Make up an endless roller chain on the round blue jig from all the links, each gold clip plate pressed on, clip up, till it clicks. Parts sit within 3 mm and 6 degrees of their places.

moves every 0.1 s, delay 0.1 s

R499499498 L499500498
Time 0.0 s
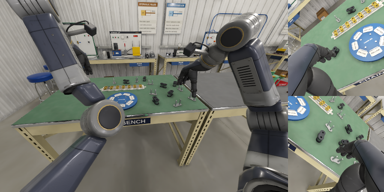C532 R548550345500600500480500598096t515488623i521606624m504606625r487607622l472604602e600557302 L436538351500600500520500402096t515512623i521394624m504394625r487393622l472396602e472547295

R499498499 L499498498
R499494499e499495501 L499494499e499495500
R499489499e500490500 L499489499e500489500
R499484498e500485500 L499484498e500485501
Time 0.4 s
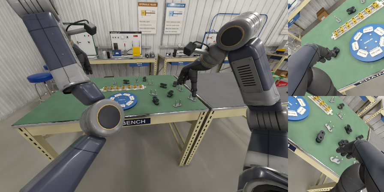C532 R548549345500600500480500598096t515488623i521606624m504606625r487607622l472604602e600558302 L436537351500600500520500402096t515512623i521394624m504394625r487393622l472396602e472547295

R499479498e500481500 L499480498e500481501
R499475498e499477501 L499476498e499477500
R499472499e498474501 L499473498e497474500
R499473499e498475501 L499473499e497475500
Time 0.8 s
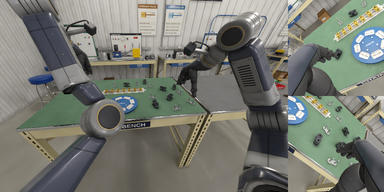C532 R548548345500600500480500598096t515488623i521606624m504606625r487607622l472604602e600556302 L436536350500600500520500402096t515512623i521394624m504394625r487393622l472396602e472546295

R499477498e499478501 L499477499e499478500
R499479498e500480500 L499479498e500480500
R499479499e499480500 L499479498e499480500
R499481499e499482501 L499481498e499482500
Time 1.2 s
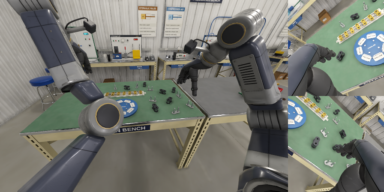C532 R547548345500600500480500598096t515488623i521606624m504606625r487607622l472604602e599556302 L436536350500600500520500402096t515512623i521394624m504394625r487393622l472396602e471545294

R499482498e499483501 L499483499e500483501
R499480498e500481501 L499481499e500481501
R499478498e500479500 L499478498e500479500
R499478498e499479500 L499478498e499479500
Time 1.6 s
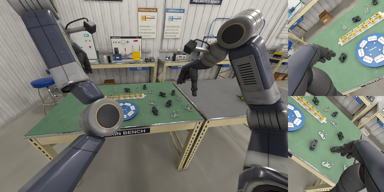C532 R547548345500600500480500598096t515488623i521606624m504606625r487607622l472604602e600556302 L436536350500600500520500402096t515512623i521394624m504394625r487393622l472396602e472546294

R499479498e499480501 L499479498e499480500
R499479499e499480501 L499480498e499480501
R499479499e500480501 L499480498e499480501
R499479499e500480500 L499479499e499479500
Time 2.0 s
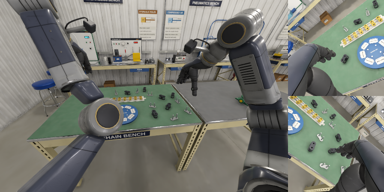C532 R547548345500600500480500598096t515488623i521606624m504606625r487607622l472604602e599556302 L436536350500600500520500402096t515512623i521394624m504394625r487393622l472396602e472546294

R499481498e500482500 L499481499e499481500
R499482498e500483501 L499482498e499483501
R499480498e499481501 L499480498e499481501
R499478498e499480501 L499479498e499480500
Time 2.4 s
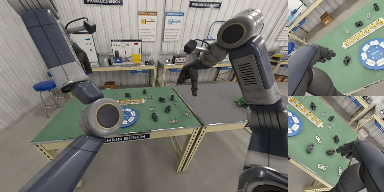C532 R547548345500600500480500598096t515488623i521606624m504606625r487607622l472604602e599556302 L436536350500600500520500402096t515512623i521394624m504394625r487393622l472396602e471546294

R499480498e499482501 L499481498e500482500
R499484498e501484500 L499484498e501484501
R499489499e501488500 L499489498e502488501
R499494499e501495500 L499494498
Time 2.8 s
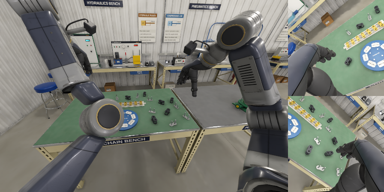C532 R548550345500600500480500598096t515488623i521606624m504606625r487607622l472604602e600557302 L436538350500600500520500402096t515512623i521394624m504394625r487393622l472396602e472547295

hold
hold
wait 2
L499499498
R499498498 B504498497
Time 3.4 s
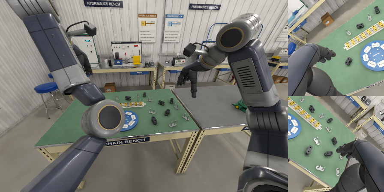C532 R547550345500600500480500598096t515488623i521606624m504606625r487607622l472604602e600558302 L436538350500600500520500402096t515512623i521394624m504394625r487393622l472396602e472547294

B512495492
B520491486
B528487480
B534484475
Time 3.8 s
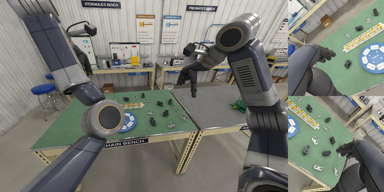C531 R547549346500600500480500598096t515488623i521606624m504606625r487607622l472604602e602558305 L436538351500600500520500402096t515512623i521394624m504394625r487393622l472396602e474547299

B540481471
B545479468
B548477465
B550476463
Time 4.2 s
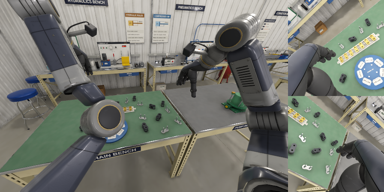C532 R547550346500600500480500598096t515488623i521606624m504606625r487607622l472604602e602557304 L436538351500600500520500402096t515512623i521394624m504394625r487393622l472396602e474547298

B551476463
B550476463
B548477464
B545478467
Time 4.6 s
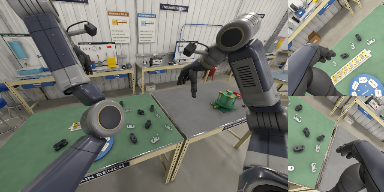C532 R548550345500600500480500598096t515488623i521606624m504606625r487607622l472604602e602557303 L436538350500600500520500402096t515512623i521394624m504394625r487393622l472396602e474547297

B541481470
B536484474
B529487479
B522490484
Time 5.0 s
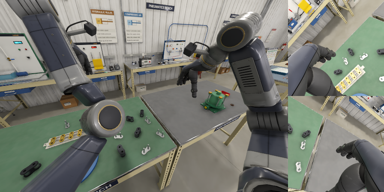C532 R547550345500600500480500598096t515488623i521606624m504606625r487607622l472604602e600557302 L436538350500600500520500402096t515512623i521394624m504394625r487393622l472396602e473547295

B514494490
B506497496
hold
hold
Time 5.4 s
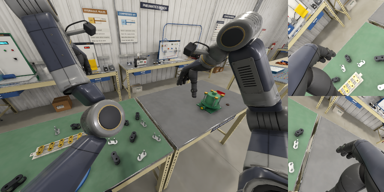C532 R547550344500600500480500598096t515488623i521606624m504606625r487607622l472604602e600557301 L436538350500600500520500402096t515512623i521394624m504394625r487393622l472396602e472547293

hold
hold
hold
hold
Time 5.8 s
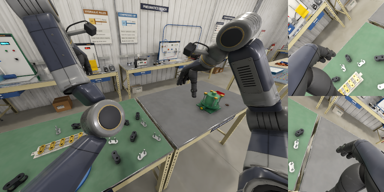C532 R548550345500600500480500598096t515488623i521606624m504606625r487607622l472604602e600557302 L436538351500600500520500402096t515512623i521394624m504394625r487393622l472396602e472547295

L499499497i498500500m500512501r500507501l500501500
Li496500500m500543488r500533498l502518507
Li495500500m501558464r501561474l505549500
Lm502543455r502554453l507562474
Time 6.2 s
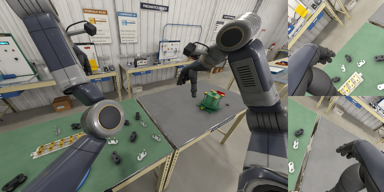C532 R547550345500600500480500598096t515488623i521606624m504606625r487607622l472604602e600557302 L436538350500600500520500402094t515512623i519394624m504412625r487405623l472401604e472547294

Li498500500m502519466r499529452l504543454
R499499499 Lr500507473l502515462
Lm500502493r501501489
Lm500501495r501500495
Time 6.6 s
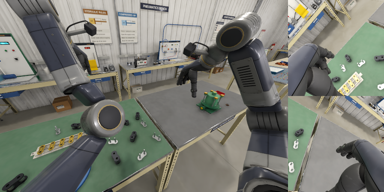C532 R547550345500600500480500598096t515488623i521606624m504606625r487607622l472604602e600557302 L436538350500600500520500402072t515512623i515395624m506456578r489460570l478461565e472547294

Rm500499500 Lr501500498l501500498
Ri498500500m500488501r500494501l500499500 Lr501500498
Ri496500500m500457488r500467498l502482507 Lr500500499l500500498
Ri495500500m502442464r502439474l505451500 Ll500500498
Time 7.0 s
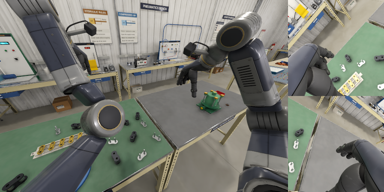C532 R547550345500600500480500598096t515488623i520606624m504598626r487602622l472603603e600557302 L436538350500600500520500402072t515512623i515394624m506457574r490460567l479461562e472547294

Rm502457455r502445453l507438474
Ri498500500m502481466r504470452l505457455 Ll500500499
Rr502495472l503486462
Rm500498493r500499488l501500480
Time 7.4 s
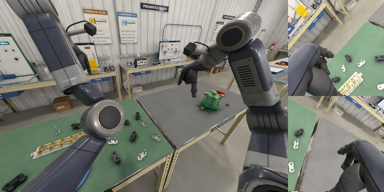C532 R547550345500600500480500598072t515488623i516604624m506545582r490541579l478539580e600557302 L436538350500600500520500402072t515512623i515394624m506457574r490460566l479461560e472547294

Rm500500495r500500495
Rl501500496
L498500500501499500500
Rl500500499 L497501503503498501500e497507503
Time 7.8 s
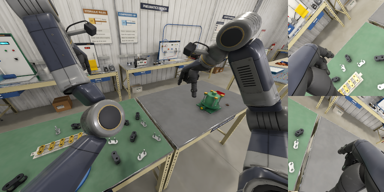C532 R547550345500600500480500598072t515488623i515605624m506544574r490540566l479539560e600557302 L436538350500600500520500402072t515512623i515394624m506457574r490460566l478461560e472547294

L496502506504498501500e492514506
L496504509505497502500e489520508
L496505511507496503500e489524508
L498507514509496503500e487530508
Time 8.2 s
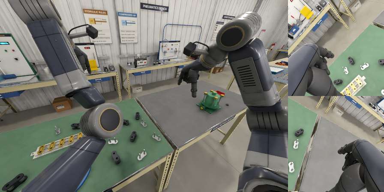C532 R547550345500600500480500598072t515488623i515605624m506544574r490540566l479539560e600557302 L435539354497600506524507403072t515512623i515394624m506457574r490460566l478461560e469555297

L501510516510498503500e484533508
Re500500500 L506513517510500504500e481538506
L512518518509502504500e478541504
L519525518508504504500e474545501
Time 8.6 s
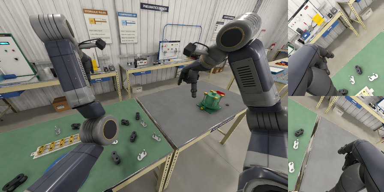C532 R547550345500600500480500598072t515488623i515605624m506544574r490540566l479539560e600557302 L436544363491597521525522406072t515512623i515394624m506457574r490460566l478461560e461571300

L526533517507507503500e473547497
L532540514505512503500e473546493
L535545509502516505500e470542490
L536548504500518508500e469537488
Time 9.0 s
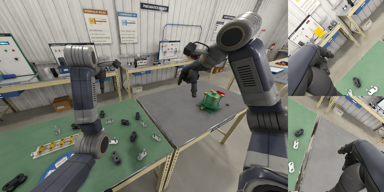C532 R547550345500600500480500598072t515488623i515606624m506544574r490540566l479539560e600557302 L449559370488595530511532406072t515512623i515394624m506457574r490460566l478461560e449590297

L536552499498521510500e469533486
L537557493496523510500e471529484
L537562486494524508500e473527482
L537565479492524505500e475525481
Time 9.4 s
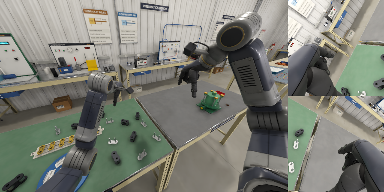C532 R547550345500600500480500598072t515488623i515605624m506544574r490540566l479539560e600557302 L465583370484594530476526406072t515512623i515394624m506457574r490460566l478461560e436604291

L536565472490523503500e477523481
L535563466489522501500e481520481
L533559462488520499500e484518481
L530553459488518498500e486516482
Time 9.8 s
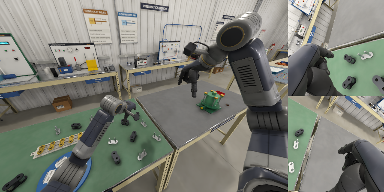C532 R548550345500600500480500598072t515488623i515606624m506544574r490540566l479539560e600557302 L482612357489597520446511417072t515512623i515394624m506457574r490460566l478461560e428613282

L526545459489516497500e488514483
L523537462490513496500e491511485
L518529466491510496500e493509487
L514521472493508496500e495507490
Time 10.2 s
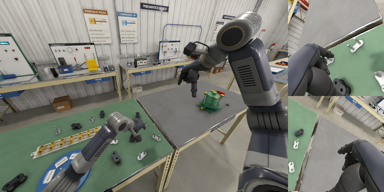C532 R547550345500600500480500598072t515488623i515605624m506544574r490540566l479539560e600557302 L494631339496600506429502430072t515512623i515394624m506457574r490460566l478461560e423619275

L509514480495506497500e497505494
L505507488e499502497
L501502495499501499500
hold
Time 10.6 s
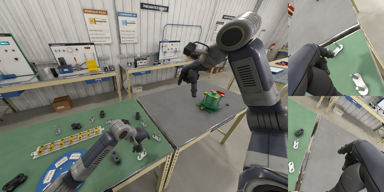C532 R547550345500600500480500598072t515488623i515606624m506544574r490540566l479539560e600557302 L497636332500600500424500435072t515512623i515394624m506457574r490460566l478461560e423620273

L499499499500500500500
hold
L499499499
hold
L498499498
hold
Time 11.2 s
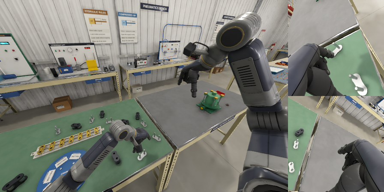C532 R547550345500600500480500598072t515488623i515605624m506544574r490540566l479539560e600557302 L498637332500600500424500435072t515512623i515394624m506457574r490460566l478461560e422620273

hold
L499499498
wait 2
R496512501500497500500t500508501i500492501e507505494 L499511499t500492502i500508502
R492527504500494500500t500512501i500489501e514508487 L499523499t500488501i500511501
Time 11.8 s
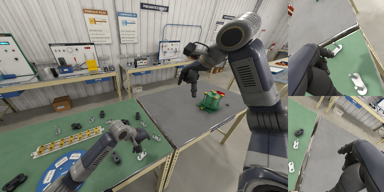C532 R547550345500600500480500598072t515488623i515605624m506544574r490540566l479539560e601558301 L497637332500600500424500435071t515512623i515395624m506457574r490460566l478461560e422621272

R490543507500491500500t500512501i500487501e519512481 L500528498t500489501i500512501
R487554510500488500500t500513500i500487500e515526486 L500525498t500489500i500512500
R485562511501486500500t500503500i500497500e505541494 L499515499t500489500i500511500
R483566512501485501500t500507500i500493500m500500499r500500499l500500499e500548496 Lt500495500i500505500
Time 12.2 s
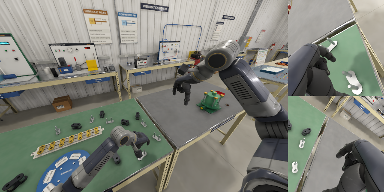C532 R543571350500600499465501594047t515504624i516588625m506544574r490540566l479539560e607569296 L497648332500600500424500435048t515497625i515411626m506457574r490460566l478461560e423625267

R483567513500485501500t500504500m500499500r500500499l501500500e495552496 L499500499t500496500i500503500
R483567512500486500500t500505500r500501500l501500500e489553497 Lt499500500
R483566512501486500500i500497500e488547494 Lt500495500i500506500m500500499r500500499l501500499
R483566512501485500500t500508500i500492500m500500498r500500499l500500499e488541492 Lt500498500i500501500m500499500r500500499
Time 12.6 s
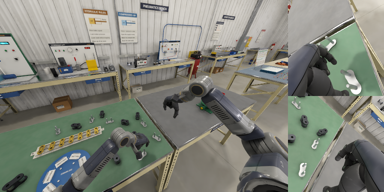C532 R536600356500600499445501584040t515509624i516583625m506543574r490540566l479539559e603590293 L497648332500600500424500435041t515492625i516416625m506457574r490460566l478461560e423625267

R484566512501485500500t500501500i500498500m500501500r500499500l499500500e486536493 Lt501497500i500504500
R484566512500486500500i500503500m500500501e485531495 Lt500500499i500498500m500500501r500500501
R485562512500487500500r500500501l500500501e484526497
R486556511501488500500t500499500e484521499
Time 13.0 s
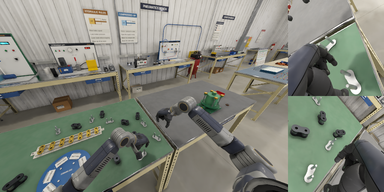C532 R529629362500600499428501570037t515511624i515582625m506543574r490540566l478539559e597604291 L497648332500600500424500435037t515489624i515419626m506456574r490460566l479461559e423625267

R489543507501490500500e487515500 Lt500500501
R493530504501493500500e490510501 Lt500500501
R496518502e494506501
R499510500
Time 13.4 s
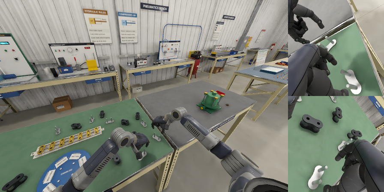C532 R525647365500600500420500560038t515510624i515584625m506543575r490540566l479539560e593609290 L497648331500600500424500435038t515490625i515417625m506457575r490460566l479461559e423625267

R500504499
hold
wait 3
R499498498
R498498497
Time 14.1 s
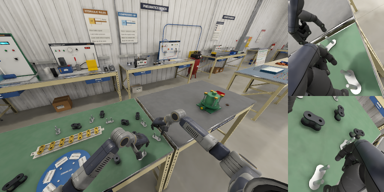C532 R525649365500600500420500560038t515510624i515584625m506543575r490540566l479539560e593609290 L497648331500600500424500435038t515490625i515417625m506457575r490460566l479461559e423625267

hold
hold
hold
L499505499500499500500
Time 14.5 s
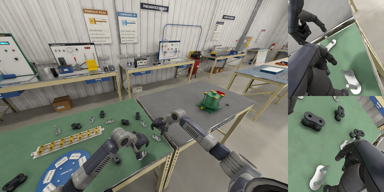C532 R525648365500600500420500560038t515510624i515584625m506543575r490540566l479539560e593609290 L497648332500600500424500435038t515490625i515417625m506457575r490460566l479461559e423625267

L499511498500497500500
L500516498
L500517499
L499511499
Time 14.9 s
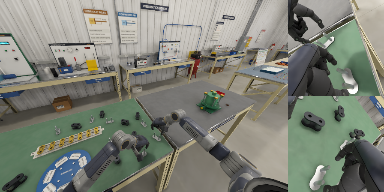C532 R525648365500600500420500560038t515510624i515584625m506543575r490540566l479539560e593609290 L497654331500600500426500433038t515490625i515417625m506457575r490460566l479461559e424627264

hold
hold
hold
R500495499 L500500498t500493500i500508500
R500492499 Lt500489500i500512500
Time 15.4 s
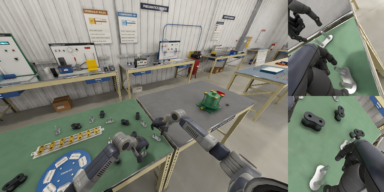C532 R525648365500600500420500560038t515510624i515584625m506543575r490540566l479539560e593609290 L497655331500600500426500433038t515490625i515417625m506457575r490460566l479461559e424628264

R499494498 L500500499t500489500
Lt500501500i500501500
R499500498 Lt500496499i500506499m500500499r500500499
R499500498 L499500499t501490498i501512498m500500497r500500497l500500498
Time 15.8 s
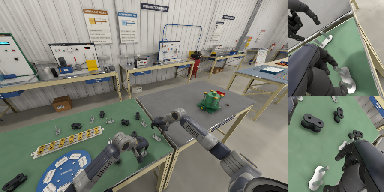C532 R524646365500600500420500560038t515510624i515584625m506543575r490540566l479539560e593609291 L497656331500600500426500433030t515485625i515424626m506457574r490460566l479461559e424628264

R499499497500499500500 Lt501486497i502514497
R499499497 L499497499m500500497r500500497l501500497
R499499497 L499484498t500484498i501515497m500500497r500500497
R499499497 L498470498m500500497r500500497l501499497
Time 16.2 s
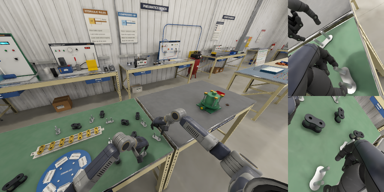C532 R524646364500600500419500559038t515510624i515584625m506543575r490540566l479539560e593609290 L497653331500600500426500433028t515484624i516426625m506456570r490460562l479461556e424627264

R499499497 L488463494m500500497r500500497
R499499497 L476464489500502500500
R498499497 L461474483500503500500m500500497r500499497l500500498e479498487
R498499497500499500500 L449485478500504500500e477504474
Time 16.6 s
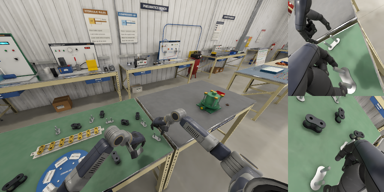C532 R524647363500600500419500559038t515510624i515584625m506543575r490540566l479539560e593609290 L487640327500600500424500435028t515484625i515425625m506456567r490460559l479460554e418625263

L442493475499505500500m500500497r500499497l500500498e480510464
R499500498 L439496473499505500500e485510461
R500503499 L439497473499505500500e488509461
R500506499 L439497474500505500500m500499498r499499499l500499499e491506464
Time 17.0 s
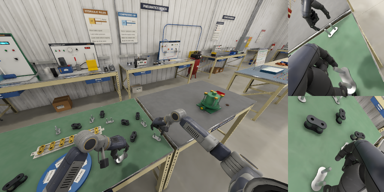C532 R524647363500600500419500558038t515510624i515584625m506543575r490540566l479539560e593610290 L462637317500600500420501440028t515484625i515425625m506456564r490459557l479460552e412630247

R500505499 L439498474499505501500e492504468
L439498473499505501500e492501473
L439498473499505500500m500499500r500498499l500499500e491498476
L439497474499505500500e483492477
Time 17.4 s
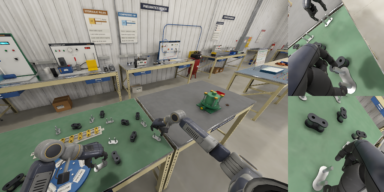C532 R524649363500600500419500558038t515510624i515584625m506543575r490540566l479539560e593610289 L436636306500600500416500446029t515484625i515425625m506455563r490458556l478459551e409631233

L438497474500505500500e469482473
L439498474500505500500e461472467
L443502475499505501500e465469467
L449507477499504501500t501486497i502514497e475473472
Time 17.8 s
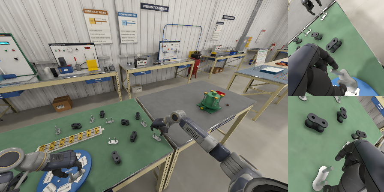C532 R524649363500600500419500558038t515510624i515584625m506543575r490540566l479539560e593610290 L410636295500600500412500453010t515472623i516438623m506455563r490457556l478458551e396621220

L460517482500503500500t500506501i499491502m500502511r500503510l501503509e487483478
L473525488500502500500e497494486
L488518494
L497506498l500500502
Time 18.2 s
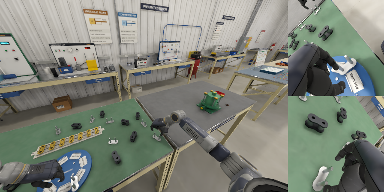C532 R524649363500600500419500558038t515510624i515584625m506543575r490540566l479539560e593610290 L398644290500600500411500455018t515477624i515430625m506457573r490460565l479461560e393617213

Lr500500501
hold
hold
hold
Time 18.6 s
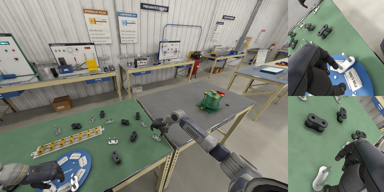C532 R524649363500600500419500558038t515510624i515584625m506543575r490540566l479539560e593610290 L397644290500600500411500455020t515478624i515429625m506457574r490460566l478461560e393617213

hold
L500499499t500509500i500491500
L501498499500499500500t500512500i500488500
L502498500500493500500
L504498500500486500500
L507499500500478500500
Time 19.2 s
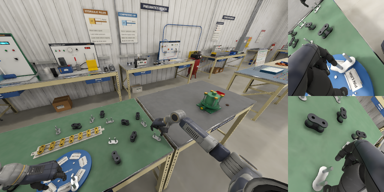C532 R524649363500600500419500558038t515510624i515584625m506543575r490540566l479539560e593610290 L398644290500600500414500449036t515489624i515418625m506457574r490460566l478461560e395619211

L509500502501472500500
L510500502501468500500e529519488
L511499502500466500500e537523495
L510499503500465500500e551531510
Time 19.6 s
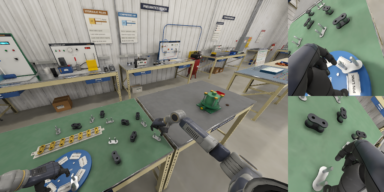C532 R524648363500600500419500558038t515510624i515584625m506543575r490540566l479539560e593610290 L401644291500600500443500418038t515490624i515417625m506457574r490460566l478461560e409628207

L510499504500465500500e563534523
L510499503500466500500e569529531
L510499502500466501500e571520534
L510500502499465501500e568510530
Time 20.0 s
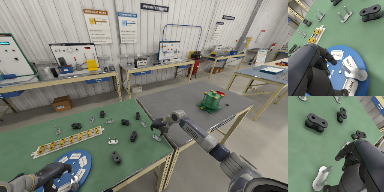C532 R524649364500600500419500558038t515510624i515584625m506543575r490540566l479539560e593610290 L405644293500600501492501400038t515490624i515417625m506457574r490460566l478461560e438640219

L510500502499465500500e558502519
L510500501499468500500e544497507
L508500501500471501500e531496501
L505500500500477501500e519497498
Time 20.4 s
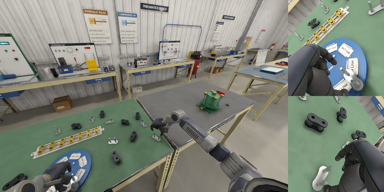C532 R524649363500600500419500558038t515510624i515584625m506543575r490540566l479539560e593610290 L409644294500600500542500409038t515490624i515417625m506457574r490460566l478461560e459640224

L503501500500484501500e510498498
L501504500500492500500
L500507499
L500506498
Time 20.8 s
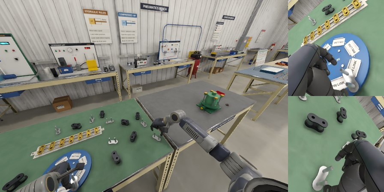C532 R524649363500600500419500558038t515510624i515584625m506543575r490540566l479539560e593610290 L411645295500600501559500419038t515490624i515417625m506457574r490460566l478461560e464639224

hold
L500500499
hold
L499500499499500501500
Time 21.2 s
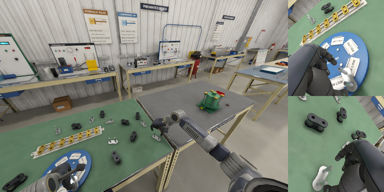C532 R524649363500600500419500558038t515510624i515584625m506543575r490540566l479539560e593610290 L411646295500600500559500419038t515490624i515417625m506457574r490460566l478461560e465638224

L499502501499499506500
L500504502499499511500
L500507501499500508500
L500510500
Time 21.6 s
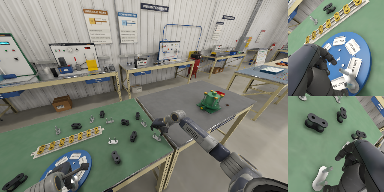C532 R524649363500600500419500558038t515510624i515584625m506543575r490540566l479539560e593610290 L411647295490599499559505420038t515490624i515417625m506457574r490460566l478461560e471636222

L499511499e514495500
L499510498
L499506498
hold
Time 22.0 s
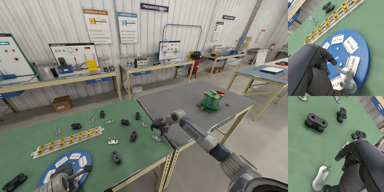C532 R524649363500600500419500558038t515510624i515584625m506543575r490540566l479539560e593610290 L410651295489599498559505420038t515490624i515417625m506457574r490460566l478461560e476635222

hold
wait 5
L499502499t500491500i500509500
L499503499500500501500t500496500i500503500
Lt500490500i500509500m500500499r500500498l501499498
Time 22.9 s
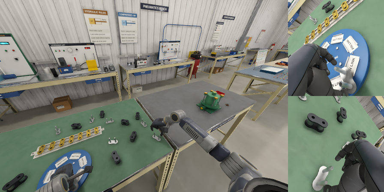C532 R524649363500600500419500558038t515510624i515584625m506543575r490540566l479539560e593610290 L410652296489599499559505420032t515486624i515421625m506457574r490460566l478461560e476634221

Lt500501500i500504500m500500501r500500501l501500500
Lt500501500i500500501r500500501
Lt501493499i501507499m500500499r500500499l500500499
Lt501484498i501514498m500500497r500500497l500500497
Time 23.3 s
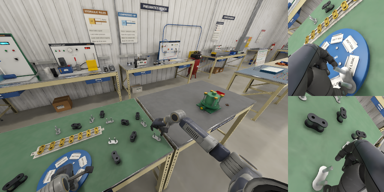C532 R524649363500600500419500558038t515510624i515584625m506543575r490540566l479539560e593610290 L410652296488599498559506420031t515486624i515423626m506457574r490460566l479461560e477634221

Lt501480497i502519496
Lm500500497r500500497l501500497
L500499499t501479496i502521495m500500497r500500497
L499494499m500500497l501499498
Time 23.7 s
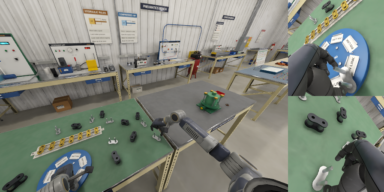C532 R524649363500600500419500558038t515510624i515584625m506543575r490540566l479539560e593610290 L410652296488599498559506420027t515483624i515425625m506457571r490460562l479461556e477634221

L499487499m500500497r500500497l500499498
L499477499m500500497l500500498
L499468499m500500497r500499497l500500498
L499468499501500500500
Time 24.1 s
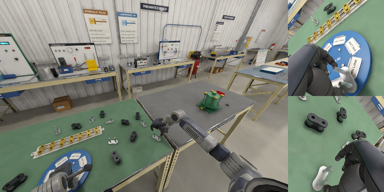C532 R524649363500600500419500558038t515510624i515584625m506543575r490540566l479539560e593610290 L410645296488599499559506420027t515483624i515425625m506457567r490460559l479460553e465638223

L500473498m500500497r500499498l500499498
L500479498
L500488498
Lm500498499r499499499l500499499
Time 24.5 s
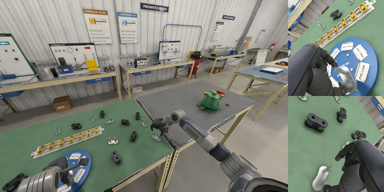C532 R524649363500600500419500558038t515510624i515584625m506543575r490540566l479539560e593610290 L410634296488599499559507420027t515483624i514425625m506457563r490459557l479460551e440641222

hold
hold
hold
hold
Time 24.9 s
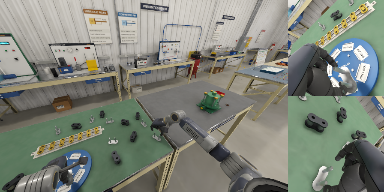C532 R524649363500600500419500558038t515510624i515584625m506543575r490540566l479539560e593610290 L410634296488599499559506420028t515483624i514425625m506455563r490458556l478459551e440641222

L499501498
hold
hold
hold
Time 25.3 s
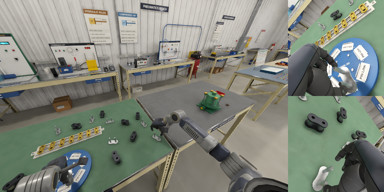C532 R524649363500600500419500558038t515510624i515584625m506543575r490540566l479539560e593610290 L410634296488599499559506420028t515483624i514425625m506455563r490458556l478459551e441641222

R500496499 L499502497499507499500t500480496i503520496r500499499
R500493499 L497504496499515498500t500481497i503518497
R500494499 L494505495500522498500t499482497i502517497
L493505495500528498500t500483497r500499500
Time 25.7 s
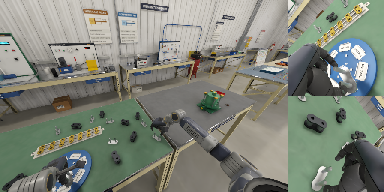C532 R524647364500600500419500558038t515510624i515584625m506543575r490540566l479539560e593609290 L409635295490600500546504411028t515483624i516425626m506455563r490457556l478459551e447641222

L492504495500532498500t500484497i501516497
R500499499 L491501495500534499500i502516497
R500499499 L491500495499535499500t501485497
R501499499 L492500495499535498500
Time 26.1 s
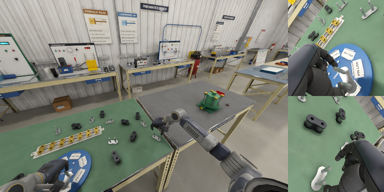C532 R524647364500600500419500558038t515510624i515584625m506543575r490540566l479539560e593609290 L406637294492600503507503400028t514483624i515425626m506455563r490457556l478459551e438640220

R501500500 L492504495499535498500
R502500500 L493509495499535498500
L493511495499535499500
L493511496499535499500e464483498
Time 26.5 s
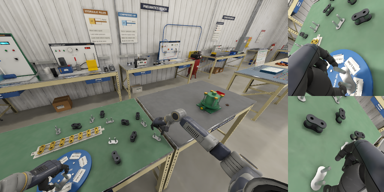C532 R525647364500600500419500558038t515510624i515584625m506543575r490540566l479539560e594609290 L402640292497600504450501414028t514483624i516425626m506455563r490457556l478459551e417634217

R501499499 L493511496499533500500e466482500
L493511496498529500500e471484504
R501500500 L496511497498523500500t502485498i501515497e476486503
L498511497498516500500e481487499
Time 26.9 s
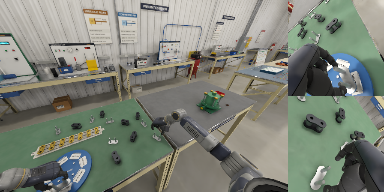C532 R525647364500600500419500558038t515510624i515584625m506543575r490540566l479539560e594609290 L400645290498600503418500442028t514483624i516425626m506455563r490457556l478459551e406629217

R501503499 L499511498499508500500e488490496
R501506498 L500510498499503500500e494495496
R501505498 L501506498e498498498
hold
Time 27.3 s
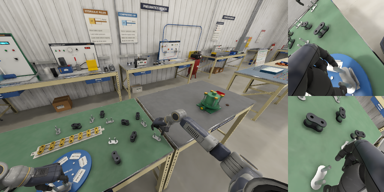C532 R525649364500600500419500558038t515510624i515584625m506543575r490540566l479539560e593610289 L399650290499600500410499456028t515483624i515425625m506455563r490457556l478459551e401624215

hold
hold
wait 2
R502499500 L501498500
hold
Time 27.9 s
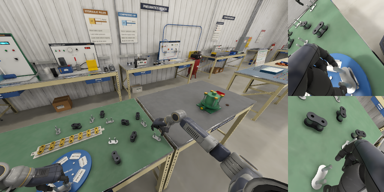C532 R525649364500600500419500558038t515510624i515584625m506543575r490540566l479539560e593610290 L399650290499600500410499456028t515483624i515425625m506455563r490457556l478459551e401625216

hold
hold
R499505499500501500500 L500501499500501500500
R498510498500502500500 L501504499500502500500
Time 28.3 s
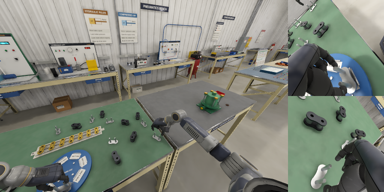C532 R525650364500600500419500559038t515510624i515584625m506543575r490540566l479539560e593610289 L399650290499600500410499456028t515483624i515425625m506455563r490457556l478459551e401624216

R498514498 L501506499
R500515499 L501506499
R501510499 L501504499
hold
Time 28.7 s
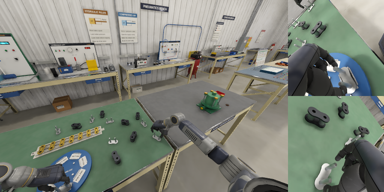C532 R525655364500600500420500560038t515510624i515584625m506543575r490540566l479539560e592613288 L399653290499600500410499457029t515483624i515425625m506455563r490457556l478459551e401625216

hold
L500500499
R500500499t500505500i500496500 Lt501488498i501511498
R500501499500501500500t500512500i500488500 Lt500496500i500504500
Rt500504500i500496500m500500499r500500499l500500499 L500499499t500501500i500499500
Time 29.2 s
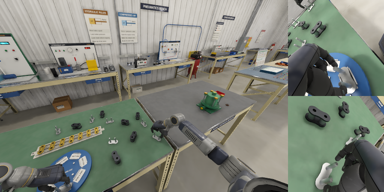C532 R525656364500600500420500560035t515513624i515581625m506543575r490540566l479539560e592613288 L399653290499600500410499457029t515484624i515425625m506455563r490457556l478459551e401625216

R500500499t500498500i500498500l501500500 Lt500502500i500498500
Rt500502499i500496499 Lt500503500i500497500
Rt501509499i501490499m500500498r500501498l500500498 Lt500504500i500496500
Rt501515498i501485498m500500497r500500497l500500497 L501498499i500496500m500501505r500502504l500500503
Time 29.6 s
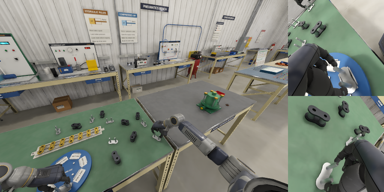C532 R525656364500600500420500560029t515515624i515576625m506543573r490540565l479539559e592613288 L399653290499600500410499457034t515487624i515421626m506455563r490457556l478459551e401625216

Rm500500497r500500497 L501491499t500501500m500502507r500501503l500501503
R500497498t501515498i501485498m500500497r500500497l501501497 L501483499m500502507r500502507l501502506
R500488498m500500497r500500497 L500480499m500500506r500501504l500501503e486489500
R500477499m500500497r500500497l501501498 L500481499m500500505r500500504l500500502e483485497
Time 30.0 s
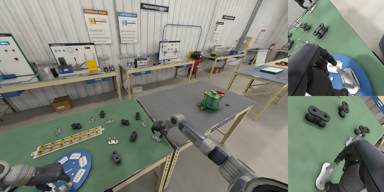C532 R525654364500600500420500560028t515516624i515575626m506543569r490540561l479540555e592613288 L399647290499600500410499457036t515488624i515419625m506457571r490459562l478460556e398623216

R500471500t501516498m501500497r500500497l500500498 L500488499r500500502l500500502e489489498
R500470499 Lr500500502
R501472499i502486497m500500497r500501497l500500498 Lr500500502
R501474499e505487508 Lr500500502l501500502
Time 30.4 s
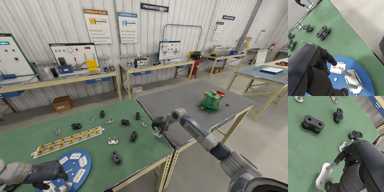C532 R525642364500600500420500560028t515516625i515575626m507543566r491540558l479540553e594608291 L399644290499600500410499457036t515488624i515419625m506457574r490459565l478460558e396620215

R500483499 Lr500501501
Rm500501498r499501499l500501499 Lr500501501
hold
hold
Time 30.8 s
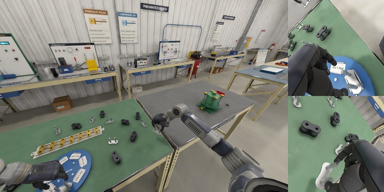C532 R524638364500600500420500560028t515516625i516575626m506544563r490542557l478541552e595606292 L399644290499600500410499457036t515488624i515419625m506457574r490460566l479460559e396620215

Rm500501499r500502499l500501499
B501500501
B506504505
B516511513
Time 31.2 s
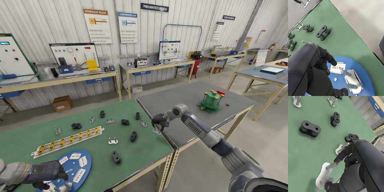C532 R524638364500600500420500560029t515516625i516575626m506545562r490543556l478542551e594606293 L399644290499600500410499457036t515488624i515419625m506457574r490460566l479460559e395620216

B527519522
B537525530
B544530537
B549533541
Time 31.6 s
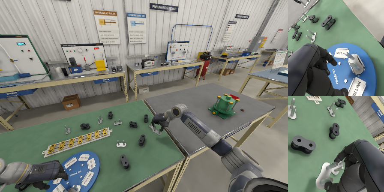C532 R524638364500600500420500560029t515516625i516575626m506545562r490543556l478542551e594606293 L398644291499600500410499457036t515488624i515419625m506457574r490460566l479460559e395620216

B550535541
B548534540
B544531537
B538526532
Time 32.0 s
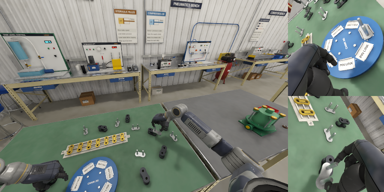C532 R525638364500600500420500560029t515516625i516575626m506545562r490543556l478542551e598606288 L399644290499600500410499457036t515488624i515419625m506457574r490460566l479460559e398620213

B529519524
B518512516
B507505507
hold
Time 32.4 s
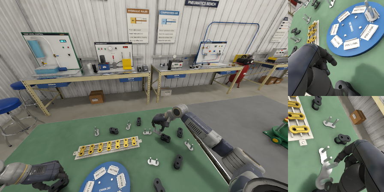C532 R525638363500600500420501560029t515517625i516575626m506545562r490543556l478542551e597606290 L400644289499600500410499457036t515488624i515419625m506457574r490460566l479460559e398620213

hold
L501499499
hold
hold
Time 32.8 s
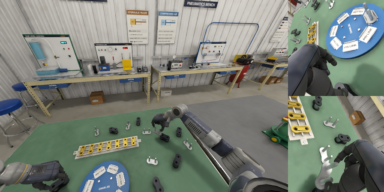C532 R524638364500600500420500560029t515516625i516575626m506545562r490543556l478542551e594606293 L399644290499600500410499457036t515488624i515419625m506457574r490460566l479460559e395620216

hold
hold
R502498497
hold
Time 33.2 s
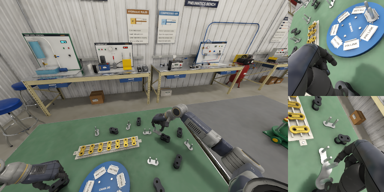C532 R525638364500600500420500560029t515516625i516575626m506545562r490543556l478542551e595606292 L399644290499600500410499457036t515488624i515419625m506457574r490460566l479460559e396620215

R500499499 L502500501t500501500i500498500
R500497500 L507500510500497500500
R499495499 L514500521500494500500
R494496492500502500500 L523500534500490500500t500501500
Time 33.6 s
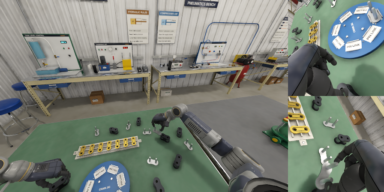C532 R524637364500600500420500560029t515516625i516575626m506545562r490543556l478542551e595605293 L402644295499600500412499453037t515489624i515417625m506457574r490460566l479460559e396621218

R487497483500503500500 L530501543500487500500
R480498474500505500500 L534501549501485501500
R473498467500507500500 L535500552501484501500e499499534
R469498462500508500500 L536500553501484500500e499496538
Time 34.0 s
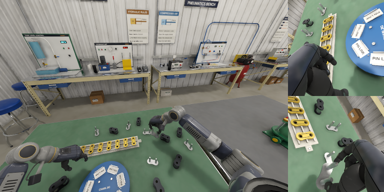C532 R516636354500600500425500566029t515516625i516575626m506545562r490543556l478542551e593608291 L416645316498600499423498436038t515490624i515417625m506457574r490460566l479460559e395621231

R467498460500509500500 L536501554501484500500e502495541
R467498460500509500500 L536501554501484500500e505493543
R467498460500508500500 L536501554501484500500e508491545
R467498460500508500500 L536501554501484500500e511489547
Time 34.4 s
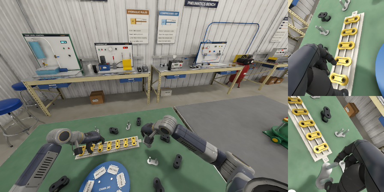C532 R501636337500600500434500575029t515516625i516575626m506545562r490543556l478542551e588613292 L432646339499600498440498420038t515490624i515417625m506457574r490460566l479460559e397618250

R467499460500509500500 L537500554502484500500e515487548
R467499460500509500500 L537500554502484501500
R467498459499509500500 L536500554501484501500
R467498460499509500500 L536500554501483500500
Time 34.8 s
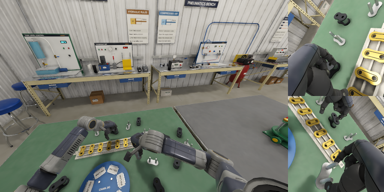C532 R487636320500600500445500583029t515516625i516575626m506545562r490543556l478542551e573617297 L448646363499600498461498408038t515490624i515417625m506457574r490460566l479460559e406611271

R468499461500508500500 L535500553502484500500
R469504462500508500500e455503509 L533500550502485501500
R472510465500508500500e459503504 L530500546501486501500
R478517472500506500500 L524499536501489500500
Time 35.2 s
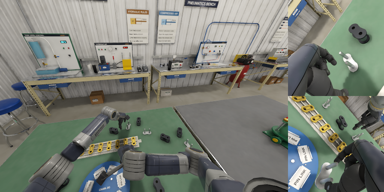C532 R475637305500600500454500589029t515516625i516575626m506545562r490543556l478542551e558618301 L461647382499600498480498402038t515490624i515417625m506457574r490460566l479460559e419604285

R485523481500504500500 L517499524501492500500
R493527489 L508502512
R498525496 L502505503
R500515499 L499505499
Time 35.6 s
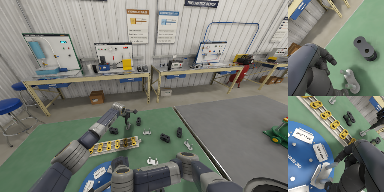C532 R469649299500600500459500591029t515516625i516575626m506545562r490543556l478542551e551623297 L467648392499600498489498401038t515490624i515417625m506457574r490460566l479460559e433596294

hold
L499499499501499500500
hold
hold
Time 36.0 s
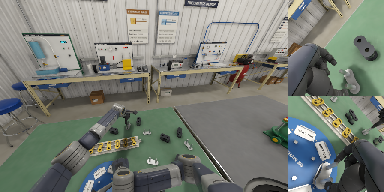C532 R469650299500600500459500591029t515516625i516575626m506545562r490543556l478542551e552623296 L467649392499600499490499401038t515490624i515417625m506457574r490460566l479460559e433597294

R500501500500501500500 L500504498500501500500
R500504501 L500510497
R500506501500501500500 L500514497
R500506500e503500500 L500515498
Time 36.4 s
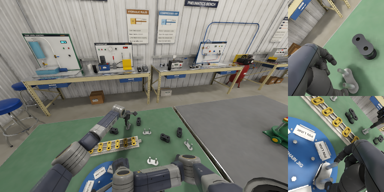C532 R469652300500600500460500592029t515516625i516575626m506545562r490543556l478542551e552624295 L466653391499600499489499401038t515490624i515417625m506457574r490460566l479460559e433598293

R500504499e502499501 L500509499
Re502499501
hold
L500499498
hold
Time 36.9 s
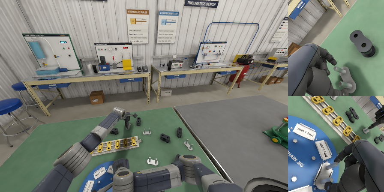C532 R469653300500600500460500592029t515516625i516575625m506545562r490543556l478542551e552623296 L466656392499600499489499401038t515490624i515417625m506457574r490460566l479460559e434599293

hold
hold
R500500499 L500499498
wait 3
Rt500508499i500493499 L500500499t500492500i500508500
Rt501500500i500499500 L500501499t500498500i500502500
R500499499t500498500i500501500 Lt501494500i501506500m500500499r500500499l500500499
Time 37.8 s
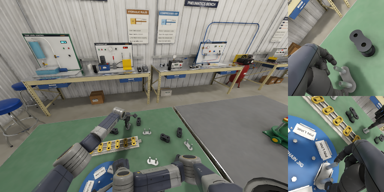C532 R469653300500600500460500592029t515516625i515576625m506545562r490543556l478542551e552623296 L466656392499600499489499401033t515486625i515421626m506457574r490460566l479460559e434599293

Rt500497500i500502500 Lt500497500i500505500m500499500r500499500l500501500
Rt500497500i501504500 Li500505500m500500501r500499500
R500498499t500496500i500505500m500499503r500499502l500499501 Lt500499500i500502500m500500501
R501488499t500498500m500499506r500496504l501497503 Lt501493499i501507499m500500498r500500498l500500499
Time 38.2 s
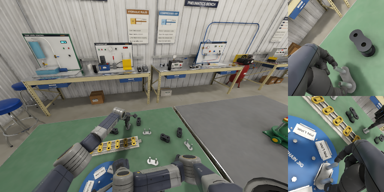C532 R469653300500600500460500592035t515513625i516579626m506545562r490543556l478542551e552623296 L466656392499600499489499401030t515485625i515423626m506456574r490459566l479461559e434599293

R502478499t500498500i500503500r500499505l500499504 L500497499t501487498i502513498m500500497r500500497l501500497
R509482503i500502500m500500506r500499503l500499503 L500484499t501486498i502514498m500500497
R518492507m500500506r500501505l500499505e519499501 L500469497500501500500t501484497i502516497m500500497r500500497l501499497
R531498512e535500496 L497462486500506500500m500500497r500500497e477495497
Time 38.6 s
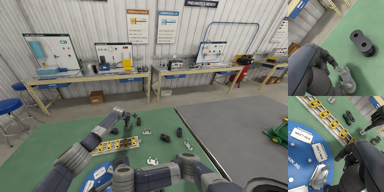C532 R472646301500600500460500592038t515510625i516583626m506544570r490541561l478540555e555622297 L466652391499600499489499401028t515483624i516424626m506456571r490459563l479461557e433598293

R540499516m500500503l501500504e547499491 L494464473500513500500i501515497m500500497l501499498
R545499518r500500502l501500502e554496487 L490475458500521500500m500500497r500500497l500500498
R547500519500501500500e556492484 L487486447500527500500
R548500520r500499501e556487480 L485494440499531500500t501485498m500500497r500499497l500500498
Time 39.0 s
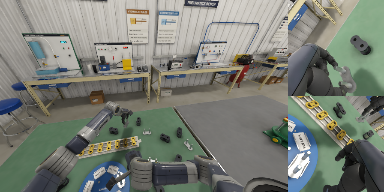C532 R486646307500600500460500592039t515510625i515583626m506544574r490541565l479539559e570621293 L464640381499600500471499404027t515483624i515424625m506456568r490459560l479460554e420600288

R548500521r500499501e554483477 L484496436499534500500
R549500521e551480474 L484497435499534500500m500500497r500499498l500499498
R549500521e547478471 L485497435499534500500
R549500521e542476469 L485497436499534499500m500499498r499499498l500499499
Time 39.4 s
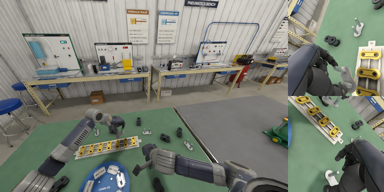C532 R510646318500600500461500592039t515510625i515583626m506544574r490540566l479539560e599612280 L456637352498600501426499433028t515483624i515424625m506456564r490458557l479460552e403611268

R548500521e536474469 L484497436499534499500
R548500521501501500500e531474469 L484499435498534500500
R548500521 L484500435498534500500
R548500520500501500500 L484500436499534500500
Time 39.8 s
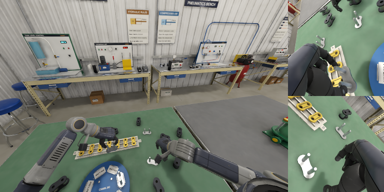C532 R531646327500600500461500592039t515510625i515583626m506544574r490540566l479539560e613601266 L449636325498600501403499477028t515483624i515424625m506455563r490458556l478459551e397616255

R548499521 L484500436499534500500e486498472
R548499521 L484500436499534500500e474483471
R548500520 L484500437499534500500e466470470
R547500520 L485500439498532500500e467465472
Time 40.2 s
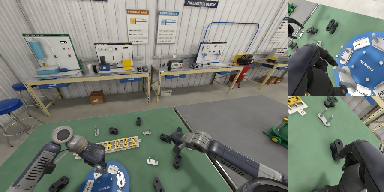C532 R552647337500600500462500592039t515510625i515583626m506544574r490540566l479539560e619590257 L442636298499600503404498527028t515483624i515424625m506455563r490458556l478459551e387610241

R547500520 L486500445498529500500e472464475
R545500519 L489501457499522500500e480469481
R541500517 L493504470499515499500e486475487
R531500513 L497514484499508499500e490479494
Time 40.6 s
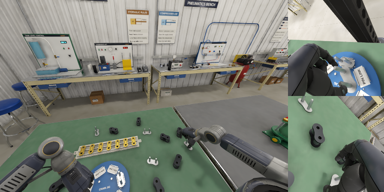C532 R572647346500600500462500593039t515510625i515583626m506544574r490540566l479539560e622583255 L437637277499600502420498560028t515483624i515425625m506455563r490458556l478459551e378597232

R521500509 L498525494499503500500e496490498
R510503504 L499528498e501502499
R503506500 L499526499
R499505498 L499515499
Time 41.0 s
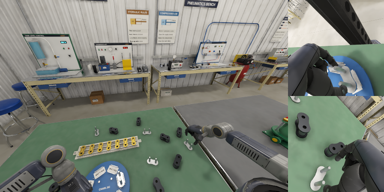C532 R580647349500600500462500592039t515510625i515583626m506544574r490540566l479539560e622583255 L436646274499600501423499564028t515483624i515425625m506455563r490458556l478459551e377595231

L500504499
R500500499500501500500
hold
hold
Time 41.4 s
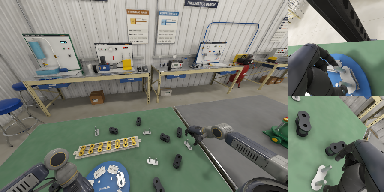C532 R580649349500600500463500593039t515510625i515583626m506544574r490540566l479539560e622584255 L436650274500600501423499564028t515483624i515425625m506455563r490458556l478459551e378597231

R499499499
hold
R499502498 L500501499
R499507496500499500500 L500503500500499500500
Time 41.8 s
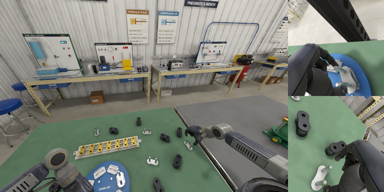C532 R580649349500600500463500593039t515510625i515583626m506544574r490540566l479539560e622584255 L436650274500600501423499564028t515483624i515425625m506455563r490458556l478459551e378597231

R499511496 L500505500500498500500
R500514498 L500507500
R500512499 L500506499
R500506499
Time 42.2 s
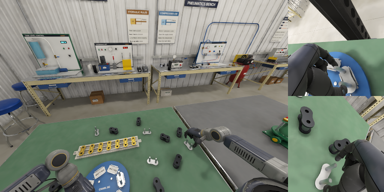C532 R580655348500600500462500592039t515510625i515583626m506544574r490540566l479539560e621587255 L436653275499600501422499563028t515483624i515425625m506455563r490458556l478459551e378599230

hold
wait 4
R499498499
hold
hold
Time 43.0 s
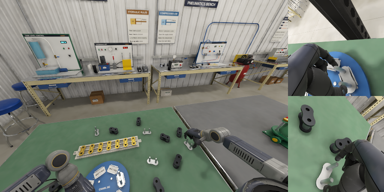C532 R579655348500600500462500593039t515510625i515583626m506544574r490540566l479539560e620587255 L436653275499600501422499563028t515483624i515425625m506455563r490458556l478459551e378599230

hold
R500501500t500507500i500492500 Lt501492499i500508499
R501503500t500511500i500488500 L500499499t500499500i500501500
Rt500511500 Lt500502500i500498500
Rt500501499i500498499 Lt500503500i501497500
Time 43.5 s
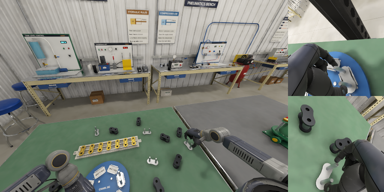C532 R580656349500600500462500592029t515516625i515576626m506544574r490540566l479539560e620588255 L436653275499600501422499563030t515484625i515423626m506455563r490458556l478459551e378598230

Rt500506499i500493499m500500498r500500498l500500498 Lt500504500i500497500
Rt501512498i501488498m500500497r500500497 L500498499i500496500m500501503r500501502l500501502
Rt501513498i501487498m500500497l501500497 L500488499m500500506r501503503l501502503
R500497499t501516497i502485497m500500497r500500497 L499478500500499500500t500502500i500497500m500500506r500501506l500501505
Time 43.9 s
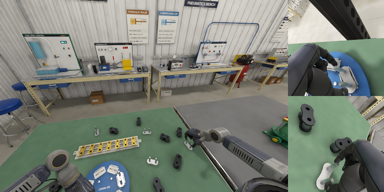C532 R580656349500600500462500592029t515516624i515575625m506544572r490540564l479539558e620588255 L437652275500600501422499563035t515488625i515419626m506456565r490458557l478460552e378598230

R500484499m500500497r500500497l501501497 L497482507500494500500m500500506r500501504
R498469498t500515498m500500497r500500497 L494493516500487500500m500501505r500500503l500500502
R488461492500494500500m500500497r500500497l500500498e505479499 L491498527500479500500m500501504r500500502l501500502e500500501
R476463484500486500500m500500497r500500497l500500498e505479499 L488499534500472500500r500500502e501501501
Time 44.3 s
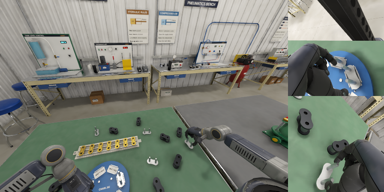C532 R579647348500600500461500592028t515517624i516575625m506544568r490540560l479540555e622583254 L435646280499600501414499552038t515490625i515417626m506456572r490460562l478461556e377597231

R462475476500478500500e502489500 L486500539500469500500r500500502e501503501
R451488470500471500500m500500497r500501498l500501498e500499505 L485500541501467500500m500500501r500500502l500500502e502504502
R444494466500467500500e498503511 L486500543501466500500r500500502e502504503
R441497463500466500500e497505518 L486500543501466500500e502503504
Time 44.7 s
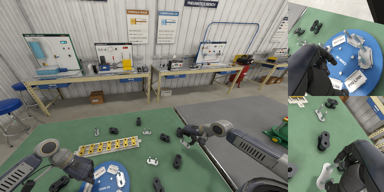C532 R561638338500600500431500572028t515517624i516575625m506544564r491541558l479540552e622580256 L429646298499600500400499506038t515490625i515417626m506457574r490460565l479461559e378598232

R440498463500465500500t502515497m500501499r499501499l500501499e495505526 L486500542501467500500
R440498463500465501500e492505534 L486500542501467500500
R440498463499465501500e488506542 L486500543501466501500
R441498463499465500500i501485497r500501499e482506550 L486500543501466501500
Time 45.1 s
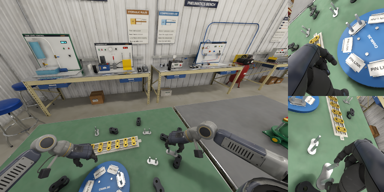C532 R535638322500600500404500528028t515517624i516575625m506545563r490542557l478541551e619582270 L423646317499600499410499457038t515490625i515417626m506457574r490460566l478461559e379599236

R441497463500465500500e475504556 L486499543501466501500
R441497463500465501500e465504560 L486499543501466501500
R441497463500465501500e453505562 L486500542501466500500
R441497463500465500500e442506561 L487500542501466500500
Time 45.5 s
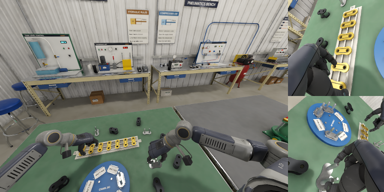C532 R512637308500600500402500481028t515517624i515575625m506545563r490542556l478541551e609583289 L418646333499600499437498422038t515490625i515417626m506457574r490460566l478461559e379597241

R440498463500465500500e432506556 L487500542501466501500
R441499463499466501500e423504547 L486500543501466501500
R444499465500468501500e421502536 L487500543501466501500
R450500467500470501500e423502524 L487499542501467501500
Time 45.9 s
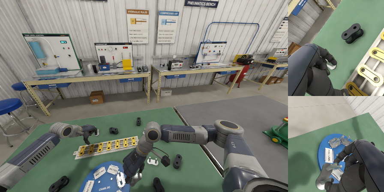C532 R484637290501600500429500430028t515517624i515575625m506545563r490542556l478541551e572585317 L411647354500600498490498401038t515490625i515417626m506457574r490460566l478461559e384594257

R462500474500477501500 L488499540501469501500
R474502481500484501500 L490499536500471501500
R487513490500492501500 L493499527500477502500
R498524496 L496499519501484502500
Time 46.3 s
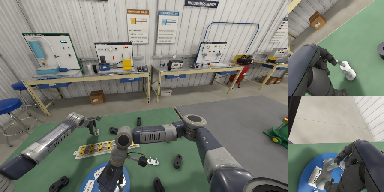C532 R468638281500600500454500411028t515517624i515575625m506545563r490542556l478541551e552587319 L406647371501600498534498406038t515490625i515417626m506457574r490460566l478461559e393592272

R502528499e500512496 L499503510501492501500
R502526499500500500500 L501506502500497501500
R501515499
hold
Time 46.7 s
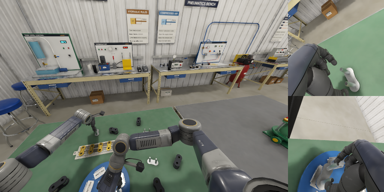C532 R468649280501600499455500411028t515517624i515575625m506545563r490542556l478541551e552592318 L404649375500600498544498410038t515490625i515417626m506457574r490460566l478461559e395592275

R500499499
R501499499
hold
hold
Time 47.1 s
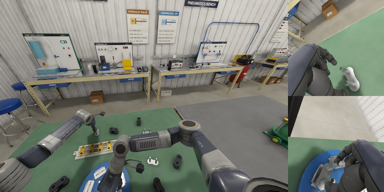C532 R468650281500600500455500411028t515517624i515575625m506545563r490542556l478541551e552592318 L404649375500600498544499410038t515490625i515417626m506457574r490460566l478461559e395592275

R502499499 L502499499
L502499500
hold
hold
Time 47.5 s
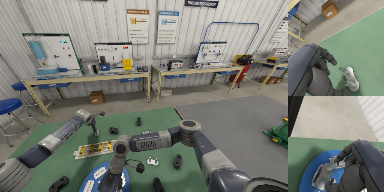C532 R468650281500600500455500411028t515517624i515575625m506545563r490542556l478541551e552592318 L405649375500600498544499410038t515490625i515417626m506457574r490460566l478461559e396592276

hold
R502502499 L500504500500502500500
R503504499 L499509502500503500500
R503506500 L500513501
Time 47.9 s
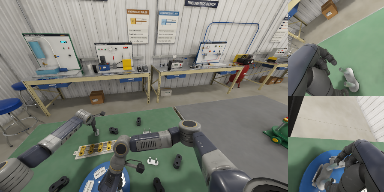C532 R468650281500600500455500411028t515517624i515575625m506545563r490542556l478541551e552592318 L405650376500600498543499410038t515490625i515417626m506457574r490460566l478461559e396592276

R502507500 L501514500
R502505499 L501509499
hold
R501500499501499500500 L501499498
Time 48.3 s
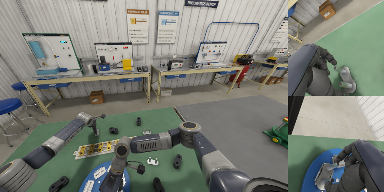C532 R469653281500600499455500411028t515517624i515575625m506545563r490542556l478541551e553594317 L404655376500600498542498409038t515490625i515417626m506457574r490460566l478461559e398595276

hold
hold
R501499499t500511499i501489498r500501500 L501500500t500496500i500504500
Rt500504500i500496500r500501500 L501501500t500489500i500512500
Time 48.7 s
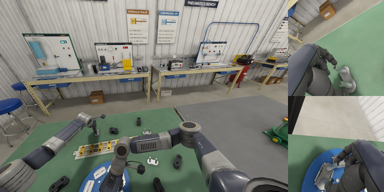C532 R469653281500600500455500411029t515516624i515575625m506545563r490542556l478541551e553594317 L404655376500600498542499409037t515489625i515418626m506457574r490460566l478461559e398595276

R501499499t500499500i500501500r500499500 Lt500489500
Rt500498500i500502500r500499500 Lt500497500i500503500
Rt500497500i500503500 Lt500493499i501507499m500500498r500500498l501500498
R501497499t500496500i500504500 Lt501488498i502512498m500500497r500500497
R501487499 Lt501487497i501513497m500500497l501500497
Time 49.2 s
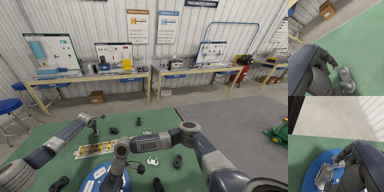C532 R469653281500600500455500411033t515513624i515578625m506545563r490542556l478541551e553593317 L404656376500600498542499409028t515484625i515424626m506457573r490460565l479461558e398595276

R502479501500501500500i500504500m500499505r500500503l500500503 L501496499t501484497i501516497m500500497r500500497
R505483510500504500500i500503500m500500506r500499504l500499503e509491503 L501483499m500500497r500500497l500500498
R510492521500507500500m500500506r500499507l501498506e518494501 L501469497501501500500m500500497l500500498e492486499
R516498535500511500500m500500506e527498497 L505462486501503500500m500500497r500500497l500499498e484486490
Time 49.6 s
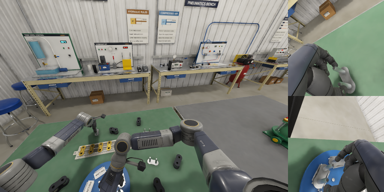C532 R470646283500600500453500412038t515511624i515582625m506544567r490542559l478541553e555590318 L404653376500600498542498409027t515483624i515425625m506457570r490460561l479461556e397594276

R520499546500515500500m500499505r500499504l500500503e533499495 L509463471500504500500e478491480
R522499552500517500500r500500502l500500502e533499494 L514474454500506500500m500500497r500499497l500499498e475500468
R523499555500518500500r500500502l500500502e529498493 L518485441500509500500e475506457
R523500557500519500500m500500501e525498493 L520492433500510499500m500500497l500499498e478510451
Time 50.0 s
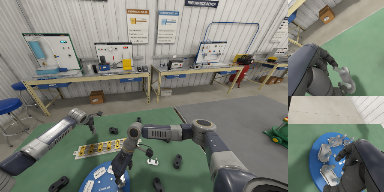C532 R478646305500600500433500426038t515510624i515583625m506544573r490540565l479540558e571589315 L408639362499600500534500406027t515483624i515425625m506457566r490460558l479459553e385591261

R523500556500519500500e520498494 L521496430499511499500m500499498r500499499e482510449
R523500556501518500500e515498495 L522497429499511500500e486510447
R523500557501518500500e510498497 L522497429499511500500e491508446
R524501557500518500500e506498498 L522498429499511499500m500499499r499499499l500500499e494505443
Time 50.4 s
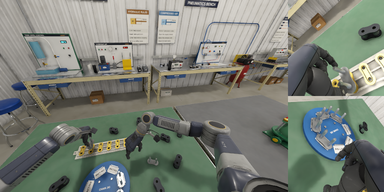C532 R487646327500600500417500444038t515510624i515583625m506544574r490541566l479539559e577589314 L416637336499600500521500402028t515483624i515425625m506456563r490459557l478459552e379595244

R523500556500518500500e502497500 L522499429499511499500e499503441
R523500556501518500500e498496502 L521500433499510500500e502500442
R523500555501518500500e494496504 L519500439499509500500e506496445
R522501552501518499500e490496505 L515501452499508499500e508494454
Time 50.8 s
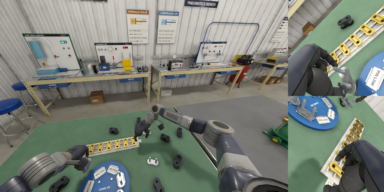C532 R498646355499600499404499472038t515510624i515583625m506544574r490541566l479539559e578587314 L426637303499600500504500400028t515483624i515425625m506455563r490458556l478459551e379596212

R519501548501516499500e487497506 L511504467500506499500e508495466
R515500537501512500500e487497506 L506514483e508502479
R510500525501508500500 L502525494e507506490
R505504513501504500500 L500529499e503503497
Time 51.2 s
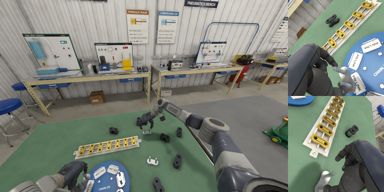C532 R505647373500600499400500492038t515510624i515583625m506544574r490541566l479539559e574586316 L429639292500600501497501400028t515483624i515425625m506455563r490458556l478459551e382595201

R501507503 L501526499e499499501
L501514498e498498502
R501501498 L501504498e498499502
hold
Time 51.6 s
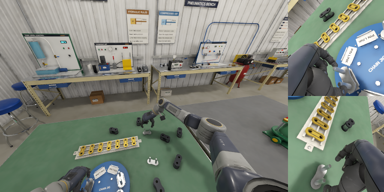C532 R507649376500600500400500495038t515510624i515583625m506544574r490541566l479539559e572587316 L429650291500600500497500400028t515483624i515425625m506455563r490458556l478459551e383596200

hold
R500504498500501500500 L500501500e498498504
R500510496 L500504500e496496505
R501514496 L501506499e496496505
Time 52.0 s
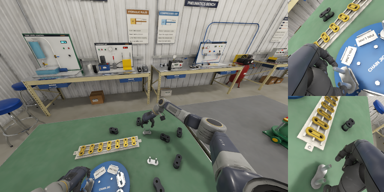C532 R507649376500600500400500496038t515510624i515583625m506544574r490541566l479539559e572587316 L429650291500600500497500400028t515483624i515425625m506455563r490458556l478459551e382595200

R501515498 L501507499e497497505
R500509499 L500504499e498498504
Le499499502
hold
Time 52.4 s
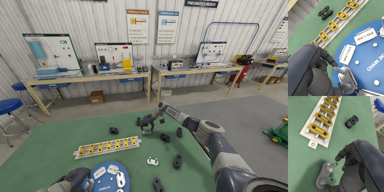C532 R507655376500600500400500496038t515510624i515583625m506544574r490541566l479539559e571590315 L429653291500600500497500400028t515483624i515425625m506455563r490458556l478459551e381594202

R501499499
hold
hold
L500500499
hold
L500500499
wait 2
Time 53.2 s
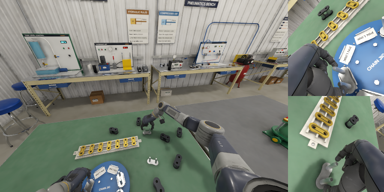C532 R507655376500600500400500496038t515510624i515583625m506544574r490541566l479539559e571590315 L429653291500600500497500400028t515483624i515425625m506455563r490458556l478459551e381594202

R500500498t500509500i500492500 Lt500492499i501508499
R500501498t500502500i500498500 L500499499t499500500i500501500
R500501499t500507500i501493500m500500499r500500499l500500499 Lt500502500i500499500
R500500499t500503500i500495500m499500500r500500501l500499500 Lt500503500i500498500
Rm500500501 Lt500503500i500497500
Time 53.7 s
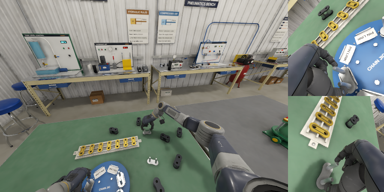C532 R506656376500600500400500496030t515515624i515577626m506544574r490541565l479539559e571590315 L429653291500600500497500400031t515485624i515423626m506455563r490458556l478459551e381594202

Rm500500501r500500501 L500497499t500504500i500495500m500501503r500501502l500501501
Rt501509499i501492499m500500498r500500498l500501498 L500487499t500502500i500496500m500501506r501503503l501503503
R501497499t501514498i502487498m500500497r500500497l501501497 L500478499t500494500i500505500m500501511r500502510l501502509
R501484499t501514498i502486498m500500497 L497483499500497500500t500495500i500505500r500500508l501501507
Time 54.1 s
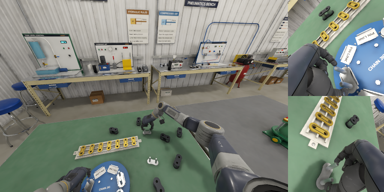C532 R506656376500600500400500496029t515516624i515576626m506544573r490540565l478539558e571590315 L429649291500600500497500400036t515488624i515418626m506456567r490460559l478461553e380591202

R499470497t501516498i501484497m500500497r500500497l501501498 L492493500500494500500t501491499i501509499m500500503r500499504l500499503
R492462489500501500500m500500497r500500497l500500498 L486498500500491500500t500499500i500502500m500500502r500499502l500500501
R484463478500503500500t501516497m500500497l500500498e516483499 L481499500500488500500t500495499i500506499m500501500r499500500
R474474465500505500500m500500497r500500497l500500498e517485497 L478499500500486500500t499500500i499499500m500500501r500500501
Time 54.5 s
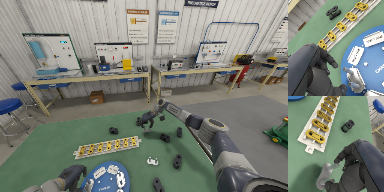C532 R504643373500600500400500498027t515517625i515575626m506544569r490540562l479540555e577584315 L424646292500600500508500400025t516481624i515426625m506457574r490460565l478461559e381591200

R466486455500506500500e512491497 L477499500500485500500i500499500
R461493449500506500500m500500497r500500497l500501498e506493499 L477499501500485500500
R459495447500506500500e499491502 L477500501500486500500e499498501
R458496446499507501500m500500497r499501498l500501498e492488506 L477500501500486501500e494491505
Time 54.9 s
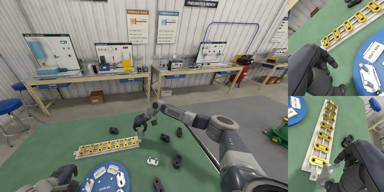C532 R489638354501600501400501506027t515518624i515575626m506544566r491540559l479540553e580580315 L414646293501600500530500405024t515480624i515426625m506456574r490460566l478461559e382593198

R458496446499507501500e485485509 L477499501500486501500e496495504
R459497446500507500500e477484511 L477499501500485500500e500504502
R459497446500507500500t500515497m500501499r500501499l500501499e469486512 L478500501501485500500e503508501
R461499449499507501500e464491511 L478503500500485501500e502509503
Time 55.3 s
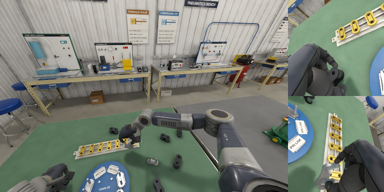C532 R470637331501600501401501516027t515518624i515575626m506544564r490541557l478541551e571573319 L404646293501600500550500413024t515480624i515426625m506456574r490460566l478461559e382593199

R465500454499506501500 L477506500500486501500
R474500465500505501500r500501499 L479507501500487500500
R483503475500504500500 L482507501500488500500
R492513487 L487506500500490501500
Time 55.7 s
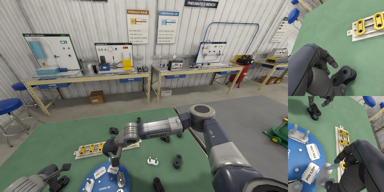C532 R458637314500600500403500523027t515518624i515575626m506545563r490542556l478542551e560573322 L395648294501600500565500424024t515480624i515426625m506456574r490460566l478461559e384596199

R499524496e494513499 L491506500500493501500
R502528499 L496507500
R501525499 L500507500500499500500
R501515499 L501505499
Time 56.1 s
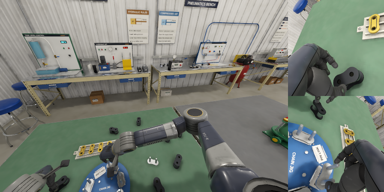C532 R455647311500600500403500525027t515518624i515575626m506545563r490543556l478542551e556580321 L390652294500600500573500432024t515480624i515426625m506456574r490460566l478461559e385599200

hold
hold
hold
hold
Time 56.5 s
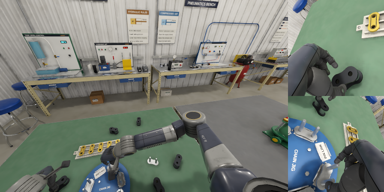C532 R455650311500600500403500525027t515518624i515575626m506545563r490543556l478542551e556581321 L390653294500600500573500432024t515481624i515426625m506456574r490460566l478461559e385600200

hold
L502498499
hold
hold
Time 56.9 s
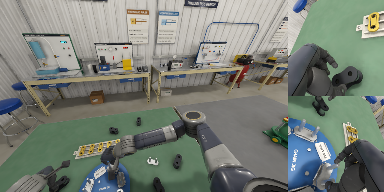C532 R455650311500600500403500525027t515518624i515575626m506545563r490543556l478542551e556581321 L390653294500600500573500432024t515481624i515426625m506456574r490460566l478461559e385600200

hold
R500502499 L502503500
R500504499 L503507500
R501506499 L503511499
R501506500 L502511499
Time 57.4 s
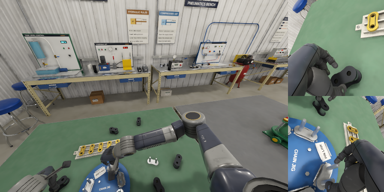C532 R455651311500600500403500525027t515518624i515575626m506545563r490543556l478542551e555582321 L391654295500600500573500432024t515480624i515426625m506456574r490460566l478461559e385600201

R501504499 L501506499
hold
L501500499
hold
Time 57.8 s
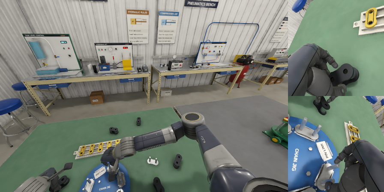C532 R455653311500600500403500525027t515517624i515574625m506545563r490543556l478542551e555583321 L391658295500600500573500432024t515481624i515426625m506456574r490460566l478461559e386602201

L501500500t500497500i500504500
R502502501 L501501500t500494500i500507500
Rt500512498i501489498 L500501500t500496500i500504500
Rt500504500i500496500 L500501500t501492499i501508498m500500497r500500497l500499498
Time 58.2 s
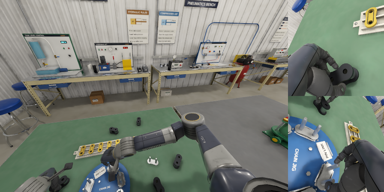C532 R455653311500600500403500525028t515517624i515574625m506545563r490543556l478542551e555583321 L391658295500600500573500432020t515478624i515429625m506456574r490460566l478461559e386602201

Rt500499500i500501500 Lt501487497i501512497l501500497e498497501
Rt500498500i500502500 Lm500500497r500500497l501499497
Rt500497500i500503500 Lt501486497i501512497m500500497r500500497l501499498
R501500499t500496500i500504500 Lm500500497r500500497l501499498
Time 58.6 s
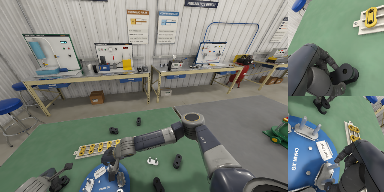C532 R455654311500600500403500525032t515514624i515577626m506545563r490543556l478542551e555584321 L391659295500600500573500432018t515477624i515431625m506456570r490460562l479460556e386602201

R501497499t500495500i500506500m500499505r500500503l500498504 L501497499m500500497r500500497l500500498
R501486499t500498500i500504500m500498507r500499504l500499503 L501489499m500500497r500500497l500500498
R503476500500501500500t500506500i500495500m500499510r500498510l501497508e502485503 L502480499501502500500
R513480505500507500500t500506500i500495500e510489501 L506475500501508500500m500500497r500499497l500499498
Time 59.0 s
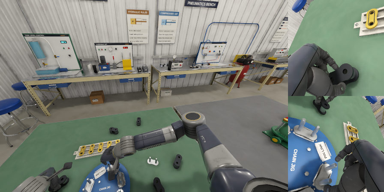C532 R455648311500600500403500525035t515512624i515581626m506543570r490541561l478540555e556580321 L391655294500600500572500431018t515477624i515431625m507456566r490460559l479460553e385600200

R525491512500515500500t500506500i500495500l501499505e522498498 L509473501500515501500
R539497521500523500500t500502500i501497500r500500501e534507493 L514473502500524501500
R551499528500530500500t500506499i501493499m500500499r500500499l500501499e542508489 L519475503500532500500m500499498r499499499l500499499
R557500533500535500500t499500500i500498500m500500501r500499500l500501500e544510485 L522478502500536499500
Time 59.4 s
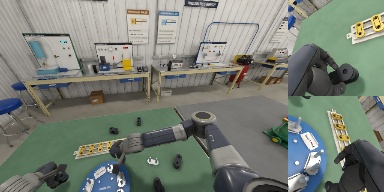C532 R470646320500600500417500555025t515518624i516574625m506543574r490540566l479539559e570581318 L396644296500600500545500411018t515477624i515431625m507456564r490459557l478459552e381587198

R559502534500536500500t500506499i500494499m500500499r500500499l500500499e541511482 L524482500500538499500
R560502534500537500500t500499500i499502500m500500501r500500501l500500501e536510481 L525488497500540500500r500499499
R560503534500537499500e531508482 L526494495501540500500e494460507
R559504534500536499500e526508482 L528498492501538499500e496463513
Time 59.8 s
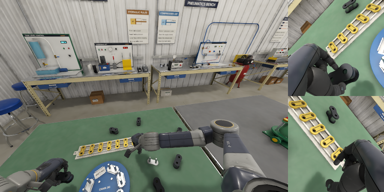C532 R496646335499600499458500591023t515520624i515573625m506543574r490540566l479539560e586586310 L406639295500600500488500401018t515477624i515431625m507455563r490458556l478458551e377566198

R559504534501535499500e521506484 L529498489500537499500e495477513
R559503534501536499500e517505486 L531499486500538500500e497502507
R559503534500536499500e513506488 L534499483500539500500e497519505
R557504532500535499500e509507490 L534498481500538499500e497520508
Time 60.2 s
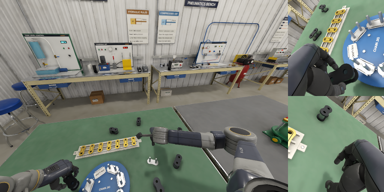C532 R521648351499600500511500599025t515519624i515574625m506543574r490540566l479540560e595589303 L420639289500600500436500423018t515477624i515431625m507455563r490457556l478458551e376564202

R552504529500532499500e505505494 L531498481500535499500e496515512
R541505523500525500500e502503497 L525499484500527500500e496509513
R529506516500518500500 L518500488500519500500e497507511
R515507508500510499500 L510502493500510500500e498504508
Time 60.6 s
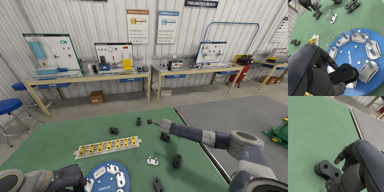C532 R539651361499600500548501588025t515519624i515574625m506543574r490540566l479540560e596590301 L430639283500600500410500455018t515477624i515431625m507455563r490457556l478458551e374569206

R504508502 L503506497e499504505
R500505499 L500505498499501499500e499504503
hold
L501499499500500500500
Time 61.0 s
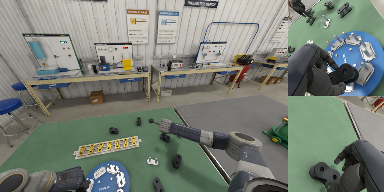C532 R541653362500600500551500586025t515519624i515574625m506543574r490540566l479540560e596591301 L431640282501600499409501459018t515477624i515431625m507455563r490457556l478458551e374570207

hold
R501500499 L501499499t500486497r500499500
R500503499 L500501499
R499507499 L500504499
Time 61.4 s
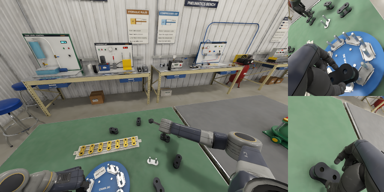C532 R541653362500600500550500586025t515519624i515574625m506543574r490540566l479540560e596592301 L431641282501600499409500458018t514476624i515431625m507455563r490457556l478458551e374570207

R499510499 L500507499500501500500
R500512498 L501508499
R501508498 L501505499
hold
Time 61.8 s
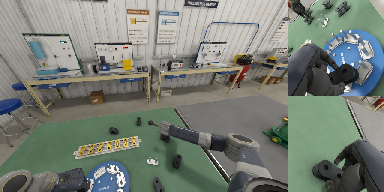C532 R540658362500600500550500586025t515519624i515574625m506543574r490540566l479540560e595594300 L431644282501600499409500459018t514476624i515431625m507455563r490457556l478458551e374572208

R501500499
hold
hold
hold
hold
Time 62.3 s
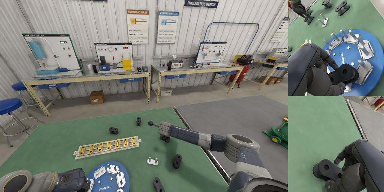C532 R540658362500600500550500586025t515519624i515574625m506543574r490540566l479540560e595594300 L431644282501600499409500459018t514476624i515431625m507455563r490457556l478458551e374572208

L500499499
R500499499
hold
hold
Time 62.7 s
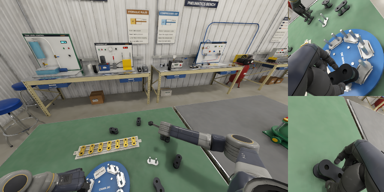C532 R540658362500600500550500586025t515519624i515574625m506543574r490540566l479540560e595594300 L431644282501600499409500459018t514476624i515431625m507455563r490457556l478458551e374572208

hold
R501501500t500507500i500493500 L500511499
R502502500t500502500i500498500 L500523499e500512505
Rt500506499i501494499m500500498r500500498l500500499 L501523499e500512505
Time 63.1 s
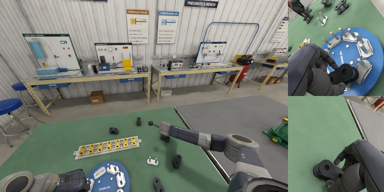C532 R540658362500600500550500586020t515522624i515571625m506543574r490540566l479540560e595594300 L431649282501600499409500459018t514476624i515431625m507455563r490457556l478458551e374575209

Rt501510498i502490498m500500497r500500497l500500497 L501518499t501490498i502509499e500509504
Rt501514497i502487497m500500497l501500497 L501509499t500496500i500503500
Rt501513498m500500497r500500497 Lt500501500i500499500
Rt501514497m500500497r500500497l501501498 Lt500502500i500498499
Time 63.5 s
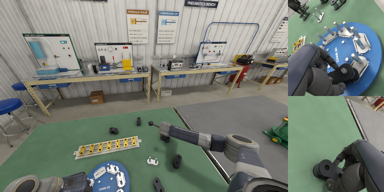C532 R540659362500600500550500586018t515523624i516569625m506543571r490540563l479540557e595594300 L431654282501600499409500459020t514477624i515429625m507455563r490457556l478458551e374577209

R500497499m500500497r500500497l500500498 L500497499t500503500i500498500
R500484499m500500497r500500497l500500498 L500485499i500499500
R499470498501499501500i501488497m500500497r500500497l500500498e505485503 L501474499t500505500i500497500m500500501
R492463489501495500500 L500480500501499501500t501510500i500491500m500501505r500500503l500500503
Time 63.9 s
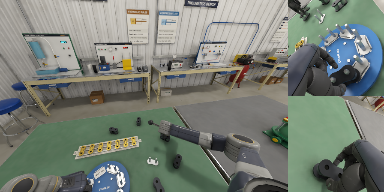C532 R540652361500600500550500587018t515524624i516569625m506543567r490540560l479540554e596591300 L431648282501600499409500459024t514480624i515427625m507455563r490457556l478458551e374574208

R482464478500491500500m500500497r500501497l500501498 L500491502i500491500m500500506r500502506l501502505
R470473465500487500500 L499497504500498500500i500493500m500500506r500504505l500501503
R461484456500483500500e494496507 L498499506500497499500m500500506r500502505l501502504
R456493450499481500500m500501499r499501499l500501498e488499511 L498499508500496499500t500501500m500501505r500501505l500501504
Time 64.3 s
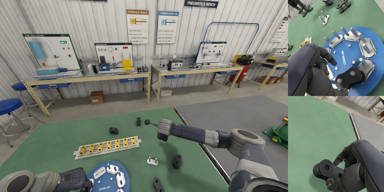C532 R528641348500600501533499595018t515524624i516569625m506543564r490541557l479541552e596588303 L430646284500600500410500456037t515489624i515417625m507456571r490460562l478460556e373573209

R455496448499480500500e481503513 L499498508500496500500r500499503l501501503
R454498446500479500500e475505516 L499498507500497501500r500500502l500500502
R454498446500479500500m500501499r500502499e468507518 L499498507500497500500m500500501
R454497446500479500500e460506520 L499498507500497500500l500500501
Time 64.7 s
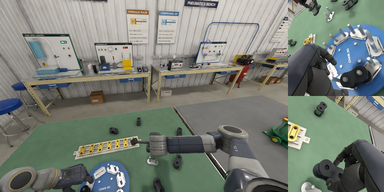C532 R508640325500600501502499600018t515524624i516569625m506544563r490542556l478542551e585590310 L430645288500600499413500452038t515490624i515417625m507457574r490460566l478461559e373573212

R453497446499480500500e453507520 L499498508501497500500
R453498446499479500500e446509516 L498499508500496500500
R454498447500479501500e443508512 L499498507500496500500
R454498447500479501500e439506507 L499498507500497500500
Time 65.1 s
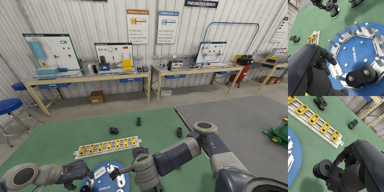C532 R490639305501600500475500597019t515524624i516569625m506545563r490543556l478542551e568592316 L429645291501600499415500447038t515490624i515417625m507457574r490460566l479461560e373573214

R455498447499480500500e437506501 L500498506500497500500
R457498449499481500500e441504497 L500498504
R462498454500482501500e448501493 L500499503501499501500
R471498464500486501500 L501502501
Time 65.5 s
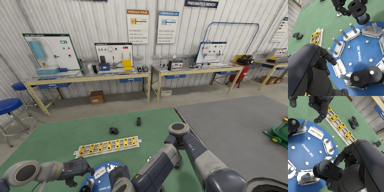C532 R470639283501600500448500585019t515524624i516569625m506545563r490543556l478542551e541595317 L429644294501600499417500445038t515490624i515417625m507457574r490460566l479461560e373572216

R480499475500490501500 L502505499500499500500
R490502487 L502504499
R498505496
R502504499 L502500500
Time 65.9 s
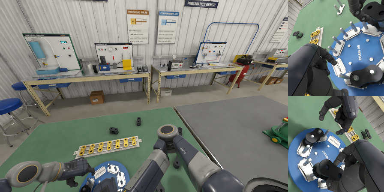C532 R463640274500600500438500578019t515524624i516569625m506545563r490543556l478542551e529596314 L429646295500600500417500444038t515490624i515417625m507457574r490460566l479461560e373573216

hold
hold
R501499499500499500500
hold
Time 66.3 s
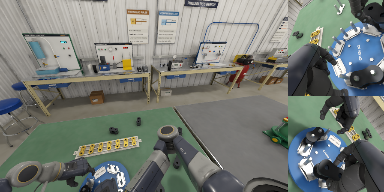C532 R463641274500600500437500578019t515524624i516569625m506545563r490543556l478542551e529596314 L429646295500600500417500444038t515490624i515417625m507457574r490460566l479461560e373573216

R501499500500500500500
hold
hold
R502498499
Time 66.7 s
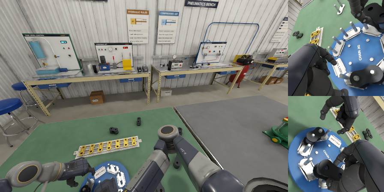C532 R462641274500600500437500578019t515524624i516569625m506545563r490543556l478542551e529596314 L429646295500600500417500444038t515490624i515417625m507457574r490460566l479461560e373573216

L502499499
hold
hold
hold
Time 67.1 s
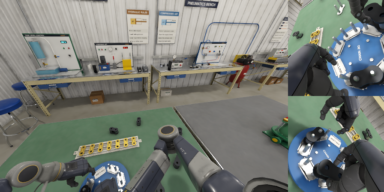C532 R463641274500600500437500578019t515524624i516569625m506545563r490543556l478542551e529596314 L429646295500600500417500444038t515490624i515417625m507457574r490460566l479461560e373573216

R502502500500501500500
R503505500
R502506499500501500500t502513497
R502507499
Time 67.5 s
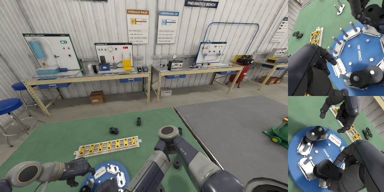C532 R463643275500600500438500579019t515524624i516569625m506545563r490543556l478542551e530597313 L429646295500600500417500444038t515490624i515417625m507457574r490460566l479461560e373573216

hold
hold
R501499499
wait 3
R501511499e502501500 L513499503500503500500
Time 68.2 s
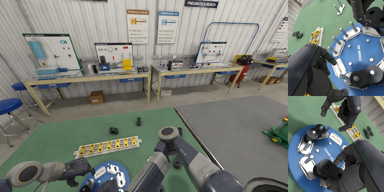C532 R463644275500600500438500579019t516524624i516569625m506545563r490543556l478542551e530598313 L429646295500600500417500444038t515490624i515417625m507457574r490460566l479461560e373573216

R501522499e504505499 L526499507500507500500
R502523500e505507498 L540499513500511500500e498501545
R502518500t501510498i501491498e504506498 L550499517500513500500e502502558
R501509499t500503500i500497500e501503499 L557499519500515500500e508505566
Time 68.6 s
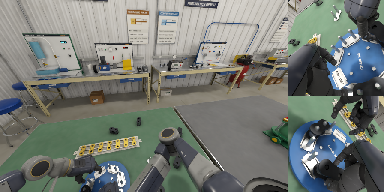C532 R463653275500600500438500579019t516523624i516569625m506545563r490543556l478542551e532600313 L442646299500600499411500454038t515490624i515417625m507457574r490460566l479461560e372574235

Rt500499500i500501500 L560499519501516500500e516508568
R501498499t500498500i500502500 L561499519501516500500e524509568
R501496499t500498500i500502500 L561499519501516500500e531509565
R501485499 L561499519500516500500e538510561
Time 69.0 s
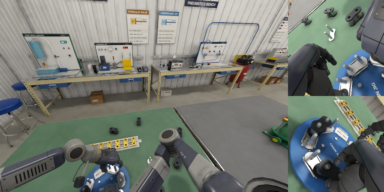C532 R463654274500600500438500579022t516521624i515572625m506545563r490543556l478542551e531600312 L467646308500600499403500477038t515490624i515417625m507457574r490460566l479461560e382577264

R503475499 L561499519500516500500e544510556
R508480500500496500500t500499500i500501500m500499505r500498504l500498504 L561499520501516500500e550510551
R514490501500492500500t499499500i500502500m500499506l500499503 L561500519501516499500e555510545
R521495504500487500500m500500506r500498507l501498506 L558500518501515499500e555508537
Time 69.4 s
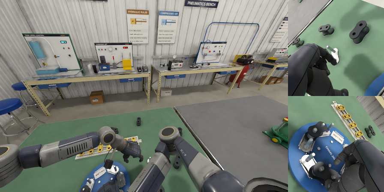C532 R465646275500600500435500576023t516520624i515573625m506544565r490542558l478541553e534596315 L493646317500600499400500501038t515490624i515417625m507457574r490460566l479461560e404581287

R526496505500485500500t499499500m500500506r500500504l501499503 L552501516501514500500e552508528
R523495503500487500500m500500505r500500504l500500502 L541501511500511500500e544508519
R516496501500490500500i500501500m500499504r500500502l500500502 L528501507500507499500e531506511
R507502499r500500502l501499502 L513504504501503499500e516504505
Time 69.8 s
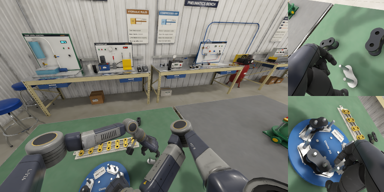C532 R474644276500600500422500562025t515519624i515574625m506544573r490541563l478540556e547590318 L512647323500600499402500520038t515490624i515417625m507457574r490460566l479461560e422583296

R501506499m500500501r500500502l501499503 L502507500
R499505499
R499502499500500500500r500499501 L499501499500500500500
hold
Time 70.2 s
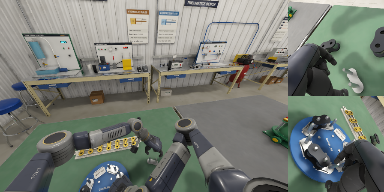C532 R475646277500600500420500560025t515519624i515575625m506543574r490541566l479539560e550590319 L515648324500600500402500521038t515490624i515417625m507457574r490460566l479461560e424584296

hold
R500499499
hold
L498499498
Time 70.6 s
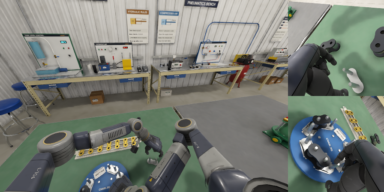C532 R475646277500600500420500560025t515519624i515575625m506544574r490540566l479539560e549590319 L515649324500600499402500521038t515490624i515417625m507457574r490460566l479461560e424584296

hold
hold
hold
L499501495
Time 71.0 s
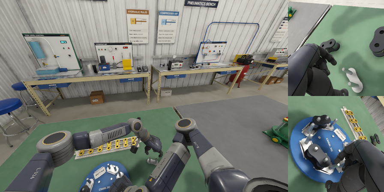C532 R475646277500600500420500560025t515519624i515575625m506544574r490540566l479539560e549590319 L514648324500600499402500521038t515490624i515417625m507457574r490460566l479461560e423584296

L498504492
L498508494
L499511497
L500512499
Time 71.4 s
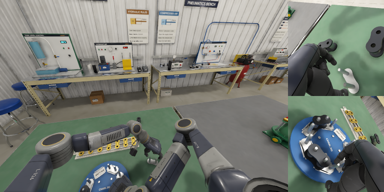C532 R475646277500600500420500560025t515519624i515575625m506544574r490540566l479539560e549590319 L514652322500600500402500521038t515490624i515417625m507457574r490460566l479461560e422586295

L500512499
L500507499
hold
hold
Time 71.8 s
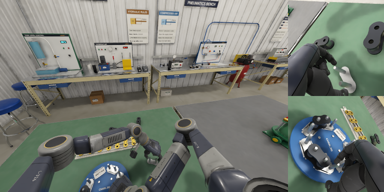C532 R475646277500600500420500560025t515519624i515575625m506544574r490540566l479539560e549590319 L514655322500600499402500521038t515490624i515417625m507457574r490460566l479461560e423588295

L500500498t500496500i500505500
L501501499t500488500i500512500
Lt500496500i500505500m500500499
L500500499t500501500i500502500m499500500
Lt500497500i501504500
Lt501490499i501510499m500500497r500500498l500500498
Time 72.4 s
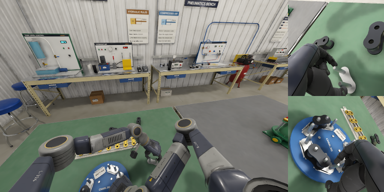C532 R475646277500600500420500560025t515519624i515575625m506544574r490540566l479539560e549590319 L514656322500600499402500521031t515486624i515423625m506457574r490460566l479461560e423589295

Lt501485498i501514498r500500497l501500497
L500497499m501500497
L500484499t501485497i502515497m500500497r500500497l501499497e499489503
L500472499m500500497r500500497e497483504
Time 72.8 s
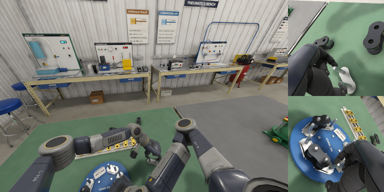C532 R475646277500600500420500560025t515519624i515575625m506544574r490540566l479539560e549590319 L514655322500600499402500521028t515484624i515425625m507457571r490460563l479461557e423587295

Re510515494 L500478498t501485498m500500497l500500498
Re517531487 Lm500500497r500500497l500500498
Re519537482
Re517537479 Lm500500497r500499497l500499498
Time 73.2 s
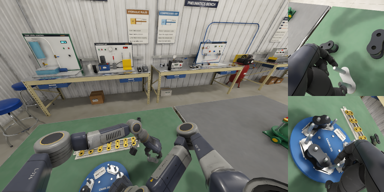C532 R475646277500600500420500560025t515519624i515575625m506544574r490540566l479539560e554601314 L514648321500600500402500521028t515484624i515425625m506457567r490460560l479460554e422584296

Re515537476
Re514535473 L500499499
Re512533471 Lm500499498r499499499l500499498
Re510531469
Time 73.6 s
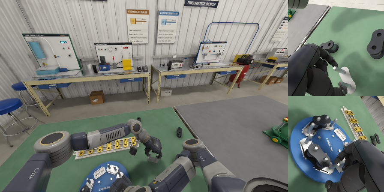C532 R475646277500600500420500560025t515519624i515575625m506544574r490540566l479539560e560617302 L514648322500600499402500521028t515484624i515425625m506457564r490459557l479459552e422584296

Re508530467
Re507527465 Lm500499500r500498499
Re505525463
Re503523462
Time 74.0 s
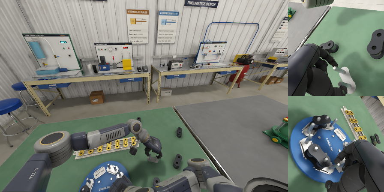C532 R475646277500600500420500560025t515519624i515575625m506544574r490540566l479539560e562629287 L514648322500600499402500521028t515484624i515425625m506455563r490458556l478458551e422584296

Re501521461
Re499518460
R504499502e504510471 L494492498500498500500
R514499507e518498495 L483478496500494500500
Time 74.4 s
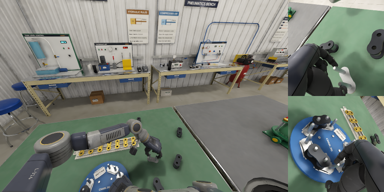C532 R475646277500600500420500560025t515519624i515575625m506544574r490540566l479539560e563636271 L514648322500600499402500521029t515484624i515425625m506455563r490457556l478458551e421583295

R527499512500499500500e537485515 L469471494500490500500
R540499518 L455476491500486500500
R549500523500499500500 L445485488500482500500e445486467
R554501525 L440492487500481500500e445486459
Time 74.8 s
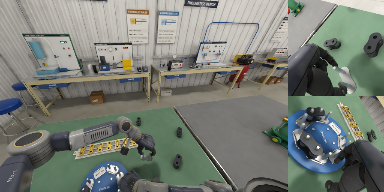C532 R489646284500600500419499559025t515519624i515575625m506544574r490540566l479539560e586624277 L498638319500600500400500504029t515484624i515425625m506455563r490457556l478458551e401576286

R556502525 L438496486500480500500e450487453
R556503526 L438498486500480500500e455491447
R555503527500499499500 L437500487500480501500e461493443
R555503529 L437500488499480501500e467493440
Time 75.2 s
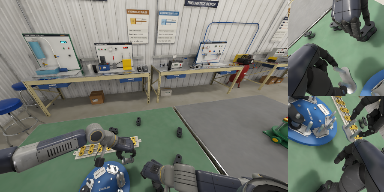C532 R510647294499600500419499559025t515519624i515575625m506544574r490540566l479539560e609606269 L475636314501600500403501477029t515484624i515425625m506455563r490457556l478458551e384572269

R553503531499499500500 L438500488499480500500e476493441
R552503533499499501500 L442500489500482500500e482494442
R550503533500499501500 L451501490500485501500e489495452
R546503534501499500500e502458500 L464501492500488501500e495497466
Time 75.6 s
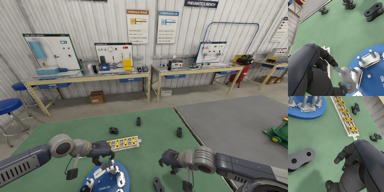C532 R536648309500600499418500557025t515519624i515575625m506544574r490540566l479539560e623567261 L445637309501600500415501447029t515484624i515425625m506455563r490457556l478458551e372569238

R538504530e501489495 L478507495500492500500e498503479
R528505522e501506493 L491518498e500510493
R518507513e501510496 L498526499e501513502
R508508505500499500500e500508499 L500528499
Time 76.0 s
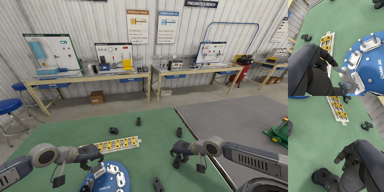C532 R550650321500600500418500557025t515519624i515575625m506544574r490540566l479539560e623565259 L437641308501600500421501439029t515484624i515425625m506455563r490457556l478458551e371571232

R501507500 L500522499t502485498
L500510499
hold
R500500498
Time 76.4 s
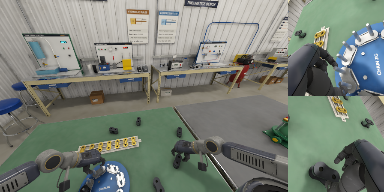C532 R552652322500600500417500556025t515519624i515575625m506544574r490540566l479539560e623567259 L437650307501600500420501440029t516484624i515425625m506455563r490457556l478458551e372576233

hold
R500502498 L501500499
R499505497500501500500 L501502499500501500500
R499508497 L501504499
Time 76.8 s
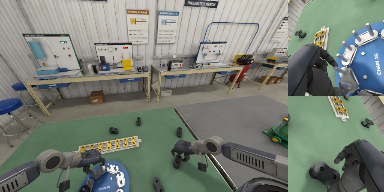C532 R552653322500600500417500556025t515519624i515575625m506544574r490540566l479539560e623568259 L437650308501600500420501440029t516484624i515425625m506455563r490457556l478458551e372576234

R499511497 L500506499
R500510498 L500506499
R501505499
hold
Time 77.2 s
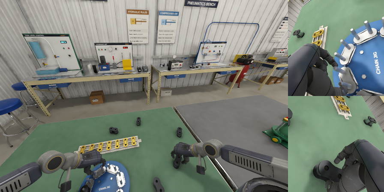C532 R552657321500600500418500557025t515519624i515575625m506544574r490540566l479539560e623570260 L437652308501600500420501440029t516484624i515425625m506455563r490457556l478458551e372578234

hold
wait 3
R499499499
hold
hold
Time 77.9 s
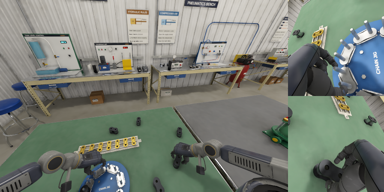C532 R552658321500600500417500557025t515519624i515575625m506544574r490540566l479539560e623570260 L437653308500600500420500440029t516484624i515425625m506455563r490457556l478458551e372578234

hold
R500501499t500505500i500493500 Lt500492499i500508499
R500501500500501500500i500490500 L500499499t500499500i500501500
R500501500i500494500 Lt500501500i500499500
Rt500501500i500499500 L500499499t500503500i500498500
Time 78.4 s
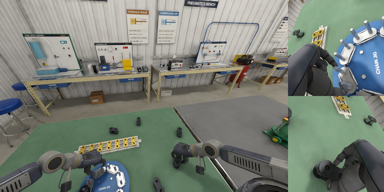C532 R552658321500600500418500557020t515522624i515570626m506544574r490540566l479539560e623571260 L437652308501600500420500440031t516485625i515423625m506455563r490457556l478458551e372578234

Rt500507499i500495499m500500499r500500499l500501499 Lt500504500i500497500
Rt501513497i501489497m500500497r500500497l501500497 L500497499t500504500i500496500
Rt501514497i502487497 L500487499m500500501r500500501l500500501
R500497499t501515497i502486497m500500497r500500497l501500497 L500478500t499494500i500505500m500502511r500503510l501503509
R500484499m500500497r500500497l500500497e501488499 L501482508500498500500t499494500i500505500e499486508
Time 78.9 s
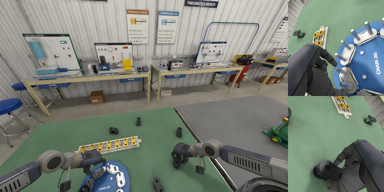C532 R552658321500600500418500557018t515523624i516569625m506544571r490540563l479539557e623570260 L437649308501600500420501440037t516489625i515419625m506455564r490457557l478458551e372575233

R498470498i501486496m500500497r500500497e501479497 L501492519500495500500i500505500e501492518
R487463494500497500500m500500497r500500497l500500498e500475502 L500498531500491500500e503497526
R473464489500494500500m500500497r500500497l500501498e497476511 L500500539500488500500t501493499i501507499m500500499r500500499l500499499e506497533
R457474483500491500500e493481527 L500499545500487500500t500499500i500502500m500500501r500500501l500499500
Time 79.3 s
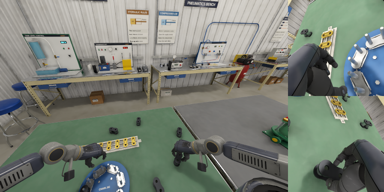C532 R548646320500600500416500555018t515523624i515569625m506544567r490540560l479539554e623561261 L437646318500600500426500433027t515483625i515425625m506457574r490460566l479461559e373573244

R445485479500489500500m500500497r500501498l500501498e488490543 L500499548500486500500t500493499i500506499m500500499r500500499l500500499
R437492476500487500500e482505554 L501500548500486500500t500501500i500497500m500500501r500500501l500500501
R434496474500486501500e476519558 L501501548501486500500i500497500
R433497472500486501500m500501498r499501499l500501499e468529560 L501502547501485500500e509501520
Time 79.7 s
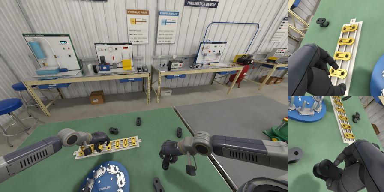C532 R524641311501600500408501539018t515523624i515569625m506544564r490541557l479540552e615562283 L438646339501600499441500419021t515479624i515428625m506457574r490460566l479461559e379572260

R434496472500487501500e458532561 L500503547501485501500e522504535
R434496473500487500500e446529559 L501505548500486501500e524501537
R434496474500486500500r500502499l500501500e436524555 L501505547501486501500t500501500e527503535
R437497474500487501500e433518545 L500504544501487500500e527505530
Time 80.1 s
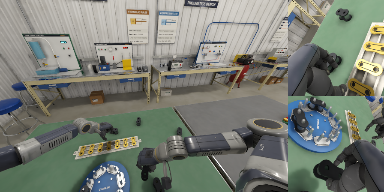C532 R498640301500600500402501522019t515523624i515569625m506545563r490541557l478541551e600572302 L438648358501600499458499409024t515480624i515426625m506457574r490460566l479461560e386573272

R443497476501488501500e436512534 L500504540501488500500e528506527
R456497480500490501500e448507522 L500505530501491501500e525506521
R470498486500493501500e464502512 L501505520501493501500
R486502492e482504504 L501506509
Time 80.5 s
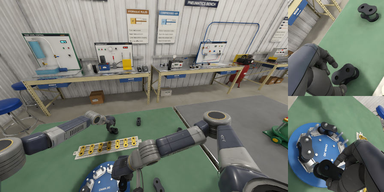C532 R473639291500600499400500503019t515523624i515569625m506545563r490543556l478542551e570578318 L439650376500600500476500403025t515481624i515426625m506457574r490460566l479461560e399575284

R497505497 L501507502
R501505499500500500500
hold
hold
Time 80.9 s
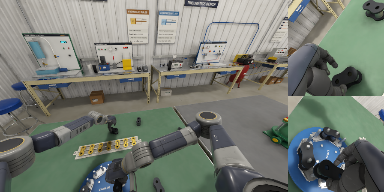C532 R470641290500600500400500501019t515523624i515569625m506545563r490543556l478542551e569580319 L439653378500600500478500403025t515481624i515426625m506457574r490460566l479461560e400577285

hold
R501501499500499501500 L500503498
R502503499500498501500 L500508497
R501506499500498500500 L500511498
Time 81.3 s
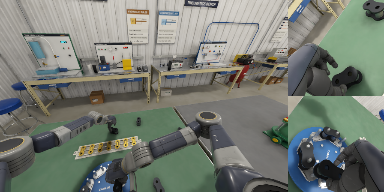C532 R471642290500600500400500500019t515523624i515569625m506545563r490543556l478542551e570580318 L439654378500600500478500403025t515481624i515426625m506457574r490460566l479461560e400578285

R501507499 L500512498
L501508498
R500501499
hold
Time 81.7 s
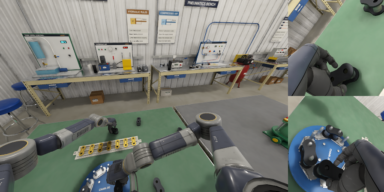C532 R471644290500600499400500499019t515523624i515569625m506545563r490543556l478542551e570581318 L438658378500600500477500403025t515481624i515426625m506457574r490460566l479461560e401580285

Rt500515497
hold
L500499499
R501505499 Lt500492500i500507500
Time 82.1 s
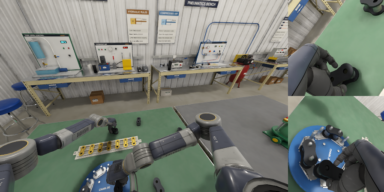C532 R471644290500600499400500499019t514523624i515569625m506545563r490543556l478542551e569581318 L438658378500600500477500403025t515481624i515426625m506457574r490460566l479461560e401580285

R501517499 L501500499t500498500i500501500
R500523499 L501501499t500493499i500506499m500500498r500500498l500500499
R500521499e498512497 Lt501490498i501510498m500500497r500500497l501500497
R501514499t500508499i501493499e497506498 Lt501487497i501512497m500500497
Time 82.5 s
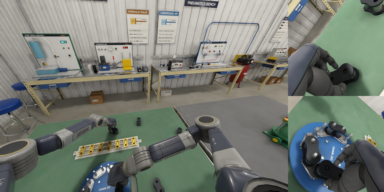C532 R471650290500600499400500499019t514523625i515569625m506545563r490543556l478542551e569586317 L438658378500600500478500403020t515478624i515428625m506457574r490460566l478461559e401581285

Rt501500500i500500501 L501499499t501486497i501512497m500500497r500500497l501499497
Rt500499500i500502500 Lm500500497r500500497
Rt500497500i500502500 Lm500500497r500500497l500500498
R500492499t500496500i500503499 L501492499i502512498m500500497r500500497l500500498
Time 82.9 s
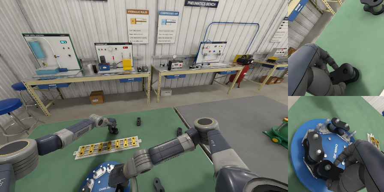C532 R471654290500600499400500499021t514522625i515571626m506545563r490543556l478542551e569587317 L438658378500600500477500403018t515476624i515430624m507457569r490460562l479460556e401581285

R500478499 L501479499
R506475503m500499503r500499502l500499501 L500468495500502500500m500500497r500499497l500499498e491482496
R516485510501501500500m500499507r500500504l501498505 L499463487500507500500e485482491
R529494521500503500500m500499508r500499503l500499503 L498468476500514500500e479489483
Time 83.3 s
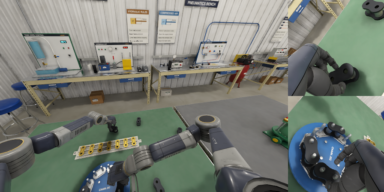C532 R472646291500600500400500499025t514519625i515574625m506544564r490542557l478541552e573581317 L438649376500600500475500403017t515476624i515430625m507457566r490460558l479459553e397574282

R541498531500503500500m500500506r500498506l501499505 L498475468500521500500m500499498r500499498l500499498e477497478
R548500538500504500500m500500505l501499504 L498484462500525500500
R552501542500504500500t501500500r500500503 L498492459500527500500
R554501544500504500500i500501501r500500502l500500502 L497496458499528499500m500499499r499498499
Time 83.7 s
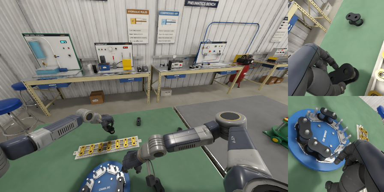C532 R490646306500600500400500505025t514518625i515574625m506543573r490540564l479539558e594571308 L437640363500600500446500416018t515476624i515430625m507456563r490459556l478458551e387575271

R554501544500504499500r500500502l500500501 L497497457499529499500e487515476
R554502543500504499500m500500501 L497498457500529499500e490512480
R554502543500504500500 L497498457500529500500e492509483
R554502543500504500500 L497498457499529500500e494508485
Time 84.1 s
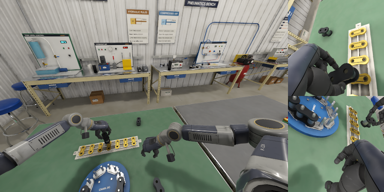C532 R514647326500600500401500512026t515518625i515575626m506543574r490540565l479539559e609573293 L435640345500600501416500446018t515476624i515430625m507455563r490457556l478458551e381581261

R553502543500504500500 L497498457499528500500e495506487
R553502543500504500500 L497498457499528500500e495504487
R553502543501504499500 L497499457499529499500e496502490
R553501543501504499500 L497499457499529499500e496500490
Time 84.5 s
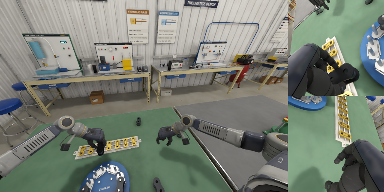C532 R537648345499600499402499518026t515518625i515575626m506543574r490540566l479539559e612578286 L434639327500600501401500485018t515476624i515430625m507455563r490457556l478458551e378582254

R554501543500504499500 L496499457499528500500e497500492
R552502542500504499500 L496499458499527500500e497499492
R548503539501503499500 L497499461499526500500e497498493
R541504533501503500500 L497499467499522500500e498498496
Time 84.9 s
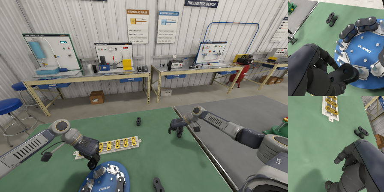C532 R560649364500600499403500524026t515518625i515575626m506543574r490540566l479539559e609581291 L432639309500600500404500526018t515476624i515430625m507455563r490457556l478458551e376582249

R531505524500503500500 L498499475499516500500e499498498
R519507514500502499500 L499501484499510500500
R508508505 L500505492
R502507500 L500506497
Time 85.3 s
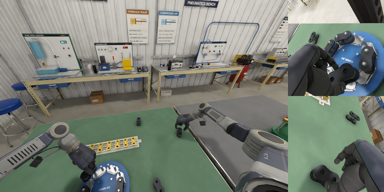C532 R571651373499600499404499527026t515518625i515575626m506543574r490540566l479539559e604582295 L431639300500600500411500546018t515476624i515430625m507455563r490457556l478458551e376581248

hold
hold
L500499499
hold
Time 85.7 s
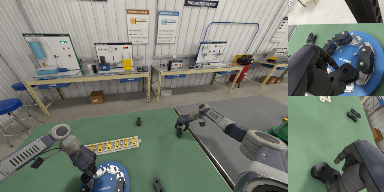C532 R572653373500600500404500527026t515518625i515575626m506543574r490540566l479539559e604583296 L431641300500600499411501546018t515476624i515430625m507455563r490457556l478458551e376582248

R499501499500501500500 L500500499500501500500
R499505500500503500500 L500503500
R499509500500503500500 L500505500500501500500
R499512499500502500500 L500507499
R499510499 L500506499
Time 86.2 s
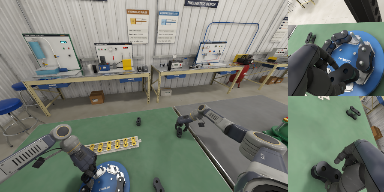C532 R572656374500600499405500530026t515518625i515575626m506543574r490540566l479539559e603586296 L431643300500600499412501548018t515476624i515430625m507455563r490457556l478458551e377584249

hold
hold
hold
R500500498t500506500i500493500 L500511498
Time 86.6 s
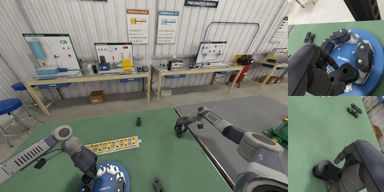C532 R571658374500600500405500530026t515518625i515575626m506543574r490540566l479539559e603586296 L431644300500600499412501548018t515476624i515430625m507455563r490457556l478458551e377584249

R500501498 L500523499e503509502
Rt500506499i500492499 L500524499
Rt500502499 L500518499t501491498i501510498
Rt500507498i501491498m500500499r500500499 L500509499t500497499i500503499
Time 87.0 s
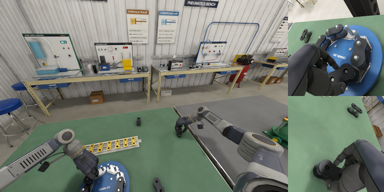C532 R572658374500600500405500530019t515522625i515570626m506543574r490540566l479539559e603586296 L431653300500600499412501547018t515476624i515430625m507455563r490457556l478458551e378588249

Rt501513498i502486497m500500497r500500497l500500497 L500501498t500501500i500499500
Rt501516497i502484496l501500497 Lt500502500i500498500
R500497498m500500497r500500497 L500497499t500503500i500497500
R500487498m500500497r500500497l501501498 L500490499t500502500
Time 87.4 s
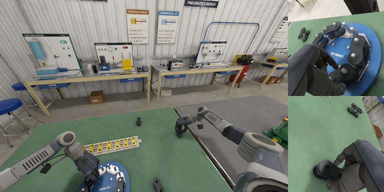C532 R571658374500600500405500530018t515523624i515569626m507543572r490540563l479539557e603586295 L431654300500600499412501547022t515478624i515428625m507455563r490457556l478458551e378589249

R500476499m500500497l501501498 L500481499m500500501r500501501l500500501
R500471499m500500497r500500497l500500498e505483500 L500477498t500501500i500499500m500501505r500502504l501502503e496487501
R500470499m500500497l500500498e505482500 L499479498t500501500m500501506l501503504
R500470499m500500497r500501497l500500498e504484499 L499487499m500500506r500501507l500501503
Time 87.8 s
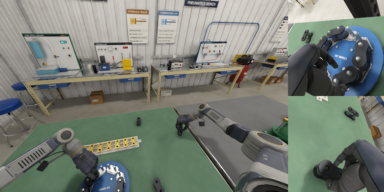C532 R572649373500600500405500530018t515523624i514569626m507543568r490540560l479540554e606580294 L431646300500600499412500548024t515480624i515426625m507456566r490459558l478459553e376584249

R499472499e503486499 Lm500500506l500500502
R499482499m500500497l500501498 L500499499m500501505r500500504l500500502
Rm500501498r499501498 Lr500500502
Lr500500502l500500502
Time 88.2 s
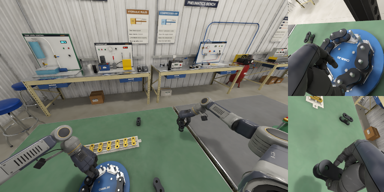C532 R572640374500600500405500530018t515523624i514569626m507543565r490541557l479540552e607576294 L431644300500600499412501547024t515480624i515426625m507456572r490459564l478460556e376583249

Lm500500501l501500502
Rm500501499r500501499l500501500 B500500501
Ll501500501 B501499508
Ll500500501 B503496520
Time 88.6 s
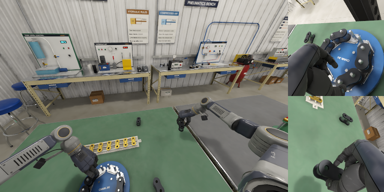C532 R572640374500600500405500530019t515523624i514569626m507545563r490542556l478541551e607576294 L431644300500600499412501547024t515480624i515426625m507457574r490459566l479460558e376583249

B505493535
B507490548
B509488558
B510487566
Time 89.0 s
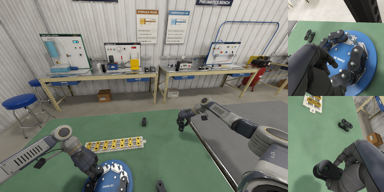C532 R571640374500600500405500530019t515523624i514569626m507545563r490543556l478542551e606576298 L431644300500600499412501547024t515480624i515426625m507457574r490459566l478460559e376583247

B510487571
B511486573
B511486571
B510487566
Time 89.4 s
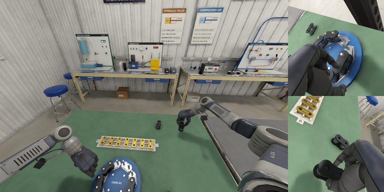C532 R571640374500600500405500530019t515523624i514569626m507545563r490543556l478542551e605576298 L431644300500600499412501547024t515480624i515426625m507457574r490459566l478460559e376583246

B508489559
B507491549
B505493536
B503496522
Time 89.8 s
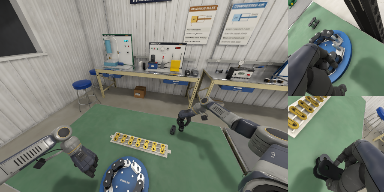C532 R571640373500600499405500530019t515523624i514569626m507545563r490543556l478542551e606576295 L431644300500600499412501547024t515480624i515426625m507457574r490459566l478460559e376583247

hold
hold
L502500498 B500500500
R499495499 L512500494500499500500
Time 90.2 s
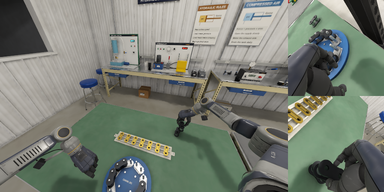C532 R572640374500600500405500530019t515523624i514569626m507545563r490543556l478542551e607576294 L431644300500600499412501547024t515480624i515426625m507457574r490459566l478460559e376583249

R497492498500499500500 L525501490500497500500
R488493491500494500500 L540503485500495500500e503506504
R476497483500488500500 L552503481500494500500e505507509
R462498474500480500500 L559502478500494500500e507508514
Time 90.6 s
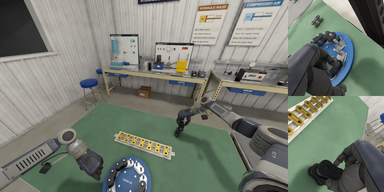C532 R568638371500600499403500524019t515523624i514569626m507545563r490543556l478542551e607575294 L445645295500600499410500543024t515480624i515426625m507457574r490459566l478460559e378586250

R450498466500474500500 L563502476501493499500e511510519
R443499462500471500500 L563501476501493499500e515510525
R440499460500470500500 L563500477500493499500e519509532
R439499459500469500500 L564499477500493499500
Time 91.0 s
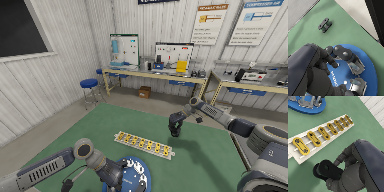C532 R546638357500600500401500485019t515523624i514569626m507545563r490543556l478542551e604575298 L472646286500600499406500534024t515480624i515426625m507457574r490459566l478460559e384590262

R440498459500469500500e476499524 L564499477500492500500
R440498459499469501500e470498527 L564499477501492500500
R440498460499469501500e462502529 L564500477501493499500
R440499459500469500500e456503529 L564500476501493499500
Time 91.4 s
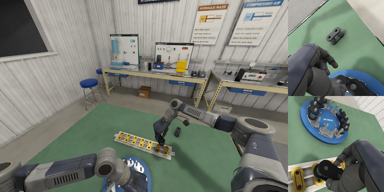C532 R520638340500600499419500442019t515523624i514569626m507545563r490543556l478542551e592575309 L500645276500600499403500523024t515480624i515426625m507457574r490459566l478460559e402593281

R440499459500469500500e450500528 L564501477501493499500
R444498462500471500500e445502525 L561505478500493499500
R449498466500474501500e446503519 L554509481500493499500
R460499473500480501500e454501513 L542511485501495500500
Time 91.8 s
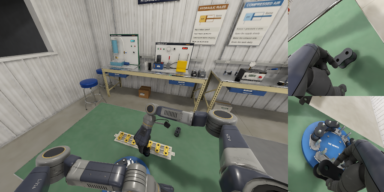C532 R495638323501600500453500412019t515523624i514569626m507545563r490543556l478542551e569576319 L527647266500600498401500513024t515480624i515426625m507457574r490459566l478460559e429600291

R472499480500486500500e467501507 L530511490501496500500
R486502489500493500500e482502503 L516511495
R495505496e492503501 L505510499
R500504499 L500506500
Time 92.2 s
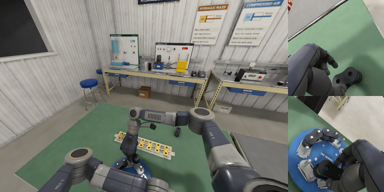C532 R485639317501600500469500405019t515523624i514569626m507545563r490543556l478542551e560577321 L538652263500600499400500509024t515480624i515426625m507457574r490459566l478460559e438604291

R500501499
L499500499
hold
R500499499
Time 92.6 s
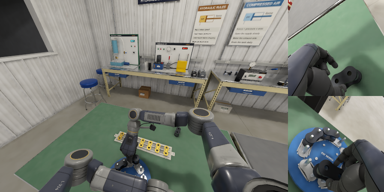C532 R485640317501600500469500405019t515523624i514569626m507545563r490543556l478542551e560577321 L537653263500600499400500509024t515480624i515426625m507457574r490459566l478460559e438605290

R500501500500499500500 L500503499
R501504500 L500508499
R500507499500499500500 L500511499
R500507499 L500512499
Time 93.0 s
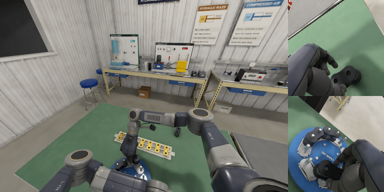C532 R485641317501600500470500405019t515523624i514569626m507545563r490543556l478542551e560578321 L538654263500600499400501509024t515480624i515426625m507457574r490459566l478460559e437605290

R500504499 L499507499
L499502499
hold
hold
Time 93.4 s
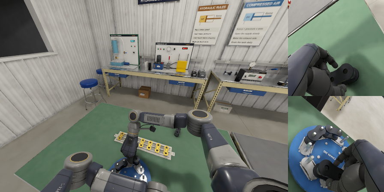C532 R485644317501600500470500405019t515523624i514569626m507545563r490543556l478542551e560579321 L537658263500600499400500509024t515480624i515426625m507457574r490459566l478460559e437607289

R500511499 L500501499t501496500i500507500
R500522499e495510499 L501502499i500510500
R499524499e494509499 Lt500496500i500504500
R499518499t500511497i502488497 Lt500501500i500501500
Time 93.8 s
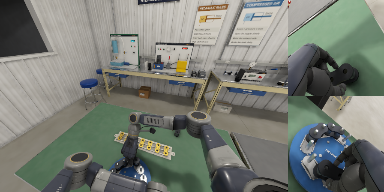C532 R485650317501600499470500405019t515523624i514569626m507545563r490543556l478542551e558582320 L538658263500600499400501509020t515478624i515430626m507457574r490459566l478460559e437607289

R500509499t500504499i501496499 Lt500495499i501505498m500500499r500500499
Rt500499500i500501500 Lt501489498i502511497m500500497r500500497l501500498
Rt500498500i500502500 Lt501486497i502514496
R500496498t500497500i500503500 L500497498i501513497m500500497r500500497l501499497
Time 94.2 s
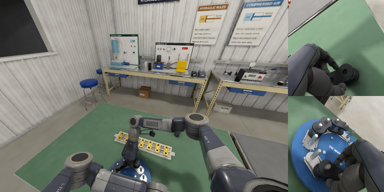C532 R485654317501600500470500405020t515522624i515570626m507545563r490543556l478542551e558584320 L538658263500600499400500509019t515478624i516431625m507457573r490459565l478460559e437607289

R500484498t500496500i500504500 L500485498m500500497r500500497
R501474500500501500500i500504500m500499505r500500503l501498503 L498471499m500500497l501500498
R510480507501507500500t500499500i500502500m500499506r500499503l500499503 L490464502501497499500m500500497r500500497l500500498
R523491514500515500500m500500506r500498507l501498505e531494495 L480464504500493500500m500500497l500500498
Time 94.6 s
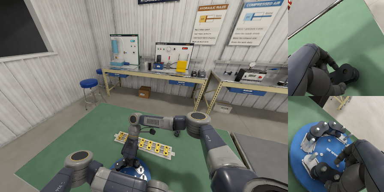C532 R485648317500600500470500405026t515518624i514575626m507545564r490543556l478541552e559581320 L537652263500600499400500509018t515477624i515431625m507457569r490459561l479460555e437605290

R537497524500524500500m499500506r500499503l500499503e545497489 L468471508500489500500
R547499532500530500500m499499505r500500502e552499483 L458480510500486500500m500500497r500499497l500499498
R553500536500534500500m500499504r500500502l500500502e555500476 L451489511500483500500
R556501538500536500500m500500502e551500472 L448494511500482501500
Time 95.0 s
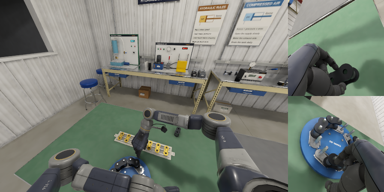C532 R503645330500600500435500424026t515519624i515575626m506543573r490541562l478540556e584579312 L522639267501600500400501490018t515477624i515431625m507457565r490459558l478459553e418603286

R557502539500537500500r500500502e544501471 L447498511500483501500m500499498r500499499l500499499
R557503539500537500500r500500502l501500502e537501471 L448499512500483501500
R556503538500537499500r500500502e530501473 L448499512500482501500
R556503539500537499500e523501477 L447499512500482500500m500499500r500499499
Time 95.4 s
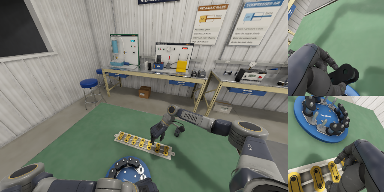C532 R528647347500600499405499470026t515519624i515575626m506543574r490541564l479539559e601580300 L499639273501600500407501464019t515477624i515431625m507456563r490458557l478458551e395601269

R557503539501537499500r500499501e519501479 L447500512500483500500
R556502538501537499500e515500482 L448499512500483501500
R553502536501535500500e510498489 L451499512500484501500
R548503533501531500500 L456499511500485500500
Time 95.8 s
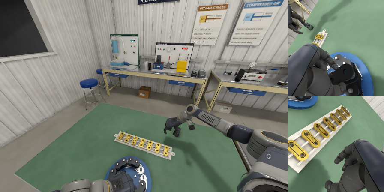C532 R553648365500600499403500526026t515519624i515575626m506543574r490540566l479539559e608580292 L477639279501600500419501441019t515477624i515431625m507455563r490457556l478458551e378592243

R538505526500524499500 L465499508500488500500
R526506517500517500500 L476500505500492501500
R512507509501509500500 L488503502500496501500
R503508502 L496506500
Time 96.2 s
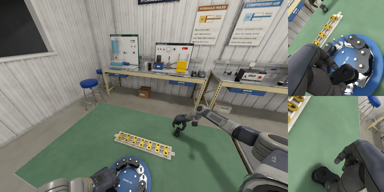C532 R568651375499600499417500556026t515519624i515575626m506543574r490540566l479539559e609581291 L464639283501600500429501429019t515477624i515431625m507455563r490457556l478458551e374587229

R499505499
L500501499
hold
hold
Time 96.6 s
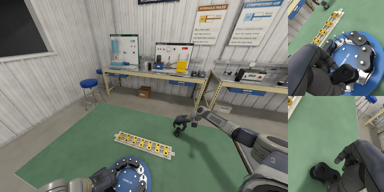C532 R568653375500600500417500556026t515519624i515575626m506543574r490540566l479539559e608582290 L463640283501600500430501429019t515477624i515431625m507455563r490457556l478458551e374588229

hold
hold
R500503499 L500502500500501500500
R500507499 L500504500500502500500
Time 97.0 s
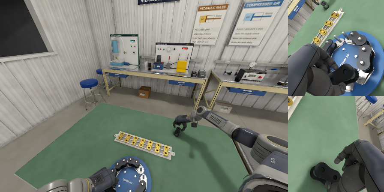C532 R568653375500600500417500556026t515519624i515575626m506543574r490540566l479539559e608583291 L463641283501600500429501429019t515477624i515431625m507455563r490457556l478458551e374588229

R500511499 L500506500
R500511499e497503502 L500507499
R500507498e498501503
L500501499
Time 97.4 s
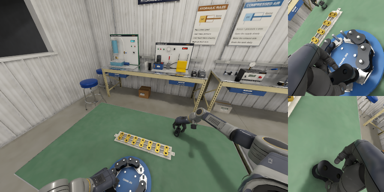C532 R568657375500600500417500556026t515519624i515575626m506543574r490540566l479539559e608584291 L463643283501600500428500430019t515477624i515431625m507455563r490457556l478458551e374589229

hold
R499499499
hold
hold
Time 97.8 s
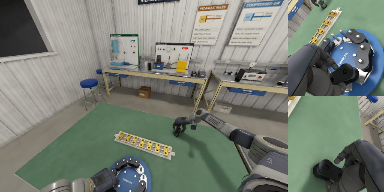C532 R568658375500600500417500556026t515519624i515575626m506543574r490540566l479539559e607584291 L463644283501600500428500430019t515477624i515431625m507455563r490457556l478458551e375589229

R500500499t500508500i500493500 L500511499
R499501499t500510500 L500522498
Rt500505500i500493500 L500523498
Rt500501499i500497499 L499518499
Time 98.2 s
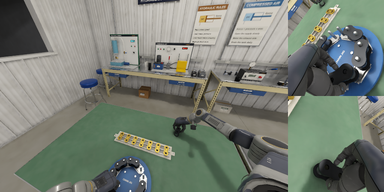C532 R568658375500600500417500556019t515523625i515571626m506543574r490540566l479539559e607585291 L463651283501600500428500430019t515477624i515431625m507455563r490457556l478458551e376593227

Rt500506498i501491498m500500499r500500499l500500499 L499510499
Rt501512497i502487496m500500497r500500497l500500497
R500499499t501515497i502485496 Lt499487497
Rm500500497r500500497
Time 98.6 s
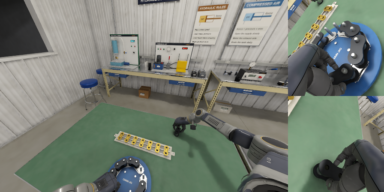C532 R568658375500600500417500556018t515523624i515569625m506543571r490540563l479540557e607585291 L463654283501600500428501430019t515477624i515431625m507455563r490457556l478458551e376594226

Ri502486497m500500497r500500497l501501498 L500500499
Rm500500497l501501498 Lt499492499i501506500
Rm500500497r500500497l501501498 Lt499506502i500491502m500501503r500500501
Rt502514497m500500497l500500498 Lt500523502i499473501m500500506r500501502l500500501
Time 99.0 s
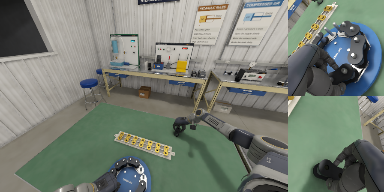C532 R568658375500600500417500556018t515524624i515569625m506544568r490540560l479540555e607585291 L463654283501600500428501430021t515478624i515429626m507455564r490457556l478458551e376594227

Rm500500497r500501497l500500498 Lt500528500i500467498m500502508r500501505l501502505
Lt501526497i501477497m500501508r500502505l501503507
Rm500501497r500501498l500501498 Lt501516497i501488497l500502504
Lr500500502l500500502
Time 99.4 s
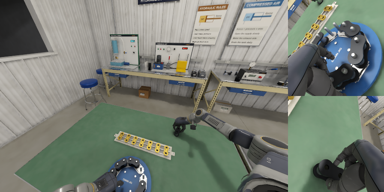C532 R568658375500600500417500556018t515524624i515569625m506544564r490541558l479541552e607585291 L463654283501600500428501430067t515509624i515397624m507457573r490459562l479461557e376594227

Lr500500502l500500502
Rm500501499r499501499
Lr500500502
Lr500500502
R500497499r500502499 L499498499t500497501i500507502r500500502
R500485499 L499486499t500489501i500517499
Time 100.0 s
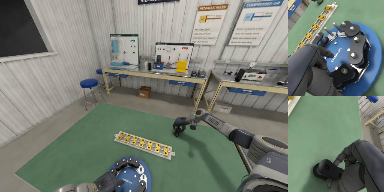C532 R568658375500600500417500556019t515524624i515569625m506545562r490542556l478542551e607584291 L463654283501600500428501430070t515512623i515396624m507457574r490459565l478461559e376594227

R499471498 L500474499t500489501i500517497
R492462491500498500500 L499478507500494500500t500489500i500512491
R484462482500494500500e509477495 L498490517500487500500t500491496i501512484e506514510
R474472473500490500500e508480493 L497497529500479500500t500489490i501511487e513529514
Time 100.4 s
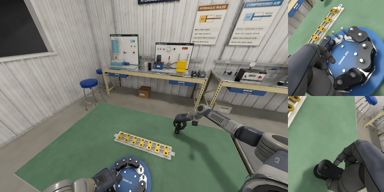C532 R564644372500600500415500553019t516524624i515569625m506545562r490543556l478542551e611577289 L463646287501600500435500424044t516497624i515418615m507457574r490459566l478461559e376594230

R465485465500487500500e506488493 L495499539500472500500t500488483i501509492e521539521
R460493460500485500500e504494494 L495499545500467500500t500490486i500502498e528542529
R459496458499484500500e503497496 L495499548501465500500t500494495i500501499e533539536
R458497457499484500500e500497500 L495500549501465501500t499499502i500504499m500500499r500500499e535532541
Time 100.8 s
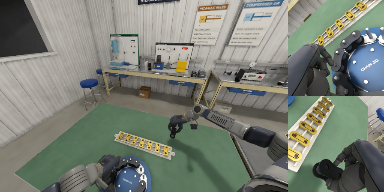C532 R548640356500600500406500533019t516524624i515569625m506545562r490543556l478542551e613573286 L461645306501600500476500403027t516484608i516426607m507457574r490459566l478461559e388611241

R457497456500484500500e499497503 L495500548501465501500t500497498i500501500m499500500r500500501e537523544
R457496456500484501500e497497506 L495499548501464501500t500499497e536513547
R457497456500484501500e494498510 L495499548501464501500t501499497m500500501e535504548
R457498456500484500500e491498514 L495500549501464500500t501499499i500501500e535496548
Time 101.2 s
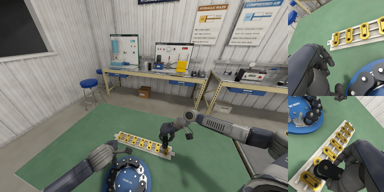C532 R530639337500600500400500509019t516524624i515569625m506545562r490543556l478542551e612571288 L459645327500600500529500404025t516482607i517427607m506457574r490459566l478461559e403617261

R458497456499484500500e488498518 L495501550501465500500t501496499i501504499m500500499r500500499e535490546
R458497457500484500500e484498522 L495503549501465501500t500498500i500500501m500499500e537486544
R458497457500484500500e480498525 L495505548501465501500i500499500m500500501e540483541
R461497459500485501500e478499525 L495509545501467501500m500500501e541482536
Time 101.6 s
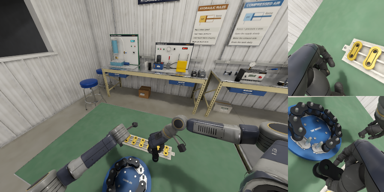C532 R511639318501600500401501485019t516524624i515569625m506545562r490543556l478542551e606570297 L457647349500600500574500433022t516479606i517428608m506456574r490459566l478461559e419612280

R464497463500487501500e476500525 L496513541501471500500i500499500e541481531
R471498470500490500500e478500521 L497517532501477500500r500500501
R479498478500492500500e481501516 L497520523501483500500
R488501486 L498522513501490500500
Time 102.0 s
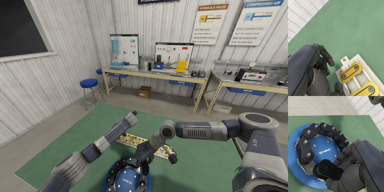C532 R499639306501600500405501469019t516524624i515569625m506545562r490543556l478542551e596569305 L456655363500600499593500464023t516479607i517427608m506456575r490459566l478461559e435605289

R495505494 L499521504
R499504498 L499514500
hold
R500499499500499500500
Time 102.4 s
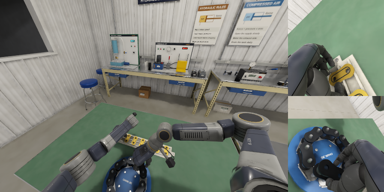C532 R498640304500600500405500468019t516524624i515569625m506545562r490543556l478542551e595570306 L455662365500600500594500467023t516479607i517427608m506456575r490459566l478461559e438606290

hold
R499499499
hold
R499501500500498500500 L499501499
R498504500500496500500 L498504501501499500500
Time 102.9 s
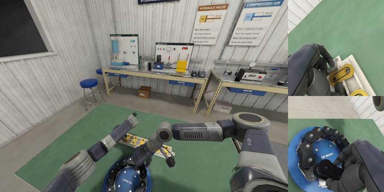C532 R498641304500600500406500467019t516524624i515569625m506545562r490543556l478542551e595571306 L455662365500600500594500466023t516479607i517427608m506456575r490459566l478461559e438606290

R498506499500496500500 L498507501
R499507499 L499508500
R500505499 L500506498500500500500
hold
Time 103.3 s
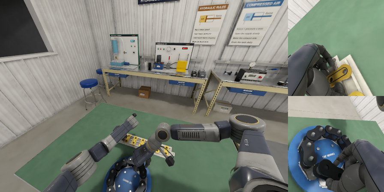C532 R497644305500600499407500463019t516523624i515569625m506545562r490543556l478542551e594574307 L455665366500600501594501467023t516479607i517427608m506456575r490459566l478461559e440606289

hold
hold
hold
L499499499
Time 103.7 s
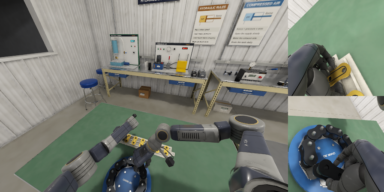C532 R497644305500600499407500463019t516523624i515569625m506545562r490543556l478542551e594574307 L455665366500600501594501467023t516479607i517427608m506456575r490459566l478461559e439606289

R498499498
hold
hold
hold
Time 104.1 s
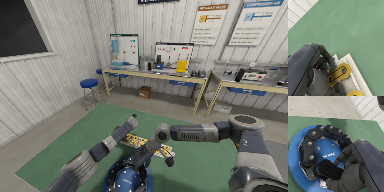C532 R497644305501600500407500463019t516523624i515569625m506545562r490543556l478542551e594574307 L455665366500600501594501467023t516479607i517427608m506456575r490459566l478461559e439606289

R499511499e498506501 L499500499t501493500i500507500
R499523499e496513501 Lt501488500i501512500
R499524499e497515500 L499500499i501512500
R499517499e497511500 Lt500498500i500501500
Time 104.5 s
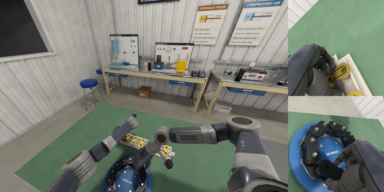C532 R497651305500600499407500463019t516523624i515569625m506545562r490543556l478542551e593578307 L455665366499600501594501467014t517474608i517433609m506456575r490459566l478461559e439606290

R499509499e498506500 Lt500501497i501503497m500500499r500500499
Re499503500 Lt500497497i501506496m500500497r500500497l501500498
Lt501495497i502508496
Li501507497m500500497r500500497l501500497
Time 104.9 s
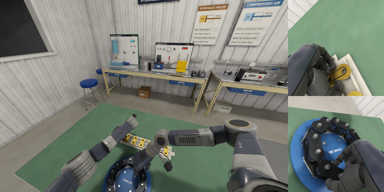C532 R497654305500600499407500463019t516523624i515569625m506545562r490543556l478542551e592579307 L455665366500600501594501467015t517475607i517434608m506456573r490459565l479461558e439606290

R499500499t500515497i502487497 Lm500500497r500500497
Rt500510498i501494499m500500501 Lm500500497l500500498
Rt499496502i500507502m500499504r500499501 Lm500500497r499500497l500500498
Rt499480502i499525501m500499506r500499502l500500501
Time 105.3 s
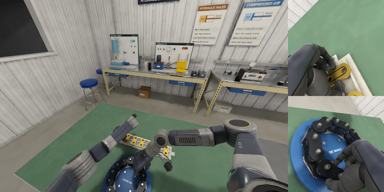C532 R497654305500600500407500463020t516522625i515570626m506545564r490543556l478542551e592579307 L455665366500600501594501467015t517475607i517434608m506456569r490460561l479460555e439606290

Rt499467499i500531499m500498508r500498505l501497503 Lm500500497r500500497l500499498
Rt500472497i500524497m500499508r500498508l500499504
Rt500483497i500514497l501498507 Lm500500497r500499497l500499498
hold
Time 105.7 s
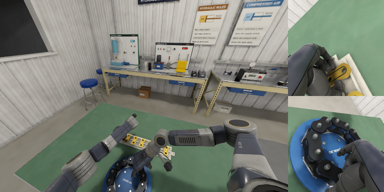C532 R497654305500600500407500463067t515491624i515602625m506543573r490540564l478540556e592579307 L455665366500600501594500467015t518475607i517434608m506456565r490459558l479459553e440606290

Rr500500502 Lm500499498l500499498
Rr500500502l500500501
Lm500499499r500499499
hold
R500499499t500504501i500499500
R500489499t500515502i500491502 L499491499
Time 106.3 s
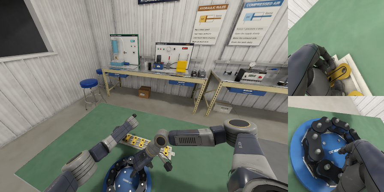C532 R497654305500600499407500463070t515489623i515605624m506543574r490540566l479539560e592579307 L455665366500600501594501467016t518475607i517434608m506455563r490458556l478458551e439606290

R500474499t500516498i500485501e503484501 L499479498
R501475504500503500500t500514495i500485496 L498471491500504500500
R503488512500507500500t500511489i500488492 L497471481500511500500
R506497521500512500500t501511485i501488483 L495477469500518500500e462514481
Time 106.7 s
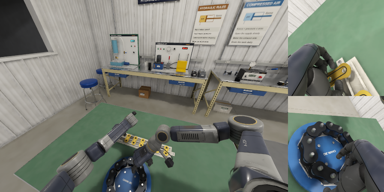C532 R498646306500600499406500466044t515507621i515588623m506543574r490540566l479539560e594575307 L455656364500600501593501463016t518475607i517434608m506455563r490458556l478458551e436606289

R509498529500516500500t501512488i501489487 L495483460500523500500e458518473
R511498535500518500500t500506493i501491492 L500489454499527500500e460520466
R512499539500520500500i500497498 L507493451499531500500e466519463
R512500541501522500500t500501499i500499499 L517496450500532500500e472517464
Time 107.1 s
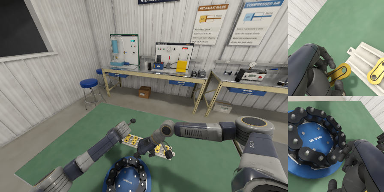C532 R503645323500600499400500494025t516518607i516574608m506543574r490540566l479539560e599573303 L455650344500600501569501428016t518475607i517434608m506455563r490458556l478458551e415616274

R513501541501523500500t501504499i501497499m500500499r500500499l500501499 L526498451500533500500e480513469
R513506540500522500500t501502500i500499500m500500501r500500499l500501500 L533498455499532500500t498494497r499499500e487509477
R512515537500520500500t500501500i500497500m500501500 L537498461499529500500e493504486
R510522531501516499500i500501500m500500501r500500501l500500501 L534499468500523500500e497502494
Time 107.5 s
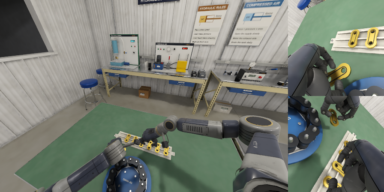C532 R508647339499600499403500523022t517521606i517573607m506543574r490540566l479539559e600571303 L466649327500600501534501406015t517475607i517434608m506455563r490458556l478458551e409620264

R507524523501512499500 L526500477500517499500e499501498
R504524514500508500500i500501500 L516502486499510499500
R501523504 L507505493499504500500
R500517499 L502505497
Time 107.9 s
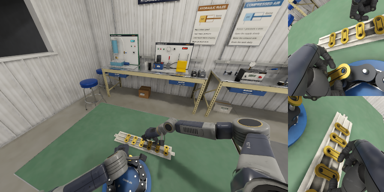C532 R510659348500600499408500539023t516521606i517573607m506543575r490540566l478539560e597577304 L476650318500600501512501401015t516475607i517433608m506455563r489457556l478458551e409621262

R500508498e497502502
Re498498502
hold
R499499499
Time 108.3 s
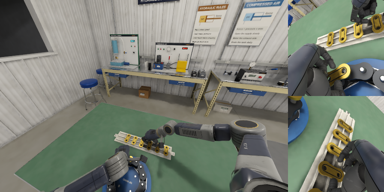C532 R511662348500600499408500538023t516521606i517573607m506543575r490540566l478539560e596578305 L476651318500600500512500401015t516475607i517433608m506455563r489457556l478458551e409621262

R499500499501498500500 L499501500500499500500
R498503499501494500500 L499504500500497500500
R498506499500494500500 L499506500500496500500
R499508498 L499508500
R500506498 L500506499
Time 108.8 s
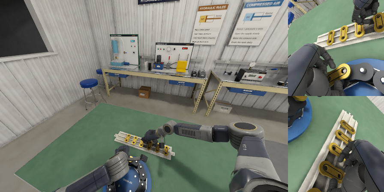C532 R510664348500600500405500532023t516521606i517573607m506543575r490540566l478539560e596582304 L475653319500600500516500401015t516475607i517433608m506455563r489457556l478458551e410622261

Lt501495497i501507497
R500500499 L499500499
L499500499
hold
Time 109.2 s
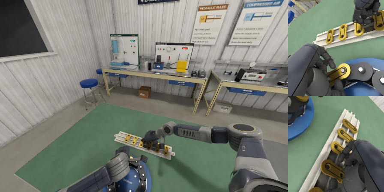C532 R510665348500600500405500532023t516521606i517573607m506543575r490540566l478539560e596582304 L475654319500600500516500401015t517475607i517433608m506455563r489457556l478458551e410622261

hold
L499502499t500491496i502510496
L499504499t501483492i503518491m500500501r500500501l501500501
L500506499t503474486i506525484
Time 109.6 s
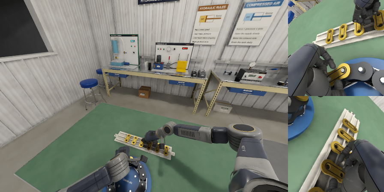C532 R510665348500600500405500532023t516521606i517573607m506543575r490540566l478539560e596582304 L475655319500600500516500401015t517475607i517433608m506455563r489457556l478458551e409622260

L500509499
R499500499 L499512499500500500500t503472485i506528483m500500499r500499499
L499514499l500500499
Lt503472486i506528483
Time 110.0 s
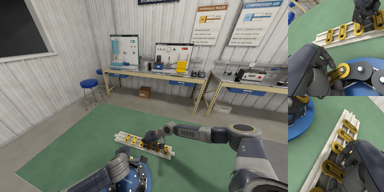C532 R510665348500600500405500532023t516521606i517573607m506543575r490540566l478539560e595583305 L475656320500600502516502401015t517474606i517433607m506455563r490457557l479458552e409623260

hold
hold
hold
hold
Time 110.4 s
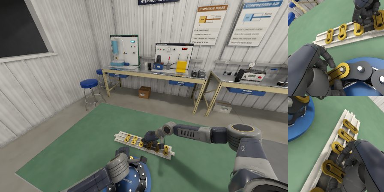C531 R510665348500600500405500532023t516521606i517573607m506543575r490540566l478539560e595583305 L475656320500600502516502401015t517474606i518432607m506455563r490457556l478458551e409623260

L499514499
hold
hold
hold
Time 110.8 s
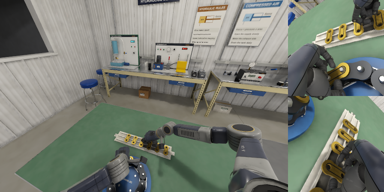C531 R510665348500600500405500532023t516521606i517573607m506543575r490540566l478539560e595583305 L475656320500600502516502401015t517474605i518432607m506455563r490457556l478458551e409623260

R500501502t502508500i501492500 L499506500t501485495i502516494
R500502502t501512500i501488500 L499500500t500500501i500501500e500497504
Rt501511500i501488500 L499499499t500502500i500499500
Rt500502500i500499500 L499500499t500503500i500497500
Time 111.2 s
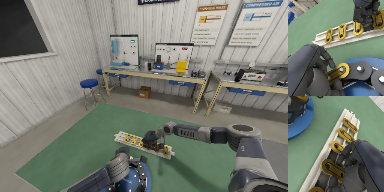C532 R510665348500600499405500532015t517525607i517567608m506543575r490540566l478539560e595583304 L475655319500600500516500401015t516474606i517433607m506455563r490457556l478458551e409622261

Rt500500498i501497498m500500499r500500499l501500499 Lt500504500i500496500
Rt500503496i501494496m500500497r500500497l501500497 L500497499t500503500i500496500m500501503r500502502l500501502
R500501499t500505497i501492496 L500488498m500501507r500501503l500501503
R500498499i501493497m500500497r500500497l501500497 L499481500500499500500i499498500m500502507r500502507l501503504
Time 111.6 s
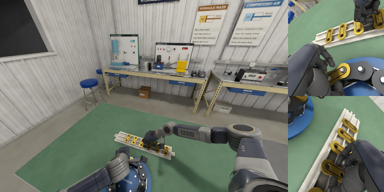C532 R510665348500600499405500532015t517525607i517567608m506543573r490540565l479539558e596583304 L475655319500600501516501401021t517479606i517428607m506456565r490458557l478459552e409622261

R500486499t500508497i501491497m500500497r500500497l500500497 L493485506500494500500m500500506l501501505
R499472497m500500497r500500497e504480502 L486493513500488500500m500500505r500500504
R495465486500504500500m500500497r500500497l500500498 L479498522500481500500i500500501r500500502l500500503
R492466474500507500500i502491496m500500497r500500497l500501498 L475499529500476500500r500500502e509495515
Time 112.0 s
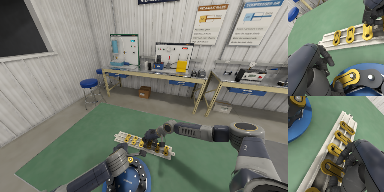C532 R510658347500600500406500533015t517525607i517567608m506543569r490540561l479540555e597574304 L471649323500600500529500404022t517479606i517427607m506457573r490459564l479461557e412621264

R490476464500509500500e501466502 L479498529501475500500l500500502e511492519
R488486459500511500500m500500497r500501498l500501498e503490498 L486498527501477500500e507495513
R486491456499512500500e505515495 L491499527500479500500r500501501e518492522
R485495452499514500500 L496502531500477501500e524488528
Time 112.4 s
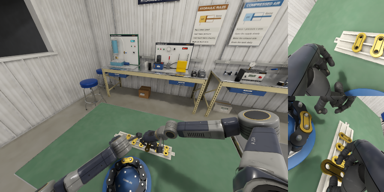C532 R505649331500600500411500546015t517525607i518567608m506544565r490540558l479541553e600569303 L463649336501600501561500420022t517479606i517427608m506457574r490459565l478461559e418618273

R484500447500516500500m500501498r499501498l500501499 L501504535500475501500e531485531
R481500444501517500500 L507507537501475500500e537483531
R480500441501518500500 L511512536501476500500e543481529
R480500440501518500500m500501499r500502499 L512515532501478500500
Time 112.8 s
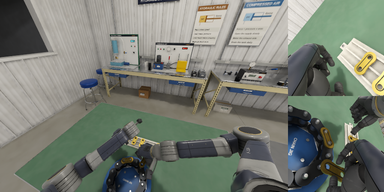C532 R498648308500600499424500565015t517525607i518567608m506544563r490541556l478542551e594593301 L465652352500600500585500448022t517479606i517427608m506457574r490460566l478461559e433611286

R481500441500517500500 L510516525501483500500
R484501448500515499500 L507516516501489500500
R488502460500512499500 L502516506
R492504474500507499500 L499514500500499500500
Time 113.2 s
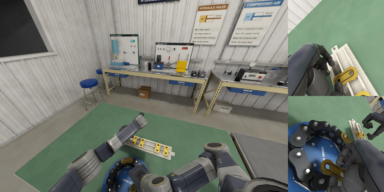C532 R490648285499600499442500582016t517525607i518567608m506545563r490543556l478542551e571615300 L469659361500600500595501468022t517479606i517427608m506457574r490460566l478461559e447606290

R496507488500503499500
R500507497
R501504499e501497503 L500500499
hold
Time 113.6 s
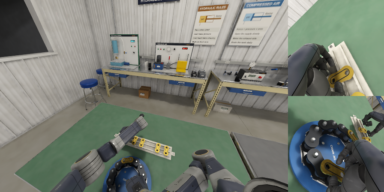C532 R489651280500600499446500584016t517525607i518567608m506545563r490543556l478542551e568617299 L469662362500600500595501468022t517479606i517427608m506457574r490460566l478461559e447606290

hold
hold
hold
R501502499500502500500 L499502498
R501505500500503500500 L499504498500501500500
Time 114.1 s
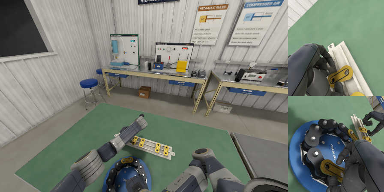C532 R489651280500600499446500584016t517525607i518567608m506545563r490543556l478542551e568617299 L469662362499600500595501468022t517479606i517427608m506457574r490460566l478461559e447606290

R501507500501503500500 L499507498
R500507499 L500507498
R500504499500500500500 L500504499
R500501499
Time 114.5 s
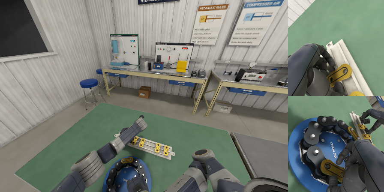C532 R490654281500600500449500586016t517525607i518567608m506545563r490543556l478542551e569618298 L469665361499600500595501467022t517479606i517427608m506457574r490460566l478461559e448607290

hold
hold
R499502499t502510496i502488494m500500501r500500501
R499505499t502519491i503480489m500499502l501500501
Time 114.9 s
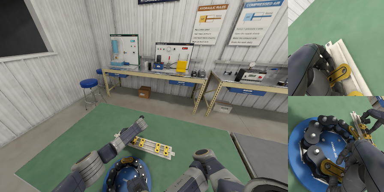C532 R490654281499600500449500586016t517525607i518567608m506545563r490543556l478542551e569617298 L469665361499600500595501467022t517479606i517427608m506457574r490460566l478461559e448607290

R500508499t503528485i505473482
R500510498t503529485m500499500
R499513498m500500499r500500499l500500499
R500515500t504528486 L499501499
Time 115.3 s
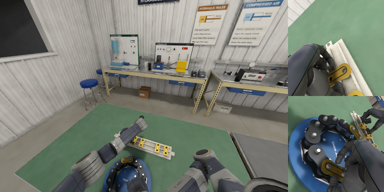C532 R489656281498600500449499586015t516526606i519567607m506544564r490543557l479542552e569617299 L469665362499600500595501467022t517479606i517427608m506457574r490460566l478461559e447607290

R501515501m500501499
R501514501
hold
hold
Rt505526489i504473486
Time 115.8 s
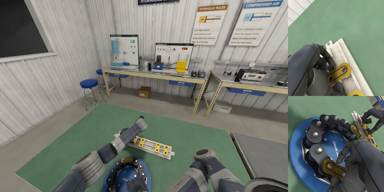C532 R489656281498600500449499586016t515526605i519568606m506545563r490543556l478542551e570617299 L469665362499600500595501467022t517479606i517427608m506457574r490460566l478461559e447607291

Rt504522492i503476490e506507490
Rt503517495i502480493m500500499e511515478
Rt503514496i502483495e513518472
Rt503512497i502485496e512517471
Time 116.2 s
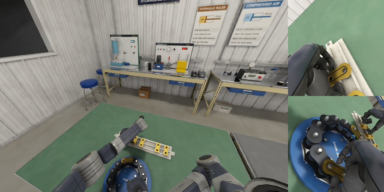C532 R489656281498600500448499586016t515525605i518568606m506545562r490543556l478542551e573623292 L469665362499600500595501467022t517479606i517427608m506457574r490460566l478461559e448607291

Rt503511498i502486497e511515471
Rt502509498i501488497e509513471 Li500501500
R500500499t500504500i500496499e504509477 L500499500t501491501i501509500
R499487499t499497500i500506500e498506487 L500500500t501488501i501512500
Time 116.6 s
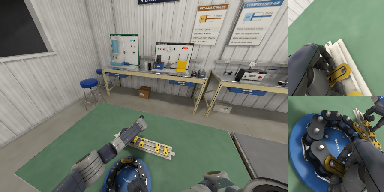C532 R490659281500600499449500586009t517529606i519561606m506545562r490543556l478542551e576628279 L469665362499600500595501467019t517477606i517429608m506457574r490460566l478461559e448607290

R500485499t499495499i500508500 L499501500i501511500
R500490499t499495501i500507500 L499501499t500500499i500502498
Rt499497500i500504499 Lt500500497i501504496m500500499r500500499l501500499
Lt500496496i501507495m500500497r500500497l501500497
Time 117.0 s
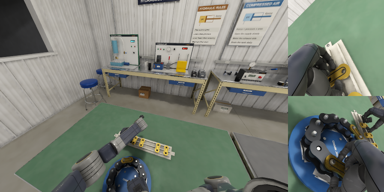C532 R490656281500600499449500586019t516524606i518569608m506545562r490543556l478542551e575629278 L469665362499600500595501467015t517475608i517433609m506457574r490460566l478461559e448607290

R499491499i500500498 Lt500494497i501508497
R499483498t500499500i499501500m500499503r500499502l500499501 Lt501493498i502509497m500500497r500500497l501500497
R502484501500499499500t501498501m500499506r500500504l501498503 L500493498m500500497r500500497l501500498
R505492507500497499500i499502501m500500507r500499504l501498506 L500483499m500500497l501500498
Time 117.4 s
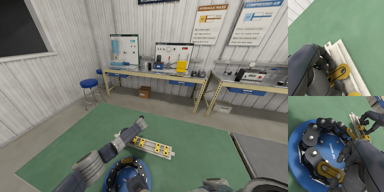C532 R490650281500600499448500586021t515522605i518571607m506544565r490542558l478541552e573631277 L469664362500600500594500467015t518475607i518434608m506457570r490460562l479461556e448607290

R509498515500495500500m500500506r500498507l500500504 L499475496501505500500t500493497i501509496m500500497r500500497l500500498
R512499522500493500500m500500506l500500502 L498473488500512500500
R515499525500491500500i499501500m500499505r500499504l500500502 L496476478500520500500m500500497r500499497l500500498e463512489
R515499526500491500500r500500502 L495480471500527500500e456515482
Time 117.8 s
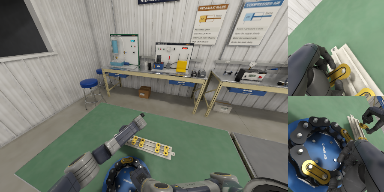C532 R495649290500600499440501580022t516521606i517573607m506544573r490540565l478540557e584623281 L468654357500600501588501452015t518475607i517434608m506457566r490460559l479461553e437609287

R515500527500491500500l500500502 L495486465500532500500m500500497r500499498l500499498e454518474
R515500528500490500500 L495490462500536500500e455518467
R516500528500490500500l500500501 L495494461500538500500e456517462
R516500528500491500500 L495497461499538500500m500499499r500499499l500499499e459514458
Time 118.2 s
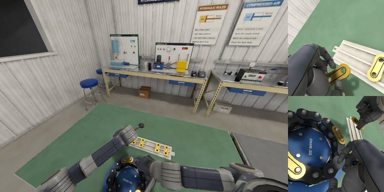C532 R502649303500600499429501570022t516521606i517573607m506543574r490540566l478540559e599610283 L466649342500600501552501414015t518475607i517434608m506457564r490459557l478460552e417617274

R516500529500491500500 L495499461499538500500e461510456
R517499529500490501500l501499501 L494499461500538499500e462504454
R517499528500490501500 L494499461500537499500m500499500r499498499l500499500e463498454
R516499528501491500500 L494499462500537500500e464490457
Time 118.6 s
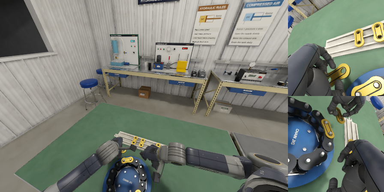C532 R509649316500600499419501559022t516521606i517573607m506543574r490540566l479539560e607596284 L464649325501600501497501400015t518475607i517434608m506455563r490458556l478459551e401620254

R516500528500491500500 L493499462499538500500e464481462
R516502528500490500500 L493500462499538500500e464472467
R516504529500490500500 L493500462499538500500
R516508529500490500500 L493500461499538500500
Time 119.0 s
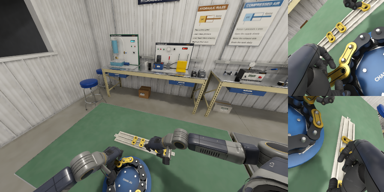C532 R517650329500600499412501547022t516521606i517573607m506543574r490540566l479539560e610584288 L462649309501600501443501418016t518475607i517434608m506455563r490457556l478458551e386609239

R515511527500491501500 L493499463500536500500
R515513525500491501500 L493499466500534500500
R513514520500492500500 L494499472499529500500
R509514515501494500500 L495499479499522500500
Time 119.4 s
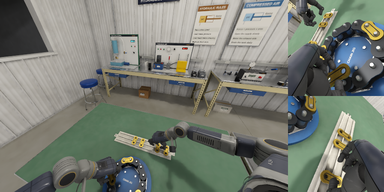C532 R523656340500600499406500535022t516521606i517573607m506543574r490540566l479539560e609586289 L459649294501600501411501455016t518475607i517434608m506455563r490457556l478458551e377595233

R505513509501497500500 L497502487499513500500
R502513503 L498506494500506500500
R501511499 L499506498
R500505498 L500503499
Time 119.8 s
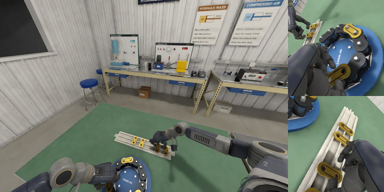C532 R524661343500600499405500533022t516521606i517573607m506543574r490540566l479539560e607590289 L459651291501600500406501467016t518475607i517434608m506455563r490457556l478458551e376594232

hold
hold
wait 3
R501499499
hold
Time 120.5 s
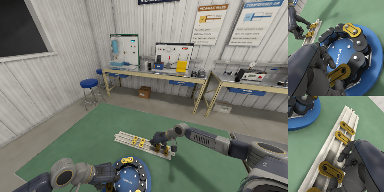C532 R524662343500600500405500533022t516521606i517573607m506543574r490540566l479539560e607590289 L459651291501600500406501467016t518475607i517434608m506455563r490457556l478458551e377594232

hold
hold
R500502500500499500500 L500502500t499492496
R499505500 L501504500
R499508499 L501506499
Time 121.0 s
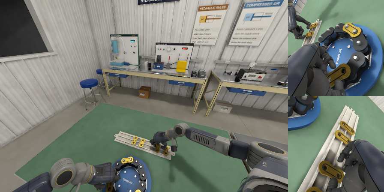C532 R524662343500600500405500532022t516521606i517573607m506543574r490540566l479539560e607591289 L459652291501600500406501466015t518475607i517434608m506455563r490457556l478458551e377594232

R499508499 L501507499
R500505499
L500501499
hold
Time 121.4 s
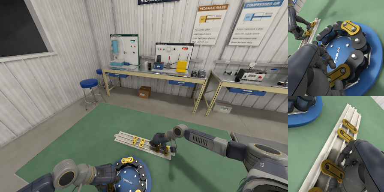C532 R524665343500600499405500532022t516521606i517573607m506543574r490540566l479539560e606593289 L459654291501600500406501467015t517475607i517434608m506455563r490457556l478458551e377595232

hold
L500502499t500490495i502511495r500500501
L500505499t501481491i504519490m500501501l501501501
L500508499t502472485i505526483
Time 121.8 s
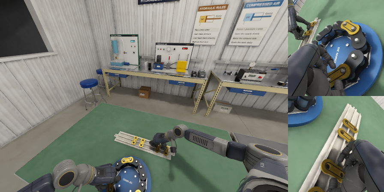C532 R524665343500600500405500532022t516521606i517573607m506543574r490540566l479539560e606593289 L459655291501600500406501467015t517475607i518433608m506455563r490457556l478458551e377596232

L501511498i503527483
R500500499 L501514498t502472486i499527482m500499499r500500499l500500499
L501516500i503527482
Lt505473487
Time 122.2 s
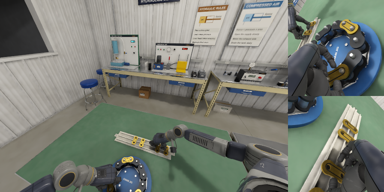C531 R524665344500600500405500532022t516521606i517573607m506543574r490540566l479539560e606593290 L459656292502600501406502466015t515474605i519433607m506455563r490457556l478459551e378597233

L501515501
hold
hold
R502501502t501504500i501496500 L501505502t504480493i503523490
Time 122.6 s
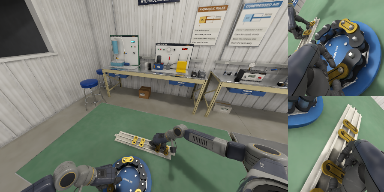C531 R524665344500600500405500532022t516521606i517573607m506543574r490540566l479539560e606593290 L459656292502600501406502466016t515474604i519432606m506455563r490457556l478459551e378597233

R502502503t501512500i501488500 L501498502t501493499i501509498
L501498502499500501500t500501499i500500499
Rt500507500i500495500 L501499501t499502500i500497499
Rt500499498i501498498l500500499 Lt499503498i500496499
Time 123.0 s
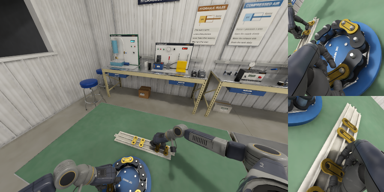C532 R524665344500600500405500532014t517526608i517568609m506543574r490540566l479539560e606593289 L459655291500600500406500467016t516475606i519433607m506455563r490457556l478459551e377596232

R501501498t500501497i501494496m500500497r500500498l500500498 L501497499t499502499
Rt501504497i502492496r500500497l501500497 L500489499i500498500m500501502r500501501l500501501
R501498499m500500497 L500482499t501501501i499498501m500501505r500503503l501502503
R500488499t500508497i501491497m500500497r500500497l501500497e502491503 L498486498t501501502i498498501m500500506r500502506l501502505
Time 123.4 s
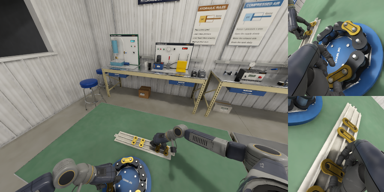C532 R524665344500600499405500532015t517525607i518567607m506544571r490540563l479539557e606593289 L459651291501600500406500467020t515478605i518428607m506456565r490459557l478460552e377595232

R499477498t500508497m500500497r500500497 L496494498m500500506
R493472493500494500500m500500497l500500498 L493498498t501501501m500500505r500500503
R487473486500487500500m500500497r500500497l500500498 L492498497m500501505r500500502l500499503
R480476479500480500500 L490498497r500500502e497494492
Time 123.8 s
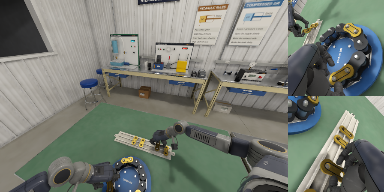C532 R522655341500600500403500523015t517525607i517567608m506544567r491540560l479539554e607587291 L456649291501600500406500467022t516479606i517427607m506456572r490460562l478461556e376593230

R474481474500474500500m500500497r500501497l500501498 L490499496r500500502l500500502e497494492
R470487471500470500500e482498522 L490499497r500500502l500500501
R469494469500469500500e476500525 L490498497r500500502
R468498468500468500500m500501498r499501499l500501499e472503525 L490498497r500500502l501500501
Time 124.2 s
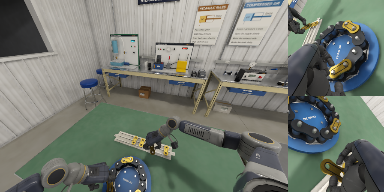C532 R509649329500600500402500480015t517525607i517567608m506544564r491541557l479540552e600586299 L452648290501600500406500467022t517479606i517427607m506456574r490460565l478460559e375591226

R469499468499468500500e469504525 L490499497
R471499470499470500500e467503524 L491499497
R474500473500473500500r500501499l500501499e467502522 L492498497
R480500479500479500500e472502516 L494498498
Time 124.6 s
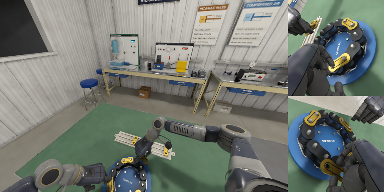C532 R497649316501600500421500439015t517525607i517567608m506545563r490541557l478541551e586587310 L448648289501600500406500467022t517479606i517427607m506456574r490460566l479461559e375589222

R486500485500486500500e479501511 L496499498
R493503492500493501500 L499502499
R499506497 L501506499
R502505499 L502505499
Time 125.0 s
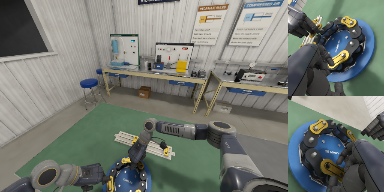C532 R492650313500600500430500429015t517525607i517567608m506545563r490542556l478542551e581588312 L447649289501600500406500467022t517479606i517427607m506456574r490460566l479461559e375590221

hold
hold
R500499499 L500499499
hold
R499502500
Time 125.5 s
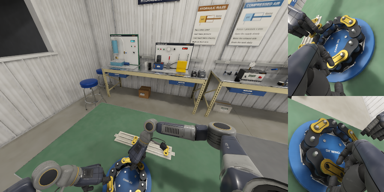C532 R493651313500600500429500429015t517525607i517567608m506545563r490542556l478542551e581589312 L447649289501600500406500467022t517479606i517427607m506456574r490460566l479461559e375590221

R499504500500501500500
R500506500
R501507500
hold
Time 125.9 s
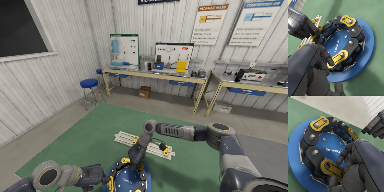C532 R492654313500600500429500430015t517525607i517567608m506545563r490542556l478542551e580590312 L447649289501600500406500467022t517479606i517427607m506456574r490460566l479461559e375590221

hold
hold
R500503499t501515493i503485493m500500501r500501501l500500501
R500506499t502524487i505477486
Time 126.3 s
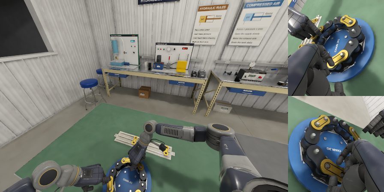C532 R492654313500600500429500430015t518525607i517567608m506545563r490542556l478542551e580591312 L447649289501600500406500467022t517479606i517427607m506456574r490460566l479461559e375590221

R500508498t503529484i506473483
R501510498r500500499
R501514499m500500499l501500499
R501516499t503528486i506473483e496504500
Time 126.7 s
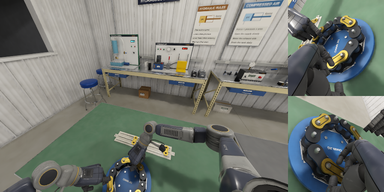C532 R492656313499600500429499430015t518525606i518567608m506545564r490543557l478542552e580592312 L447650289500600500406500467022t517479606i517427607m506456574r490460566l479461559e375590222

R500516498l500500499e496505500
R500515498e497507499
Re497506499
hold
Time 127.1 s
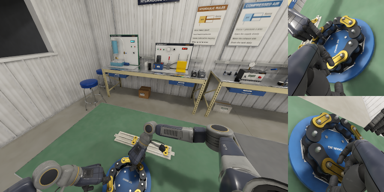C532 R492656314499600500429500430016t517526605i517568606m506545563r490542556l478542551e579592312 L446650289500600500406500467022t517479606i517427607m506456574r490460566l479461559e375590222

R500513498t502521492i504478490 L499500500500499500500
R500505498t500508498i501491498 L498499505500493500500
R500498498t499499500i499500500 L497498511500485500500
R500497497t499498500i499502500 L497498517500476500500
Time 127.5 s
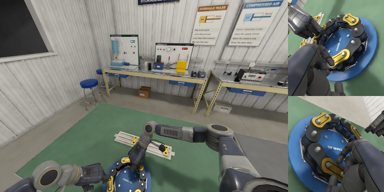C532 R492656313500600500429500430016t518525606i518567607m506545563r490542556l478542551e580591312 L446650291500600500410500456022t517479606i517427607m506456574r490460566l479461559e376591221

Rt499496500i499504500 L498498521500469500500
R501498498 L500498523501465500500
R501497499t500499500m500500501r500500501l500500501 L503498526501463500500
R501489499t500499500i500502500m500499505r500500503l501499504 L506499529500462500500
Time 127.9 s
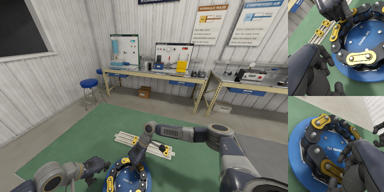C532 R492655313500600500429500430021t517522606i517571607m506545563r490542556l478542551e580591312 L446649302501600500442500418022t517479606i517427607m506456574r490460566l479461559e379598222

R503482499500501500500i500501501m500498507r500499504l500499503 L510499530500461500500
R511486494500506500500t500499501i500501501m500499507r500498507l501498505 L516499531501461501500
R521493487500511500500m500500506l500500503e530493486 L521499532501462501500
R531496480500516500500m500501504r499500503l500500503 L526499530500465501500e551539553
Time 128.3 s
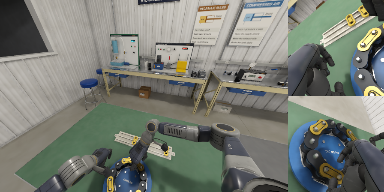C532 R497650310500600500423500436022t517521606i517572608m506543571r490540563l478540556e588588309 L452649316501600501496501400022t517479606i517427607m506456574r490460566l479461559e394618237

R536497475500519500500r500500502l500500502 L528500527500467501500e548524555
R537498474500520500500m500500501r500500502 L530501525500469501500e536500563
R535498475500520500500m500500501 L533501526500470500500e530481571
R533497477500519500500l501500501 L534499528500470500500e535472571
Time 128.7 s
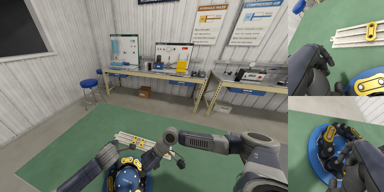C532 R511648300500600500408500461022t517521606i517573608m506543574r490540565l478540558e607585291 L464649328500600500542500409022t517479606i517427607m506456574r490460566l479461559e410620264

R527497481499516500500 L539499531500469500500e547466569
R521497485499512499500 L546498534501467500500e563466559
R513500490500507499500l500499501 L546500531501469500500e570475541
R505504495500503500500 L541506526501474500500e567482524
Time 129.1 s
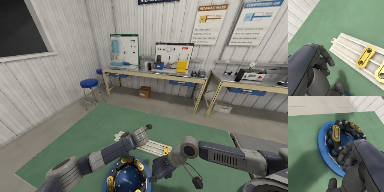C532 R521648293500600500402500479022t517521606i517573608m506544574r490540566l479540559e616581276 L482648342499600500579501438022t517479606i517427607m506456574r490460566l479461559e435607289

R500506498 L535510523501477500500e563482514
R499504499 L529514519501480500500
L523520515500484499500
L513524508500491499500
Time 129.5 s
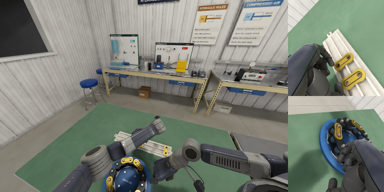C532 R521649293500600499402500480022t517521606i517573608m506544574r490540566l479539560e616582275 L496655351499600500594500465022t517479606i517427607m506456574r490460566l479461559e461600292

L503523501501497500500
L497515498
L497505499
hold
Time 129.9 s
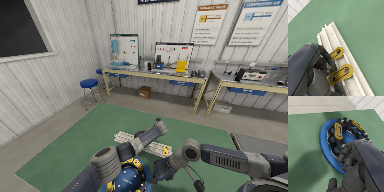C532 R521649293500600499402500480022t517521606i517573608m506544574r490540566l479539560e616582275 L497661352499600500595501468022t517479606i517427607m506456574r490460566l479461559e465600291

hold
L498502499
L497505499500501500500
L497508499
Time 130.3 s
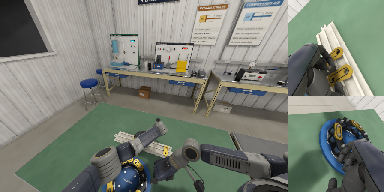C532 R521649293500600499402500480022t517521606i517573608m506544574r490540566l479539560e616582275 L496663352499600500594501467022t517479606i517427607m506456574r490460566l479461559e464601291

L498508499
L499505498
hold
hold
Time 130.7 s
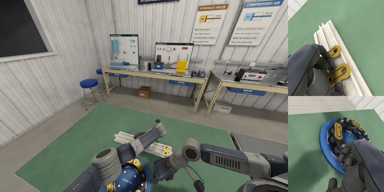C532 R521649293500600499402500480022t517521606i517573608m506544574r490540566l479539560e616582275 L496665352499600500594501467022t517479606i517427607m506456574r490460566l479461559e465602290

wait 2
R502500502500501500500 L499500499t500496500i500504500
R506501506500502500500 L499501499t501488500i501512500
R510502511500503500500
R513503514500505500500 Lt501494500i501504500
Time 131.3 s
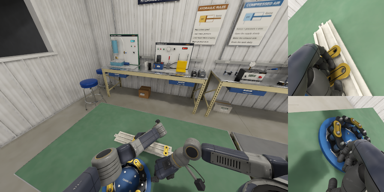C532 R523650295500600499402500482022t517521606i517573608m506544574r490540566l479539560e617582274 L496665352499600500594501467015t517474607i517432608m506456574r490460566l479461559e465602290

R514503516500506500500 Lt500501498i501502498r500500499
R515503517501505499500 Lt500498497i501505496m500500497r500500497l500500497
R515503518501505499500 Lt500496497i501507496
R515503518500506500500 L499498498m500500497r500500497
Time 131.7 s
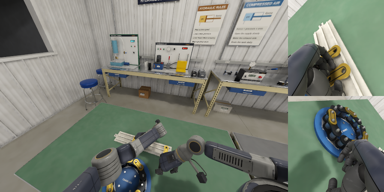C532 R531651304500600500400500491022t517521606i517573608m506544574r490540566l479539560e619583269 L496665352499600500594501467015t517475606i517433607m506456572r490460564l479460557e465602290

R514502518500506500500 L499490498t501492497i501509497m500500497r500500497l501499498
R513500519500506500500 L499481498500501500500m500500497l501499498
R512499520500507500500e500498501 L500477495500507500500m500500497r500500497l501499498
R510499520500507500500 L499478490500514500500m500500497r500500497l500500498
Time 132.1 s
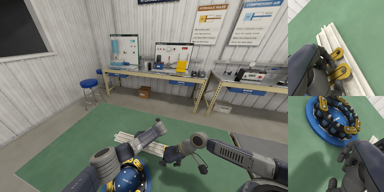C532 R537652313500600499400500501022t517521606i517573608m506544574r490540566l479539560e619583267 L496659351499600500593501463015t517475607i517433608m506456568r490460561l479459555e461601291

R508499521501507499500 L499480483500523500500e464509501
R506499522501508499500 L499480478500530500500m500500497r500499497l500500498e459509499
R504499522500509500500 L500482475500534500500e458509496
R502500522500509500500 L501485474500535500500e460508494
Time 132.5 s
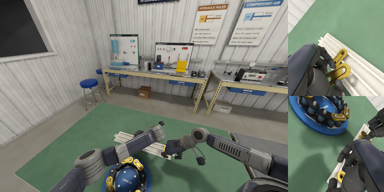C532 R540652323500600499401500513022t517521606i517573608m506544574r490540566l479539560e618583269 L496651343499600501570501428015t517475607i517433608m506456565r490459557l479459552e444606290

R499502523500509500500 L502492474500536500500m500499498r499499499l500499499e461507491
R496504523500509500500 L502497475500537500500e461506489
R494508521501508500500 L501499474499537499500e461504487
R494511519501507500500 L500499474499536499500t500492497r500498499e462502486
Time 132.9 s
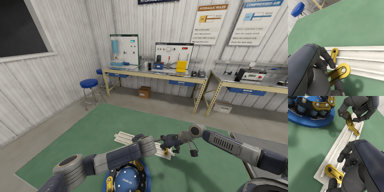C532 R539654333500600499403500526022t517521606i517573608m506544574r490540566l479539560e616585275 L497649333500600501522501402015t517475607i517433608m506455563r490458557l478458551e427609286

R494512514501506500500 L500499474500536500500e464499486
R495512509500505500500 L501500474500536500500e465496486
R498512504 L501499475500536500500e466492487
R499511500 L500499475499536500500e468488488
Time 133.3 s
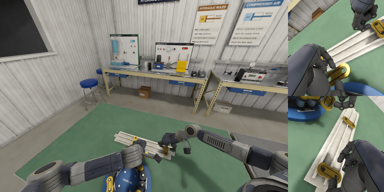C532 R538660338500600499405500532022t517521606i517573608m506544574r490540566l479539560e614588278 L498649322500600501468501405015t517475607i517433608m506455563r490457556l478458551e412607280

R499507498 L500499475499537500500e471484491
L500499475500537499500e474480494
L500499475500536499500e478476498
L500499475500536500500e484472503
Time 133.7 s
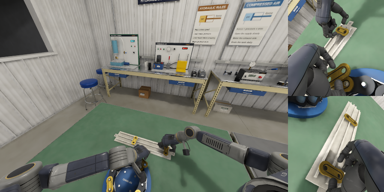C532 R538662338499600499405500532022t517521606i517573608m506544574r490540566l479539560e614589278 L498649312501600500427501431015t517475607i517433608m506455563r490457556l478458551e403601277

L501499476500536500500
R500499499 L501500476499536500500
L501500477499534500500
L501499479500531500500
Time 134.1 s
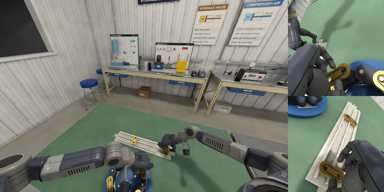C532 R538662338500600499405500532022t517521606i517573608m506544574r490540566l479539560e614588278 L498649301501600500401501484015t517475607i517433608m506455563r490457556l478458551e397589280

L500499483500525500500
L500500488500518500500
L500503493500509500500
L500506497500503500500
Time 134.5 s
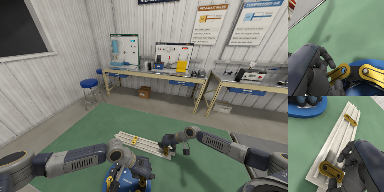C532 R538661338500600499405500532022t517521606i517573608m506544574r490540566l479539560e614588278 L499649296501600500401501511015t517475607i517433608m506455563r490457556l478458551e399589281

L499505499
hold
hold
hold
R499502499 L500502499
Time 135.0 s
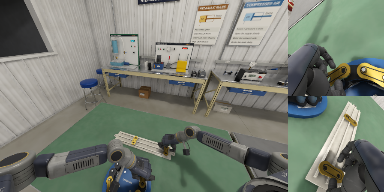C532 R538661338500600499405500532022t517521606i517573608m506544574r490540566l479539560e614588278 L499651296501600500401501512015t517475607i517433608m506455563r490457556l478458551e399590281

R498505500 L500505499500501500500
R498507500 L499507499
R499508499 L499507499e501501500
L499504499
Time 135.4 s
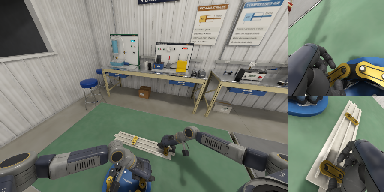C532 R537664338500600499405500532022t517521606i517573608m506544574r490540566l479539560e613590278 L499653296501600499401501513015t517475607i517433608m506455563r490457556l478458551e400591281

hold
hold
hold
L500502500t500485493i503515493m500500501r500501501
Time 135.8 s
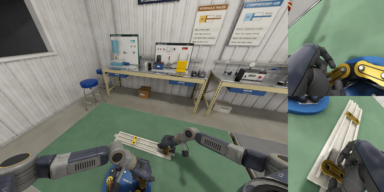C532 R537665338500600499405500532022t517521606i517573608m506544574r490540566l479539560e613591278 L499654296500600499401500513015t518475607i517433608m506455563r490457556l478458551e400591281

L500505500t501476488i505523487l500500501
L499508499t502471484i506526483
L499511499i506527482r500499500l500500499
L499514499m500500499r500499499
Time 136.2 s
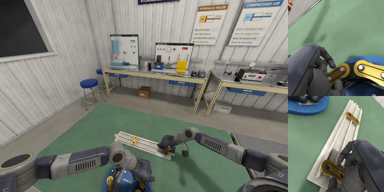C532 R538665339500600499405500532022t517521606i517573608m506544574r490540566l479539560e613591279 L499655296501600500401501513015t517474606i517433607m506455564r490458557l478458552e400592281

L499516499t503471485
L499516499t503471486i506528484
hold
hold
R502501501500501500500t500504500i500496500 L500506499t502478492i504522490
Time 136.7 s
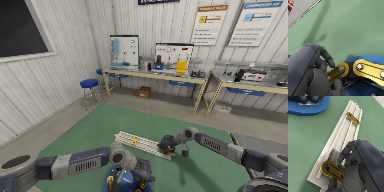C532 R538665339500600499405500532022t517521606i517573608m506544574r490540566l479539560e613591280 L499656297502600500401502513015t518474605i517432606m506455563r490457556l478458551e401593281

R503502502t500512500i501488500 L500499499t500492498i501509498
Ri501488500 L500499499t500501500i500499500
Rt500507500i500498500 Lt499502499i499497499
R500500498t500499498i501497497 L499499499t499504500i499496499
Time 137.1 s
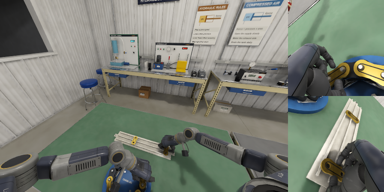C532 R538665339499600499406500533015t517526608i517567609m506544574r490540566l479539560e612591278 L499655296500600500401500513016t518475606i518433607m506455563r490457556l478458551e400593280

Rt500502497i501494496m500500497r500500497l501500498 L499497498t499503499i499496500m500500501r500500501l500500501
Rt501504496i502491495 L500489499t500502500m500501505r500503503l500501504e499492503
R500498499i501493497m500500497r500500497l501500497 L498482500i500498501m500502507r500502506l501503504e497488503
R499487498t500508497i501491497m500500497r500500497l501500497 L489485505t500501501m500501507r500500504l501501504
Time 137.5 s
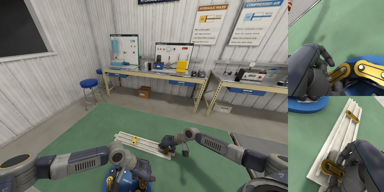C532 R538666339500600499406500533015t518525607i517567608m506544571r490540563l479539558e613591278 L499652296501600500401501513021t517478605i517428607m506456566r490459558l478459553e399590281

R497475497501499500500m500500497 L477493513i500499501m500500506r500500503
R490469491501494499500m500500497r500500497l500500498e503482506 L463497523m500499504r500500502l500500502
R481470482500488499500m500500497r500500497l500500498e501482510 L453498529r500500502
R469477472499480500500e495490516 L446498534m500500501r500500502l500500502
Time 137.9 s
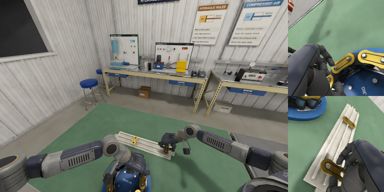C532 R535655336500600500404500527015t517525607i517567608m506544568r490540560l479539555e614584280 L487649304501600500401501513022t517479606i517427608m506456573r490459562l478460556e392589274

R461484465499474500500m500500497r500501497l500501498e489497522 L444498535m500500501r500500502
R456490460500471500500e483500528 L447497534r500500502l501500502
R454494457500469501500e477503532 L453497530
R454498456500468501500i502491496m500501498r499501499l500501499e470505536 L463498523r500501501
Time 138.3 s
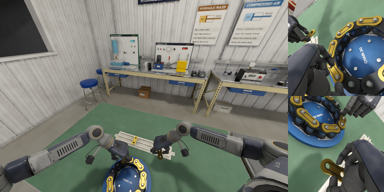C532 R518649321501600500401501488008t517530605i518561606m506544565r491541557l479540552e608584291 L464648319501600500401501513022t517479606i517427608m506456574r490459565l479460559e388588269

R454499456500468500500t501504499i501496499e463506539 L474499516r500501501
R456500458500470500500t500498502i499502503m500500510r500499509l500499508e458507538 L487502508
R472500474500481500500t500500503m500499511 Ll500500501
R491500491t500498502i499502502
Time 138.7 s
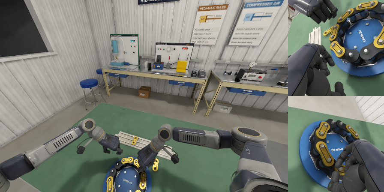C532 R499649303501600500416501445003t517533605i519558606m506543569r490540561l478539556e593585305 L455648325501600499401501513022t517479606i517427608m506456574r490460566l479461559e388588269

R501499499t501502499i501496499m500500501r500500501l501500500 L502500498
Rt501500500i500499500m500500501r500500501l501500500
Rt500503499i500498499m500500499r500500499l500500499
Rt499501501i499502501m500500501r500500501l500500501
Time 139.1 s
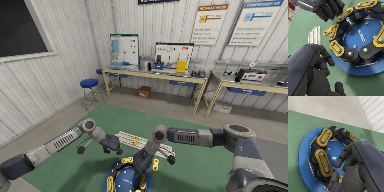C532 R499649303501600500417501444002t518534606i519558607m506543574r490540565l479539559e592586306 L455649325501600500401501513022t517479606i517427608m506456574r490460566l479461560e388588269

Rt499499501i499504501
R503500501500504500500t499490501i498512501
R508500505500510500500t499488500i498514500
R514500510500518500500t500489500
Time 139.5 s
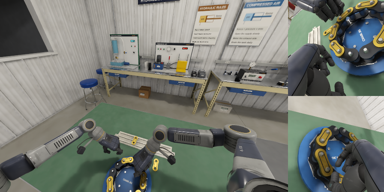C532 R500649303501600500415501448010t517529607i517566608m507543574r490540566l479539560e595586304 L455649325501600500401501513022t517479606i517427608m506456574r490460566l479461560e388588269

R519499514501524500500t500494500
R523499516501528500500e527490476
R524499517500530500500
R523501518500530500500
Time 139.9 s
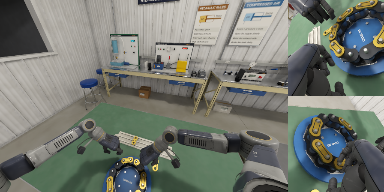C532 R507649309501600500403501477022t517521606i516573608m507543574r490540566l479539560e604584296 L455649325501600500401501513022t517479606i517427608m506456574r490460566l479461560e388588269

R521506516500528500500
R517516513500523500500
R512527509500517500500e504512488
R507532505501509500500e499515494
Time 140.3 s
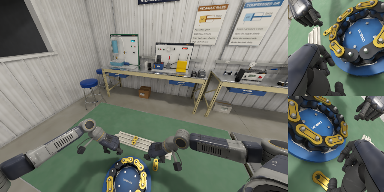C532 R516654317500600499402500521022t517521606i516573608m507543574r490540566l479539560e612585285 L455649325501600500401501513022t517479606i517427608m506456574r490460566l479461560e388588269

R502530501501503500500
R500519499
R500507499
hold
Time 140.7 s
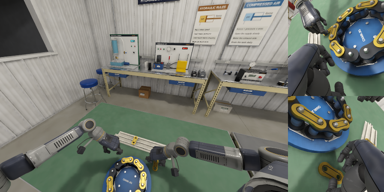C532 R518664318500600499403500526022t517521606i516573608m507543574r490540566l479539560e611589283 L455649325501600500401501513022t517479606i517427608m506456574r490460566l479461560e388588269

hold
R500502499
R500505500500501500500
R500507500
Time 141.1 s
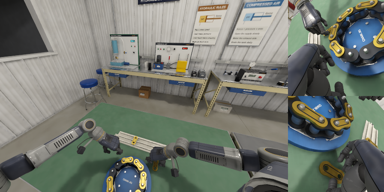C532 R518665318500600500403500526022t517521606i516573608m507543574r490540566l479539560e611589284 L455649325501600500401501513022t517479606i517427608m506456574r490460566l479461560e388588269

R500507499
R500504498
hold
R500500499
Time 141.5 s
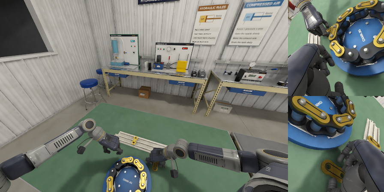C532 R518668318500600500404500527022t517521606i516573608m507543574r490540566l479539560e610591283 L455649325501600500401501513022t517479606i517427608m506456574r490460566l479461560e388588269

hold
Rt500504500i500496500
R500501499t500512500i501488500
R500502499
Rt501506500i501495500
Rt500498498i500498498l500500499
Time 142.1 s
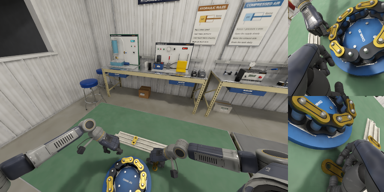C532 R518668318500600500404500527015t517526608i517567609m507543574r490540566l479539560e610591283 L455649325501600500401501513022t517479606i517427608m506456574r490460566l479461560e388588269

Rt500501497i501495496m500500498r500500498l500500498
Rt500505497i501492496m500500497r500500497l501500497
Rm500500497
R500498499t500507498i501492497m500500497r500500497l501501497
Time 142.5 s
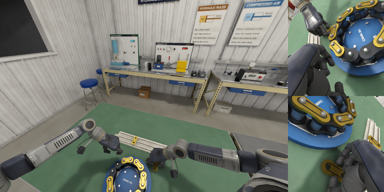C532 R518668318500600500404500527015t517525606i517567607m507543572r490540564l479539558e610591283 L455649325501600500401501513022t517479606i517427608m506456574r490460566l479461560e388588269

R500488499m500500497r500500497
R500476499m500500497l500500498
R500470499m500500497r500500497l500500498
R499469497500499499500e503482505
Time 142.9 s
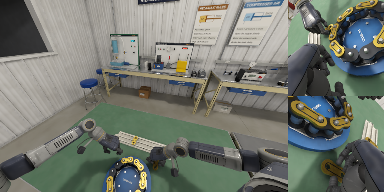C532 R518662318500600500404500527015t517525607i517567608m507543568r491540561l479540555e612587283 L455649325501600500401501513022t517479606i517427608m506456574r490460566l479461560e388588269

R492469492500493500500t501507497m500500497r500501497l500501498e499481511
R484472486500486500500
R476483479500478500500
R469493472500471500500t500507497m500501498r499501498l500501498
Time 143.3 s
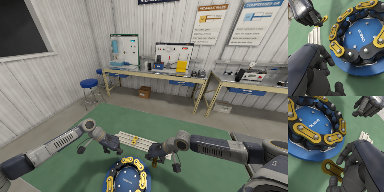C532 R513650314501600500401501512015t518525607i517567608m507543565r491541558l479541553e609581290 L455649325501600500401501513022t517479606i517427608m506456574r490460566l479461560e388588269

R464498468500467500500
R462499466500465500500e460507539
R462500465500464500500m500501499r500502499e453506539
R462499466500464500500e447509535
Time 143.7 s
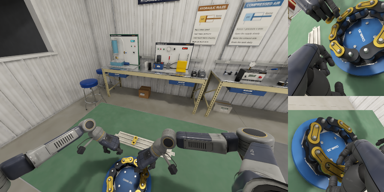C532 R498649301501600500407501462015t518525607i517567608m507544563r490541556l478541551e593584306 L455649325501600500401501513022t517479606i517427608m506456574r490460566l479461560e388588269

R462499466499465500500e442510531
R463500465499465500500e437508526
R465500467500467501500e436507519
R468499471500470501500e439503513
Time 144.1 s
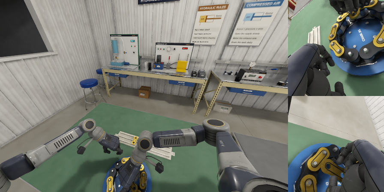C532 R481649286501600500440501420016t518525607i517567608m507545563r490543556l478541551e566588317 L455649325501600500401501513022t517479606i517427608m506456574r490460566l479461560e388588269

R475499477500477501500
R483499483500484501500
R493503491500492500500
R499507497500497500500
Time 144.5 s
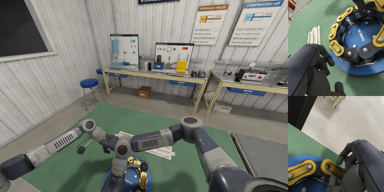C532 R472649278500600500467500406016t518525607i517567608m507545563r490543556l478541551e551588319 L455649325501600500401501513022t517479606i517427608m506456574r490460566l479461560e388588269

hold
hold
hold
R501500499
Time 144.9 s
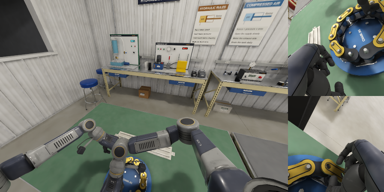C532 R471651277500600500468500405016t518525607i517567608m507545563r490543556l478541551e550589319 L455649325501600500401501513022t517479606i517427608m506456574r490460566l479461560e388588269

hold
hold
hold
R502500499
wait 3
R500501500
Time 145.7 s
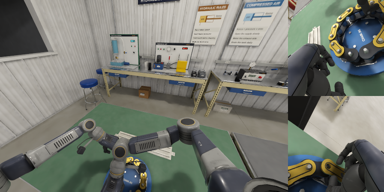C532 R472651277500600500468500405016t518525607i517567608m507545563r490543556l478541551e550589319 L455649325501600500401501513022t517479606i517427608m506456574r490460566l479461560e388588269

R500504501
R500506500
R501506499
hold
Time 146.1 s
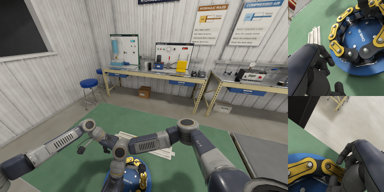C532 R471654278500600500468500405016t518525607i517567608m507545563r490543556l478541551e550591318 L455649325501600500401501513022t517479606i517427608m506456574r490460566l479461560e388588269

R501501499
hold
hold
R501502499t499510495i502489496m500500501r500500501l500500501
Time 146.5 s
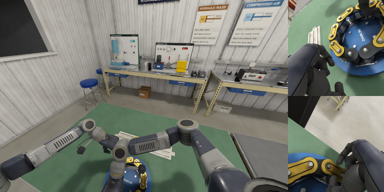C532 R471654278500600500468500405016t518525607i517567608m507545563r490543556l478541551e550591318 L455649325501600500401501513022t517479606i517427608m506456574r490460566l479461560e388588269

R501505499t501519491i504481491m500499502
R501508499t502527485i506474484m500499501
R502511499i504473483
R503514499t502529485i503472483m500500499e498503499
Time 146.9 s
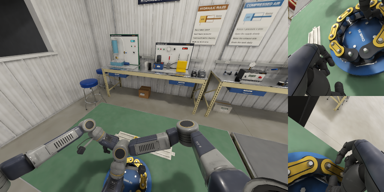C532 R471655278500600500468500405015t517526606i519567608m507544564r490543557l478542552e550592318 L455649325501600500401501513022t517479606i517427608m506456574r490460566l479461560e388588269

R501516499i505472482m500501499r500500499l500500499e497504499
Rt504528486
R501515499
hold
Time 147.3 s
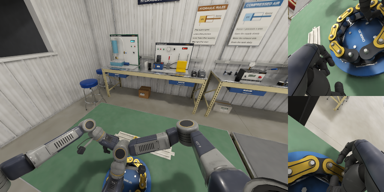C532 R471656278499600500468500405016t517526605i518568606m507545563r490543556l478542551e549592319 L455649325500600500401501513022t517479606i517427608m506456574r490460566l479461560e387588269

hold
R501505498t503521492i504477490 L497500501500493500500
R501498498t501507498i501491498 L494501503500485500500
R500498498t501499499i501500499 L490501504500477500500e489500482
R500499499t500497500i500503499 L489500505500470500500e487497479
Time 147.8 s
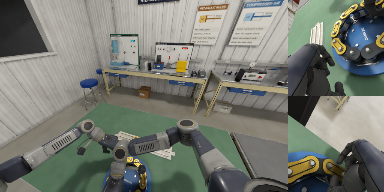C532 R471655278500600500468500405016t516526606i517568607m507545563r490543556l478542551e550591318 L454649326501600499400501498022t517479606i517427608m506456574r490460566l479461560e385588264

Rt499497499i500504499 L490499506501466500500e487494479
R502497499m500500501r500500501l500500501 L491499507501464500500e488491482
R502489499t500498500i500502501m500499505r500498504l501499504 L493499508500463500500e490486488
R503481500i499501501m500500506r500499504l501497504 L495500509500463500500e494486495
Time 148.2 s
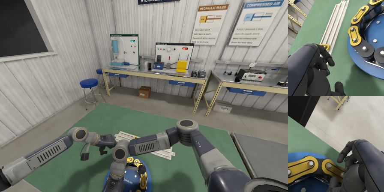C532 R471655278500600500468500405020t516523605i518571606m507545563r490543556l478542551e550591318 L449649329500600500411500455022t517479606i517427608m506456574r490460566l479461560e381586258

R511485502500504500500t501498501i499501501m500500506r500498506l500499504 L499500510500464500500e500502498
R522493504500509500500m500500505l500500502 L503500510500465500500e505520499
R536498506500516500500m500499504r500499505l500500502 L506500511500464500500e511527505
R547498508500523500500m500499504r500500502 L509501512500463501500e517528514
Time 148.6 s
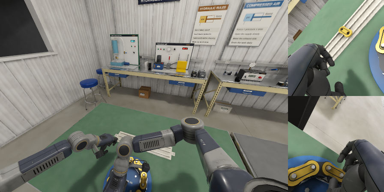C532 R476650279500600500462500407023t517521606i517572607m507545570r490540562l478540556e557588319 L448650334501600500446500416022t517479606i517427608m506456574r490460566l479461560e381586256

R546497507500527500500r500500502l500500502 L513501513500462501500e523528522
R539497506500530500500l501500502 L517501514501462500500e530526530
R524497504500529500500r500500501 L520502515501462501500e537521537
R510498501500527500500 L522503515500463501500e545516542
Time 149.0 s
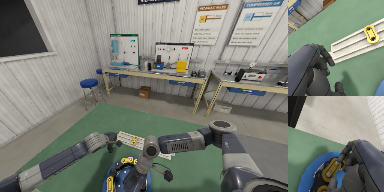C532 R495648283500600500425500433022t517521606i517572607m507544574r490540565l479539558e589585308 L453650340501600501506501400022t517479606i517427608m506456574r490460566l479461560e393600268

R500498500500521499500l500500501 L525503516500463501500e552511543
R497498499500515499500 L529503517500462500500e558507542
R498502499500508500500 L532502517500463500500e564501539
R500506499500503500500 L534502516500463501500e569496534
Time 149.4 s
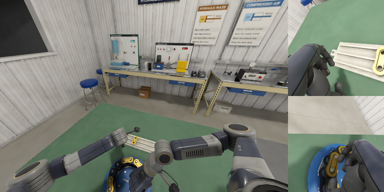C532 R496648283501600500410501457023t517521606i517572607m507544574r490540566l479539559e594584305 L465651348500600501558500419022t517479606i517427608m506456574r490460566l479461560e418603286

R500505498 L535505515500465501500e570493526
R500502498 L534510514500469500500e569491518
L527513511501475500500
L518514507501482500500
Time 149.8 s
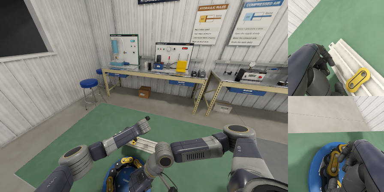C532 R496649283501600500409501458023t517521606i517572607m507544574r490540566l479539559e593585305 L479655355499600500590500456022t517479606i517427608m506456574r490460566l479461560e446600294

L508515503500491500500
L501514500
L499509499
L498503499501500500500
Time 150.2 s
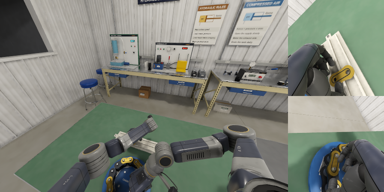C532 R496649283501600500409501458023t517521606i517572607m507544574r490540566l479539559e593585305 L483661357499600500595501468022t517479606i517427608m506456574r490460566l479461560e454600293

L499500499
hold
hold
hold
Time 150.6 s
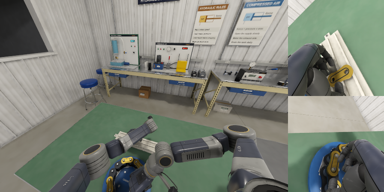C532 R496649283501600500409501458023t517521606i517572607m507544574r490540566l479539559e593585305 L483662357499600500595501468022t517479606i517427608m506456574r490460566l479461560e454600293

R498500498
R497500498
hold
R499499499
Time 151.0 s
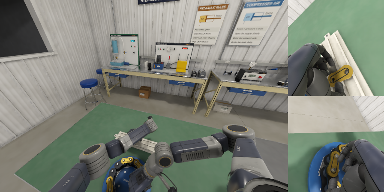C532 R495649283501600500409501458023t517521606i517572607m507544574r490540566l479539559e593585305 L483661357499600500595501468022t517479606i517427608m506456574r490460566l479461560e454600293

hold
hold
L498502498
L497505498
L497507499
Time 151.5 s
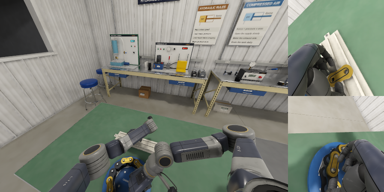C532 R495649283501600500409501458023t517521606i517572607m507544574r490540566l479539559e592585305 L483662357499600500595501468022t517479606i517427608m506456574r490460566l479461560e454600293

L498508499
L499505498500501500500
L500501498
hold
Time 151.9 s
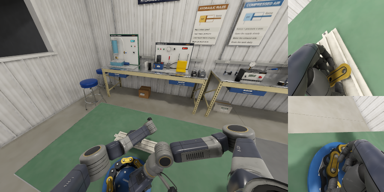C532 R495649283501600500409501458023t517521606i517572607m507544574r490540566l479539559e593585305 L482665357499600500594501467022t517479606i517427608m506456574r490460566l479461560e454601293

hold
L499501499t501492500i501508500
L499502499t500488500i501512500
Lt500489500i501512500
Lt499500500i500501499
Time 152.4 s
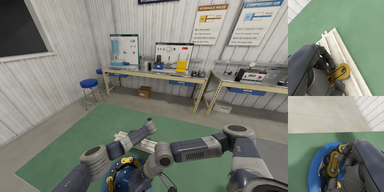C532 R495649283501600500409501458023t517521606i517572607m507544574r490540566l479539559e593585305 L482665357499600500594501467015t517474607i517432609m506456574r490460566l479461560e454601293

Lt500500498i501504497m500500499r500500499l500500499
Lt501497497i502506496m500500497r500500497l500500497
Lt501495497i501508496l501500497
L500498499i501507497m500500497r500500497
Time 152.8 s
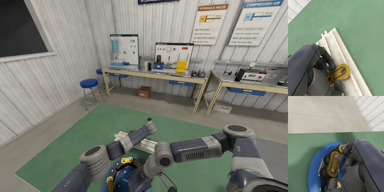C532 R495649283501600500409501458023t517521606i517572607m507544574r490540566l479539559e593585305 L482666357499600500594501467015t517475606i518433608m506456572r490460564l479461558e454601292

L499490499t500493498i501509497m500500497r500500497l501499498
L499481498500501500500m500500497l500500498
L497479495500507499500m500500497r500500497l500500498
L495480492500515499500t500492497m500500497r500500497l500500498e470501501
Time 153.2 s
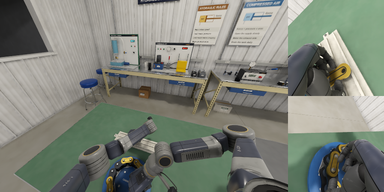C532 R495649283501600500409501458023t517521606i517572607m507544574r490540566l479539559e592585305 L483661356499600500594501465015t517475607i517433608m506456569r490460561l479460555e450601293

L493482487500524500500e459503498
L492483483500531500500m500500497r500499497l500499498e452505493
L491484480500535500500e448505488
L491484479500538500500e448502485
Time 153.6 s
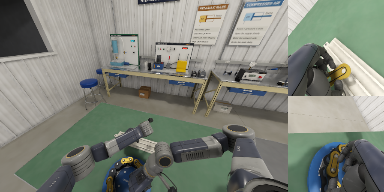C532 R495649283501600500409501458023t517521606i517572607m507544574r490540566l479539559e593585305 L480653351500600501573501432015t517475607i517434608m506456565r491459558l479459553e430603290

L492488479500539500500m500499498r499499499l500499498e449500481
L492492480500538500500e452498478
L491496480500538500500e454496475
L491499480499538500500r500498499e456494473
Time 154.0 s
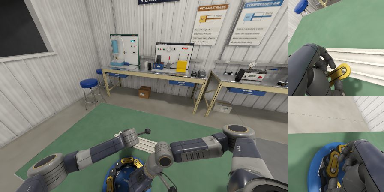C532 R495649283501600500409501458023t517521606i517572607m507544574r490540566l479539559e593585305 L477649344500600501531501405015t517475607i517434608m506455563r490459556l478458551e414602284

L491499480499538500500e459491473
L491499480500538499500e463486474
L491499480500538499500e466478477
L491499480500538500500e472474482
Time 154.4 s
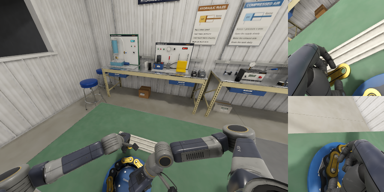C532 R495649283501600500409501458023t517521606i517572607m507544574r490540566l479539559e593585306 L472649334500600501467501405015t517475607i517434608m506455563r490457556l478458551e392595270

L492499481500538500500
L492499482499537500500
L491499483499536500500
L492499483500535500500
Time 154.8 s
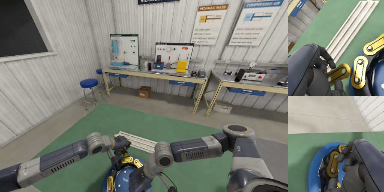C532 R495649283501600500409501458023t517521606i517572607m507544574r490540566l479539559e593585306 L469649326500600500422500437015t517475607i517434608m506455563r490457556l478458551e384585265

L492499482500536499500
L492499481499538500500
L492499481500539500500
L493500480500539500500
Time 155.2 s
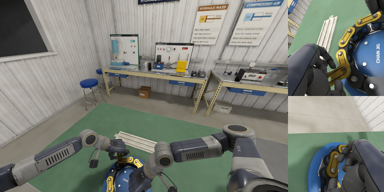C532 R495649283501600500409501458023t517521606i517572607m507544574r490540566l479539559e593585306 L465649318500600500401500487015t517475607i517434608m506455563r490457556l478458551e385588264

L493500481500538500500e509500514
L493499483500535500500e509495516
L494499486500528501500e508495514
L496500489499520501500e507497511
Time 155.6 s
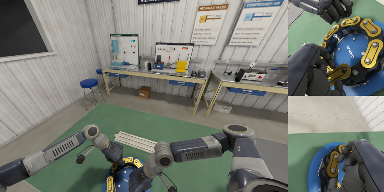C532 R495649283501600500409501458023t517521606i517572607m507544574r490540566l479539559e593585306 L462649311501600500406501535015t517475607i517434608m506455563r490457556l478458551e387588268

L497502493499512500500
R500500499 L499506497500505500500
L500506499
hold
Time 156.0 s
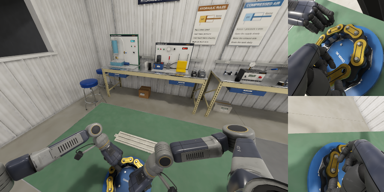C532 R495649283501600500409501458023t517521606i517572607m507544574r490540566l479539559e593585306 L461650309501600499415501553015t517475607i517434608m506455563r490457556l478458551e389589270

L500500499
hold
hold
L501501499500499500500
L502503499
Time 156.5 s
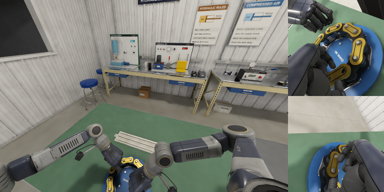C532 R495649283501600500409501458023t517521606i517572607m507544574r490540566l479539559e593585306 L461651309501600499415501553015t517475607i517434608m506455563r490457556l478458551e389589270

L501506499500499500500
L500507499
L500505499
hold
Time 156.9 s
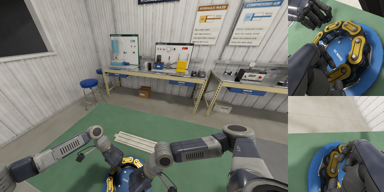C532 R495649283501600500409501458023t517521606i517572607m507544574r490540566l479539559e593585305 L461654309501600499414501552015t517475607i517434608m506455563r490457556l478458551e390590270

hold
L500502499
L500505499t502485492i503515493m500500501r500501501l500500501
L500508499t503476487i505523487m500500502
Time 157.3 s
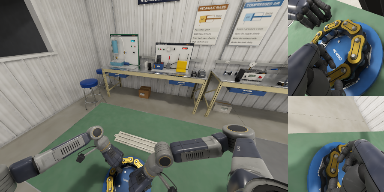C532 R495649283501600500409501458023t517521606i517572607m507544574r490540566l479539559e593585306 L461655309501600499414501552015t517475607i517433608m506455563r490457556l478458551e390591270

L500511499t503472484i506527483m500500501r500500501
L500514499t503472485r500499500
L501515499t503472486i506527483m500500499e503504502
L501515498
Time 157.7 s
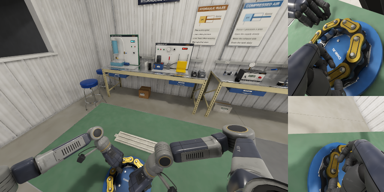C532 R495650283501600500409501458023t517521606i517572607m507544574r490540566l479539559e593586306 L461656310501600500414501552015t518474606i517432607m506455564r490457557l478458551e390592271

hold
L501514498
hold
R501498500t499497500i499505500 L501513498t502479492i504522490r500500499
R501490500t499494502i499507501 L501505498t500493498i501509498
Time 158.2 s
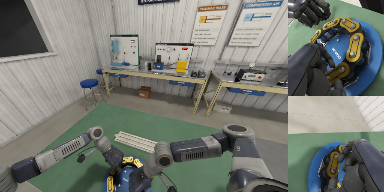C532 R495649283501600500409501458023t517520606i517572607m507544574r490540566l479539559e593585306 L461656310501600500414501552016t518474605i518432606m506455563r490457557l478458551e390591271

R501482500i499506502 L501498498t500501500i500500501r500500501
R505483502 L501498498t500502500i500498500r500500501
R511489504 L501498498t500504501i500496500
R517493505e518490488 Lt500503500m500500501
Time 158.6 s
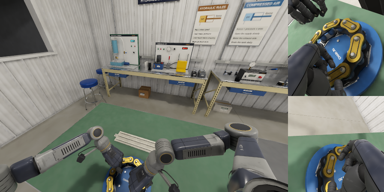C532 R497643284501600500409501458032t516515608i515579609m507544574r490540566l479539559e596582304 L461655308501600499414501552017t518476605i517431607m506455563r490457557l478458552e390591270

R522493508e522490483 L500497498t499502500i499497500m500501505r500501502l501502503
R526493511e525492478 L500489499t499501500m500500506r500503504l500501503
R527494512e524494476 L498480500t499504501i499495501m500500506r500501503l501502505
R527494512e522493476 L488477500t499507503i499493502m500500506r500500502
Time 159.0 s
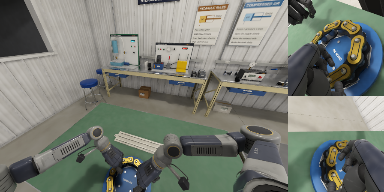C532 R507640288501600500409500458032t516515608i515579609m507544574r490540566l479539559e606578295 L461652309501600499414501552022t517479606i517428607m506456568r490459560l478460554e389589270

R526494512e519493477 L474478500t499506502m500501505r500500502l500500503
R524494511e516494479 L458479501l500500502
R522494509e513495481 L449479501r500500502l500500502
R517494507 L456479501r500500502
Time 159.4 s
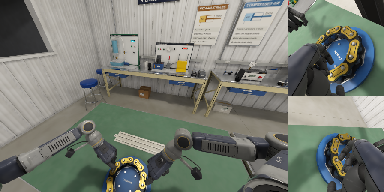C532 R518638293500600500409500458032t516515608i515579609m507544574r490540566l479539559e613576285 L447643309501600500414501552031t516485608i516421609m506457574r490459562l478461558e382583263

R512494505 L469480500
R507500503 L484491500r500500502
R503506500 L496503500e500497502
R500505499 Le501499503
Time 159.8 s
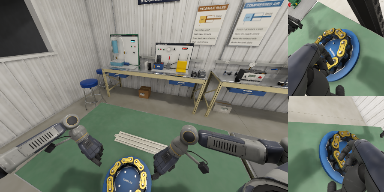C532 R523637296501600500409501458032t516515608i515579609m507544574r490540566l479539559e615576282 L436637310501600499414501552031t516485608i516421609m506457574r490459565l478461559e380581260

Lr500501501
R500500499 L500500498
hold
hold
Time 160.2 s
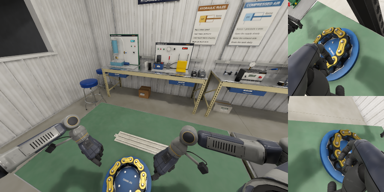C532 R522638296501600500409501458032t516515608i515579609m507544574r490540566l479539559e615576282 L436638310501600499414501552031t516485608i516421609m506457574r490460566l478461559e380580260

hold
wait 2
R501500499
hold
hold
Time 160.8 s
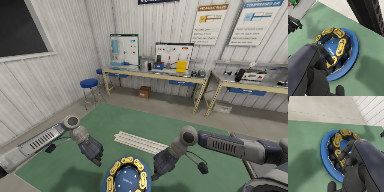C532 R523638296501600500409501458032t516515608i515579609m507544574r490540566l479539559e615576282 L436638310501600499414501552031t516485608i516421609m506457574r490460566l478461559e380580260

hold
hold
hold
hold
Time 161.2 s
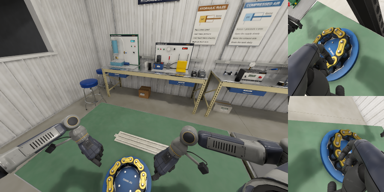C532 R523638296501600500409501458032t516515608i515579609m507544574r490540566l479539559e615576282 L436638310501600499414501552031t516485608i516421609m506457574r490460566l478461559e380580260

hold
hold
hold
hold
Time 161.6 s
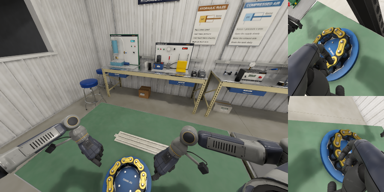C532 R523638296501600500409501458032t516515608i515579609m507544574r490540566l479539559e615576282 L436638310501600499414501552031t516485608i516421609m506457574r490460566l478461559e380580260

done
